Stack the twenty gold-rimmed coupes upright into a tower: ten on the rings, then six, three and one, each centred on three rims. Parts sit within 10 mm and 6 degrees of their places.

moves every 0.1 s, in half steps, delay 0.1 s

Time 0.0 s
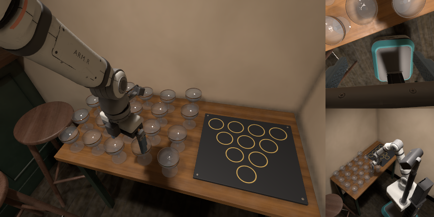C544 R463623339500600500584500446110e445494281

hold
B502500500
B509500499
B517500497
B525500495
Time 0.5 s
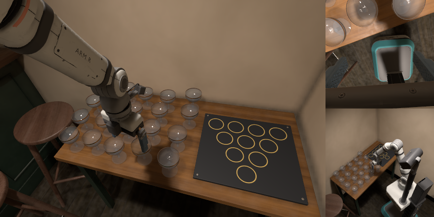C544 R465623342500600500584500446110e447494284

B532500493
B537499491
B542499489
B545499489
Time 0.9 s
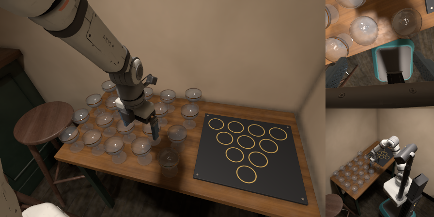C544 R475623355500600500584500445110e456494297

B546499489
B546499490
B544498491
B539498492
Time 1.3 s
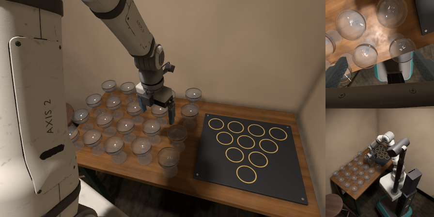C544 R489623370500600500582500443110e468494313

B534498495
B527497499
B519497502
B511497503
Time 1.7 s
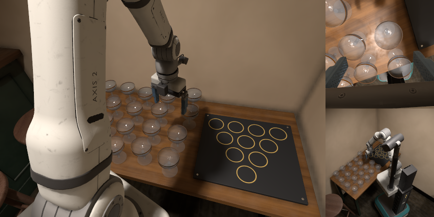C544 R498623380499600500581500441110e476494322

hold
hold
hold
R510512513500496500487 B500500500
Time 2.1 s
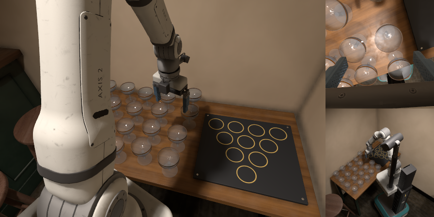C544 R498623380500600500581500441110e477494323

R522528529499492498500
R534546545499488498500
R541558554500486500500
R548564559500484500500
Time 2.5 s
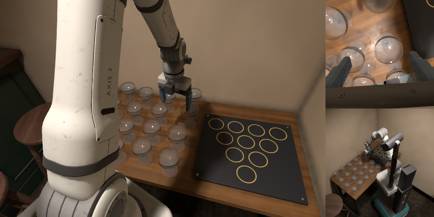C544 R505632389500600500585500448097e482501334

R547566562500480500500
R547564562502480499500
R546562561502484499500
R539554551502488499500
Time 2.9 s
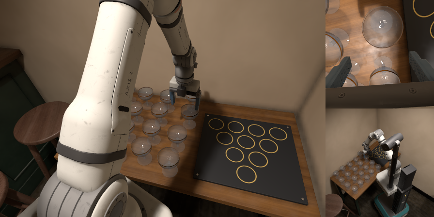C544 R515646402500600500592500460097e491516348

R529542538500490500500
R516520521
hold
R500498500
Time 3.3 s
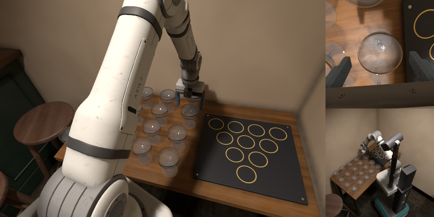C544 R519652408500600499593500464097e494522353

hold
R500504500
R500526497502500499500
R499548496503500500490
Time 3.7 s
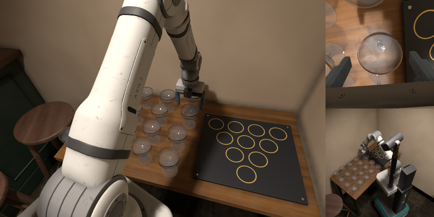C544 R519654408500600500593500464097e494524354

R499548496
R500532497
R500514500
hold
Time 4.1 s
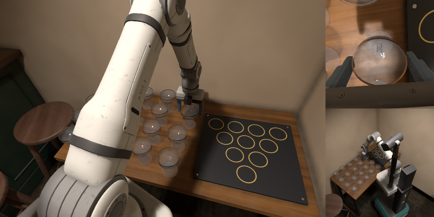C544 R519661407500600501593500464087e496528356

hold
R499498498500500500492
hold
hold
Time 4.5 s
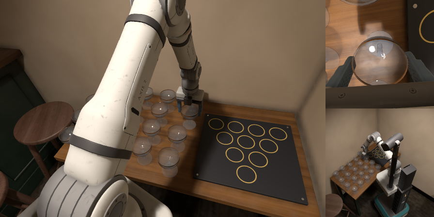C544 R519661407500600501593500464083e496528356

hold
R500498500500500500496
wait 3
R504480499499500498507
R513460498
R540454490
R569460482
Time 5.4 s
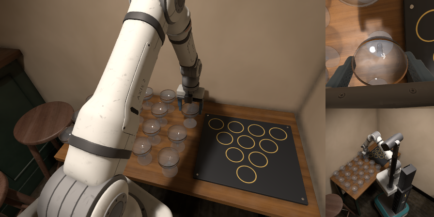C544 R521656407501600500593499464083e497524353

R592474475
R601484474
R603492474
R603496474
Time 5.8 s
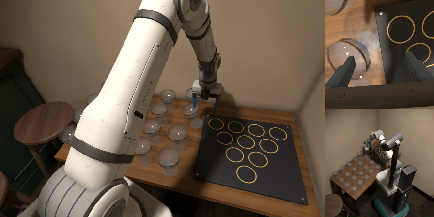C544 R541651402500600500593500464081e507525348

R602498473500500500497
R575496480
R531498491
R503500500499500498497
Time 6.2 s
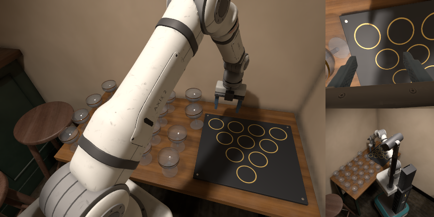C544 R560650397500600501593501464077e515529345

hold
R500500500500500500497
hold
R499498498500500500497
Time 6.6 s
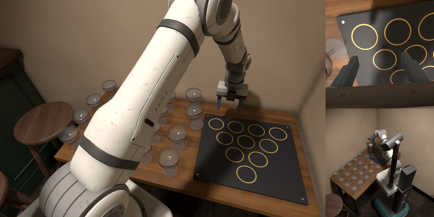C544 R560650397500600500593500464071e515529345

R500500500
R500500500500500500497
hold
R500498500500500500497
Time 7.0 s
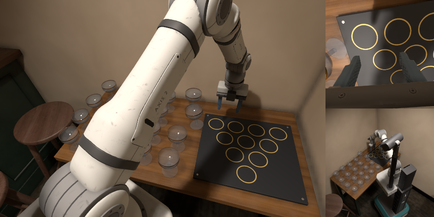C544 R560650397500600500593500464065e515529345

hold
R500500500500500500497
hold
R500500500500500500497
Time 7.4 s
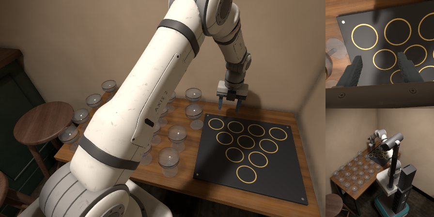C544 R560650397500600500593500464059e515529345

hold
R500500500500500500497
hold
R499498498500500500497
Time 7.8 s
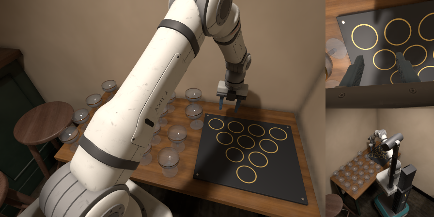C544 R560650397500600500593500464053e515529345

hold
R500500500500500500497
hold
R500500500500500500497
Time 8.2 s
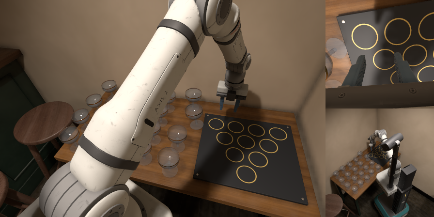C544 R560650397500600500593500464047e515529345

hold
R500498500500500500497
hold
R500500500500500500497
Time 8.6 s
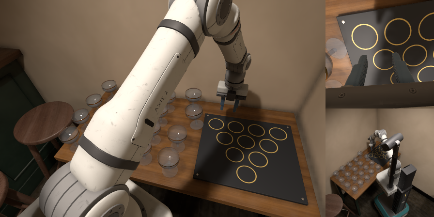C544 R560650397500600500593500464041e515529345

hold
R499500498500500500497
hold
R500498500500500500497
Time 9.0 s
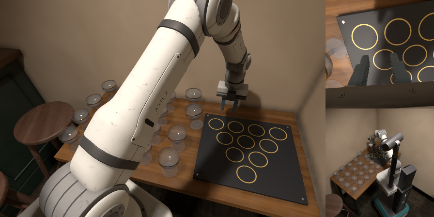C544 R560650397500600500593500464035e515529345

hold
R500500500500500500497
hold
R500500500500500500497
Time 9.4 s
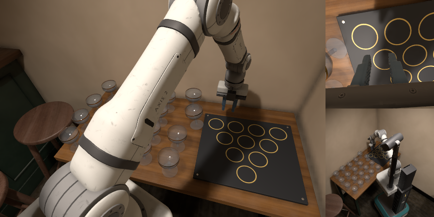C544 R560650397500600500593500464029e515529345

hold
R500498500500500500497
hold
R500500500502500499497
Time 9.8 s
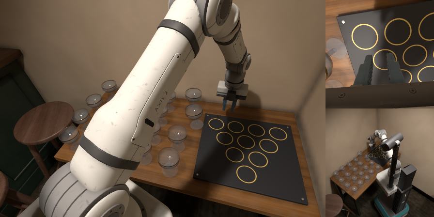C544 R560650397500600500593500464023e515529345

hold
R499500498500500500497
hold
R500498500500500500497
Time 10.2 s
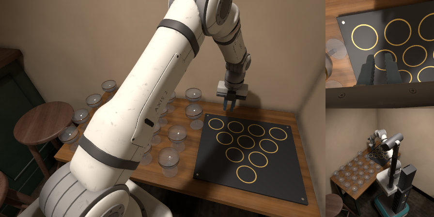C544 R560650397500600500593500464017e515529345

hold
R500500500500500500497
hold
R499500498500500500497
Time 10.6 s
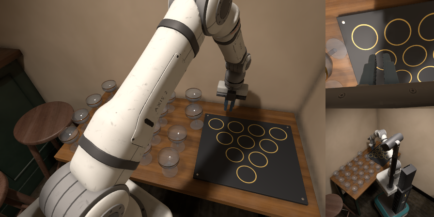C544 R560650397500600500593500464011e515529345

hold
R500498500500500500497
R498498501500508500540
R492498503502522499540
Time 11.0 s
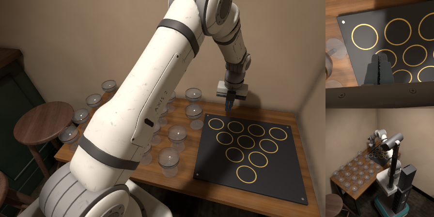C544 R560650397500600500593500464000e515529345

R484498505504532499540
R478498507506538498540
R474496509505538496540
R468496511505538496540
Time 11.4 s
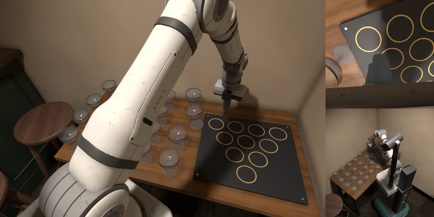C544 R556650398502600503582500442007e512526345

R463494511505538496540
R458496511504536495540
R457496513502536496540
R455496514503538498540
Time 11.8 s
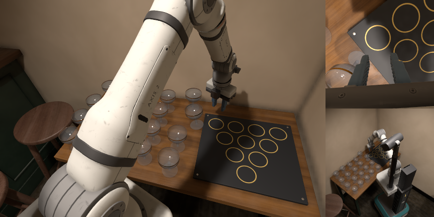C544 R548649401506600505562500422043e506523346

R457498513505538496540
R457500510504538495540
R456500511502538496533
R454502509502538496500
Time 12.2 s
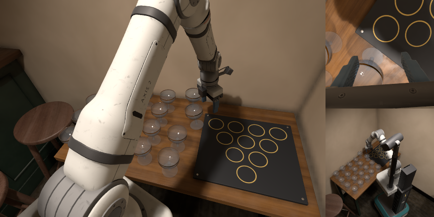C544 R538649403511599505537500407079e500521348

R456504508501538494500
R458504507501538494500
R460504507501538494500
R466504505501538494500
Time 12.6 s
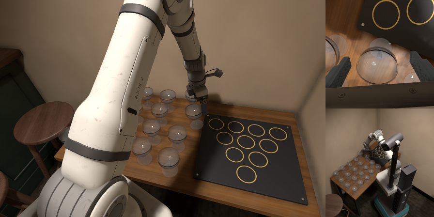C544 R529650405516599501510500400099e493520351

R472504503499538496500
R477504503499538496500
R484502502500530497500
R493500500
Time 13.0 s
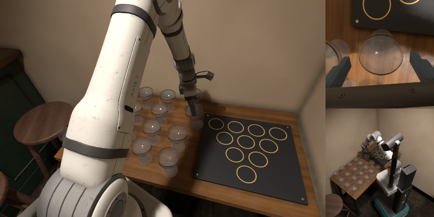C544 R523651406519598496482500402099e490521354

R498500501502504499500
R500500500
hold
hold
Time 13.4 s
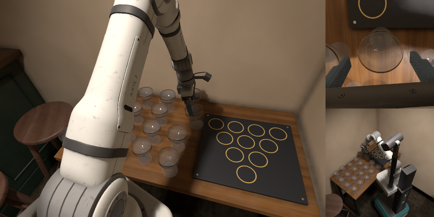C544 R523651406520598496478500402099e489521354

R508524497498504501500
R511546494498508501488
R510546497500506503500
R506530498
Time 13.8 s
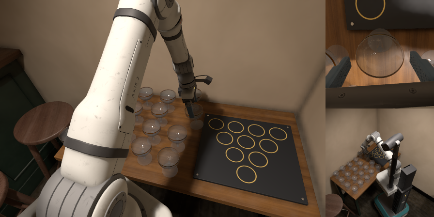C544 R524657406519598495475499403094e492526357

R502514496
hold
hold
R500498500500500500492
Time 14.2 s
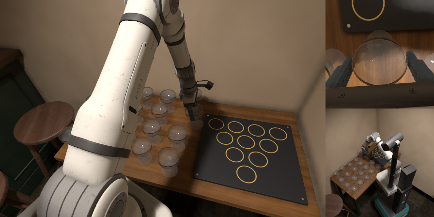C544 R525660405518598495474500403087e493528357

hold
R500500500
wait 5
R500490500
R500482500500502500500
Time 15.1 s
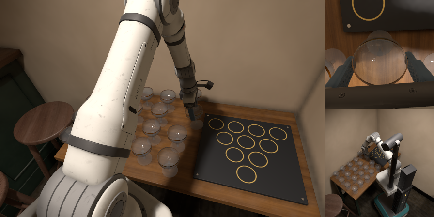C544 R525660405518598495474499403082e493527357

R498474501503502508500
R497472500506500518500
R497474500505500524500
R496476501505500524500
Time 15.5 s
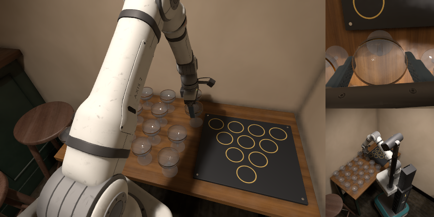C544 R524655405509600497474500403082e495524354

R497464502505500514500
R500448500
R500422500500500500500
R503406500
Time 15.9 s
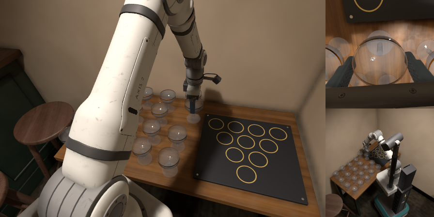C544 R524645406501600500474500403082e494517348

R515414496
R533434490
R562462486
R587484479500498500500
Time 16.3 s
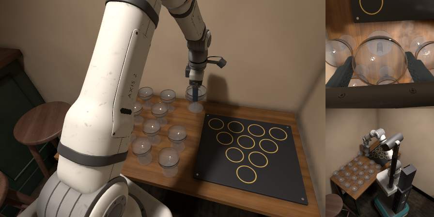C544 R529629405501600500474500403082e495511341

R601496474
R605498473
R605500473
R605500473499498498500
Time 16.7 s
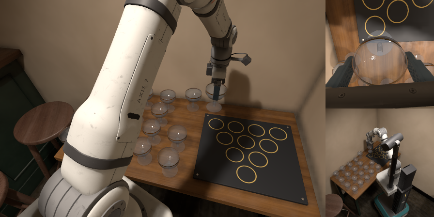C544 R551628399500600500475500403082e506516339

R605500473
R605498473
R605498473500500500500
R605498473500498500500
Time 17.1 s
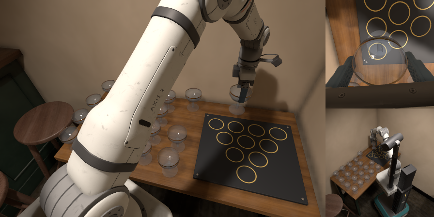C544 R574628393500600500476500403082e518523337

R605500473
R605500473
R606500475
R603500474
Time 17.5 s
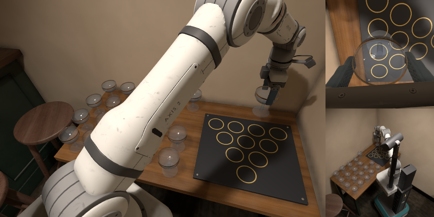C544 R597627388500600500477500403082e531536334

R587512476
R568530484500498500500
R538560491
R516582495
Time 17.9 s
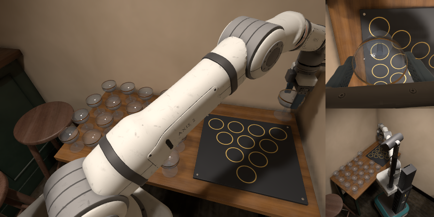C544 R614632383500600500478500403082e540553333

R504580499
R500564500
R498538501
hold
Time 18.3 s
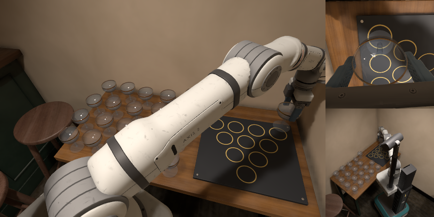C544 R615648383500600500478499403082e542561334

hold
hold
hold
hold
R502522496502498499500
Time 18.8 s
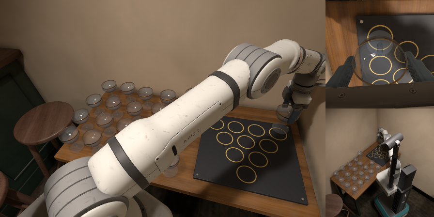C544 R615649383500600500478500402082e542561335

R505544494
R504544495
R502528499
R500512500
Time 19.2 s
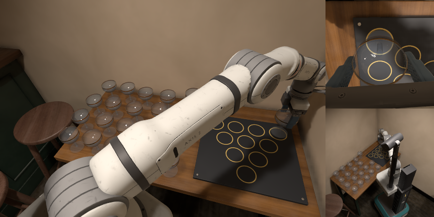C544 R616657383500600500479500402082e543566335

R499506498500500500510
R500502500
hold
hold
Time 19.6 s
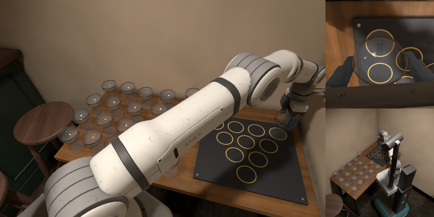C544 R616658383500600500479500402093e543567335

hold
hold
R499478498
R496456498
R483444498498496501500
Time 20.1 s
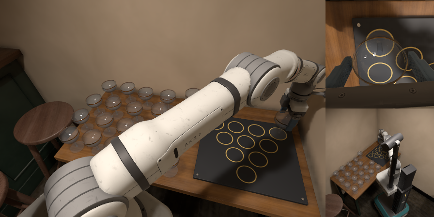C544 R616655383500600500479500402092e542563334

R466448498498492501504
R435462497500488500500
R408478495500484500500
R395490494500482500500
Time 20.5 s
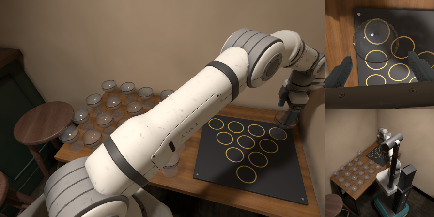C544 R605646382500600500485500401096e535544334

R394498493501480502500
R394502493500480503500
R393504491498480501500
R394504493498478501500
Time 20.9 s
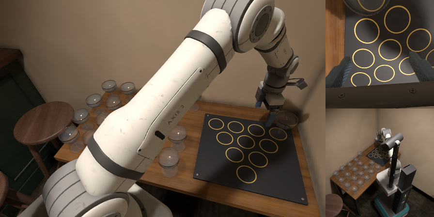C544 R583645380500600500500500400096e525528334

R394504493501478502500
R394506493501480502500
R394506493498480501500
R395506494498480501500
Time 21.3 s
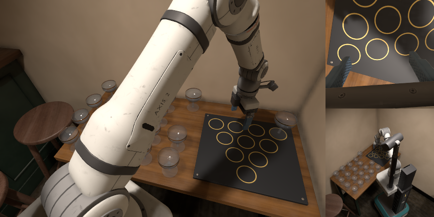C544 R560647379500600500516500401096e514518335

R397504493500480500500
R396504491501480502500
R394506493500478503500
R395506494498478501500
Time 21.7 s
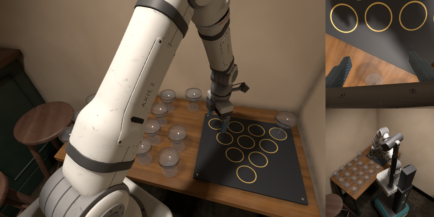C544 R537648377500600500531500405096e503512337

R395506494500480500500
R394508493501482502500
R400508493501484502500
R415510494498486501500
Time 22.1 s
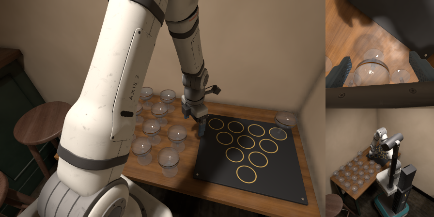C544 R514650376500600500545500411096e492508339

R436508496498490501500
R465504497
hold
R500500500
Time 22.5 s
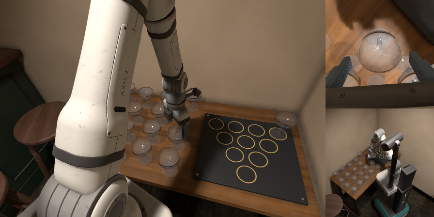C544 R502651375500600500550500413096e487508341

hold
R500504500
R501528502
R504552502502500499490
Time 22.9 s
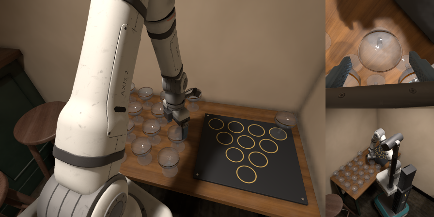C544 R502652375500600500550500413096e488509343

R503550500
R500532500
R499514498
hold
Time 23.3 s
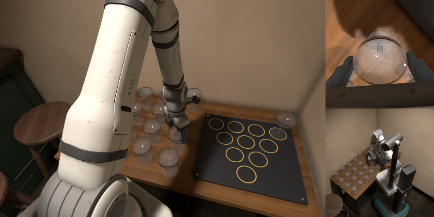C544 R503661375500600500550500413086e490515348

hold
R500498500500500500492
hold
R500500500
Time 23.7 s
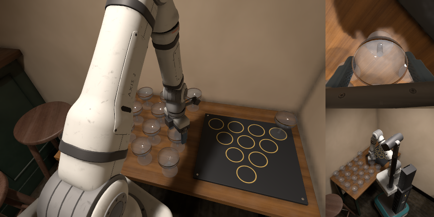C544 R503662375500600500550500413082e490515348

hold
hold
R506478501
R517458502
R546454508
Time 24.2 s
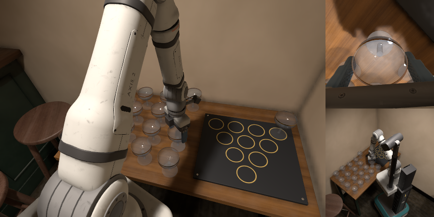C544 R504657375500600500550500413082e490512345

R577462512
R598474516
R606484517
R608492516
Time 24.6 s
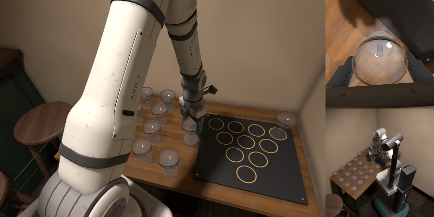C544 R524651379500600500550500413082e499512340

R611496517500502500500
R611498517
R611496517
R609496518
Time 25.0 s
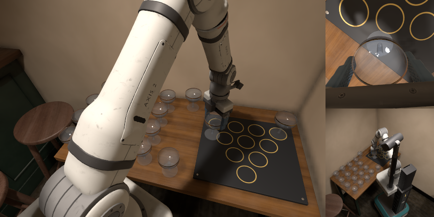C544 R548650382499600500549501413082e511519339

R609498518
R609498518
R609498518499502498500
R609498518
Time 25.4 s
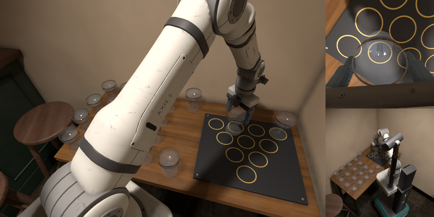C544 R572650386499600500549500413082e522529339

R608498516
R591498514
R570498510
R538498507
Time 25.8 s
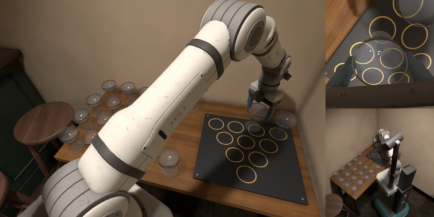C544 R591650389499600500549500413082e531542339

hold
hold
hold
R500498500
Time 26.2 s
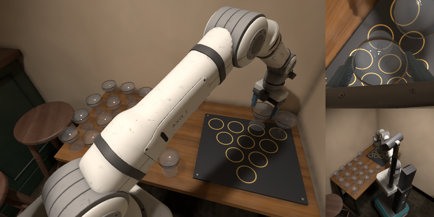C544 R593650390500600500549500413082e531544339

hold
R503510500
R507532500502500499500
R509542498
R504532499
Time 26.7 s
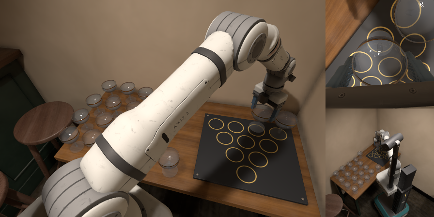C544 R594655390500600500549500413082e533548340

R500518500
R500508500
R500504500500500500510
R500500500
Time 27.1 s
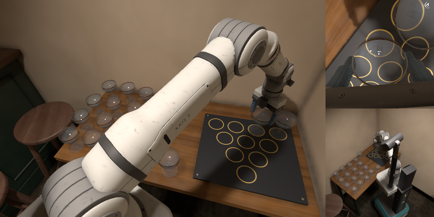C544 R594658390500600500549500413082e534549340

hold
hold
hold
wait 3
R500478500
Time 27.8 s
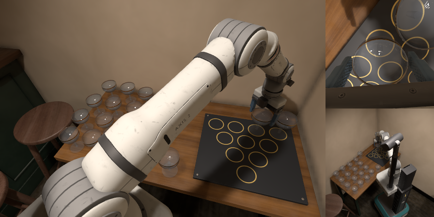C544 R594658390500600500549500413092e534550340

R498454501
R484444509500496500500
R467450523500490500505
R444466542500484500500
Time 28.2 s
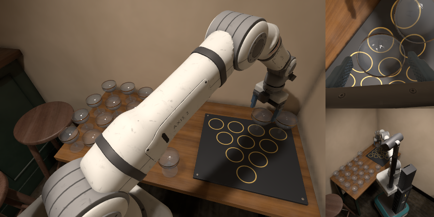C544 R592649391500600500550500414092e530542340

R426482554500480500500
R413496561500474500500
R413502564500472500500
R413506564498472501500
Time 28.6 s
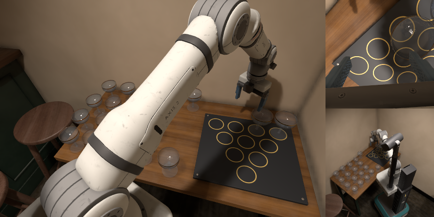C544 R576646403501600500564500423097e520538347

R413508564498472501500
R413510564500472500500
R413510561500472500500
R413508561500472500500
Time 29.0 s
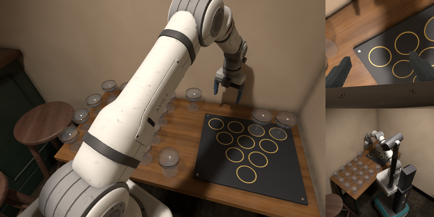C544 R557648417501600500579499439097e511538355

R413510564501472502500
R413512564501474502500
R416512561500476500500
R429510552500482500500
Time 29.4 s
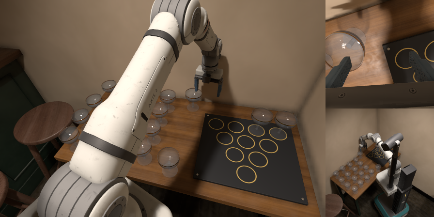C544 R538650430500600500590500456097e501542362

R445510540500488500500
R470506520
R490500507501498502500
hold
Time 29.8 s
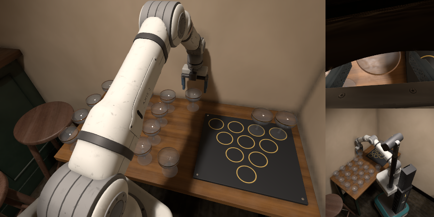C544 R528652438501600500593499463097e497544365

hold
R499526496
R498548494500498500490
R499546496
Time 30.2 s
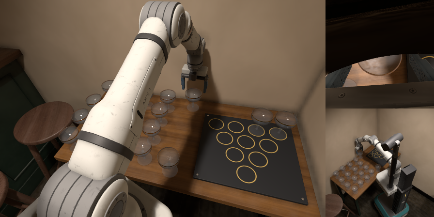C544 R528656437500600500593500463097e497547366

R499528498
R499514498
hold
hold
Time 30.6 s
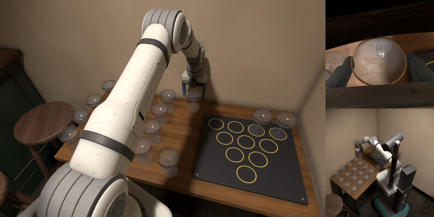C544 R528661437500600500593500464087e498549367

R500498500500500500492
hold
hold
hold
R502478496
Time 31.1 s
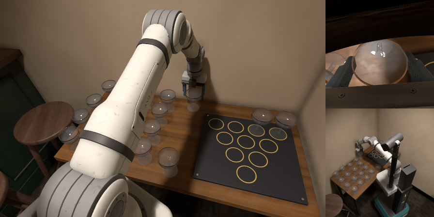C544 R528661437500600500593500464081e498549367

R510456487
R528448461
R547456437
R561466421
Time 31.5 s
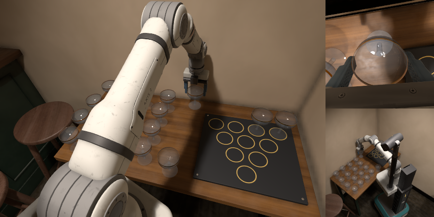C544 R532653431500600500593500464081e500539361

R565476413
R565482410
R567486409
R567488409499502498500
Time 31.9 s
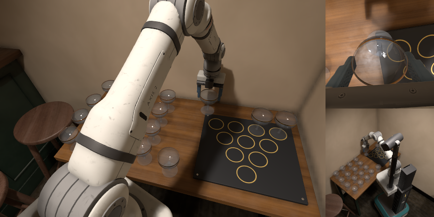C544 R546648413500600500593500464081e508530351

R568488411
R568488411
R568488411
R568488411
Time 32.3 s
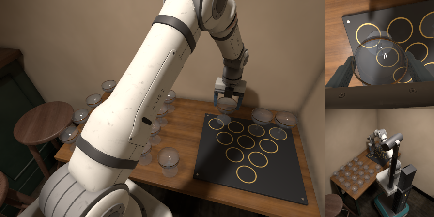C544 R561646393501600500593500463081e516525340

R569490412
R574492416
R578496421
R586504435498502501500
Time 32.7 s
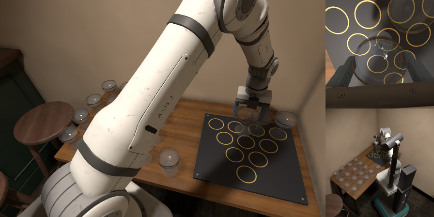C544 R577644375501600500593499463081e524524330

R592512453
R583522474
R566524490
R537516499
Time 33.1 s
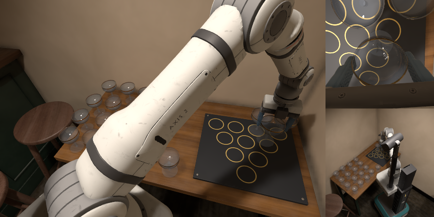C544 R595648366500600500593500462081e534534327

hold
hold
hold
hold
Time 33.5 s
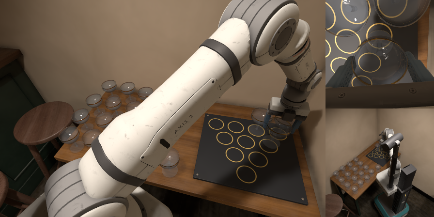C544 R598649366500600500593500462081e535535327

hold
R502522506502500499500
R504544509
R503544508
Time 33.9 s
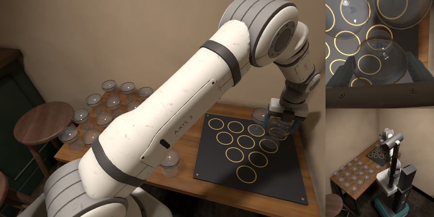C544 R599654367500600500593500462081e536539328

R501526504
R498512501
R500506500500500500511
R500504500
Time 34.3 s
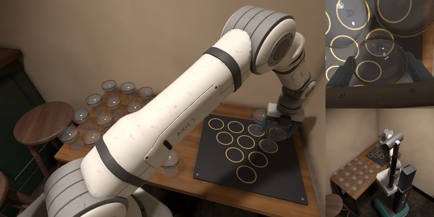C544 R599658368501600500593500462081e537541329

hold
hold
hold
hold
R500478500
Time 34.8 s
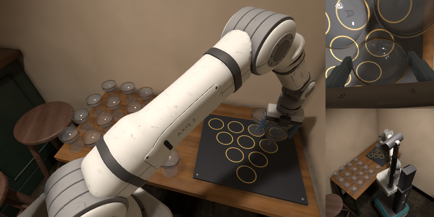C544 R599659368500600500593500462092e538542329

R500454500
R492436503
R480432507501500502505
R456448515
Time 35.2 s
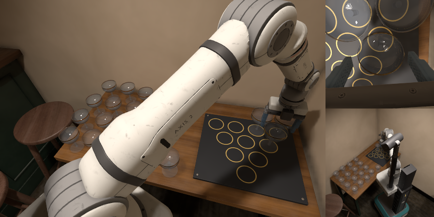C544 R597647368500600501593500462092e534533327

R434472525
R414490535
R405496540
R402498539
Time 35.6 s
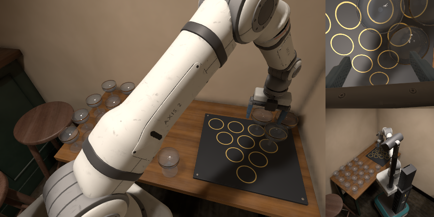C544 R580643375500600501593500462097e524524331

R402500539
R402500539
R402500539
R403498538
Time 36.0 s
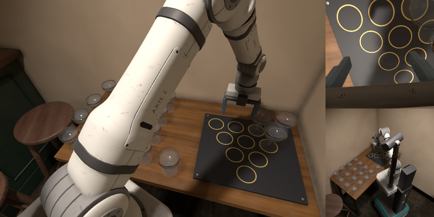C544 R558643384500600500593500462097e513519336

R403498538
R401500538
R402500539
R403498538
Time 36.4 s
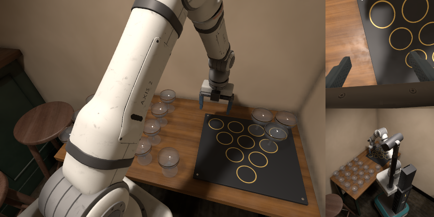C544 R537643392500600500593500462097e502515341

R403498538
R402500539
R402500539
R402500539
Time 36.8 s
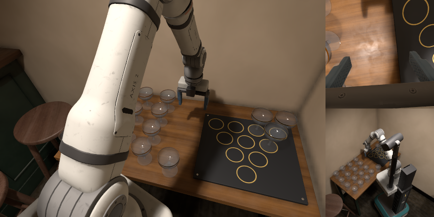C544 R516643401500600500593500462097e490513346

R403498538
R403500538
R405502540
R415510534
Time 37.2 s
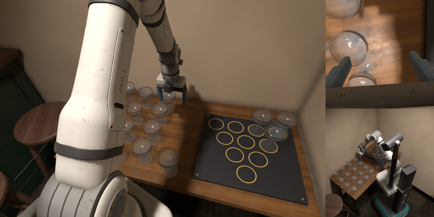C544 R495643409500600500593500462097e479514351

R431520528
R458536517
R480546507
R494532502
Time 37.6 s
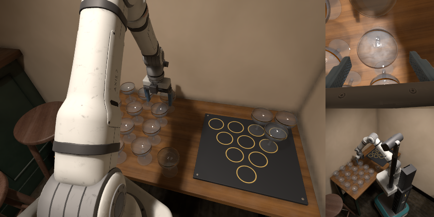C544 R484650413500600500593500462097e474519356

R498512501500500500500
R500500500
hold
R502504499
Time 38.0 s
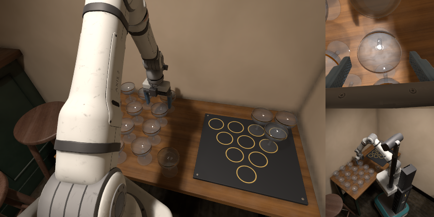C544 R484652413500600500593500462097e474520357

R500526500
R500548500500500500490
R500546500
R500530500
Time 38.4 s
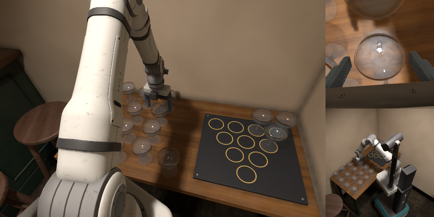C544 R484660413500600500593500462090e475525361

R500514500
hold
hold
R499498498500500500491
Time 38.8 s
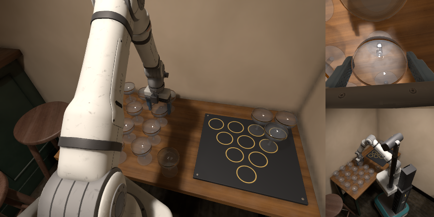C544 R484662413500600500593500462087e475526362

hold
hold
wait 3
R504478499500500500507
R514458495
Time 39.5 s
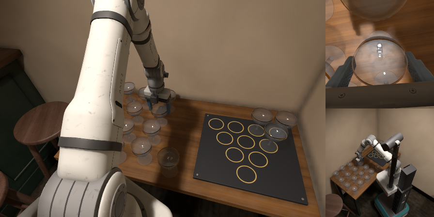C544 R484661413500600500593500462082e475525361

R541454481500504500500
R568462471500510500500
R587474462500514500500
R596484457500518500500
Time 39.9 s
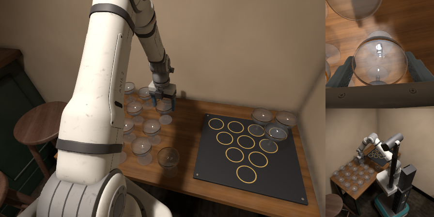C544 R495652409500600500591500458082e482519354

R597492456500522500500
R599494458499524498500
R600496457499524498500
R600496457500524500500
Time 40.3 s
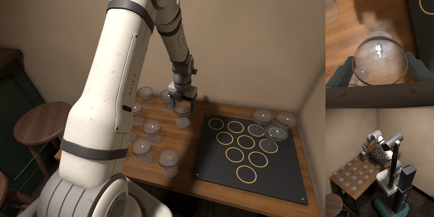C544 R516651400500600500583500444082e494518348

R599496458500524500500
R599496458499524498500
R599498458499524498500
R599498458500524500500
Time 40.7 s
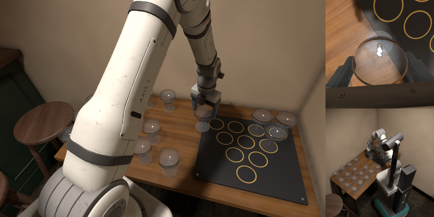C544 R538650390500600500571500429082e506519343

R600496457500524500500
R599496455499524498500
R599498458500522497500
R595498460502520499500
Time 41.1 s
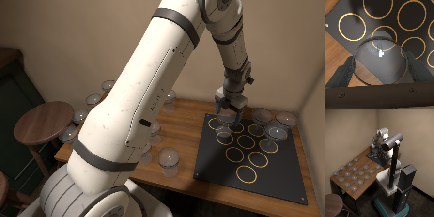C544 R560650381500600500557500418082e518523336

R582496466500516500500
R562496473499512498500
R534498485
hold
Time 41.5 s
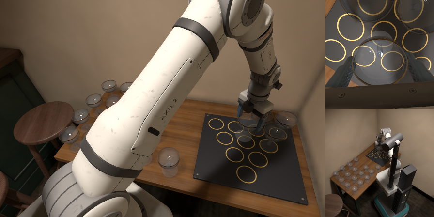C544 R576649374500600500548500412082e524526332

R500498500500500500500
hold
R500502500
R503522500
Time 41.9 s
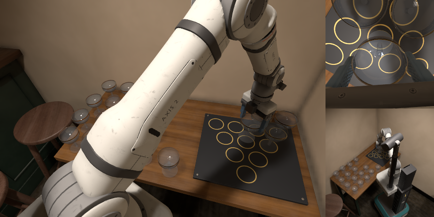C544 R576649374500600500548500412082e524526332

R506542501
R506540501
R506526501
R502512499
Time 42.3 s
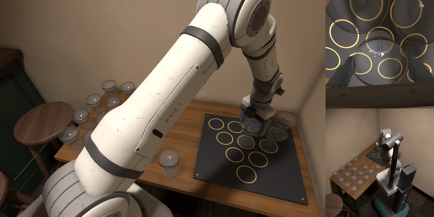C544 R578657374500600500548500412082e527531334

R499508498500500500510
hold
hold
hold
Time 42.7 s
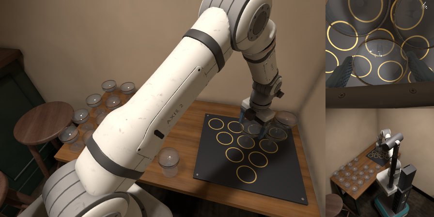C544 R578658374500600500548500412092e528532334

hold
hold
R500478500
R497456500
R484446495500496500500
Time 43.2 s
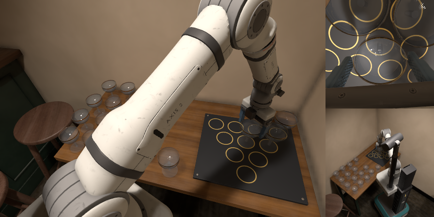C544 R577654374500600500548500412092e526529333

R467450490500490503505
R440464480498486504500
R415478474496482505500
R401492469496478505500
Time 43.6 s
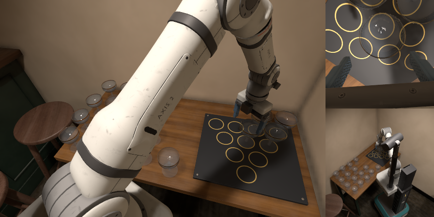C544 R565646370498600499556500417097e519519330

R400500468496476505500
R400504468496476505500
R400504468495476506500
R397506467495474506500
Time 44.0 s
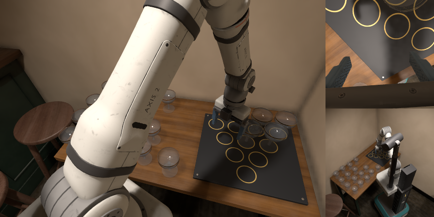C544 R543646363495600495570500429097e510511330

R400506468495474504500
R400506468495476504500
R400506468494476505500
R402508467494476505500
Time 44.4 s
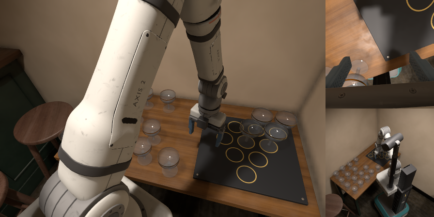C544 R522648356494599490583499444097e500506331

R402508467495476504500
R403510468496478505500
R404510470495480504500
R419510473495484504500
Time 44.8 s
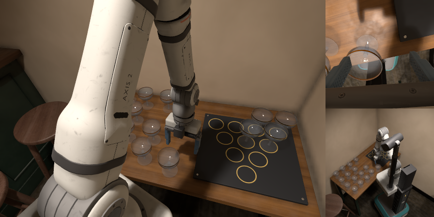C544 R500650349494599485591500458097e490504334

R440510480497490502500
R469506489
R490502497500498500500
hold
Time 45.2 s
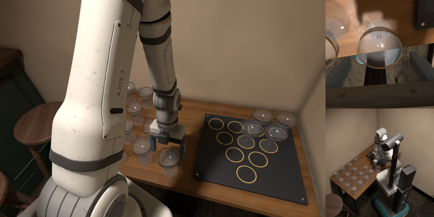C544 R492652346494598484593500463097e486504336

hold
R502528499500500503500
R502552499500502503490
R502550499
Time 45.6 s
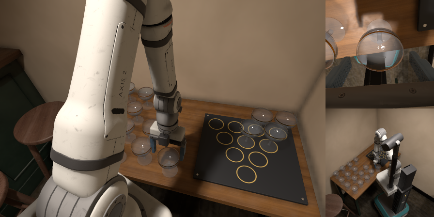C544 R492657346493598483593501463097e489508341

R500530500
R499514498
hold
hold
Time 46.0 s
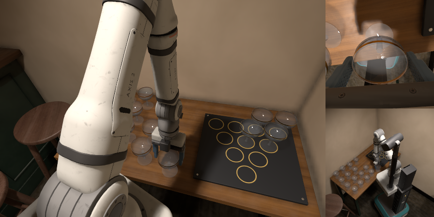C544 R492662346493598484593501462087e491512344

R500498500500500500491
hold
hold
hold
R503480500
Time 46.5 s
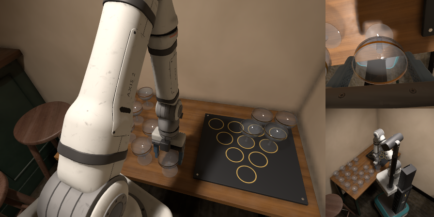C544 R492662346493598484593501462082e491512344

R509462506500498497500
R531456521500494497500
R553460537500488500500
R573472550500482500500
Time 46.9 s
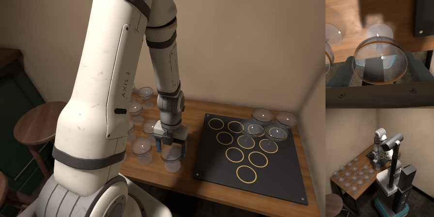C544 R499653351494598484594500467082e490506338

R582482556500476500500
R586488557500472500500
R586492557499470498500
R586494557500468497500
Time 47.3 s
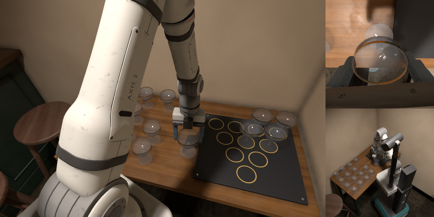C544 R517650363497598482599500486081e496509338

R585494559502468499500
R585494559500468500500
R586494557500468500500
R586496557502468499500
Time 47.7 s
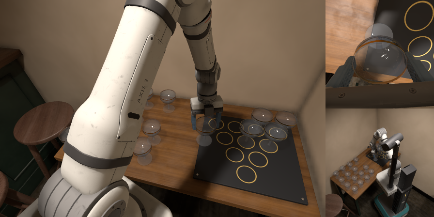C544 R536649376501598482599501511081e503516342

R586496557502468499500
R586496557502468499500
R586496557500468497500
R587498552499470498500
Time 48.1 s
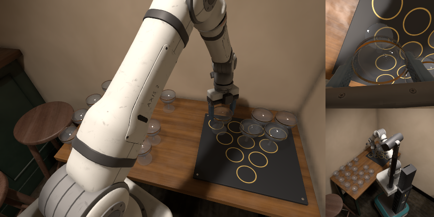C544 R555648389506598484594500534081e510525345

R586502547500474500500
R576504538502480499500
R558504524502486499500
R531502511
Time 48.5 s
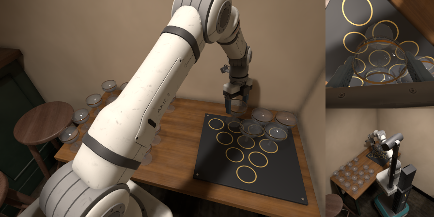C544 R571649397508598485587500549081e517536348

R510500503
hold
hold
hold
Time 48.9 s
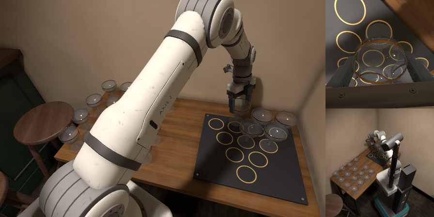C544 R572649397509599485587500549081e518537348

R504522495500498500500
R506542491497498500500
R504542492
R502526496
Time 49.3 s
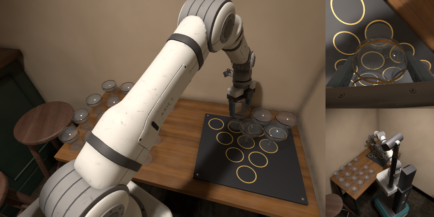C544 R573656396509598484586500550081e520541350

R500512497
R499506498500500500511
R500504500
hold
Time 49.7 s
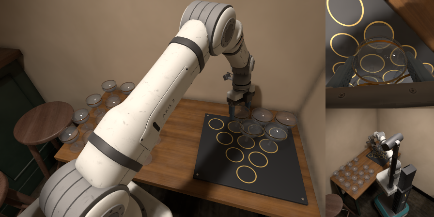C544 R573658396509598484586500550082e520543350

hold
hold
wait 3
R500478500
R497456500
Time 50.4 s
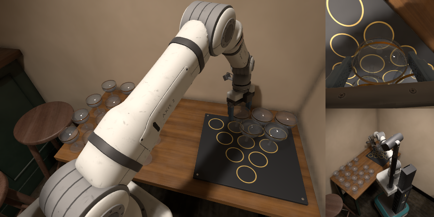C544 R573658396509598484586500550092e520542350

R488444497503504500500
R472446496503508500505
R444458495501514502500
R417476493502518503500
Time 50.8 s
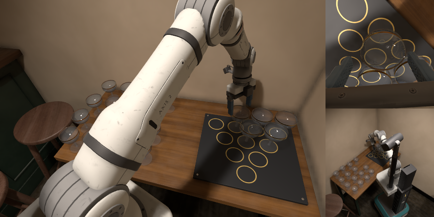C544 R569647395508599485589500547092e515531347

R401490492505520504500
R397498490507522502500
R396504489504524502500
R397506490504524502500
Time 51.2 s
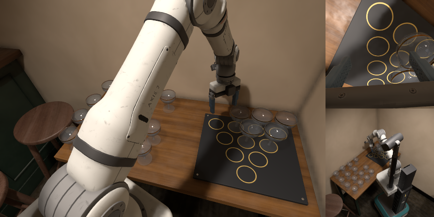C544 R547645393505599488595500532097e505521346

R397506490507522502500
R397506490507522502500
R397506490505524504500
R397508490504524502500
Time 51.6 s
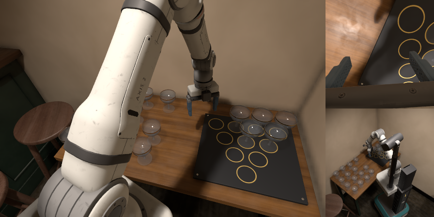C544 R525646391502600491599500515097e495515345

R397508490506522501500
R397506490506522501500
R398508492506524501500
R398510492506522501500
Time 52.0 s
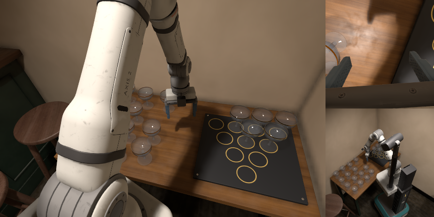C544 R503648389500600495600500497097e483511346

R400510491506520501500
R403508491506518501500
R418510492506514501500
R438510494503510500500
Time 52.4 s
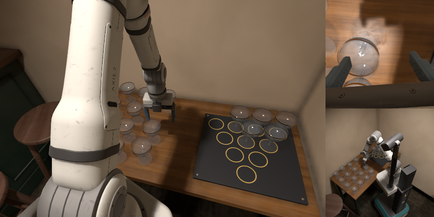C544 R481650387500600499598500482097e472509347

R466506498501506502500
R489502498
hold
hold
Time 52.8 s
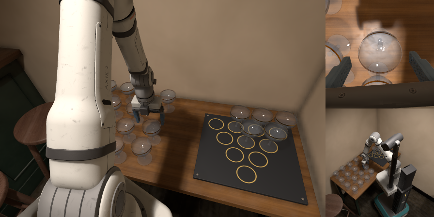C544 R475652386500600500598500479097e470509347

R500526500
R501552502499500498490
R501550502
R500530500
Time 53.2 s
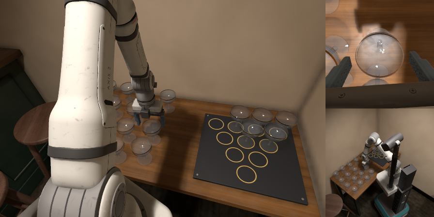C544 R475659386500600500598500479097e470514353

R499512498
R500504500
hold
R500500500500500500492
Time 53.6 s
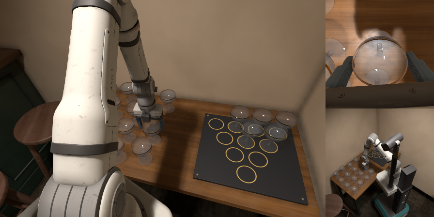C544 R475662386500600500598500479087e470516354

hold
hold
hold
R505478496
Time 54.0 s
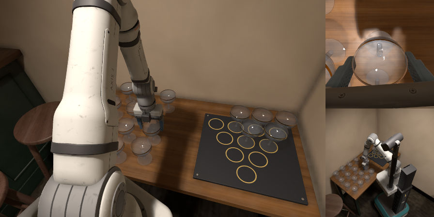C544 R475662386500600500598499479082e470516354

R514458495500500503500
R542452486
R571460474500500500500
R590472467
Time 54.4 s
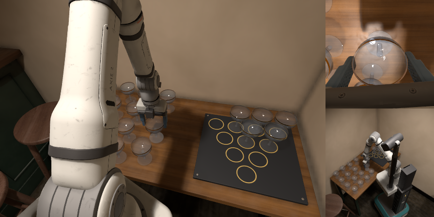C544 R484653383499600500598501479082e476509347

R598482461
R601488458
R603490460
R603492460
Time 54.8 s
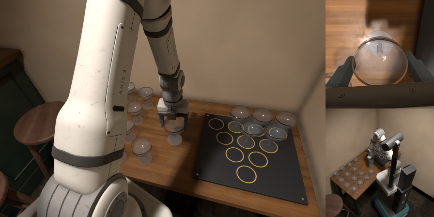C544 R506650375499600500598501479082e489507339

R603494460499498498500
R601494458
R601494458
R603494460
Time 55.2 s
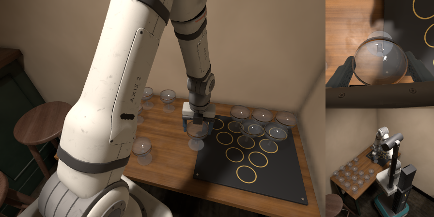C544 R528648366499600500598501480082e501508332

R603494460
R603494460
R603496460
R602496463
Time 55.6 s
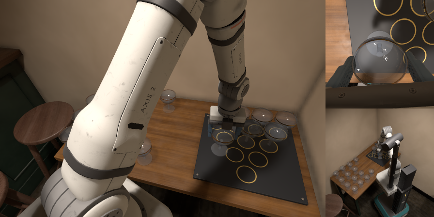C544 R550647357499600500598501480082e513510325

R603496464
R605502470
R603506480
R587512492
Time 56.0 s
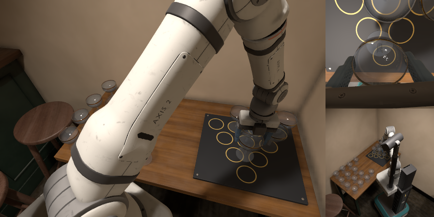C544 R573648351499600500598501480082e524517320

R567514502
R538508504
R511502502
R498498501500498500500
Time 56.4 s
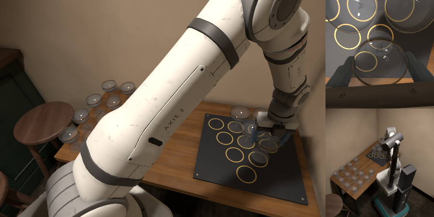C544 R582650351500600500598500480082e529522320

R497498500
R500500500500500500500
R500502500
R501520504
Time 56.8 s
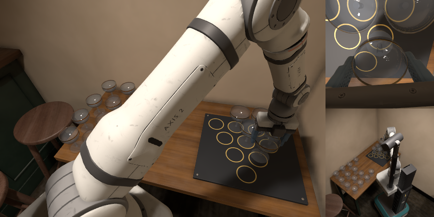C544 R582650351500600500598500480082e529522320

R503540508500500497500
R505540506
R502526503
R500512500
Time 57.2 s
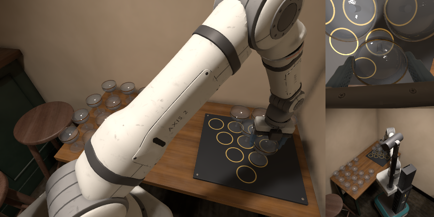C544 R583658353501600500598499480082e532527323

R500506500500502500510
hold
hold
hold
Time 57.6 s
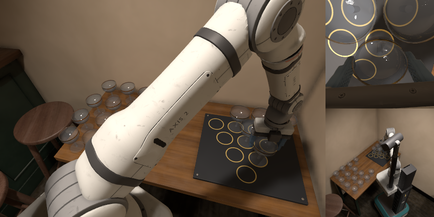C544 R583658353501600500598499479092e532527323

hold
hold
R500478500
R498456501501500502500
R490442507
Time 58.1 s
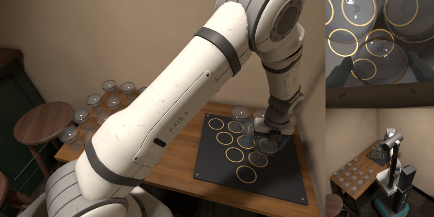C544 R583655353501600500598499479092e530525322

R476442518500500500505
R456454541
R436472558
R429486569
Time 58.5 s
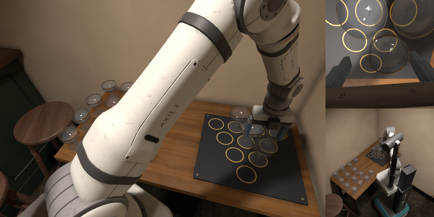C544 R576645359501600500598500479097e522517324

R426496571
R424500572501502502500
R424502572
R426502571
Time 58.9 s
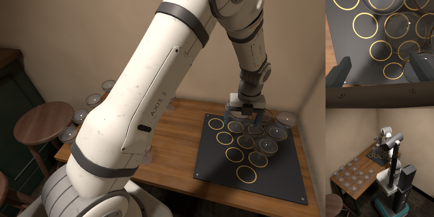C544 R559644374500600500598500479097e513516333

R426504574500502500500
R426504574
R426504574
R426504571
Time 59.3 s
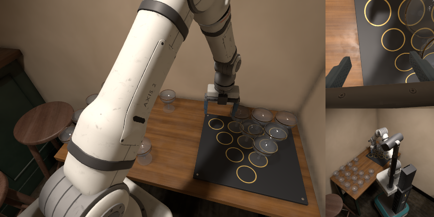C544 R543645390500600500597500478097e504517342

R426504571
R426504574501502502500
R426504574
R426504571
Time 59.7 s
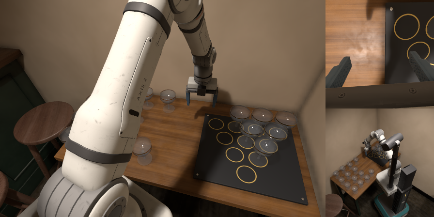C544 R527646406500600500597500477097e495520350

R426506571
R426506574500502500500
R426508574
R427512573
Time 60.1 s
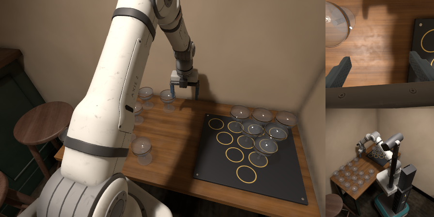C544 R510647422500600499597500476097e486526359

R431518568
R442522556
R457520543
R477512523
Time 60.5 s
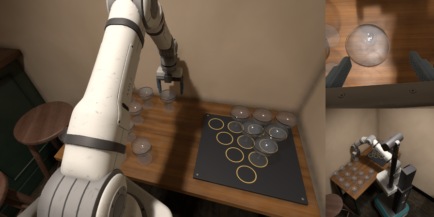C544 R496651436500600499597500476097e480535366

hold
hold
hold
R500524500502502499500
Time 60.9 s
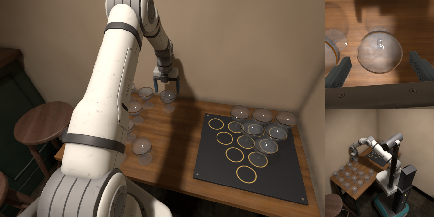C544 R494652437500600500597500476097e479535367

R501546502502502499490
R500548500
R501530502
R499514498
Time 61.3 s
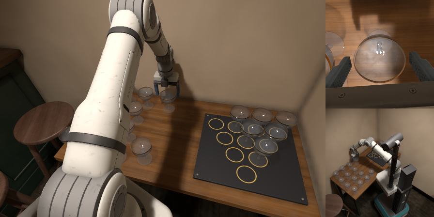C544 R495660438500600500597500475092e480541369

hold
hold
R500498500500502500491
hold
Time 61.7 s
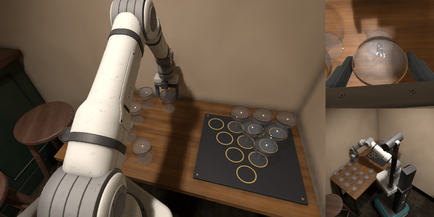C544 R494661438500600500597500475083e479541369

hold
hold
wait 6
R502478496500500500507
R508460491
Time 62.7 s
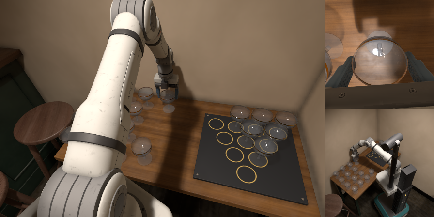C544 R495660437500600500597500474082e479540369

R528454474500504500500
R548462454500512500500
R564472439500520500500
R571482431500524500500
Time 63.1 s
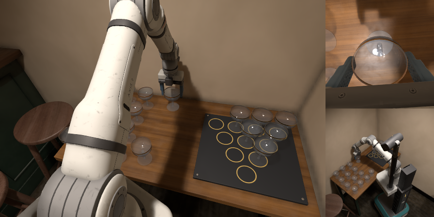C544 R504652429500600501594500466082e484530362

R574490429500528500500
R575494430500532500500
R574496429500534500500
R574496429500534500500
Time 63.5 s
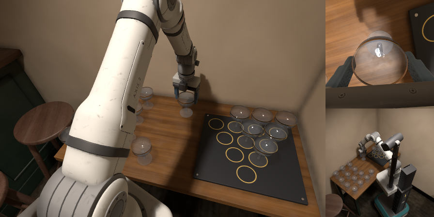C544 R520650413500600501584500446082e494524355

R574496429498534501500
R574496429498534501500
R574498429499534498500
R572496430499532498500
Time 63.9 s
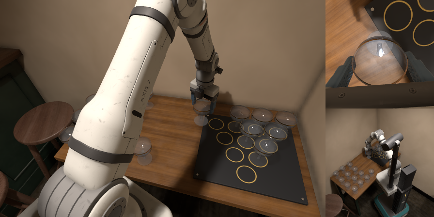C544 R537650398500600500567500426082e503521347

R574496432500530500500
R572498433500528500500
R561498441500522500500
R545498456499514498500
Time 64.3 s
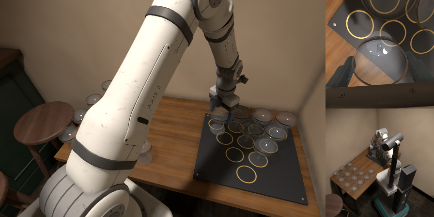C544 R552650384500600501551501414082e512520339

R525498476499508498500
hold
hold
hold
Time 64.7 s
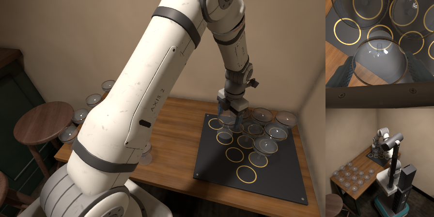C544 R555650381500600500547500412082e514520337

hold
R503522500
R506542501
R506542501
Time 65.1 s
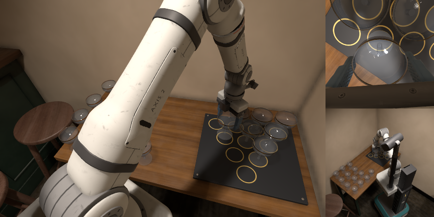C544 R556654381500600500547500412082e516523339

R503526500
R500512497
R500506497500500500510
R500504500
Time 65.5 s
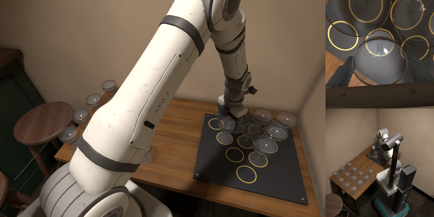C544 R556658381500600500547500412082e517526340

hold
hold
hold
hold
R500476500
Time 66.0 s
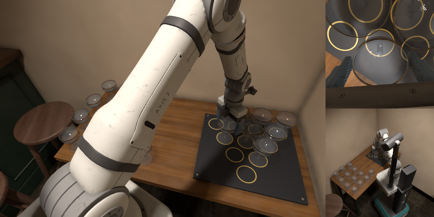C544 R556659381500600500547500412092e517526340

R497454500
R482446496500494500500
R463450491500488500504
R435464487500482500500
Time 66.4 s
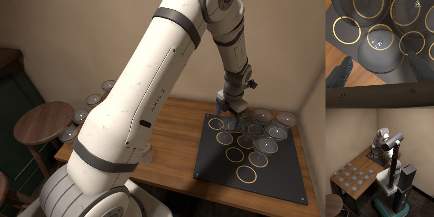C544 R552648380500600500551500414095e512518337

R410480481500476500500
R397492477498472501500
R395500477498470501500
R395504477500468500500
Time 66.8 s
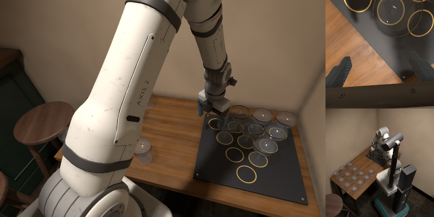C544 R531646376500600500567500426096e501509335

R395506477500468500500
R395506477498468501500
R396506479500468503500
R396508479500468503500
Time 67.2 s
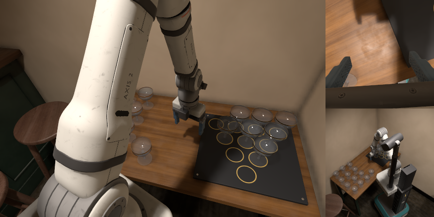C544 R508647371501600500583499445096e490505336

R396508479500468500500
R396508479500468500500
R395508477500468503500
R396510476500470503500
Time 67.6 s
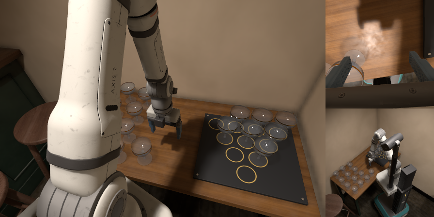C544 R486649366501600500594499467096e477503338

R400510478500474500500
R414510483500480500500
R435508487500486503500
R467506493
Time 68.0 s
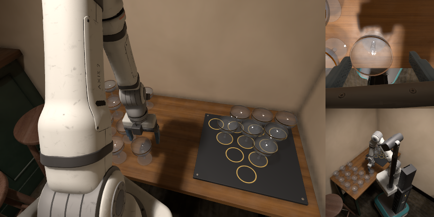C544 R467652362500600500598500482096e465503340

R490502497
R500500500500500500500
hold
hold
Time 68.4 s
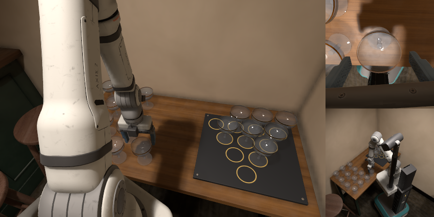C544 R466652361500600500598500483096e464503340

R498528501
R498552501500500500490
R498548504
R498530501
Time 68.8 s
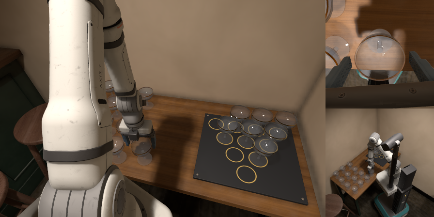C544 R466660362500600499598500483092e465509348

R500514497
hold
R500500500
R499498498500500500492
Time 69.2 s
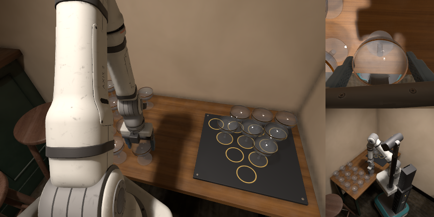C544 R466662362500600500598500483086e465511350

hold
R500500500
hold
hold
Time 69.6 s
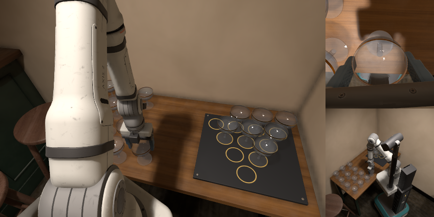C544 R466662362500600500598500483081e465511350

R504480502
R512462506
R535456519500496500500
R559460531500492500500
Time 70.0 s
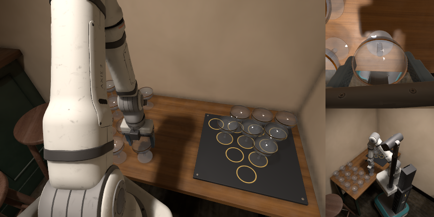C544 R469655364500600500599500484081e467506344

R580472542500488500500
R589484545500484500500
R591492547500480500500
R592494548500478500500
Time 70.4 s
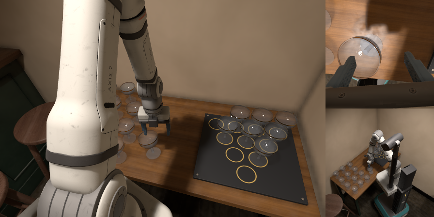C544 R487651373499600500600501496079e478506342

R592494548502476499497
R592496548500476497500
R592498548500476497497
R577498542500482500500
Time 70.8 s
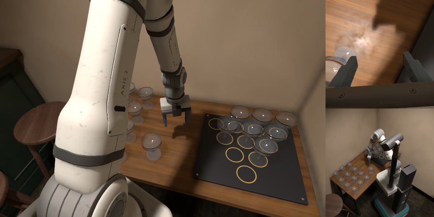C544 R507650384500600500599500514073e489510343

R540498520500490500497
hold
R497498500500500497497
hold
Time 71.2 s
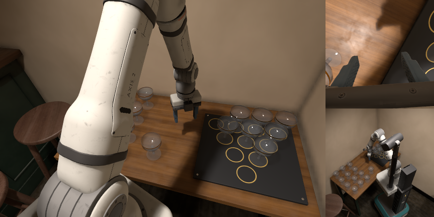C544 R512650386500600500598500518067e491512344

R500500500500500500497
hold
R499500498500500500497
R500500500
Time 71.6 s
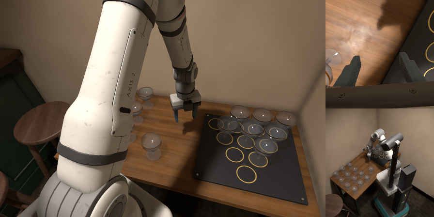C544 R512650386500600500598500518061e491512344

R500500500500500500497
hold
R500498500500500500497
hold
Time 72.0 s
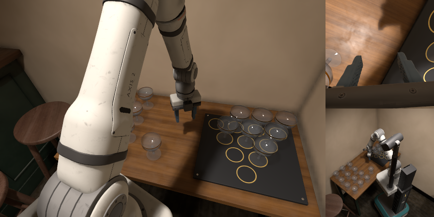C544 R512650387500600500598500518055e491512344

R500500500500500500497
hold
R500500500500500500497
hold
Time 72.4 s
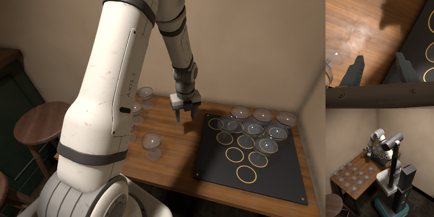C544 R512650387500600500598500518049e491512344

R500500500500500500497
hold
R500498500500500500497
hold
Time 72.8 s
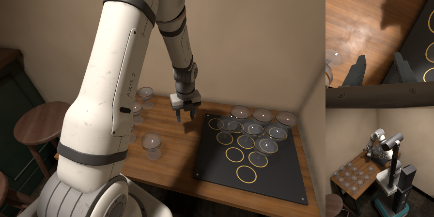C544 R512650387500600500598500518043e491512344

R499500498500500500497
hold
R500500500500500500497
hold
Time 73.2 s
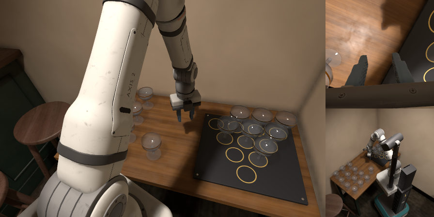C544 R512650387500600500598500518037e491512344

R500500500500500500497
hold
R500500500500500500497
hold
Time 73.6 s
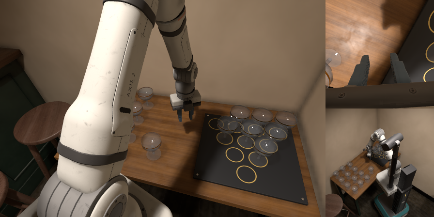C544 R512650387500600500598500518031e491512344

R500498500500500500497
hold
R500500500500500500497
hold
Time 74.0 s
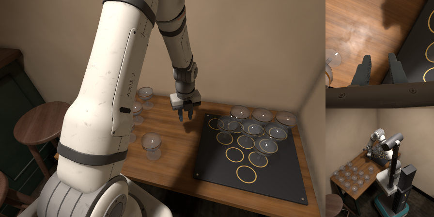C544 R512650387500600500598500518025e491512344

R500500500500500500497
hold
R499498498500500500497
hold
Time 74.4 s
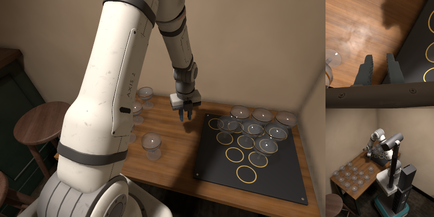C544 R512650387500600500598500518019e491512344

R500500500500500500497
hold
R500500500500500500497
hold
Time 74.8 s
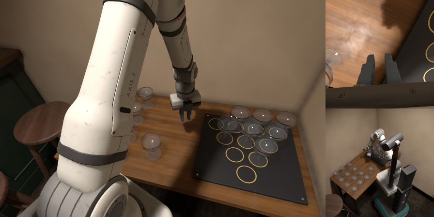C544 R512650387500600500598500518013e491512344

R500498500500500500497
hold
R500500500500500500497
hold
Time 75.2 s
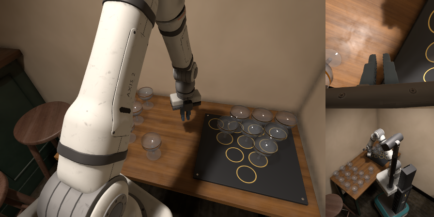C544 R512650387500600500598500518005e491512344

R499500498500500500497
R498500497500500500540
R483500491500500500540
R463500481500500500540
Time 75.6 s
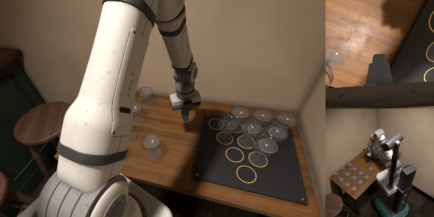C544 R511650386500600499598500518002e490511344

R439500469500500500540
R424500460500500500540
R417500457502500499540
R415502454500502500540
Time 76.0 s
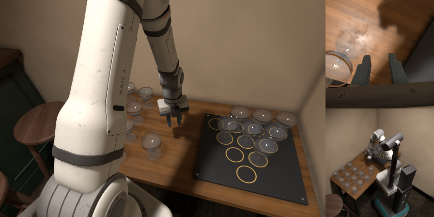C544 R496650378501600500598499518038e482507342

R415502454501502502540
R420504458501500502540
R433506465500500500540
R451508475498500501532
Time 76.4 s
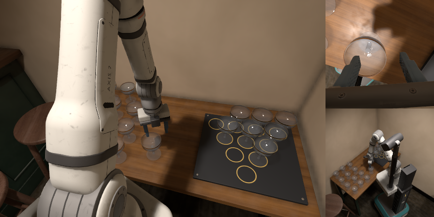C544 R479651369501600500598499517074e473504341

R475506487
hold
hold
R500500500
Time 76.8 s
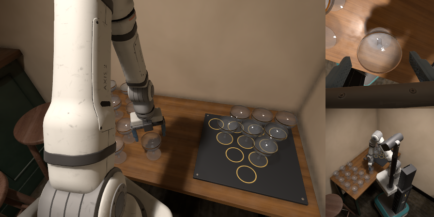C544 R476652367500600500599500517097e471504342

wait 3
R500500500
hold
hold
R498526501
R498550501500500500490
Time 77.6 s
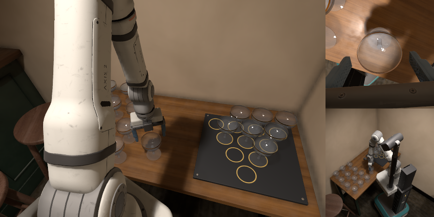C544 R475654367500600500598500517097e471506344

R498548501
R500530500
R502512499
R500504500
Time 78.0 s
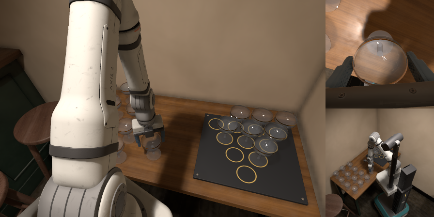C544 R475662367500600500598500517087e472512350

hold
R500500500500500500492
hold
hold
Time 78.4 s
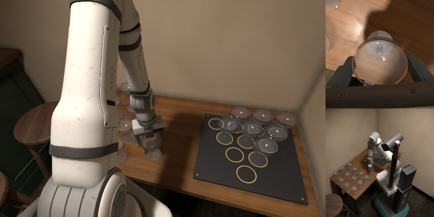C544 R475662367500600500598500517083e472512350

hold
R500498500502502499496
hold
R500500500500500500500
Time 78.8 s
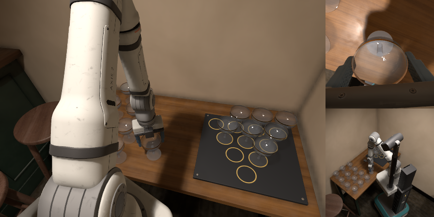C544 R475662367500600500599500517083e472512350

hold
hold
R503480500500500500507
R511460504
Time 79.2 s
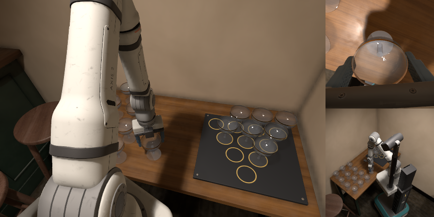C544 R476660367500600500599500517083e472511349

R535456516500498500500
R560462532500496500500
R580472542500492500500
R588482546500490500500
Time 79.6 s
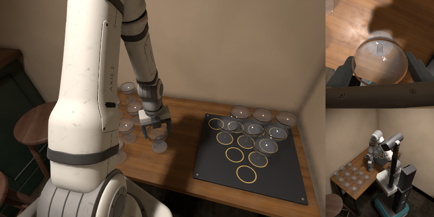C544 R487652374500600500598500520083e478506342

R591490547499490498500
R592492548499488498500
R592494548502486499500
R591494547502488499500
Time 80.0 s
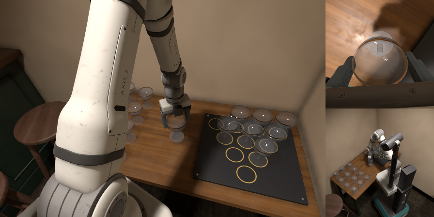C544 R507650384500600500596501529083e489510343

R592496548502488499500
R592496548500488500500
R592496545500488500500
R592496545500488497500
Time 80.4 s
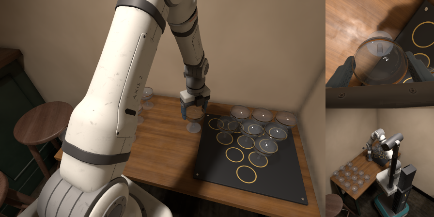C544 R527649394499600500593501538083e499517346

R592498545500488497500
R591500541500490500500
R579502531500492500500
R560502520502494499500
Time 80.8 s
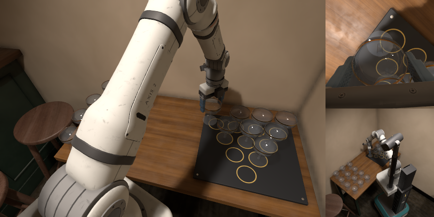C544 R546650403499600499589501545083e508527348

R533500510
hold
hold
hold
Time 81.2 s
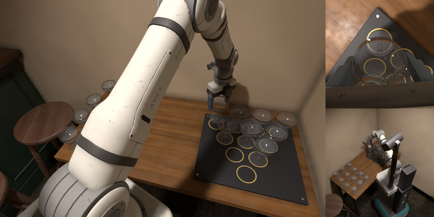C544 R551650404500600500589500546083e510529348

hold
R499522496
R500542493
R502542493
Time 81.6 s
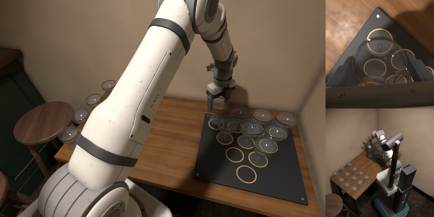C544 R550654404500600500589500546083e511531350

R502526496
R500512500
R500508500500500500510
R500504500500500500509
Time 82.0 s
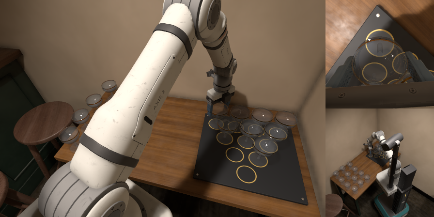C544 R551658403500600500589500546083e512534351

hold
hold
hold
hold
R500478500
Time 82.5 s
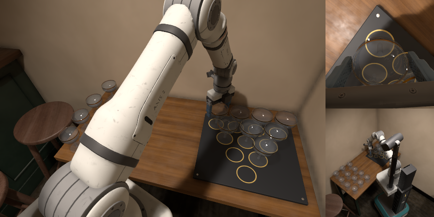C544 R551659403500600500589500546092e512534351

R497454500
R491436502500504500500
R481432502500506500505
R458450507500510500500
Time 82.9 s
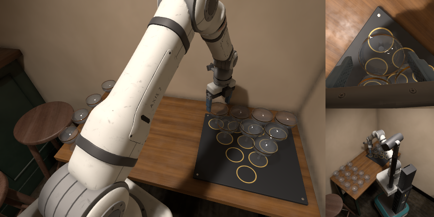C544 R549647404500600500590500544092e508526347

R430472510500512500500
R411490515499514498500
R401498515500516500500
R396500516500518500500
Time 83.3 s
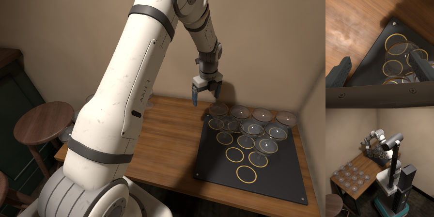C544 R531643406501600500594499534097e498520348

R396500516498518501500
R398498517500516500500
R396500516501516502500
R396500516501516502500
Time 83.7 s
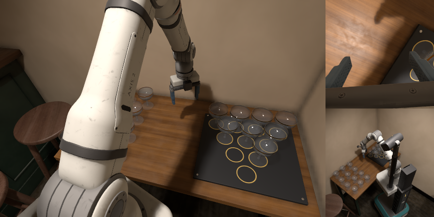C544 R508643410501600500598499521097e486516351

R398500517500516500500
R396500516500516500500
R396500516501516502500
R398500515501518502500
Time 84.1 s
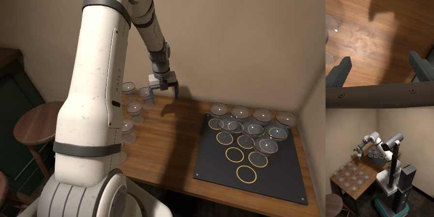C544 R486643413501600500600499509097e474515353

R399500516498518501500
R398500517498516501500
R399502516500516500500
R412510514501514502500
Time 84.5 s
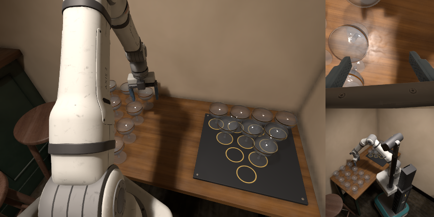C544 R463644417501600499600499496097e462516355

R428522512501514502500
R456538508501510502500
R480546503500506500500
R496532501500504500500
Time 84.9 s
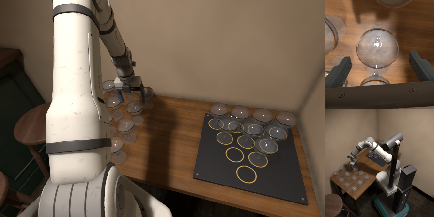C544 R453651418501600500599499488097e456521359

hold
hold
hold
R499524498501500502500
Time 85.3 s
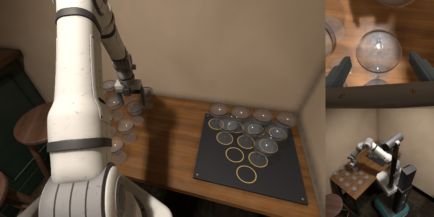C544 R453652418501600500599499487097e456522360

R498546497501500502490
R498544497
R498528501
R499514498
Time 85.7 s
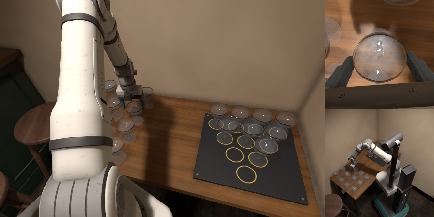C544 R452661418500600500599500487087e455527364

hold
hold
R500500500500500500492
hold
hold
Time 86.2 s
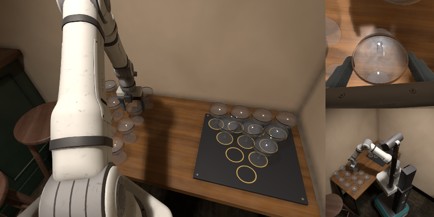C544 R452661418500600500599500487083e455527364

hold
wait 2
R505478496500500500507
R514458492
R537452477500502500500
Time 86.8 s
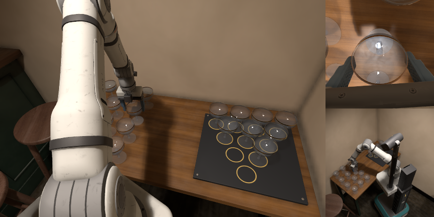C544 R453659418500600500599500488082e456524362

R561460458500506500500
R580470447500512500500
R588480441500516500500
R590486439499518498500
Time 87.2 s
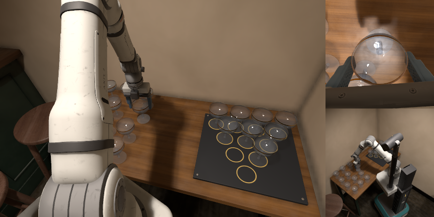C544 R467651408500600501598500481082e466515354

R588490441499518498500
R590492439500520500500
R588492438500520500500
R590490439499520498500
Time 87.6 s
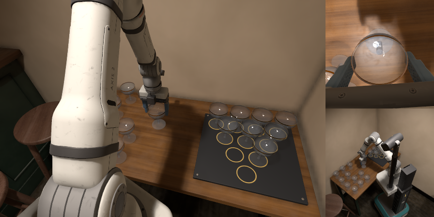C544 R487649395500600501594501467082e478510347

R590492439499520498500
R590492439500520500500
R590494439500520500500
R590492439499520498500
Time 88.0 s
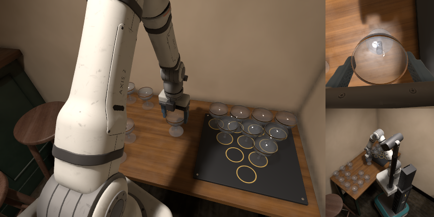C544 R507648382500600501589501453082e489508340

R591492441499520498500
R591492441500520500500
R591494441500520500500
R590496444499520498500
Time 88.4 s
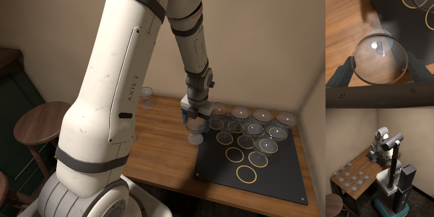C544 R526646369499600501580501441082e501507331

R593498447499518498500
R596504455499518498500
R597510466500516500500
R585516483500512500500
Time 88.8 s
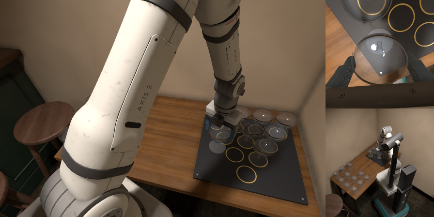C544 R547647359500600500571500430082e512510325

R566518498499510498500
R534512502
R511502502
hold
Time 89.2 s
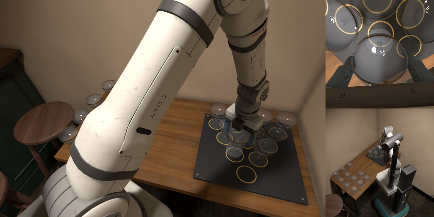C544 R559650358500600500567500426082e518514325

hold
R503522500
R507544502
R507542502
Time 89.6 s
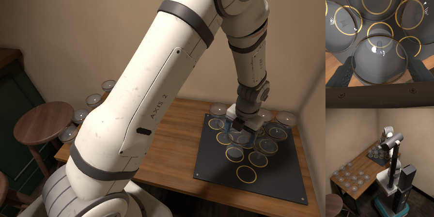C544 R559653358500600500567500426082e520517327

R503526500
R500514500
R500508500500500500510
R500502500501500502505
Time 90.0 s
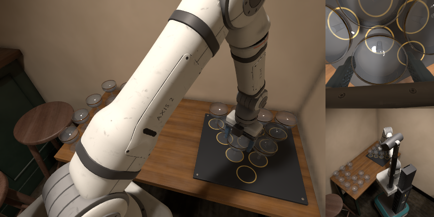C544 R560658358500600500567500426082e522520328

hold
hold
hold
hold
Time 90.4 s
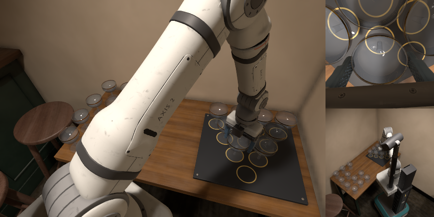C544 R560658358500600500567501426087e522520328

R500500500
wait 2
R500476500499500498500
R497454500
R481444505499498498500
R458450511500494500510
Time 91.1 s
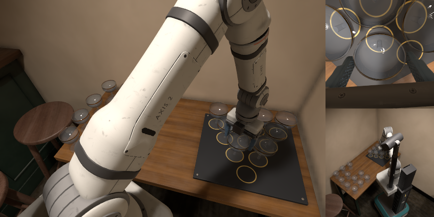C544 R559652358500600500567500426087e518515326

R430464520500488500500
R408480527500484500500
R397494530500482500500
R395502530498480501500
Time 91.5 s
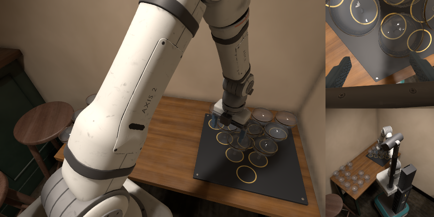C544 R543646363501600500574499433097e506508329

R395504530498480501500
R396504531501480502500
R395506530501480502500
R396506531501480502500
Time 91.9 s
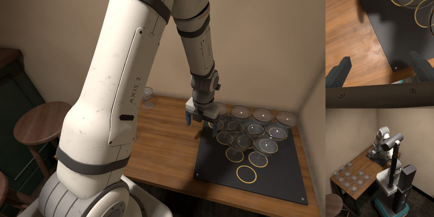C544 R520647369501600500583499445097e494506334

R396506531500480500500
R396506531500480500500
R395506530500480503500
R396506531500480503500
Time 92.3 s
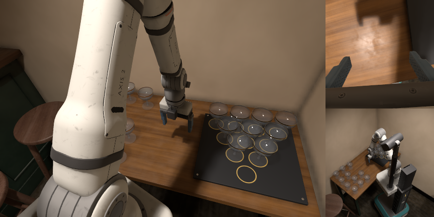C544 R497648376501600499591499458097e481505340

R396508531501480502500
R396508531501480502500
R396506531501480502500
R396506531500480500500
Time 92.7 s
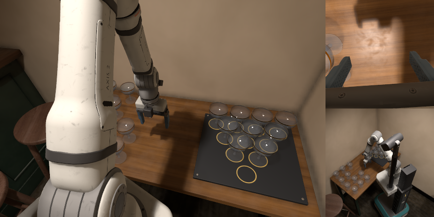C544 R474650383501600500596499472097e467507345

R396510531500482500500
R399510529501484502500
R414510525500486503500
R435510520500490503500
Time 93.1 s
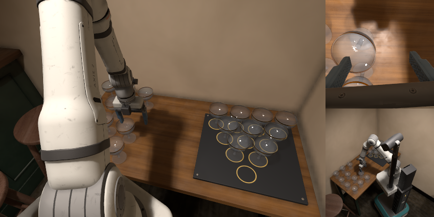C544 R452652389501600500599499485097e454510349

R464506512
hold
R500498500500500500500
hold
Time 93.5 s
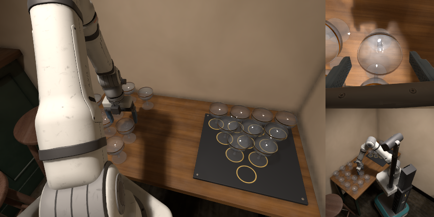C544 R445653391500600500599500488097e451511350

R500500500
R502504499
R500524497
R500544497501500502489
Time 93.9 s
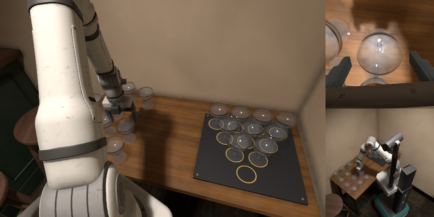C544 R445654391500600500599500489097e451513351

R500542500
R500528500
R499514498
hold
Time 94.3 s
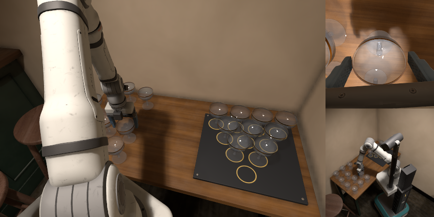C544 R445661391500600500599500489086e450517356

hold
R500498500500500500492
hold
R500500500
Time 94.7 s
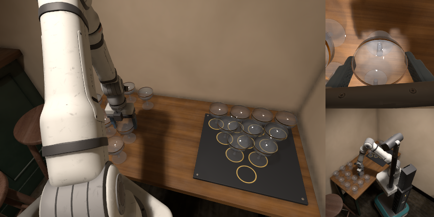C544 R445662391500600500599500489080e450517356

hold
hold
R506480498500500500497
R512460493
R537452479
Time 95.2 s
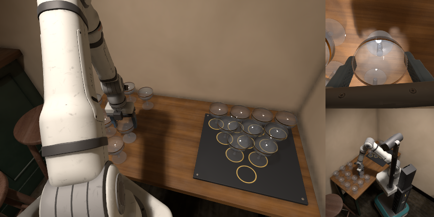C544 R447658390500600500599500489080e451514353

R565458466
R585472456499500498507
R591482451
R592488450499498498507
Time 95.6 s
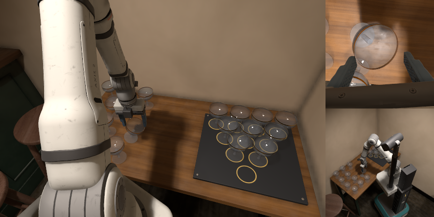C544 R463651382500600500599500489078e462507346

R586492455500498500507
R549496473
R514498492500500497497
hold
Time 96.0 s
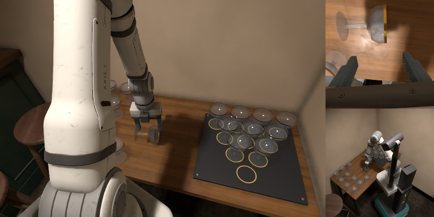C544 R475650375500600500599500490072e470504342

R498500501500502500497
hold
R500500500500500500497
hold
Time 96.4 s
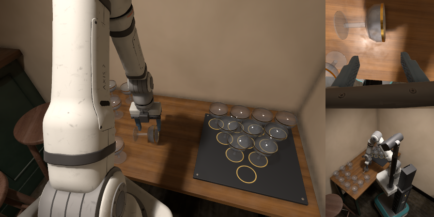C544 R475650376500600500599500489066e469504342

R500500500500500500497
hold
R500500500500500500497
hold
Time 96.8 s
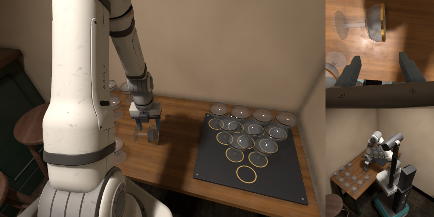C544 R475650376500600500599500489060e469505342

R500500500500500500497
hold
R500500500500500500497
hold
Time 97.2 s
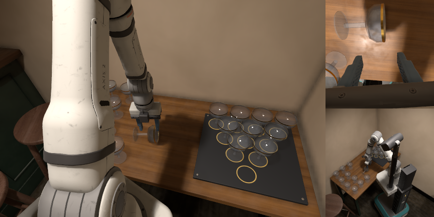C544 R475650376500600500599500489054e469505342

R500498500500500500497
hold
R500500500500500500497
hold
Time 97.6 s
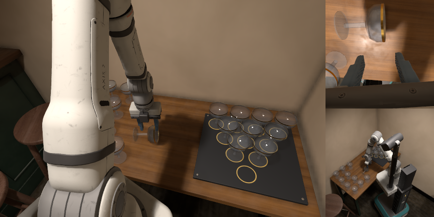C544 R475650376500600500599500489048e469504342

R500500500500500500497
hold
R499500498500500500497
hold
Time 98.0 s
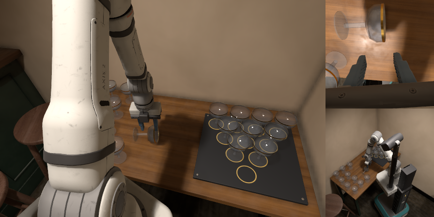C544 R475650376500600500599500489042e469505342

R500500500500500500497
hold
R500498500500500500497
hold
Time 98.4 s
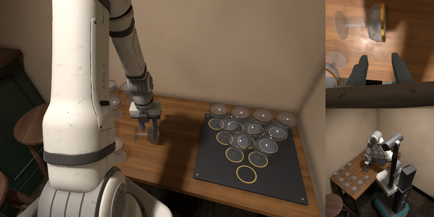C544 R475650376500600500599500489036e469504342

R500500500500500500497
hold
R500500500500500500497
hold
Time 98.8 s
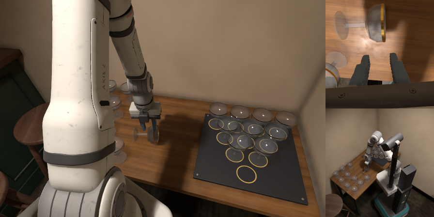C544 R475650376500600500599500489030e469505342

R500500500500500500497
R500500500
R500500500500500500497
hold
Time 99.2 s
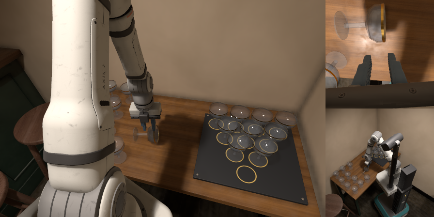C544 R475650376500600500599500489024e469505342

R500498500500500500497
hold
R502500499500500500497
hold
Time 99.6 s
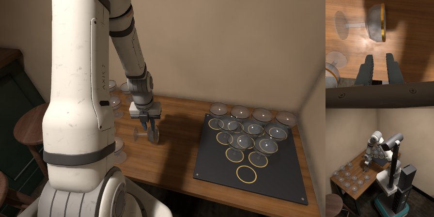C544 R475650376500600500599500489018e469504342

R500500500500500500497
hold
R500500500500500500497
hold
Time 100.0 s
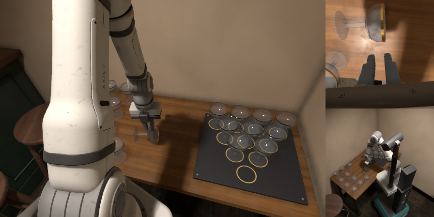C544 R475650376500600500599500489012e470505342

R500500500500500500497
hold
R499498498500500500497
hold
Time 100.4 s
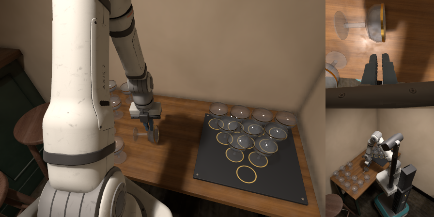C544 R475650376500600500599500489000e469504342

R500500500
R501502502498504501540
R501502502496514501540
R504502502491522502540
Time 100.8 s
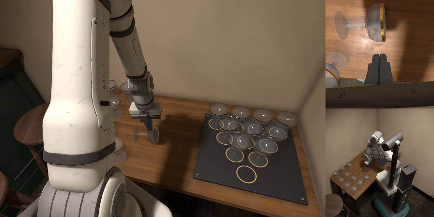C544 R475650376500600499599500484006e470505343

R505502504487528502540
R505504506485534504540
R506506508486534505540
R506506508486534505540
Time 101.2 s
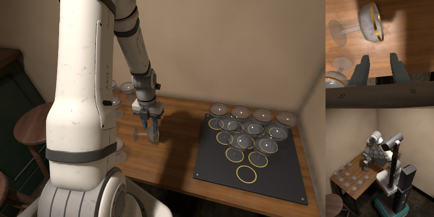C544 R476651377495599489592500462042e472508346

R507506510486534508540
R508508511486534508540
R511508514488534507540
R511510514489534508532
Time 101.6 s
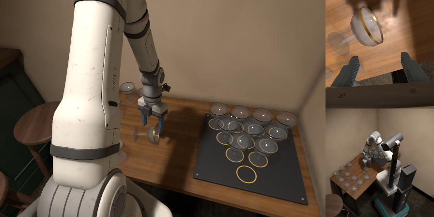C544 R478653380486597481580500439078e476512350

R509510516490534510500
R509512516490534510500
R509514516491534512500
R510516513491534512500
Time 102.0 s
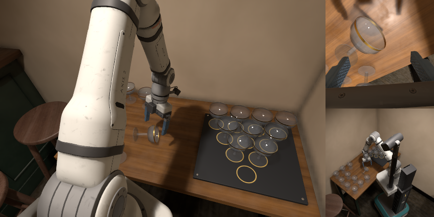C544 R480655383473594479561500421101e483518353

R510516510491534512500
R507516510492534513500
R505518506494534515500
R505518504495534514500
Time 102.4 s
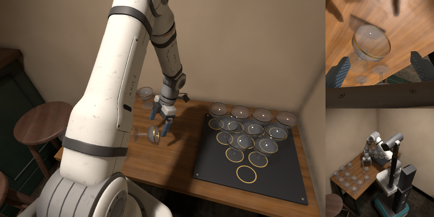C544 R481659385459589482539500408101e490524356

R505518504495534514500
R503518500496534515500
R501516502498534514500
R500514500498534514500
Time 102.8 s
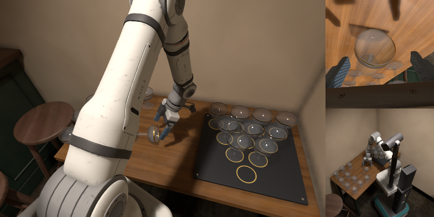C544 R482663386446584492514500401101e497529356

R500512500499534516500
R501510502501532514500
R501510502501528512500
R500506500500520507500
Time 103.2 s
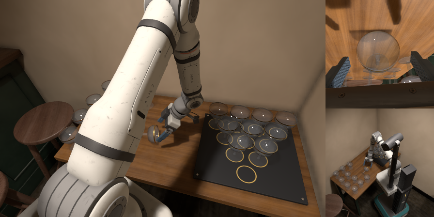C544 R482665386437578506490500400101e504532355

R500502500
hold
R500500500500500500500
R500500500
R493508500
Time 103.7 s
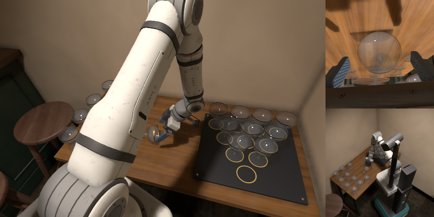C544 R483666386437577509486500401101e504533355

R477526503498502501500
R468536504498504501500
R471532505
R477526503
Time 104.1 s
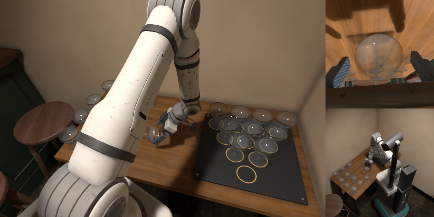C544 R478671387436576509485499401101e503538359

R484520502
R488514501
hold
hold
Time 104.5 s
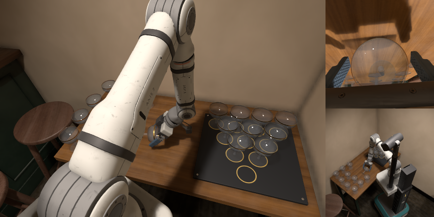C544 R474675388436576509485499401101e501540361

R500500500500500500474
hold
hold
hold
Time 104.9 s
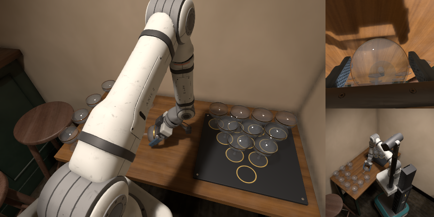C544 R474675388436576509485499401085e501540361

hold
hold
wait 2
R499486498503500500500
R499474498503500498500
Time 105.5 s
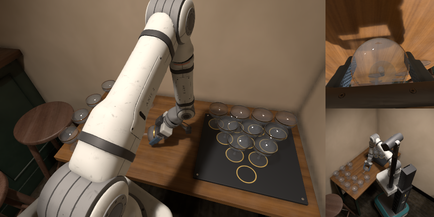C544 R474674387436576510485500401080e501540361

R503468500499498486500
R504470502494494472500
R505472506495492466500
R504472509496492465500
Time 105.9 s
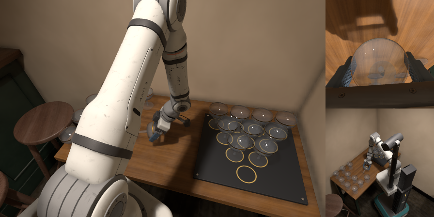C544 R475668388450586506488500401080e493529358

R508472514496494465500
R508474517498494464500
R507476520498492464500
R507478522498492464500
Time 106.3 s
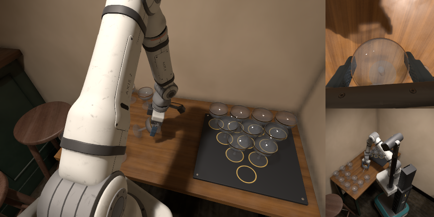C544 R476663391475597502493500400080e482520356

R507480525499494466500
R507482525499494466500
R507484525499494466500
R507488525499494466500
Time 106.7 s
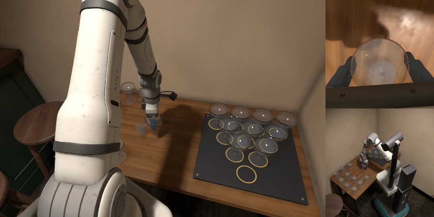C544 R478659396501600500498500400080e471517355

R507490525501494464500
R508492524501494464500
R508494524501494464500
R510496523501492464500
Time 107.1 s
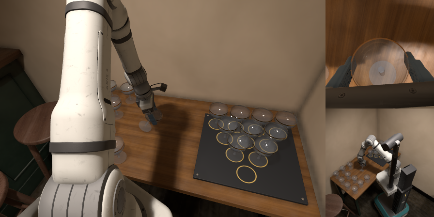C544 R480657402527596501503500400080e462519358

R509498521502492463500
R507500520503494465500
R505502516503494465500
R505504514503494465500
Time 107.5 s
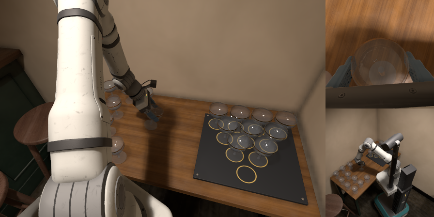C544 R481657406552586504508500400080e454524362

R504506509503494465500
R504508505505492466500
R502506503503494478500
hold
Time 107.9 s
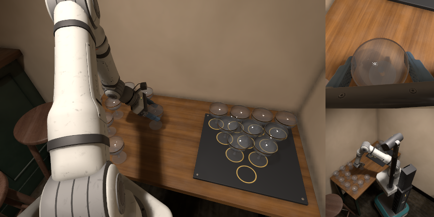C544 R482659408569571509513501401080e447532366

hold
hold
R497504500498502501500
R496508501
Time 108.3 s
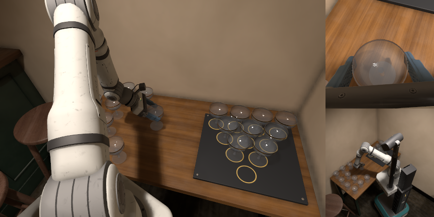C544 R482659408569571509512500401080e447532366

R497510500
R499508498500500500520
hold
hold
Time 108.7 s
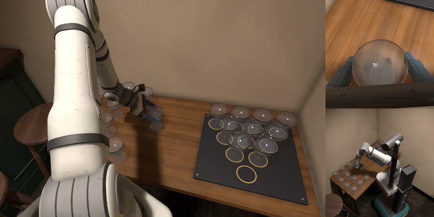C544 R481661408570571509512500401082e446533367

hold
hold
R500500500
hold
hold
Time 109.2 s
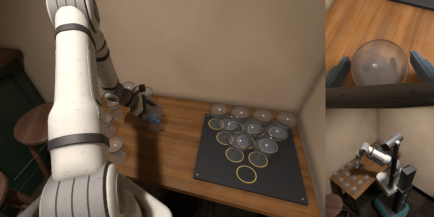C544 R482661408569572508512500401100e446534367

hold
R494498499498498514497
R490496497496494528500
R489488496495494534500
R489484496494496535500
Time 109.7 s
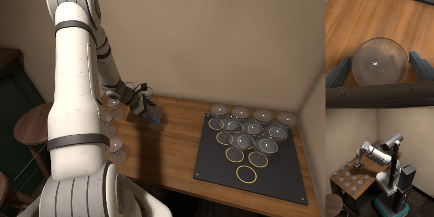C544 R480661407559580509515500401097e451528364

R489482498494496535500
R492480499494496535500
R496478498495496534500
R499478498494496532500
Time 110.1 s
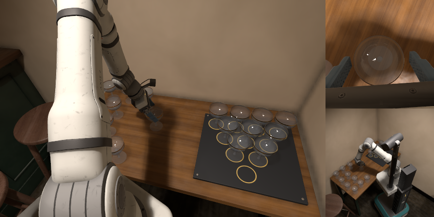C544 R478657407536593506518500402097e459520358

R502480499493494533500
R504480502493494533500
R507488502493496533500
R506494501491496532500
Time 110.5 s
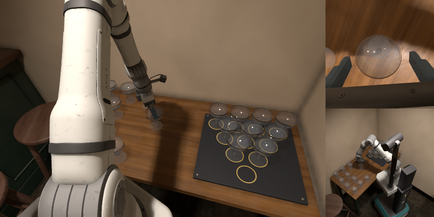C544 R479652407512599502522500402097e468516355

R503500500496496521500
hold
hold
hold
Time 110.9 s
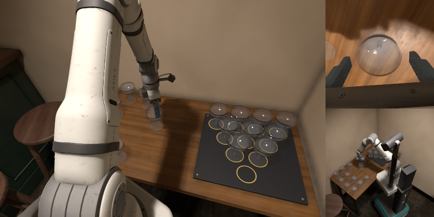C544 R479652407500600500524500403097e471517355

R496508501
R490516500498502501500
R492530499
R497540500500500500490
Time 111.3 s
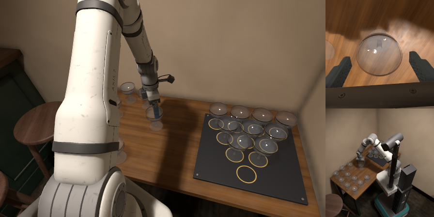C544 R478654407500600499523499403097e471519357

R500536500
R500524500
R500512500
hold
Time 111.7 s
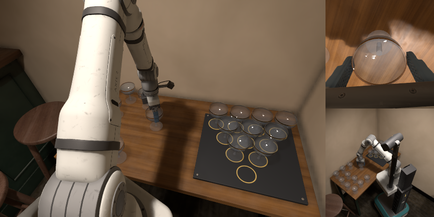C544 R478661407500600499523500403087e471523360

hold
R500498500500500500491
hold
hold
hold
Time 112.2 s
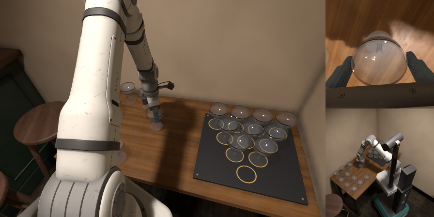C544 R478661407500600500523500403082e471523360

hold
hold
R502480496
R508462491
R527454472500496500500
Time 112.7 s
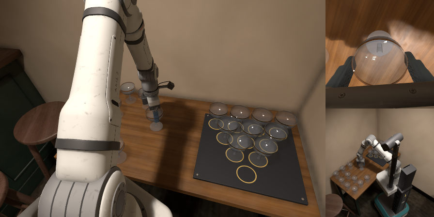C544 R478659407500600499523500403082e472520358

R547456452500492500500
R561466438500488500500
R570478430500484500500
R573484427500480500500
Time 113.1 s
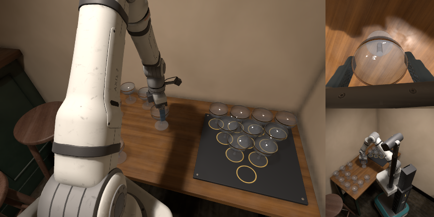C544 R489651396500600500530500405082e479512349

R573486427499478498500
R572488426499476498500
R570490427499476498500
R573490427500478500500
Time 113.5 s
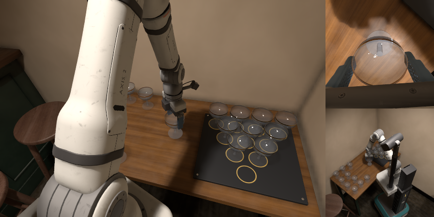C544 R505648380500600500546500411082e488507340

R573490427500478500500
R572492426499478498500
R573490427499476498500
R573490427497476500500
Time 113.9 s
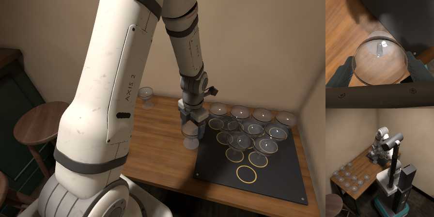C544 R521647364500600500560500420082e498504330

R573492427499478498500
R574492429500478500500
R575492430500478500500
R578494434499476498500
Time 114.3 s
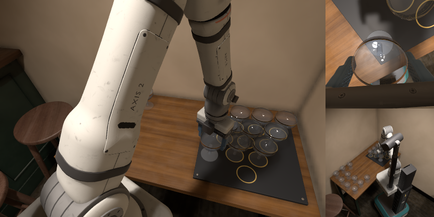C544 R537645349500600500573501432082e507503319

R581498438499476498500
R587506452499480498500
R589516465499482498500
R578522484500486500500
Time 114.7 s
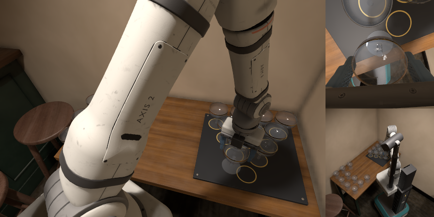C544 R555645337500600500583500444082e517507313

R560522497500490500500
R532514503499494498500
hold
R500498500
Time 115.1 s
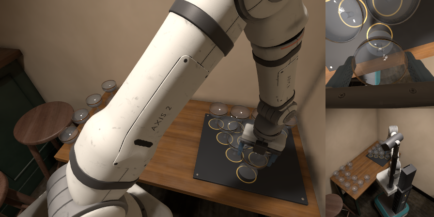C544 R566649336500600500587500450082e522511313

hold
hold
hold
R501524504
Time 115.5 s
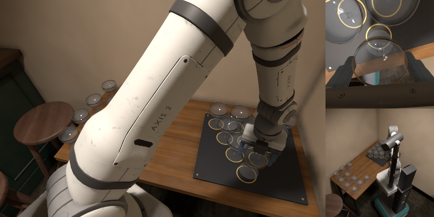C544 R566649336501600500587499450082e522511313

R503546510500500503500
R504544509
R504528505
R497514500
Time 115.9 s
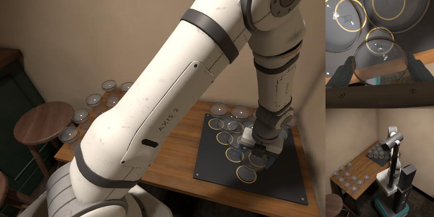C544 R567657337499600499587500450082e527518316

R497506500500500500510
R500502500
hold
hold
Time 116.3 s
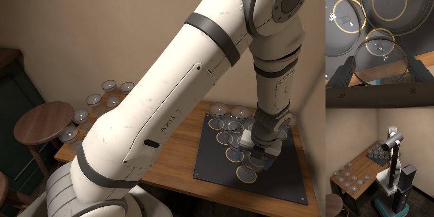C544 R566658337499600499587500450089e528518316

hold
hold
R500478500500500497500
R498456501
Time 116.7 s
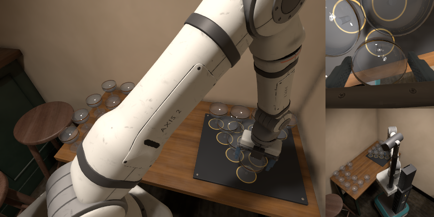C544 R566657337500600499587500450092e527517316

R486444511
R475448527498498501505
R456462551498496501500
R438478567500494500500
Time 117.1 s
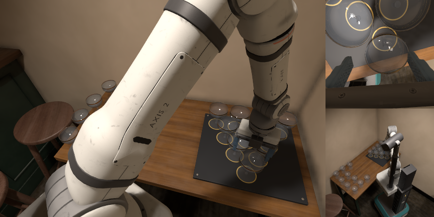C544 R561646343500600499587499451097e518510317

R430492576500492500500
R429498579500492500500
R429502579501492502500
R428504577501492502500
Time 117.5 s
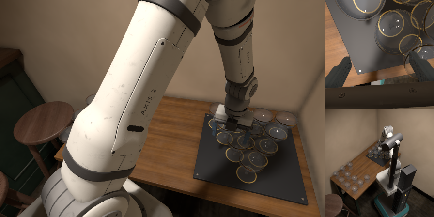C544 R545646360500600499590499457097e509508326

R428504577501494502500
R428506577502494499500
R429506579502492499500
R431504578501492502500
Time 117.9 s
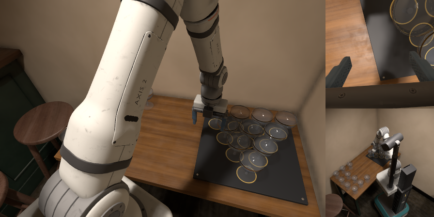C544 R529647377501600499592499461097e500510336

R431504578501492502500
R429506579501492502500
R429506579500492500500
R429504579500492500500
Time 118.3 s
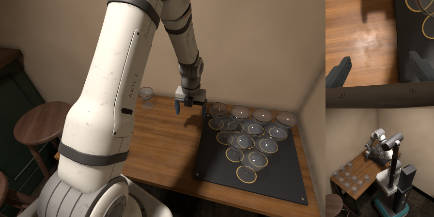C544 R514648394501600499594499467097e491513346

R428504577503492500500
R429504579503494500500
R431506578500494500500
R431506578500492500500
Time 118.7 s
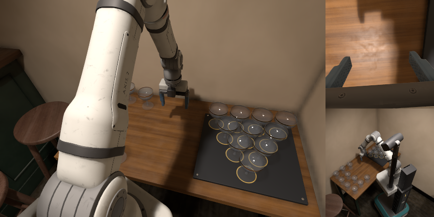C544 R498649411501600499596499472097e481519354

R429506579501492502500
R429504579501492502500
R429506579500492500500
R428506577502492499500
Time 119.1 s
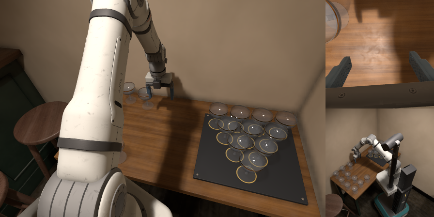C544 R483650428501600499598499478097e472527363

R428508577503494500500
R431508575501494502500
R443510564
R456508548500496500500
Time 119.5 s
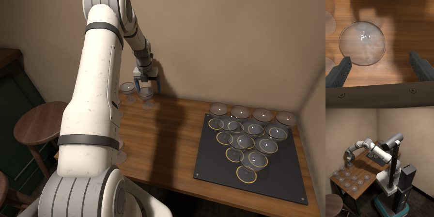C544 R468652444501600499598499482097e464537370

R478504527
hold
R500500500
hold
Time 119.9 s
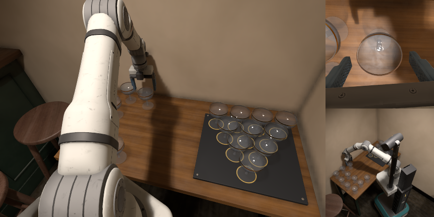C544 R465653447501600499599499483097e463541371

R500502500
R500522497501500502500
R499540496501500502490
R499540498
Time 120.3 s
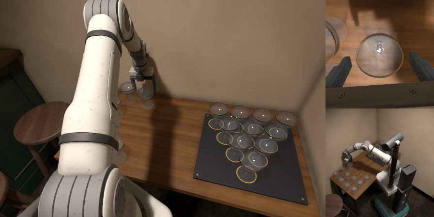C544 R465657447500600500599500483097e463543372

R500528500
R499514498
hold
R500500500
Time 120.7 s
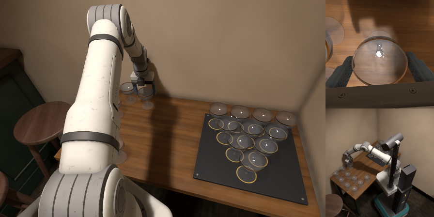C544 R465661447500600500599500483087e463545373

R500500500500500500492
hold
hold
hold
R503478498501500502496
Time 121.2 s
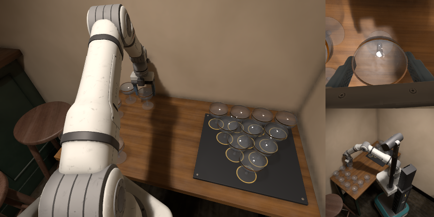C544 R465661447500600500599500483082e463545373

R512456493
R537442482
R561440471
R579446462
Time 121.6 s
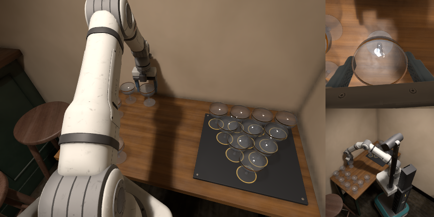C544 R472651443499600501599501483082e467536369

R587454456499500498500
R591460454
R592462455
R592464455
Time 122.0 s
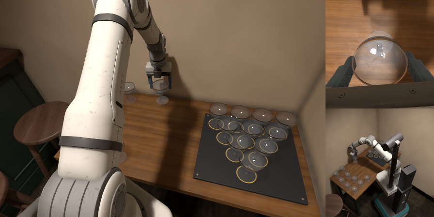C544 R492642434500600501599500483082e477526361

R592464455
R589466455
R592466455
R592466455
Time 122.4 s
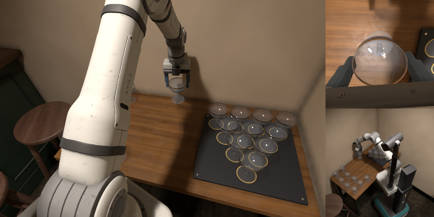C544 R512634424500600501599500483082e487520354

R592466455
R592470455
R592474453
R595480453
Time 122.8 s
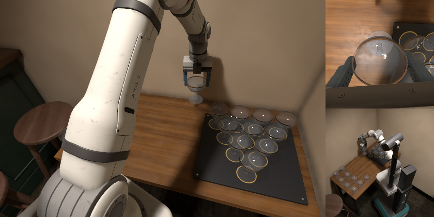C544 R532628414500600501599500483082e496517347

R595484453
R595492453
R595496450
R597498452
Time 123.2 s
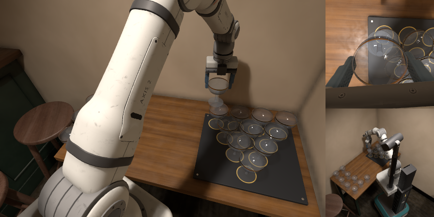C544 R553626404500600501599500483082e506517341

R597498452
R595500453
R595500453
R595500450
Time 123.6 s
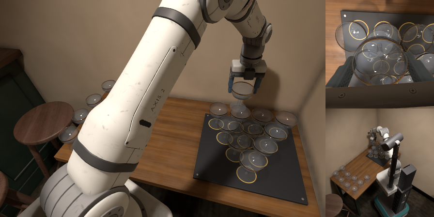C544 R574626394500600501599500483082e517522336

R597500452
R597500452
R593500454
R578500461
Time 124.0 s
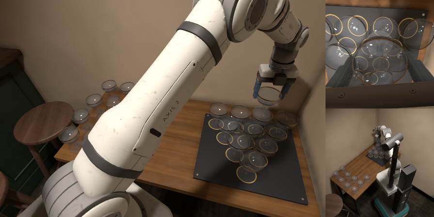C544 R595626384500600501599500483082e528529332

R559500468
R532500483
hold
hold
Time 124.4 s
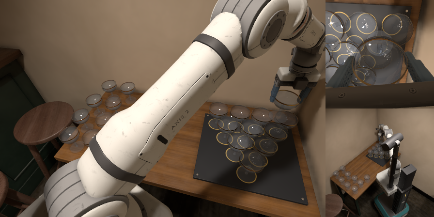C544 R603626379500600501599500483082e532534330

hold
R500512503498498501500
R499524506
R499526506
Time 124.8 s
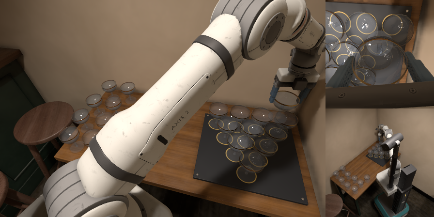C544 R603629380500600500599500484082e533536331

R498520501
R499514498
R499508498500500500510
hold
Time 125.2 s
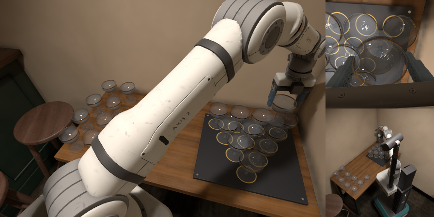C544 R603632380500600500599500484083e533537331

hold
hold
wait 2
R500476500
R497452500
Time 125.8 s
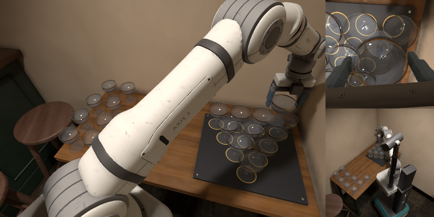C544 R603632380500600500599500484092e533536331

R479442499499500498500
R455450497499500498505
R425468494500498500500
R401486492
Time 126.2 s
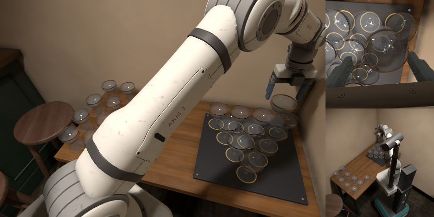C544 R597621380501600500599499484097e525524329

R390500491500498500500
R387508490498496501500
R389514489
R392518489501496502500
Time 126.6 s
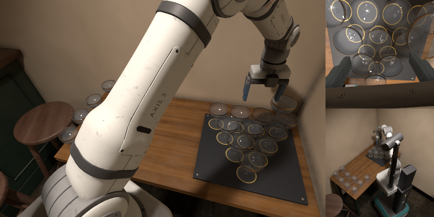C544 R573622378501600499599499487097e512511327

R392520489
R392522489498496501500
R393522491
R391522492500498500500
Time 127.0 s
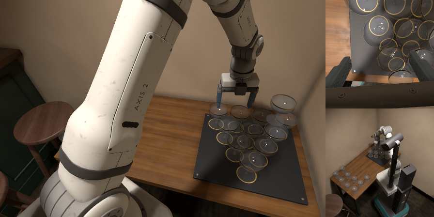C544 R549627375501600499599499489097e501504326

R392522489501498502500
R392522489501496502500
R393524491
R393524491
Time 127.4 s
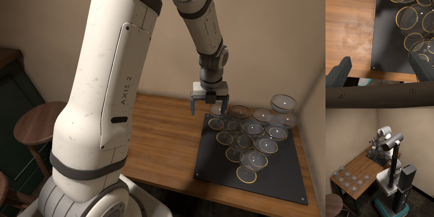C544 R526632373501600500600499491097e491500327

R392522489500496503500
R392522489
R393522491500498500500
R391524492500498500500
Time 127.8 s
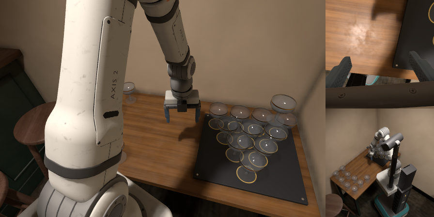C544 R502637371500600499600500493097e481498329

R390524491501496502500
R392522489
R393522491501496502500
R393524491
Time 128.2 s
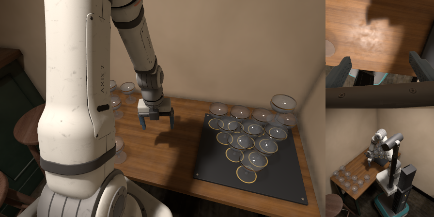C544 R478642369501600500600499495097e469498334

R393524491498498501500
R393524491498498501500
R391524492
R394524493501496502500
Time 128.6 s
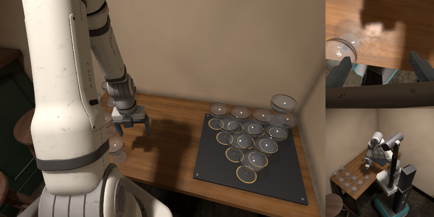C544 R455648367501600499600499497097e454501338

R410522493
R432518496
R462510499
hold
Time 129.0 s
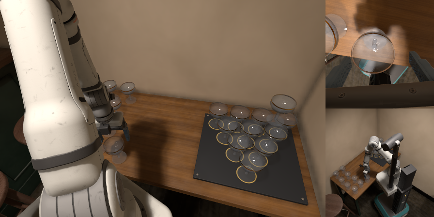C544 R438652365501600500600499498097e444504340

R500500500
hold
R500504500
R500528500
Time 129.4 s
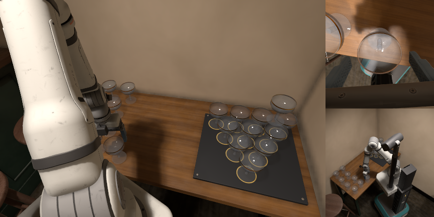C544 R437652365500600500600500498097e444504341

R502550499500500500490
R502546499
R500530500
R500514500
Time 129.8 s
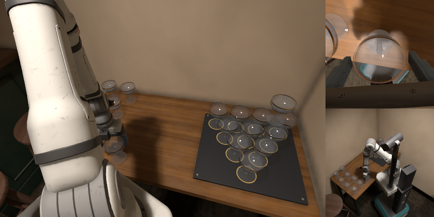C544 R437661365500600500600500498086e442511348

hold
hold
R500498500501500502492
hold
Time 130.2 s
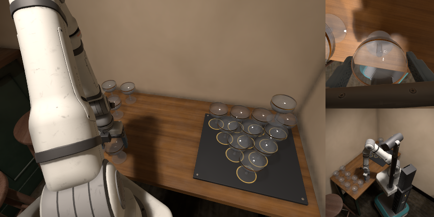C544 R437662365500600500600500498082e442512349

hold
hold
R504478502500500500496
R514456502499498498500
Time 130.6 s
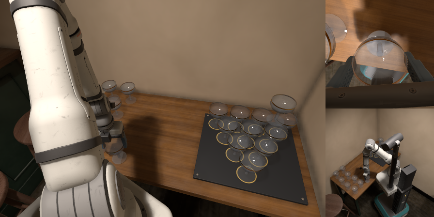C544 R437662365500600500600500498080e442510347

R542446506
R570446510500496500500
R591454514500494500500
R599464515500492500500
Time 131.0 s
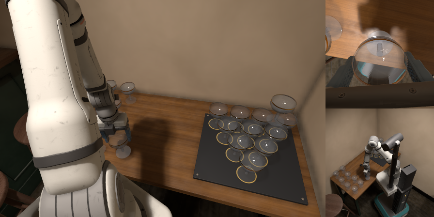C544 R448650367500600500600500501080e454502339

R603470517499490498500
R605470519499488498500
R606472517500488500500
R605474516502490499500
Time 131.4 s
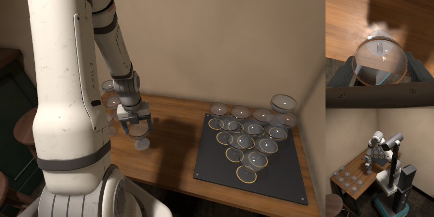C544 R470643371499600499600501509080e468499334

R605474516500490497500
R605472519499488498500
R605474519499488498500
R605474519499488498500
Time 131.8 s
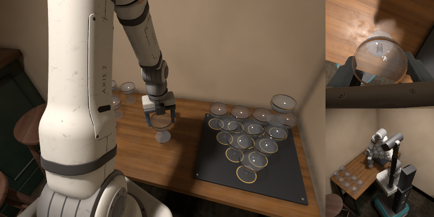C544 R493638374499600499599501517080e479498331

R605474519502488499500
R606474517502488499500
R606474517499490498500
R605476519499490498500
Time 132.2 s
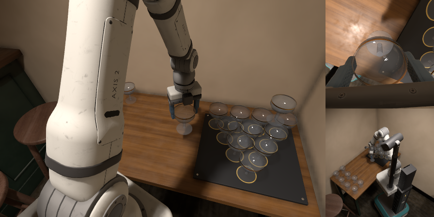C544 R516632378500600500597501526080e489500329

R605478519500488500500
R606478517500488500500
R608482516500490497500
R605488516500490497500
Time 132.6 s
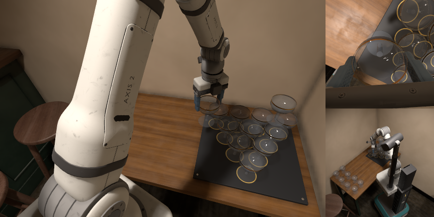C544 R539627382499600499594501534080e500505330

R605490516500488500500
R608490516500488500500
R608492516500490500500
R603492517500492497500
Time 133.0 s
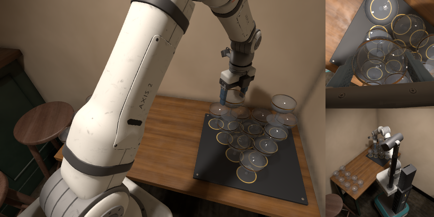C544 R562625386499600499591501542080e511514332

R588494513500494497500
R567494509500494500500
R536496505
R511498502
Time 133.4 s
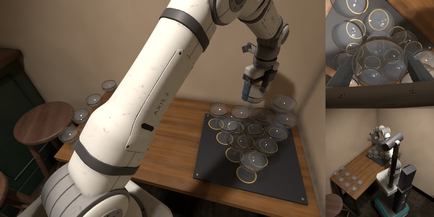C544 R580624388499600499589501546080e519522334

hold
hold
R504522495502500499500
R506542491502502499500
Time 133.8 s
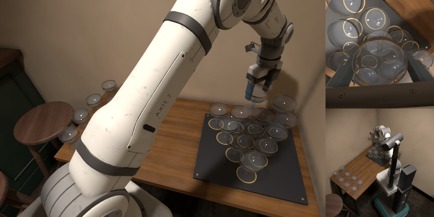C544 R580624388500600500589500546080e520522334

R503542490
R502526496
R500512500
R500506500500500500512
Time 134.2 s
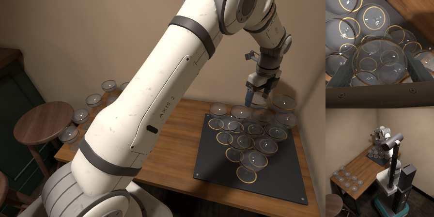C544 R581632387500600500589500545080e522525334

hold
hold
hold
hold
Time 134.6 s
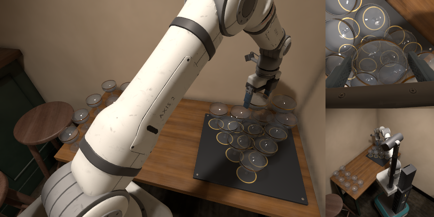C544 R581632387500600500589500545092e522525335

hold
R500478500
R497454500
R481440502
R459442506500502500505
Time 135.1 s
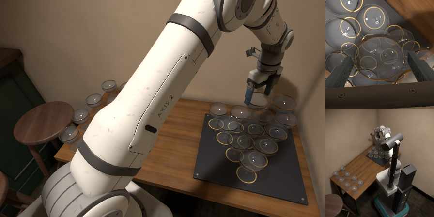C544 R580625387500600500589500546092e519521333

R430460510500506500500
R406482511500508500500
R394498513500508500500
R391508512500508500500
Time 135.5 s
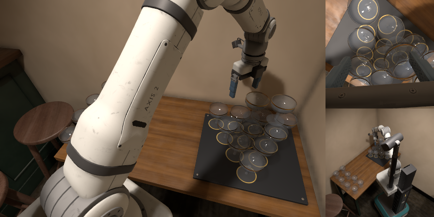C544 R561619390500600500591499541097e508511332

R392514509500508500500
R392518509501510502500
R393522508501510502500
R394524510500508500500
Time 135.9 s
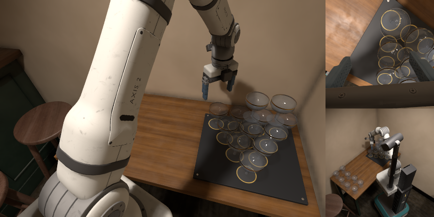C544 R538624392501600500594499534097e497505333

R394522510500508500500
R393522511500508503500
R394522510500508503500
R394522510500510500500
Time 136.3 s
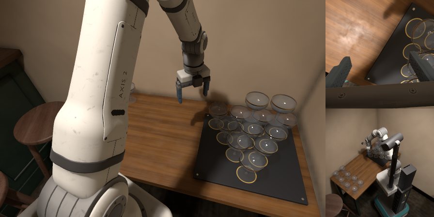C544 R514629394500600500596500528097e486503335

R393522511500510500500
R392524509501508502500
R394524510501508502500
R394524510500510500500
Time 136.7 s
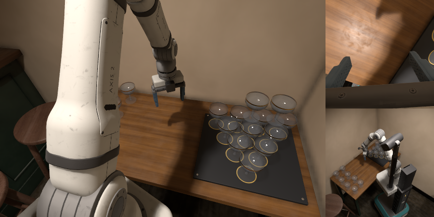C544 R491634396501600500598499521097e476503339

R394524510500510500500
R393524508501508502500
R394522510501508502500
R394522510500508503500
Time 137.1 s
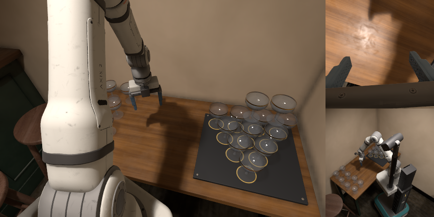C544 R468639398501600500599499515097e464505343

R393524511500510503500
R394524510501510502500
R394524510500508500500
R394524510500508500500
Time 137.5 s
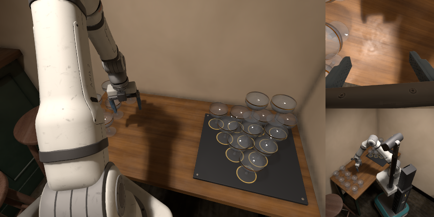C544 R445644400501600500600499508097e451509348

R396528511501508502500
R400530511501508502500
R415528507
R435524504500504500500
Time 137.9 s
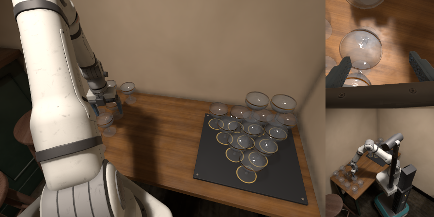C544 R423651402501600500600499502097e438515351

R465514504
hold
hold
hold
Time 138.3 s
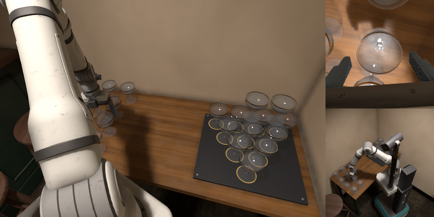C544 R419653402501600500600499501097e435517352

hold
hold
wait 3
R500524500500500503500
R500546503500500503490
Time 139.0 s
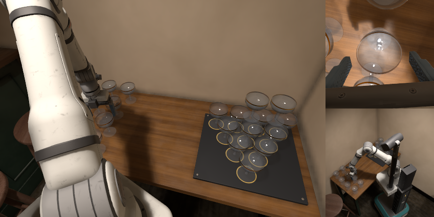C544 R419653402500600500600500501097e435518353

R500544503
R500528500
R499512498
R500504500
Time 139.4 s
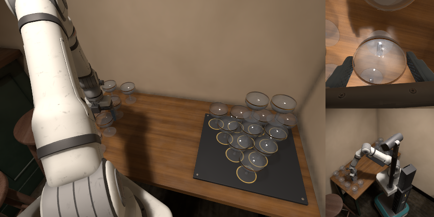C544 R419661402500600500600500501087e434523357

hold
R502500499500500500492
hold
hold
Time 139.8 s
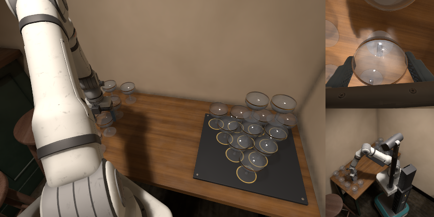C544 R419661403500600500600500501082e435523357

hold
R504478499500500500496
R515456496499500498500
R543446487
R573448480
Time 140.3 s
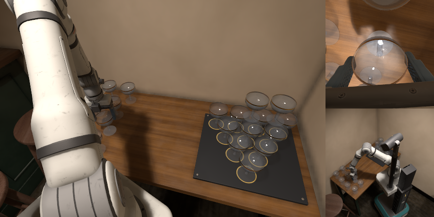C544 R421655402500600500600500501082e438517353

R592456475
R599466472
R601472471500502500500
R604474471
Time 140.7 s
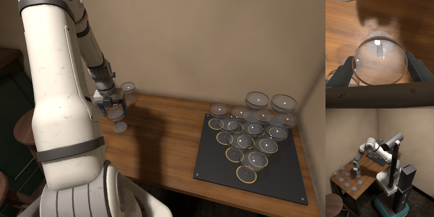C544 R441647397500600500600500501082e451509347

R604476471
R604478471
R604478471
R604476471499502498500
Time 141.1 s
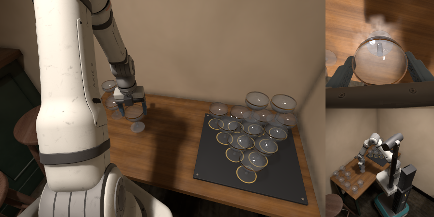C544 R464642390499600500600501500082e464503341

R604476471
R604478471
R604476471
R605476470
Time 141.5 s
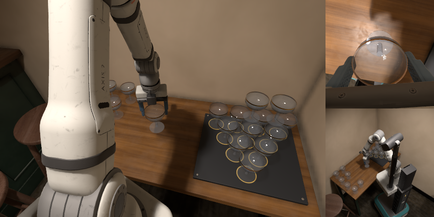C544 R487637384499600500600501499082e476500335

R604476471499502498500
R605478473
R605478473
R605478473
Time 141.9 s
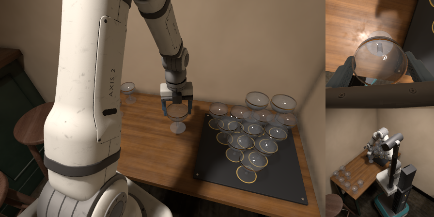C544 R510632378500600500600500499082e486499328

R605478473
R605478473500502500500
R607478472
R607480472
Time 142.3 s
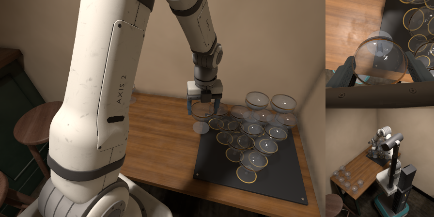C544 R532627372499600500600501498082e496499323

R605482473
R605484473499502498500
R605486473
R607488476
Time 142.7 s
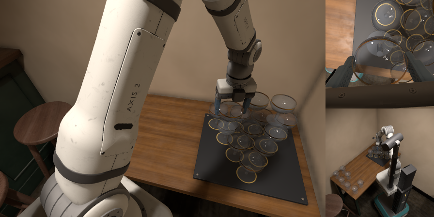C544 R555624366499600500600501497082e506503320

R608492481
R604496489
R590502499500502497500
R570504507
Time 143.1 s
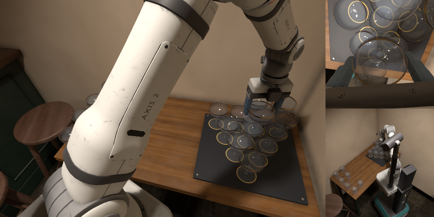C544 R578622363499600500600501497082e518511320

R538502507
R511500502
hold
hold
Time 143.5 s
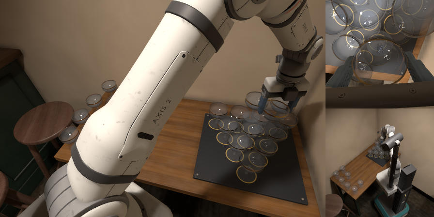C544 R585623364500600500600500496082e520514320

hold
hold
hold
R497498500
hold
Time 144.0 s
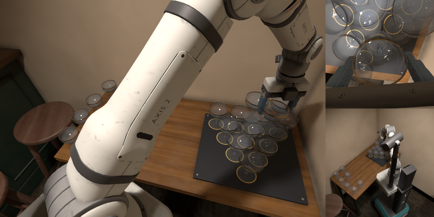C544 R585623364500600500600500496082e520513320

R498500501
hold
hold
R504522502501500502500
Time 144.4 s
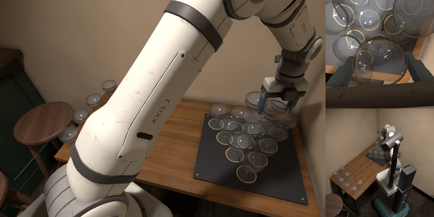C544 R585623364500600500600500496082e520514321

R508544507
R508542507
R502526503
R499512498500500500500
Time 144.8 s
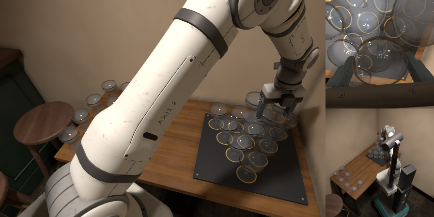C544 R586631365500600500600500496082e524518323

R499508498500500500510
hold
hold
hold
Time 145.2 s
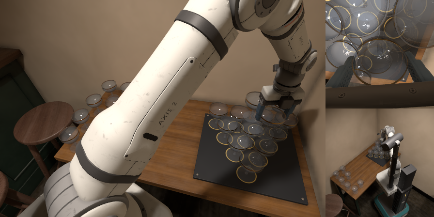C544 R586632365500600500600500496091e524519323

hold
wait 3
R500476500
R498452501
R483444511
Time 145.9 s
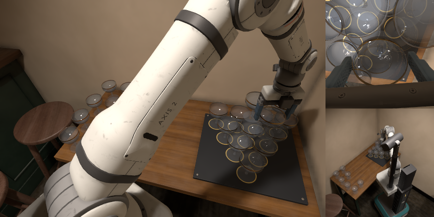C544 R586629365500600500600500496092e523516322

R464450522500500500505
R439468539
R419484552
R409498559
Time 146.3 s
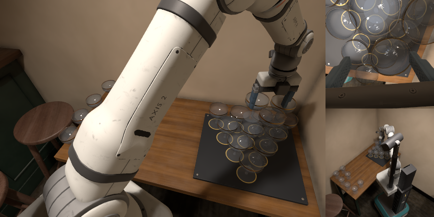C544 R576620371500600500600500496097e514510324

R409504559500502500500
R409510559
R408514557
R409516559
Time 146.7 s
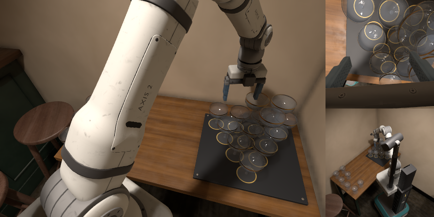C544 R556622384500600500600500495097e504508330

R412518559
R411522558
R410522561500502500500
R410522561
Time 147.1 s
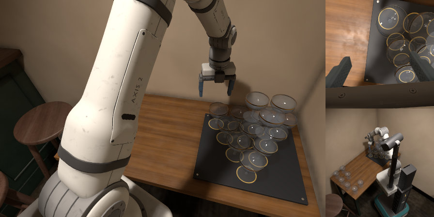C544 R537626397500600500600500495097e496509338

R411522558
R412522559
R412522559501502502500
R412524559
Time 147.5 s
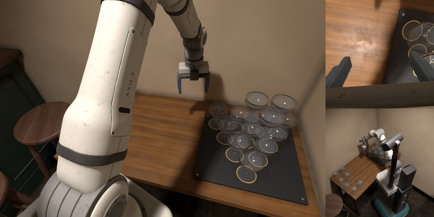C544 R517631410500600499600500494097e488512346

R412522559
R411522558
R409524559
R412524559
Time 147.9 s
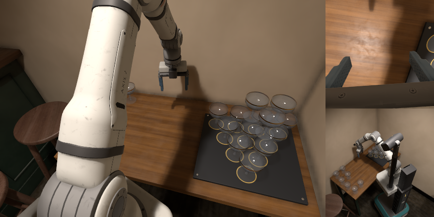C544 R498636422500600499600500493097e478518355

R412524559501502502500
R412522559
R411522558
R411524558502502499500
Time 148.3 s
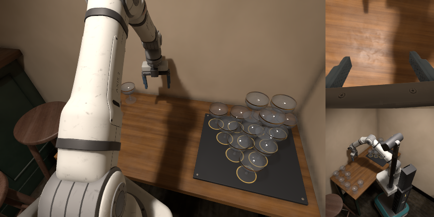C544 R478641435500600500600500492097e469527363

R412524559
R410524561
R412524559
R412524559
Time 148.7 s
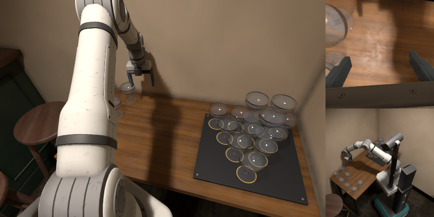C544 R459646448500600500600500491097e458539371

R415522557501502502500
R426520548
R443516538
R469508521
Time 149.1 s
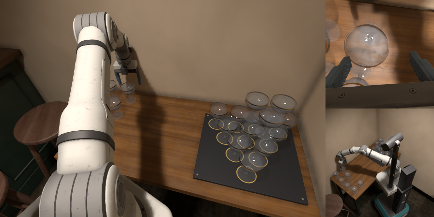C544 R441651459500600500600500491097e450554376

hold
hold
hold
R502526499
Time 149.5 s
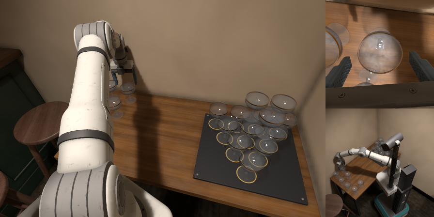C544 R439652461500600500600500491097e449556376

R502550499499500498490
R502550499
R500530500
R499512498
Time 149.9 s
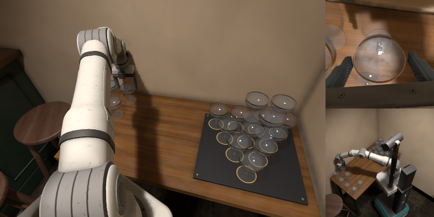C544 R439660461500600499600500491087e449562378

hold
R500500500
R500500500500500500491
hold
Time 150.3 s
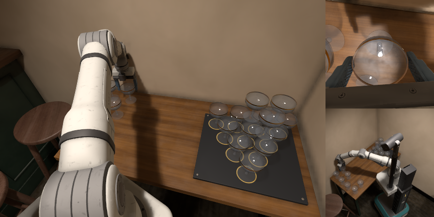C544 R439661461500600499600500491087e449562378

hold
hold
hold
hold
R505478496501500502506
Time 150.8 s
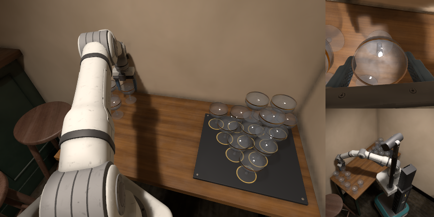C544 R439661461500600499600500491081e449562378

R511458492
R532444476500504500500
R556448458499508498500
R574456446500512500500
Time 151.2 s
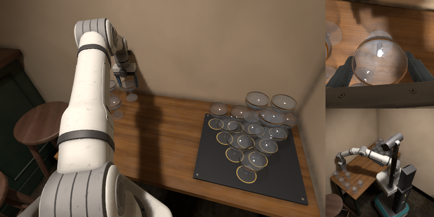C544 R446652456500600500599500488081e453549374

R580464440500516500500
R583470437500520500500
R583474437500520500500
R583476437500520500500
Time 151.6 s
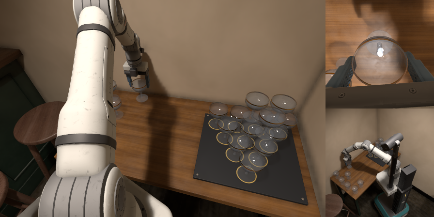C544 R464645443500600501597501475081e462532367

R583476437499522498500
R583476437497522500500
R583478437498520501500
R584478439500522500506
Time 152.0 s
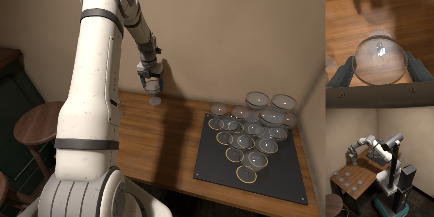C544 R482640429499600500591501459080e472522359

R584478439500522500500
R583478437499522498500
R583478437499520498500
R581476438500520500500
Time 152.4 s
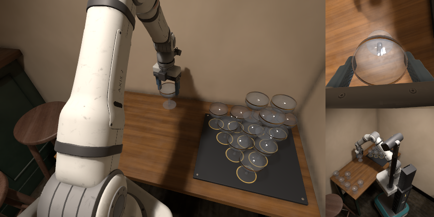C544 R500636416500600500584500445080e481514350

R583476437500522500500
R583478437500522500500
R584478439499522498500
R584478439499522498500
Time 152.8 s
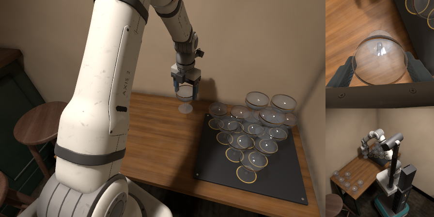C544 R519631402500600501573501432080e490509341

R583480437500520500500
R583482437500520500500
R584482439499522498500
R584484439499522498500
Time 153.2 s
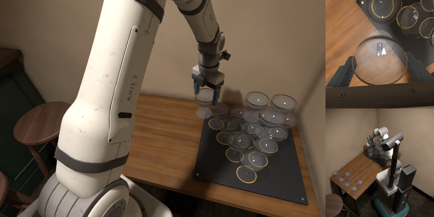C544 R537627389500600501561501421080e497506333

R585486440500520500500
R587488439500520500500
R584488441500518500500
R570490450499514498500
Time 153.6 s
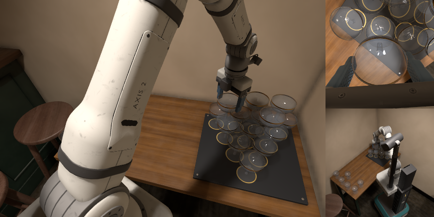C544 R556625376499600501549501413080e506506326

R554492462499510498500
R530496480
hold
hold
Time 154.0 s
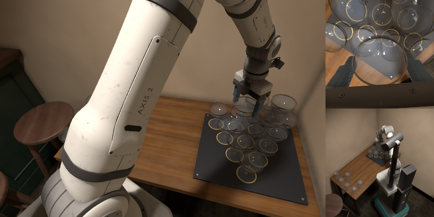C544 R564624371500600500545500411080e509506323

hold
R501520502
R504540502498500501500
R504538502
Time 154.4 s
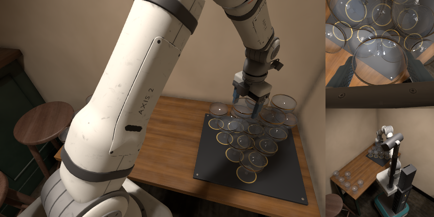C544 R564628371500600500545500411080e511509325

R503524500
R502512499
R500508500500500500512
hold
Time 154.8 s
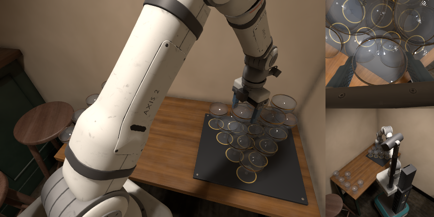C544 R564632371500600500545500411080e513511326

hold
hold
hold
hold
hold
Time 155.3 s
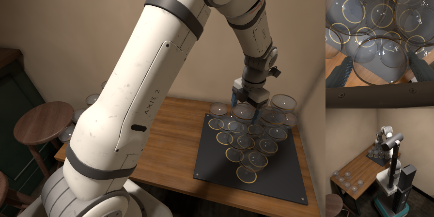C544 R564632371500600499545500411092e513511326

hold
R500476500
R497454500500498500500
R482446506500496500500
R462452516500492500505
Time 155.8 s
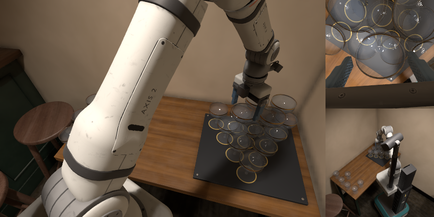C544 R563625372500600500546500411092e509507324

R435472530500488500500
R411490538500484500500
R400506541500480500500
R400514543500478500500
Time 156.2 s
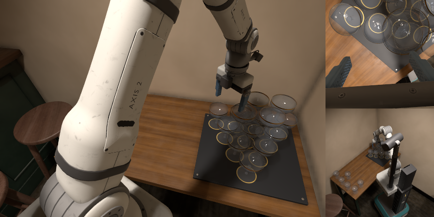C544 R545621379500600500557500418097e499502326

R400520543501478502500
R401522542501478502500
R401522542500476500500
R401524542500476500500
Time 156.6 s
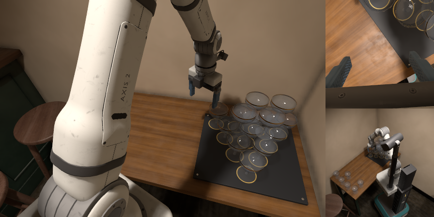C544 R524626389500600500570499428097e490502332

R401524542501478502500
R401524542501478502500
R401524542500478500500
R403524544500478500500
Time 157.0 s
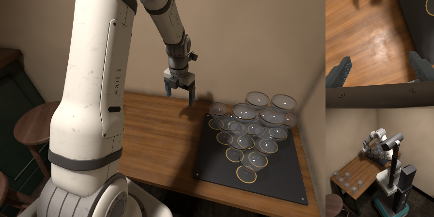C544 R502632398501600499581499441097e481504339

R403524544501478502500
R403526541500478503500
R403524541501478502500
R401524542501478502500
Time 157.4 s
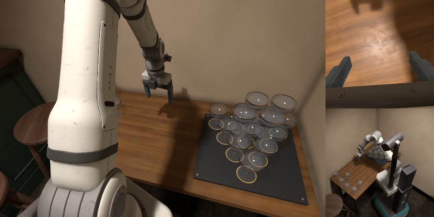C544 R481637407500600500590500456097e471508347

R401524542500478500500
R401526542500476500500
R401526542501476502500
R403526541501478502500
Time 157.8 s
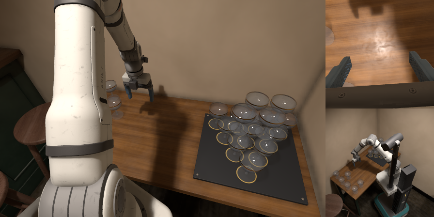C544 R459643416500600500596500472097e459515354

R404526543500478500500
R403526544500478500500
R401526542501480502500
R405524540501482502500
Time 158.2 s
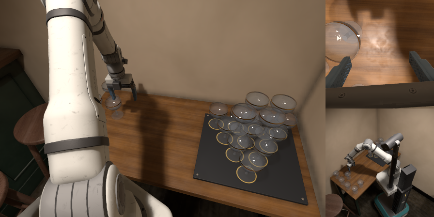C544 R437648425500600499599500488097e447524361

R419520536501486502500
R438516527501490502500
R468508514
R491502504500498500500
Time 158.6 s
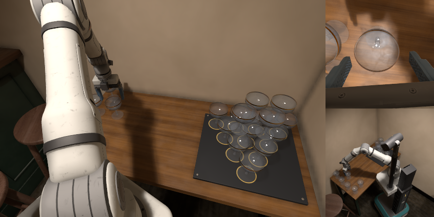C544 R424652431500600500600500496097e440531364

R500500500
hold
R500504500
R501524502
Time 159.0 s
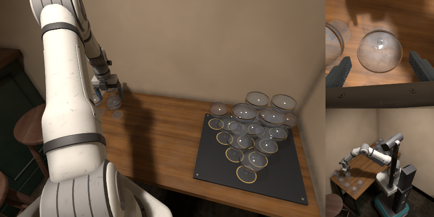C544 R424652431500600500600500496097e440531364

R501546504501502502490
R500546503
R500530500
R500512500
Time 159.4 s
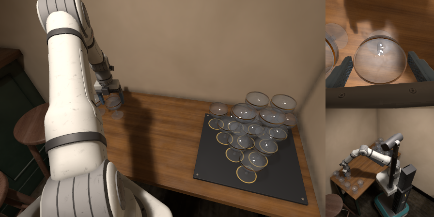C544 R424661432499600500600501495087e439537367

R500504500
hold
R502500499502500499492
hold
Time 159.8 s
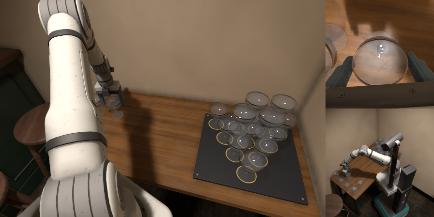C544 R424661432500600500600500495081e439537367

R500498500500500500500
hold
hold
hold
R503478498500500500496
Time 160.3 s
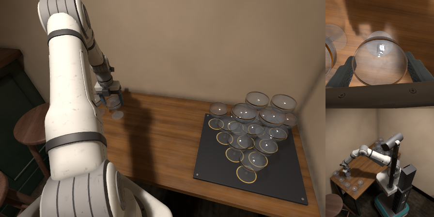C544 R424661432500600500600500495081e439537367

R512458496
R539448488500498500500
R565448480499496498500
R585454476499492498500
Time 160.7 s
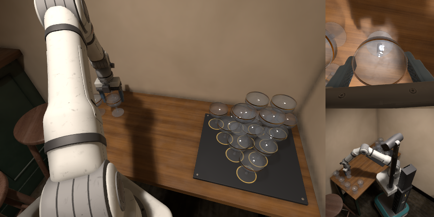C544 R430653430500600501600500496080e444529363

R593464474500490500500
R598472473500490500500
R599474472499490498500
R598474471499488498500
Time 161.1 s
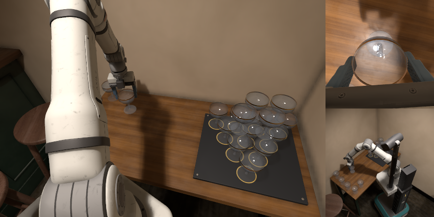C544 R450646425500600501600500503080e456520358

R598476471500488500500
R599476472500488500500
R599476472499488498500
R597476472499490498500
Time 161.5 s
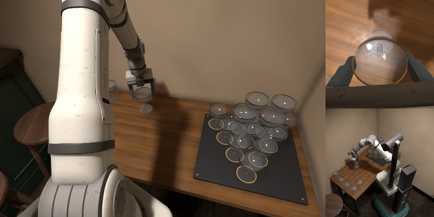C544 R472640419500600501599500513080e468514353

R597476472500490500500
R599476472500488500500
R599476472499488498500
R598476473499488498500
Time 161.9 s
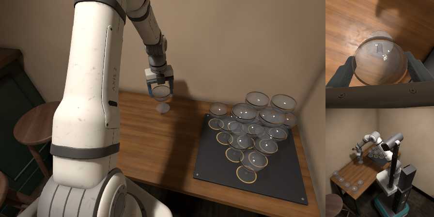C544 R493635413500600501598500521080e479511348

R598476473499488498500
R599478472500488500500
R599478472500488500500
R598478471499490498500
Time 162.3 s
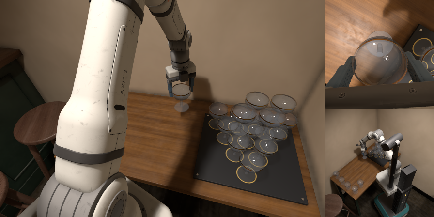C544 R515631407500600500595500530080e489510343

R599478472499490498500
R599480472500488500500
R599482472500488500500
R599484472499490498500
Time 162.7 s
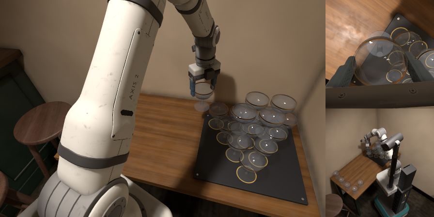C544 R537626401500600500592500538080e499511338

R595486473499490498500
R582488476500492500500
R564490482500496500500
R533496490
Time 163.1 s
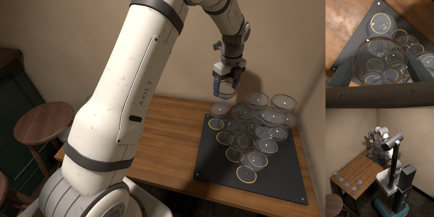C544 R556623395500600500590501544080e507514336

R509498498
R500498500
hold
R502502499
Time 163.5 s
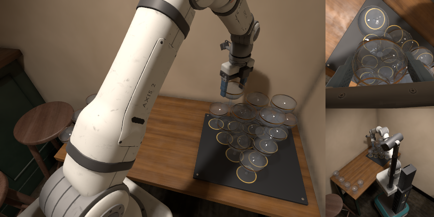C544 R559623395500600500590500544080e508514336

R502522496502498499500
R504542492
R502542493501500502500
R500528497
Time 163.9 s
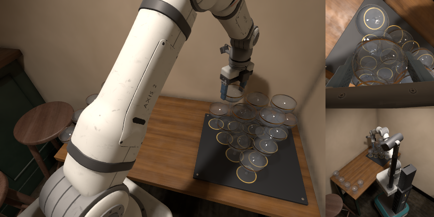C544 R560629394500600500589500545080e510517337

R500514500
R500506500500500500512
R500502500
hold
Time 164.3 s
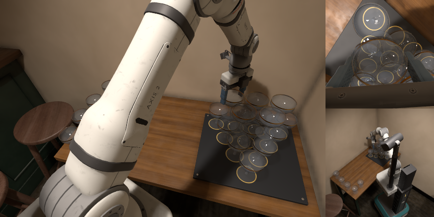C544 R560632394500600501589500545087e511518338

hold
hold
hold
R500476500
R497454500
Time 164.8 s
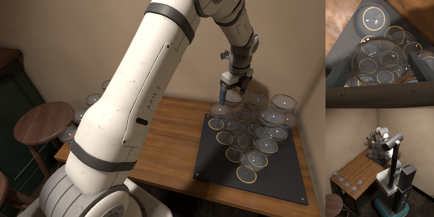C544 R560632394499600500589500545092e510517337

R480444497
R459450496500502500505
R431466495500506500500
R407484490500506500500
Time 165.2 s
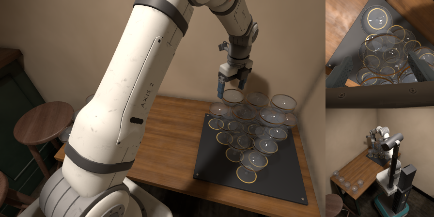C544 R554621393500600501590500544093e503509333

R393498488500506500500
R390506488500508500500
R393514488500508500500
R396520489500508500500
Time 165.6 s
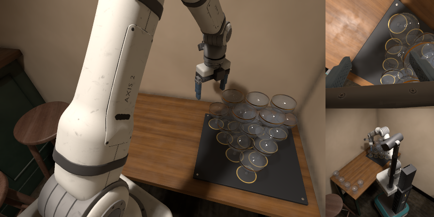C544 R531621391500600501592499539097e491502331

R395524487498508501500
R395526487498508501500
R396526489500508500500
R396526489501508502500
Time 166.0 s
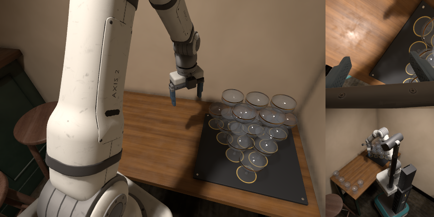C544 R508627388501600500594499533097e481499331

R395526487501508502500
R396526489500508500500
R396526489498508501500
R395526487500508503500
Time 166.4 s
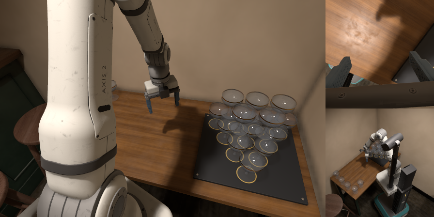C544 R485633385501600500596499527097e471498333

R395526487501508502500
R396526489501506502500
R396526489498506501500
R396526489498508501500
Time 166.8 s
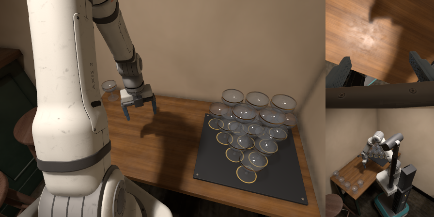C544 R462639383501600500598499522097e459500337

R396526489501508502500
R398526487501508502500
R398528487500508500500
R396528489500508500500
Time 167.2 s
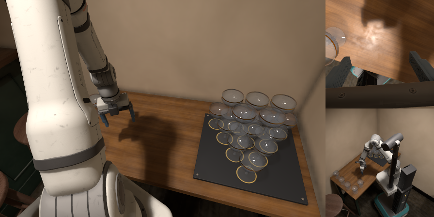C544 R440644380501600500599499515097e446503340

R396528489500508503500
R399526489500506503500
R414522493501504502500
R434518492500504500500
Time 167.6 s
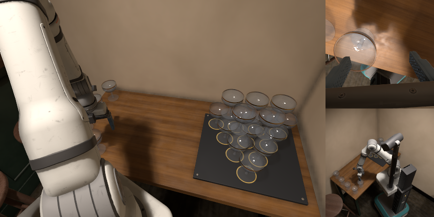C544 R418650377501600500599499510097e432508341

R465510497
R489504498
R498500501500500503500
hold
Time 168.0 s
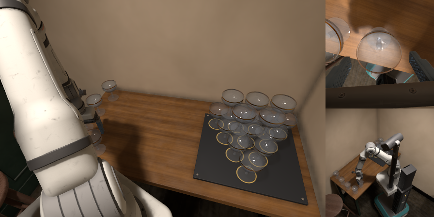C544 R411652376501600500600499509097e429510341

hold
R501524502
R502546503500500500490
R500546503
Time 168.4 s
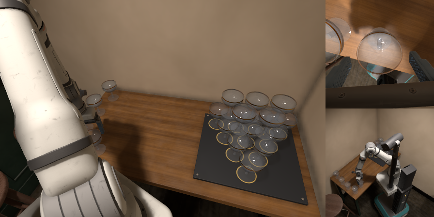C544 R411656376500600500600500509097e427513345

R500530500
R500514497
R500504500
hold
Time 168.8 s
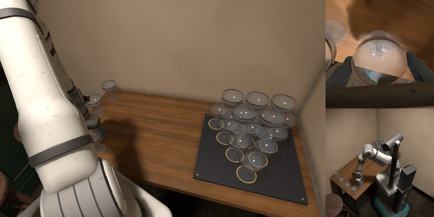C544 R411662377500600500600500509087e426516347

R500498500501500502491
hold
hold
R500500500
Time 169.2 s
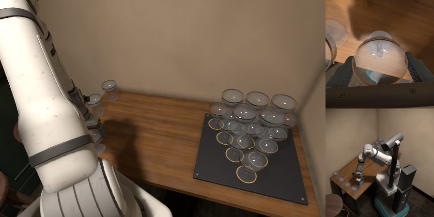C544 R411662377500600500600500509083e426516347

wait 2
R506478498
R515456496500500497500
R544446489
R575450483
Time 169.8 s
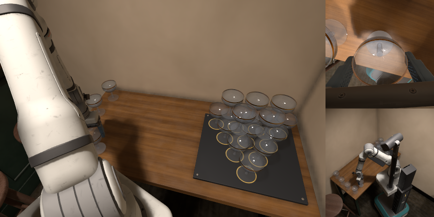C544 R413656376501600500600499509083e431510343

R595458480500502500500
R601466478500504500500
R605472476
R607474476499502498500
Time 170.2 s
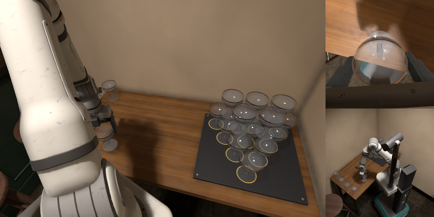C544 R434647372500600501600500507083e446502337

R607476476499504498500
R606478477
R606478477500502500500
R607476476500504500500
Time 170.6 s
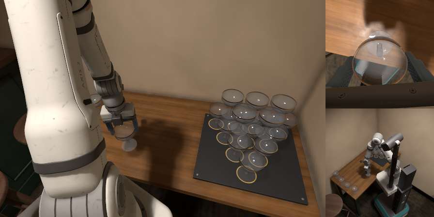C544 R457642367500600500600500505083e460497331

R607478476
R607478476499504498500
R607478476
R607478476500502497500
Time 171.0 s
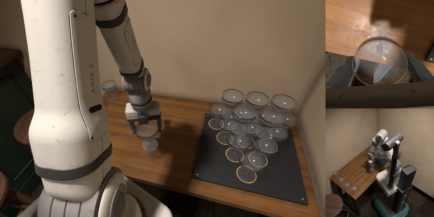C544 R480637362500600500600500502083e473493324

R609476478500504497500
R607476479499504498500
R607478479499504498500
R609478478
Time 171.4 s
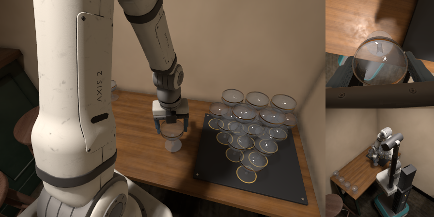C544 R503632357500600500600500500083e482492317

R609478478499502498500
R609478478499504498500
R610478479
R610478479500504500500
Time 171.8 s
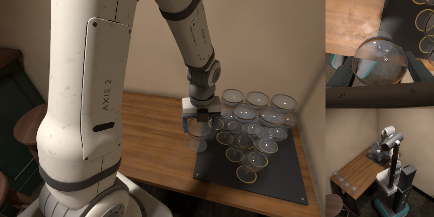C544 R527628352500600500600500498083e491493312

R610478479
R611480481499504498500
R610484487
R608488496
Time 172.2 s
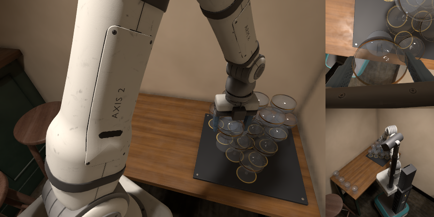C544 R550623348500600500600500495083e502497310

R594496504499502498500
R572502508
R539502508502502499500
hold
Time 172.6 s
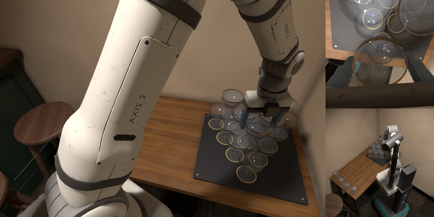C544 R568623348500600500600500494083e510502312

hold
hold
R502526503
R505550506498498501500
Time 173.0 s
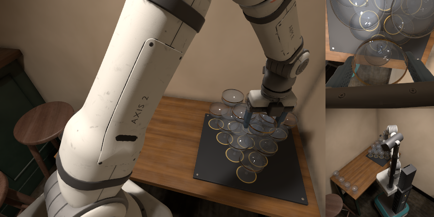C544 R569623349501600500600499494083e511503312

R505548506
R502528503500500500500
R497512500
R499506498500500500510
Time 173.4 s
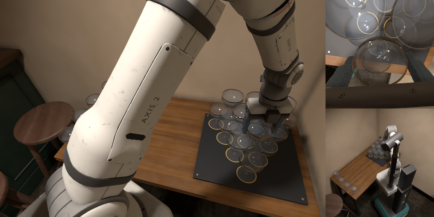C544 R570632350500600500600500494083e515507315

hold
hold
hold
hold
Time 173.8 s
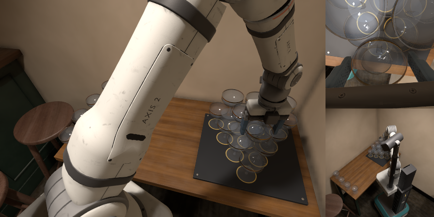C544 R570632350500600500600500494093e515507315

hold
R500476500
R497452502
R480444510
R457452520500500500504
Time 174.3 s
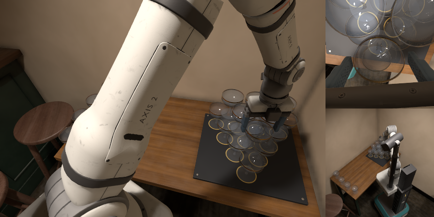C544 R569626350500600500600500494093e511503313

R431470535
R409486546
R400498551500498500500
R400506551
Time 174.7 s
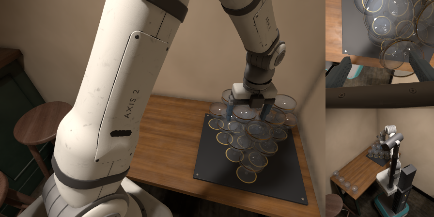C544 R553620358500600499600500494097e500498315

R402512552
R402516552501498502500
R402516552
R402518549
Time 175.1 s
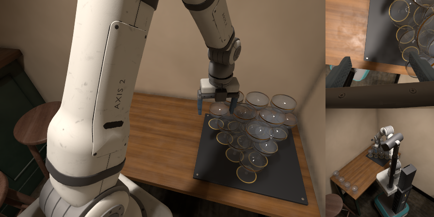C544 R531623369500600499600500496097e491496321

R403520551500498500500
R402520552
R403520554501498502500
R402520552
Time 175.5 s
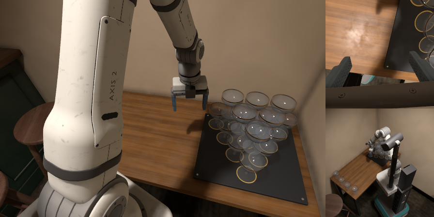C544 R510628381501600499600499497097e482498329

R403520554501498502500
R403520554
R404520553
R403520551503498500500
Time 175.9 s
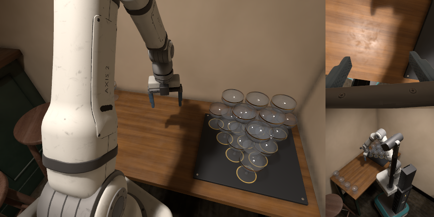C544 R488632392500600499600500498097e473501337

R402520552
R402520552
R404522553
R404522553501498502500
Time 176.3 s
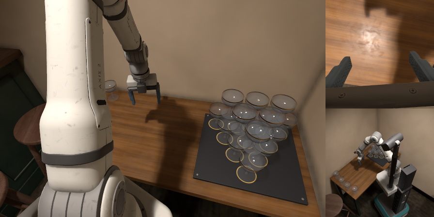C544 R467637403501600500600499499097e462507346

R403520554
R402520552500498500500
R403522551
R404522553501498502500
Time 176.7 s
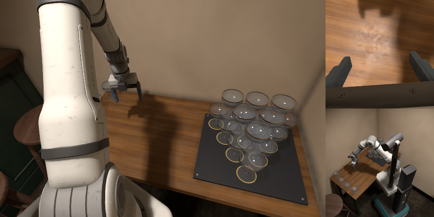C544 R445641414501600500600499500097e450515353

R404520553501498502500
R403520551
R402522552501498502500
R402522552
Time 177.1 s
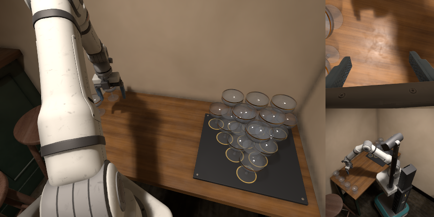C544 R424646425501600500600499501097e439526360

R404522553
R406522551500498500500
R418518544
R437514533
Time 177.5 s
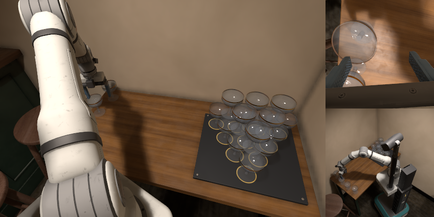C544 R403651436501600499600499503097e428540366

R468508517
R489502506
hold
hold
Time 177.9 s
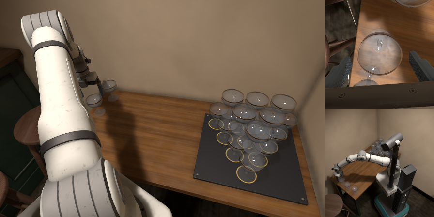C544 R397652440500600500600500503097e426544367

hold
hold
R502500499
R502500499
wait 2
R500524497
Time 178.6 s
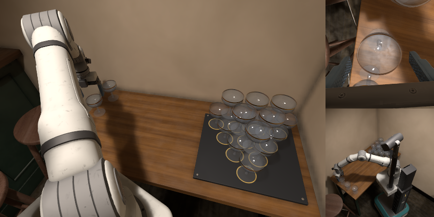C544 R397652440500600500600500503097e426544366

R499546496500500500490
R499548498
R500530500
R502514499
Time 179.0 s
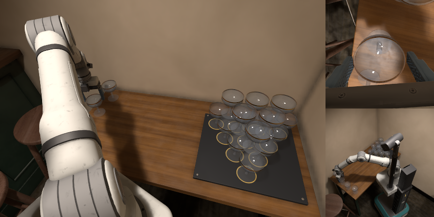C544 R397660439500600500600500503087e425549368

R500502500
hold
R500500500501500502492
R500500500
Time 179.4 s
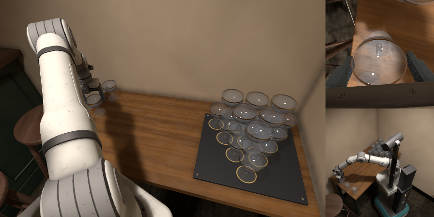C544 R397661439500600500600500503087e425549368

hold
hold
hold
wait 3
R503476498499500498506
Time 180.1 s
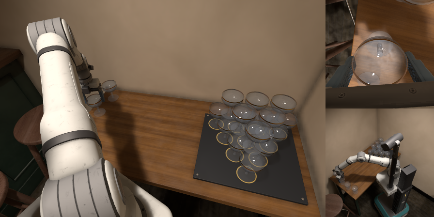C544 R397661439500600500600500503082e425549368

R514454495
R540440487
R569438478
R588442471
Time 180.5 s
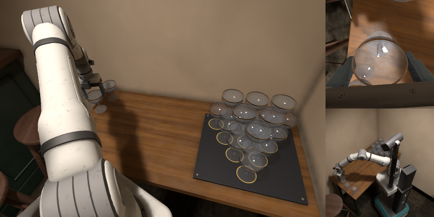C544 R405650437500600500600500503082e430538365

R596452467
R597458466
R597460466
R599462468
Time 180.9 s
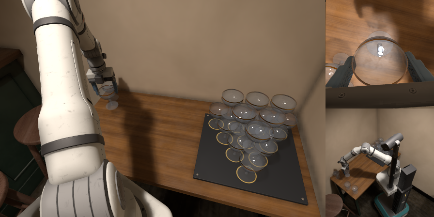C544 R426641430500600500600500503082e442523359

R600462467
R600462467
R597462466
R597462466
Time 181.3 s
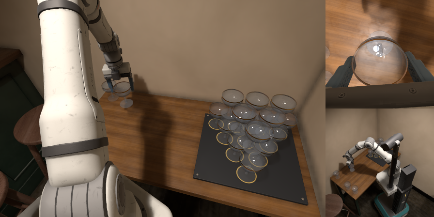C544 R448633422500600500600500503082e454513352

R597462466
R600462467
R600462467
R597462466
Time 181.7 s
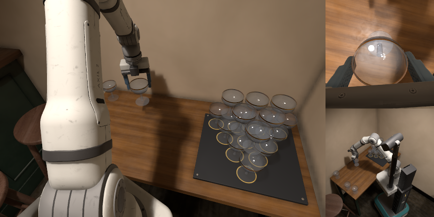C544 R470625415500600500600500503082e465506344

R597464466
R597464466
R599462468
R599462468
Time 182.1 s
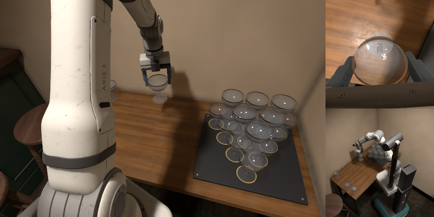C544 R491617408500600500600500503082e474501337

R599462468499502498500
R599462468
R599462468
R599464465
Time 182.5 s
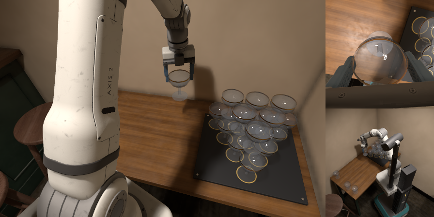C544 R513609401500600500600500502082e482499330

R600466467
R599466468
R600468467
R603474467
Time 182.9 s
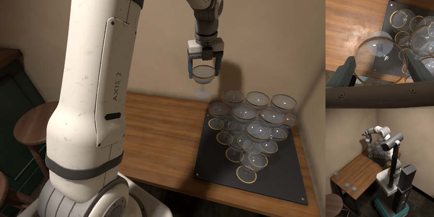C544 R535601394500600500600500502082e490498326

R604482469
R604492469
R604496469
R606498467
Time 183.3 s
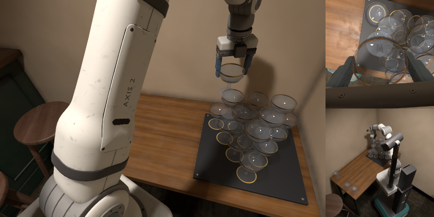C544 R558599387500600500600500502082e500502325

R606498467500502500500
R606498467
R601500468
R587500472499500498500
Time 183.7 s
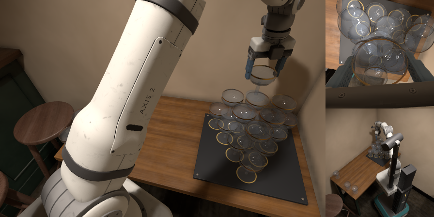C544 R581599380500600500600500501082e513510324

R567500479
R537500489
hold
hold
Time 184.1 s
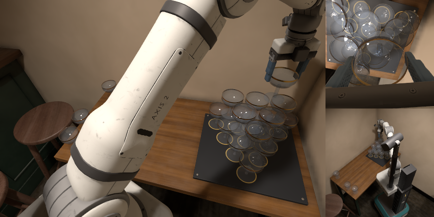C544 R590599378500600500600500501082e519514324

hold
hold
hold
R499516498501500502500
R499532498
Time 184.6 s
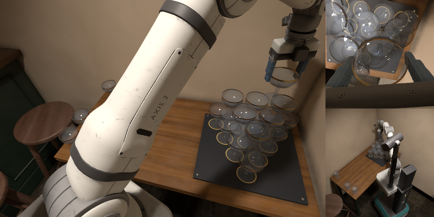C544 R590600378500600500600500501082e519514324

R502534499501500502500
R500524500
R499514498
R499506498500500500510
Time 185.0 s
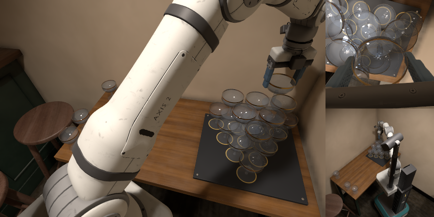C544 R590606377500600501600500501082e520516325

R500502500
hold
hold
hold
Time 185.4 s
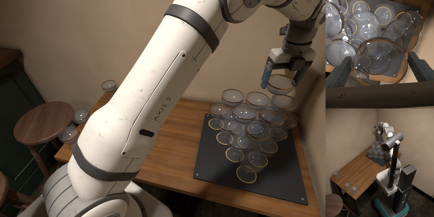C544 R590607378500600500600500501092e520516325

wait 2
R500476500
R497452500
R481440502
R459446506500500500505
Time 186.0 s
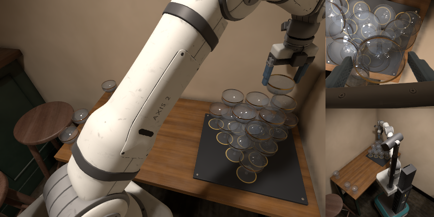C544 R589600378500600501600500501092e518513324

R430462513500498500500
R406480519
R395496520500498500500
R392508519500498500500
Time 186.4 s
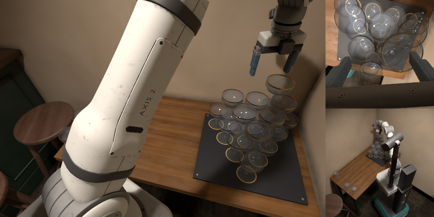C544 R573593381500600501600500502097e505504322

R393518518500498500500
R395526517500498500500
R396530516
R396530516500498503500
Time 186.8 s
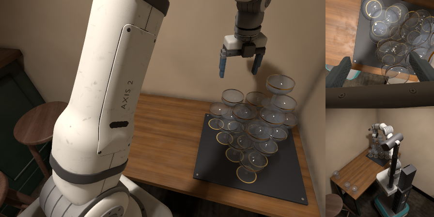C544 R550598384501600501600499504097e494498321

R398530517500496503500
R396532519
R396532519500498500500
R396532516500498500500
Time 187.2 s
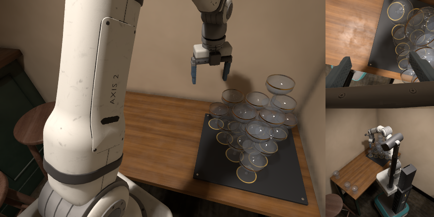C544 R527605388500600500600500505097e485495322

R396532516
R398532517501498502500
R398532517501496502500
R398532517
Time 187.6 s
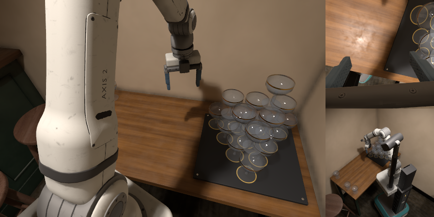C544 R505612392500600500600500507097e477495325

R398532517500498500500
R398534517500498500500
R398534517
R398532517501498502500
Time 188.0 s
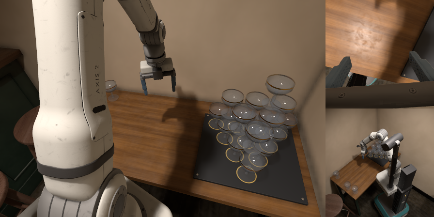C544 R482619396501600500600499509097e468497331

R398532517501496502500
R398532517
R398532517498498501500
R396532519
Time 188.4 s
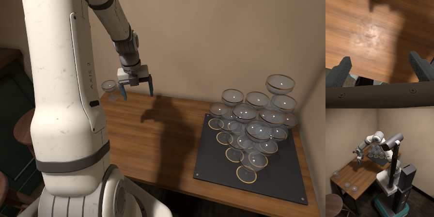C544 R460627399501600500599499510097e459500337

R397534520501498502500
R398534517501496502500
R398532517
R398532517501498502500
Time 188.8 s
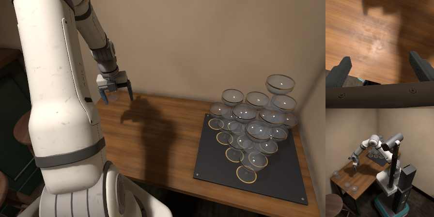C544 R437634403500600500599500512097e447506344

R398532517501498502500
R398532517
R399534519500498500500
R399534519500496500500
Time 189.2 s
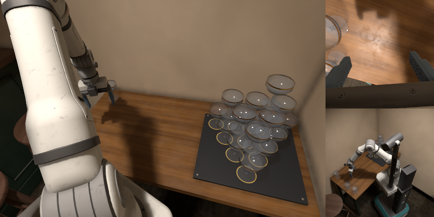C544 R415641407500600500599500513097e434515349

R398536517
R402536517
R418532514
R438526512501498502500
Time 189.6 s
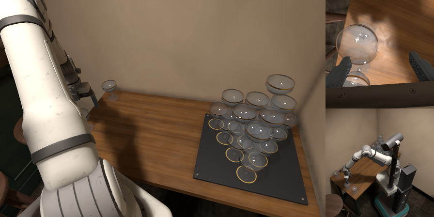C544 R393649410501600500599499515097e422525353

R466516505
hold
hold
hold
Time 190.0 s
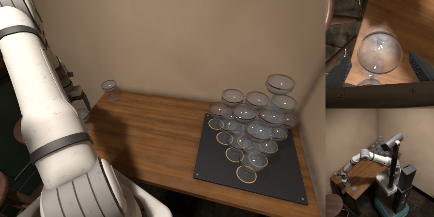C544 R387652411500600500599500516097e419528354

R500524500
R500548500498500501490
R500548500
R500530500
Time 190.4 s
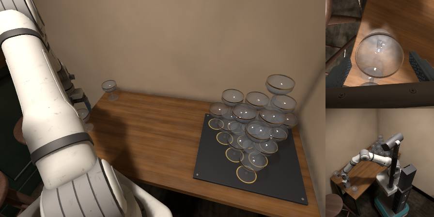C544 R387658411500600499599500516091e418533356

R502512499
R500504500
hold
R499500498500500500491
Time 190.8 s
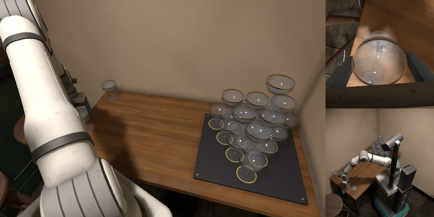C544 R387661412500600499599500516087e418534357

hold
hold
hold
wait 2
R506476501
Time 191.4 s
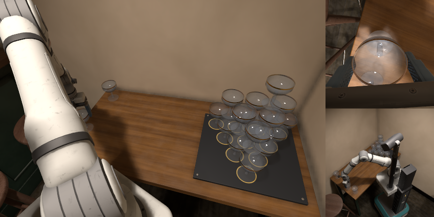C544 R387661411500600499599500516083e418534357

R516454498502500499500
R545440493
R573438487500498500500
R594444484
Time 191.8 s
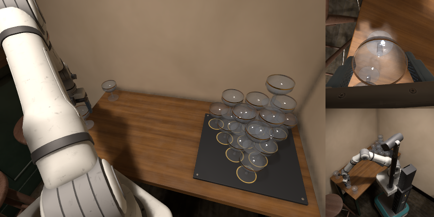C544 R394652410500600500599500516083e424523353

R601454484499496498500
R604460484499494498500
R605462483500494500500
R607462482500494500500
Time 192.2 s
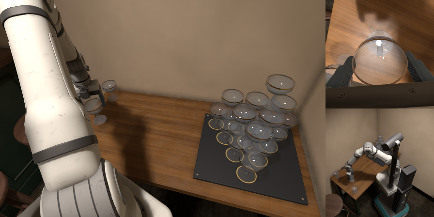C544 R416642407500600500598500520083e438512348

R605464483499494498500
R604464484499494498500
R605464483499494498500
R607464482500494500500
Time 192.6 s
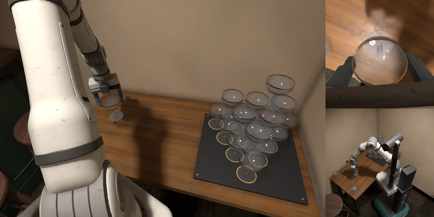C544 R439634404500600500597500524083e451505342

R605464483500494500500
R604464484499494498500
R605464483499494498500
R605466483502494499500
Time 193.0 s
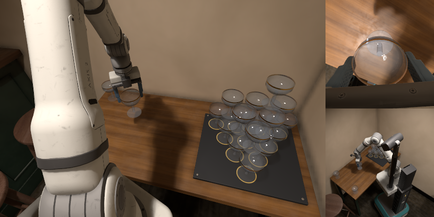C544 R462626400500600500596500529083e462499336

R605464483502494499500
R605464483499494498500
R606466485499496498500
R606466485499496498500
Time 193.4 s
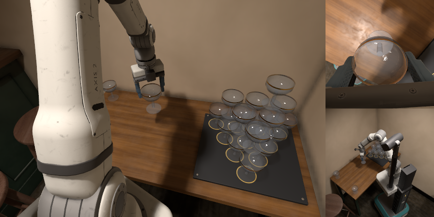C544 R485619396500600500594500533083e472496329

R606464485500494500500
R605466483500494500500
R605466483499494498500
R605466483499494498500
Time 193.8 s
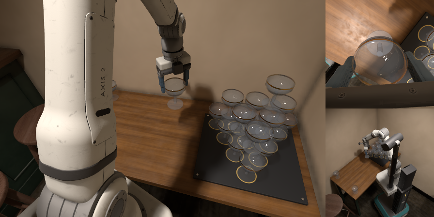C544 R508612393499600500593501537083e481495325

R604466484500494500500
R606468485502494499500
R606468485500494497500
R606470485499494498500
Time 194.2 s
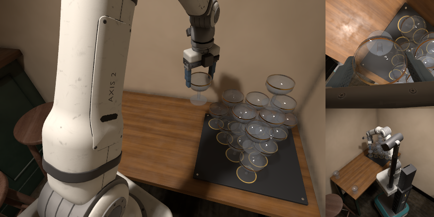C544 R531604389500600501591500541082e489497323

R608474483500494500500
R609480482500496500500
R605482483499496498500
R590486487
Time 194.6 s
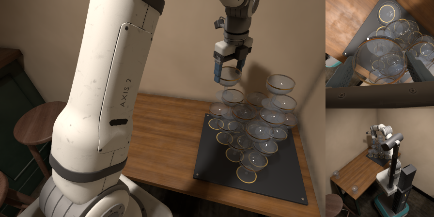C544 R555599386499600500589501545082e500502323

R570490490502498499500
R538494494
hold
R500498500
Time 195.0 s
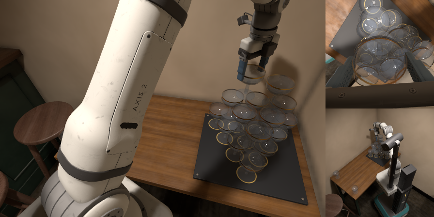C544 R567597384500600501589500546082e505504324

hold
R502502499
R500520497497498500500
R502536499
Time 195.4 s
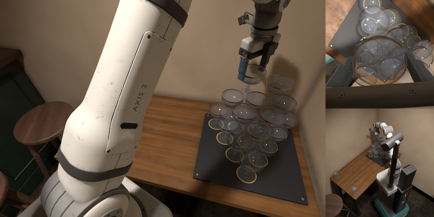C544 R567598384500600501589500546082e506505324

R504538499497500500500
R503526498
R500512497500500500500
R499506498500500500510
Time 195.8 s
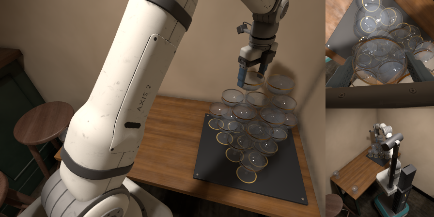C544 R568605384500600499588500547082e507507326

R500502500
hold
hold
hold
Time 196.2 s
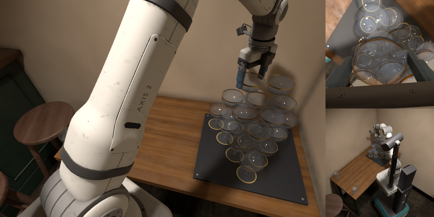C544 R568606384500600499588500547092e508507326

hold
hold
R500476500
R497452500
R480444500
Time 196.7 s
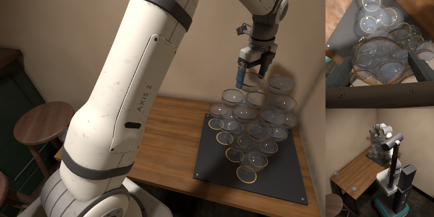C544 R568602384500600499588500547092e506506325

R456454501500502500505
R424472502500504500500
R400490503500504500500
R390504503500504500500
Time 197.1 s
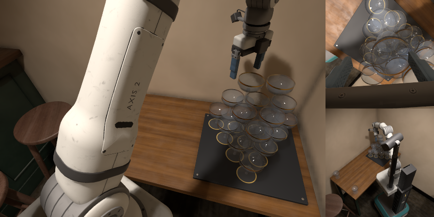C544 R556594384500600499589500545097e496499321

R391514502500506500500
R393524501501506502500
R392530499501504502500
R393534498500504500500
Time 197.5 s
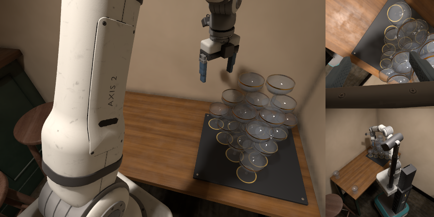C544 R532598384501600499591500541097e485493318

R394534500500506500500
R394536500501506502500
R396536499500506503500
R395536497500506503500
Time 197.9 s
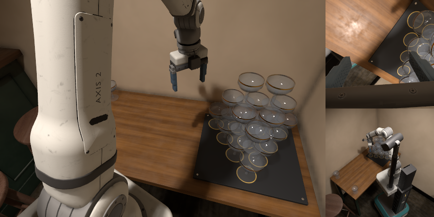C544 R509606384501600499593499537097e476491318

R396538499501506502500
R396536499
R396536499500504500500
R396536499500506500500
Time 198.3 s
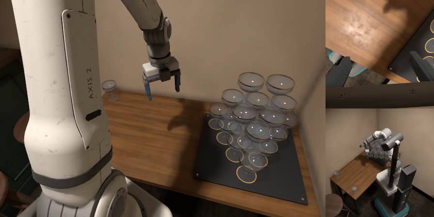C544 R486614384501600499594500534097e469491320

R396538499501506502500
R394538500501506502500
R394538500500506503500
R394536500500506503500
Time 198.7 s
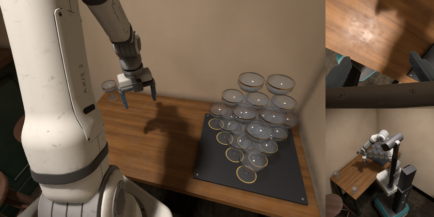C544 R463623383501600500596499529097e460493325

R396536499501506502500
R396536499501506502500
R396538499
R396538501501504502500
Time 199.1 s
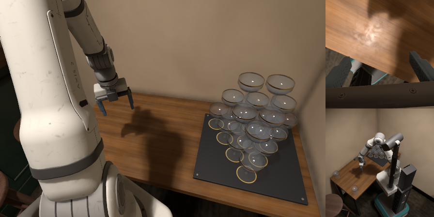C544 R441631383500600500597500525097e449497331

R396538501501506502500
R396538501498506501500
R396538501498506501500
R396538501501506502500
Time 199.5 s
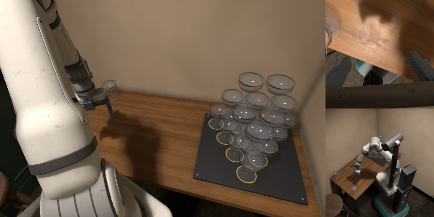C544 R418639383501600499598500521097e435504337

R394536500501506502500
R394536500501504502500
R398536502501504502500
R414532500
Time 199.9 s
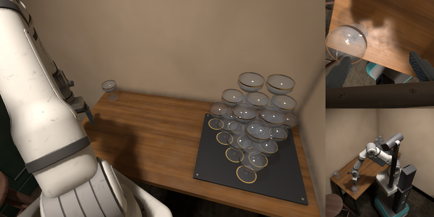C544 R395647382500600500599500517097e421512340

R434524500501502502500
R463514501
hold
R500498500498500501500
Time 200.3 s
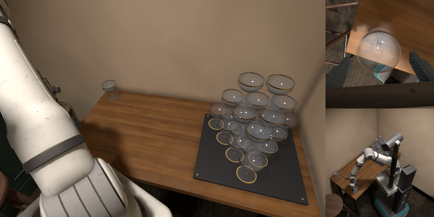C544 R383652382500600500599500516097e415516340

hold
hold
R501528502
R502554503500502500490
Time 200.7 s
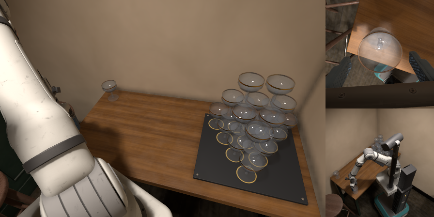C544 R383652382500600500599500516097e414518341

R501552502
R500532500
R500512500
R500504500
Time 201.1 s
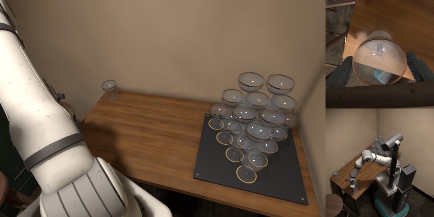C544 R383661383500600500599500515087e412523345

hold
R502500499502500499491
hold
hold
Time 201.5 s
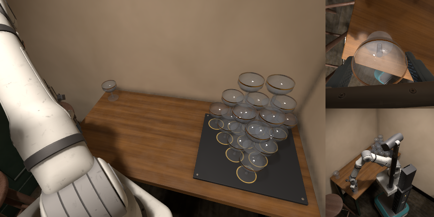C544 R383662383500600500599500515081e412523345

hold
hold
hold
R504478499500500500496
R513454498
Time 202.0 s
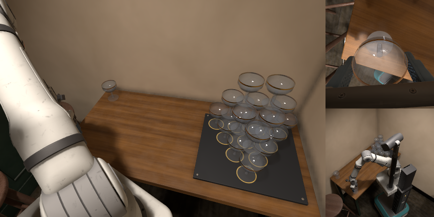C544 R384660383500600500599500515081e412522344

R542440493
R573440490
R592448488498502501500
R599456488
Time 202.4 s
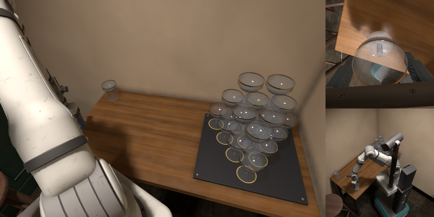C544 R397648381499600500599501514081e424510339

R602462485500502500500
R604464484499504498500
R605464486499504498500
R605464486
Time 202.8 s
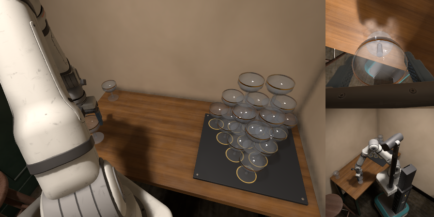C544 R420640378499600500599501512081e438501334

R605466486502504499500
R605466486
R603466487499504498500
R603466487
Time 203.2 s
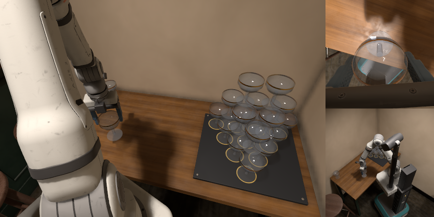C544 R443633375499600500600501510081e452495327

R605466486499504498500
R605466486
R605468486499502498500
R605468486499504498500
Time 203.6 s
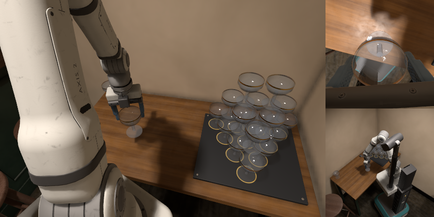C544 R465626372499600500600501508081e462490319

R606466487
R606466487500504497500
R606468487
R606468487499504498500
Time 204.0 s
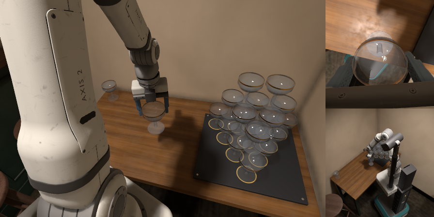C544 R488619369500600500600500505081e470488312

R606468487
R608468486500502500500
R608468486500504500500
R606468487499504498500
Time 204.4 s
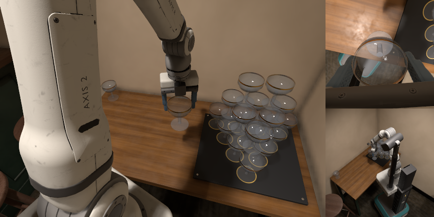C544 R511612365499600500600501503081e477488309

R606468487499504498500
R609468488
R609468488499504498500
R606470487
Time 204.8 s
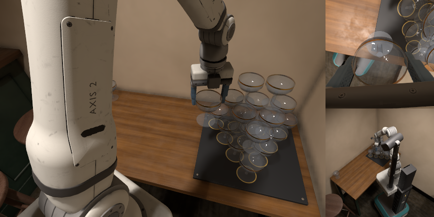C544 R534605362499600500600501500081e485490308

R607470489500502497500
R607474489502504499500
R610476492500504500500
R606482497
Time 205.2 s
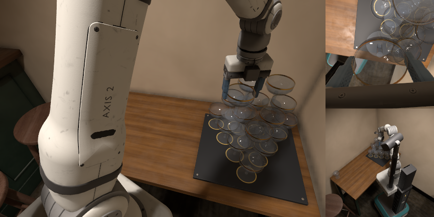C544 R557599360499600500600501498081e496494309

R591490504499502498500
R569494508
R538496507
hold
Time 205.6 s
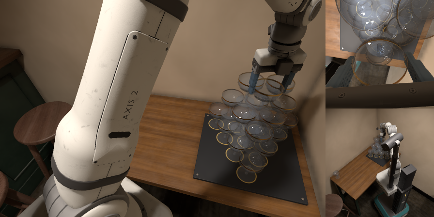C544 R572598361500600500600500497081e505499312

hold
hold
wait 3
R497500500
hold
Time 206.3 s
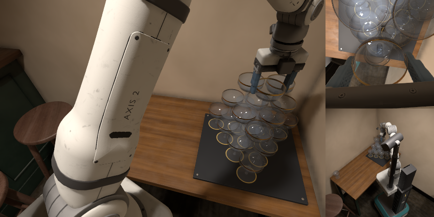C544 R572598361500600500600500497081e504499312

hold
hold
R506520501502502499500
R510540503
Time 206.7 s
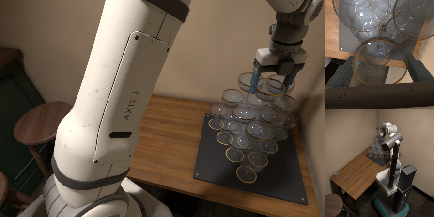C544 R572599362500600500600500496081e505499313

R508540504
R502526503
R498512501
R500506500500500500511
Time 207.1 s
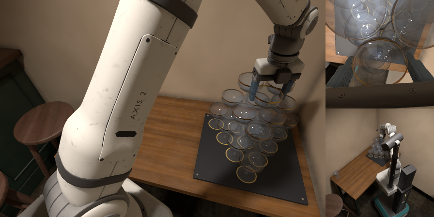C544 R573606362500600500600500496081e508502315

hold
hold
hold
hold
hold
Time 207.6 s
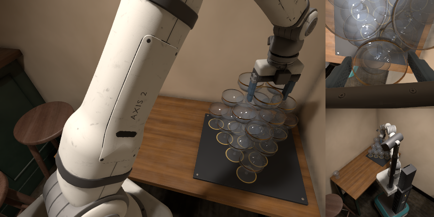C544 R574606362500600500600500496092e508502315

R499476498
R496452501
R482442509
R464448522502500499505
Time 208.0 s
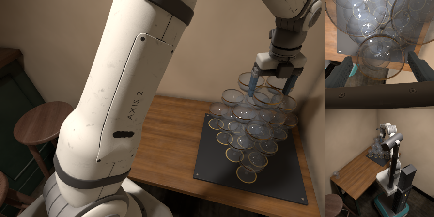C544 R572598363500600500600500496092e504499313

R439464539503500500500
R419480552
R408496557503500500500
R408506560
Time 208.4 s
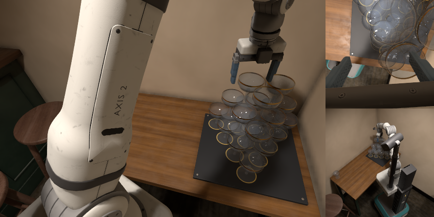C544 R556593373501600502600499496097e495495314

R409514559503500500500
R410520561503500500500
R410528561503500500500
R412532559504500502500
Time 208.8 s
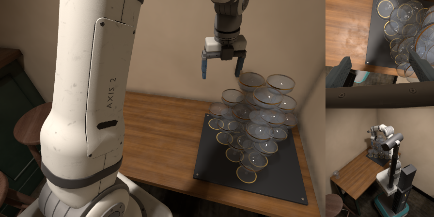C544 R536598386501600504600499496097e488494318

R414534558504498502500
R415536557503498500500
R414536558504500499500
R414536558
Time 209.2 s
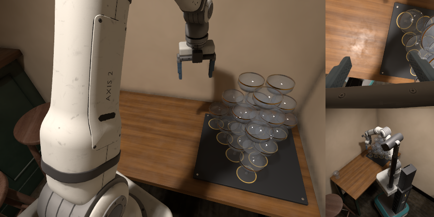C544 R517605399501600506600499496097e482496325

R414538558504500502500
R415538560
R415538560503498500500
R414536558504498499500
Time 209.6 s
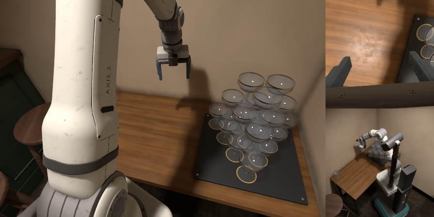C544 R498614412501600507600500497097e476501335

R414536558506500501500
R415536557
R416538559503500500500
R415538560504500499500
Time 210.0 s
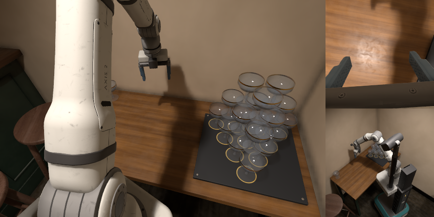C544 R480622424501600510600499497097e469507345

R414536558
R414536558504498502500
R414538558504498502500
R415538560
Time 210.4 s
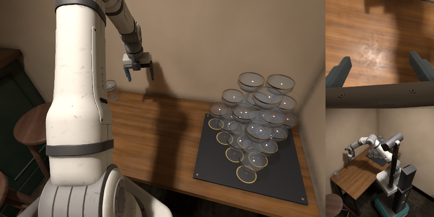C544 R461630437501599512600500497097e460516355

R415536560504500499500
R414536558
R415536557504500502500
R416538559504500502500
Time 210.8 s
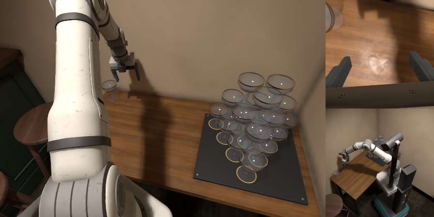C544 R442638450501599514600500497097e450529364

R415538560504500499500
R414538558504500499500
R414538558
R418536557504500502500
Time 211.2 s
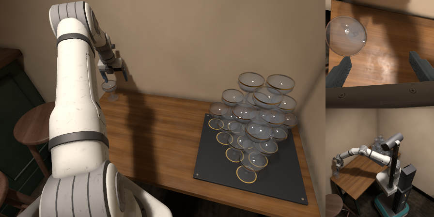C544 R423647462501599516600499497097e440547372

R429532549
R445524537
R470512520
hold
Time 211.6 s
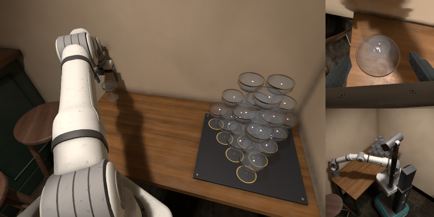C544 R411652470501599517600500497097e434564375

hold
hold
R500524500502498499500
R502546499502498499490
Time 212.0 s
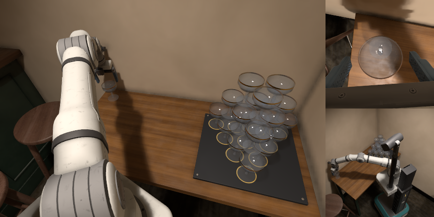C544 R411654470501598518600500497097e434564376

R502546499
R502530499
R502514499
hold
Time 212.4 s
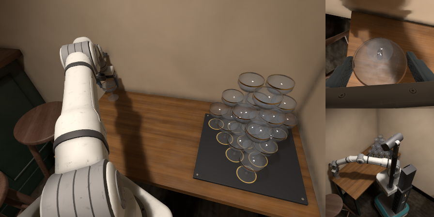C544 R411661470501598518600500498087e434569376

R500500500
R499500498500500500492
hold
R500498500
hold
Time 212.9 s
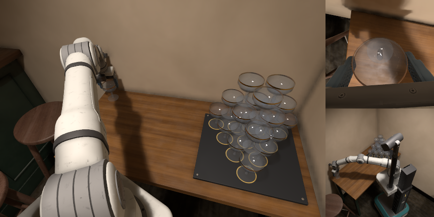C544 R411661470501598518600499498082e434569376

hold
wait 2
R503476498500500500496
R510454493
R533434480
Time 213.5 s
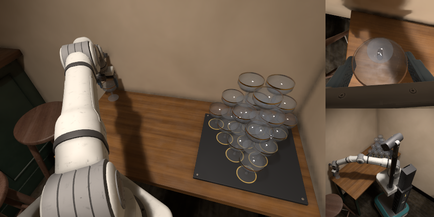C544 R412658470501598518600499498082e434564376

R559430465498500501500
R576432458
R579440452
R582446450
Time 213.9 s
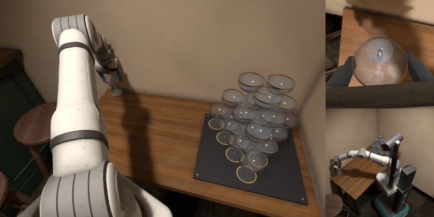C544 R425644462500598518600500498082e443541370

R584448449
R584450449
R582450450
R585450450
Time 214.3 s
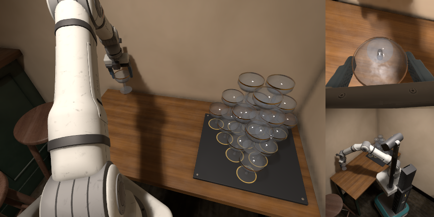C544 R443633452500598518600500498082e453524362

R585450450
R585450450
R585450450
R585450450
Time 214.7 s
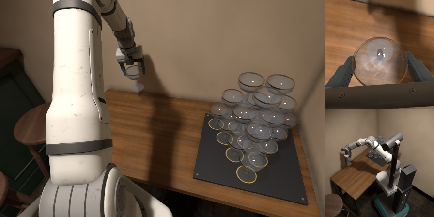C544 R462623441500598518600500498082e462512351

R584450449
R582452450
R584452451
R585450450
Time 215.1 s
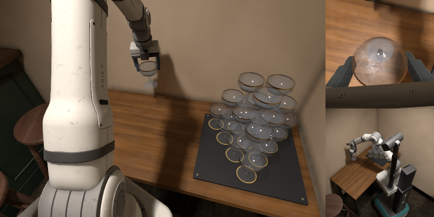C544 R480612430500598518600500498082e470503341

R585450450
R585450450
R584452449
R584452449
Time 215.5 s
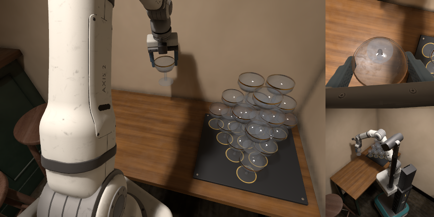C544 R499601419500598518600500498082e476497330

R584450449
R585450450
R585452450
R585452450
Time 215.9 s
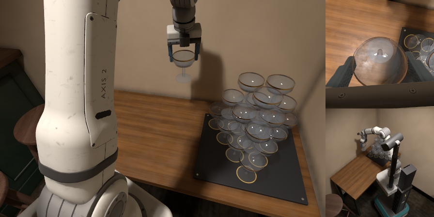C544 R517591408500598518600500498082e481494321

R584452451
R585452450497502500506
R587454449
R588458451
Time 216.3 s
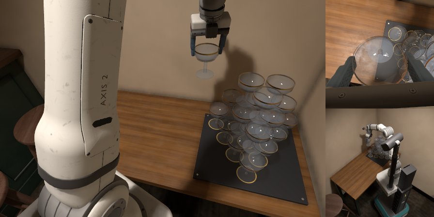C544 R536580398500599517600500497081e486492315

R590464449
R591476448
R593486447
R596494447
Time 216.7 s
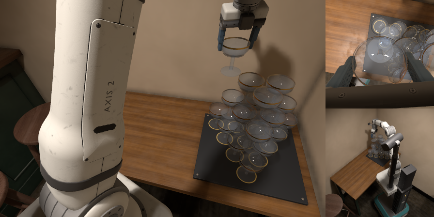C544 R556574386500599517600500498081e493494312

R593498447
R579502455
R560502467
R532500483
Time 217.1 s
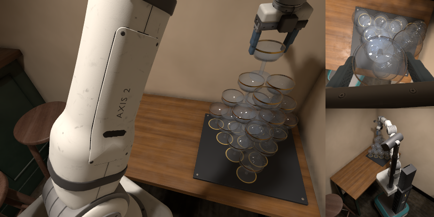C544 R575574376500599517600500497081e502497312

R510498493
hold
hold
R498512501
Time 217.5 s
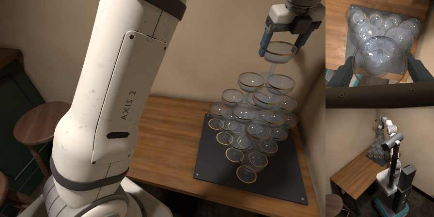C544 R577574375501599517600500497081e503498311

R498526501502498499500
R498528501
R500520500
R500512500
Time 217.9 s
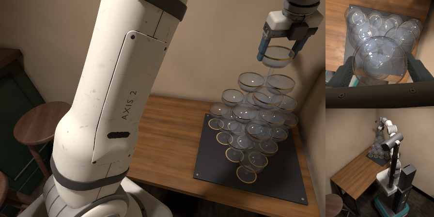C544 R577579375501598518600499498081e504498312

R500506500500500500511
hold
hold
hold
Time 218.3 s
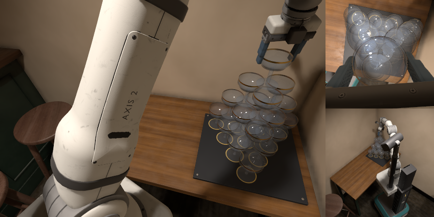C544 R577580375501598518600499498087e504498312

hold
R500500500
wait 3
R499480498501500502518
R495458496
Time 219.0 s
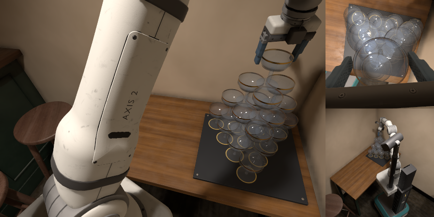C544 R577580375501598518600500498092e504498312

R485442486
R468440474
R449454459
R432472446
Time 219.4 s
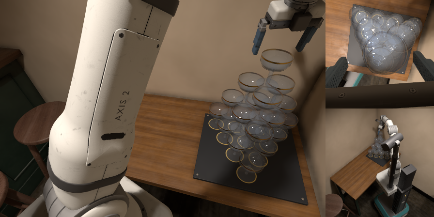C544 R572568371500598518600500498110e496493306

R424482440
R424488440
R434490450
R451492462
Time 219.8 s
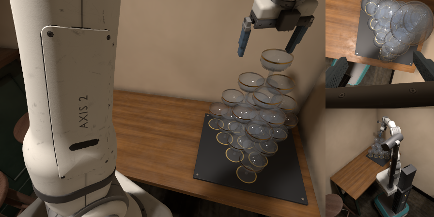C544 R556564358501598519600500498110e480486295

R474496479
hold
hold
hold
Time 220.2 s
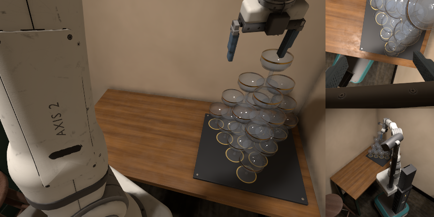C544 R552564355500598518600500498110e477485292

hold
hold
hold
hold
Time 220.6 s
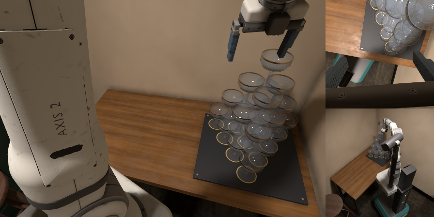C544 R552564355500598518600500498110e477485292

hold
hold
hold
hold
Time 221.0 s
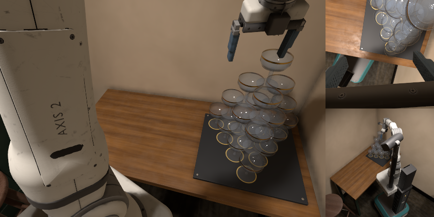C544 R552564355500598518600500498110e477485292

done
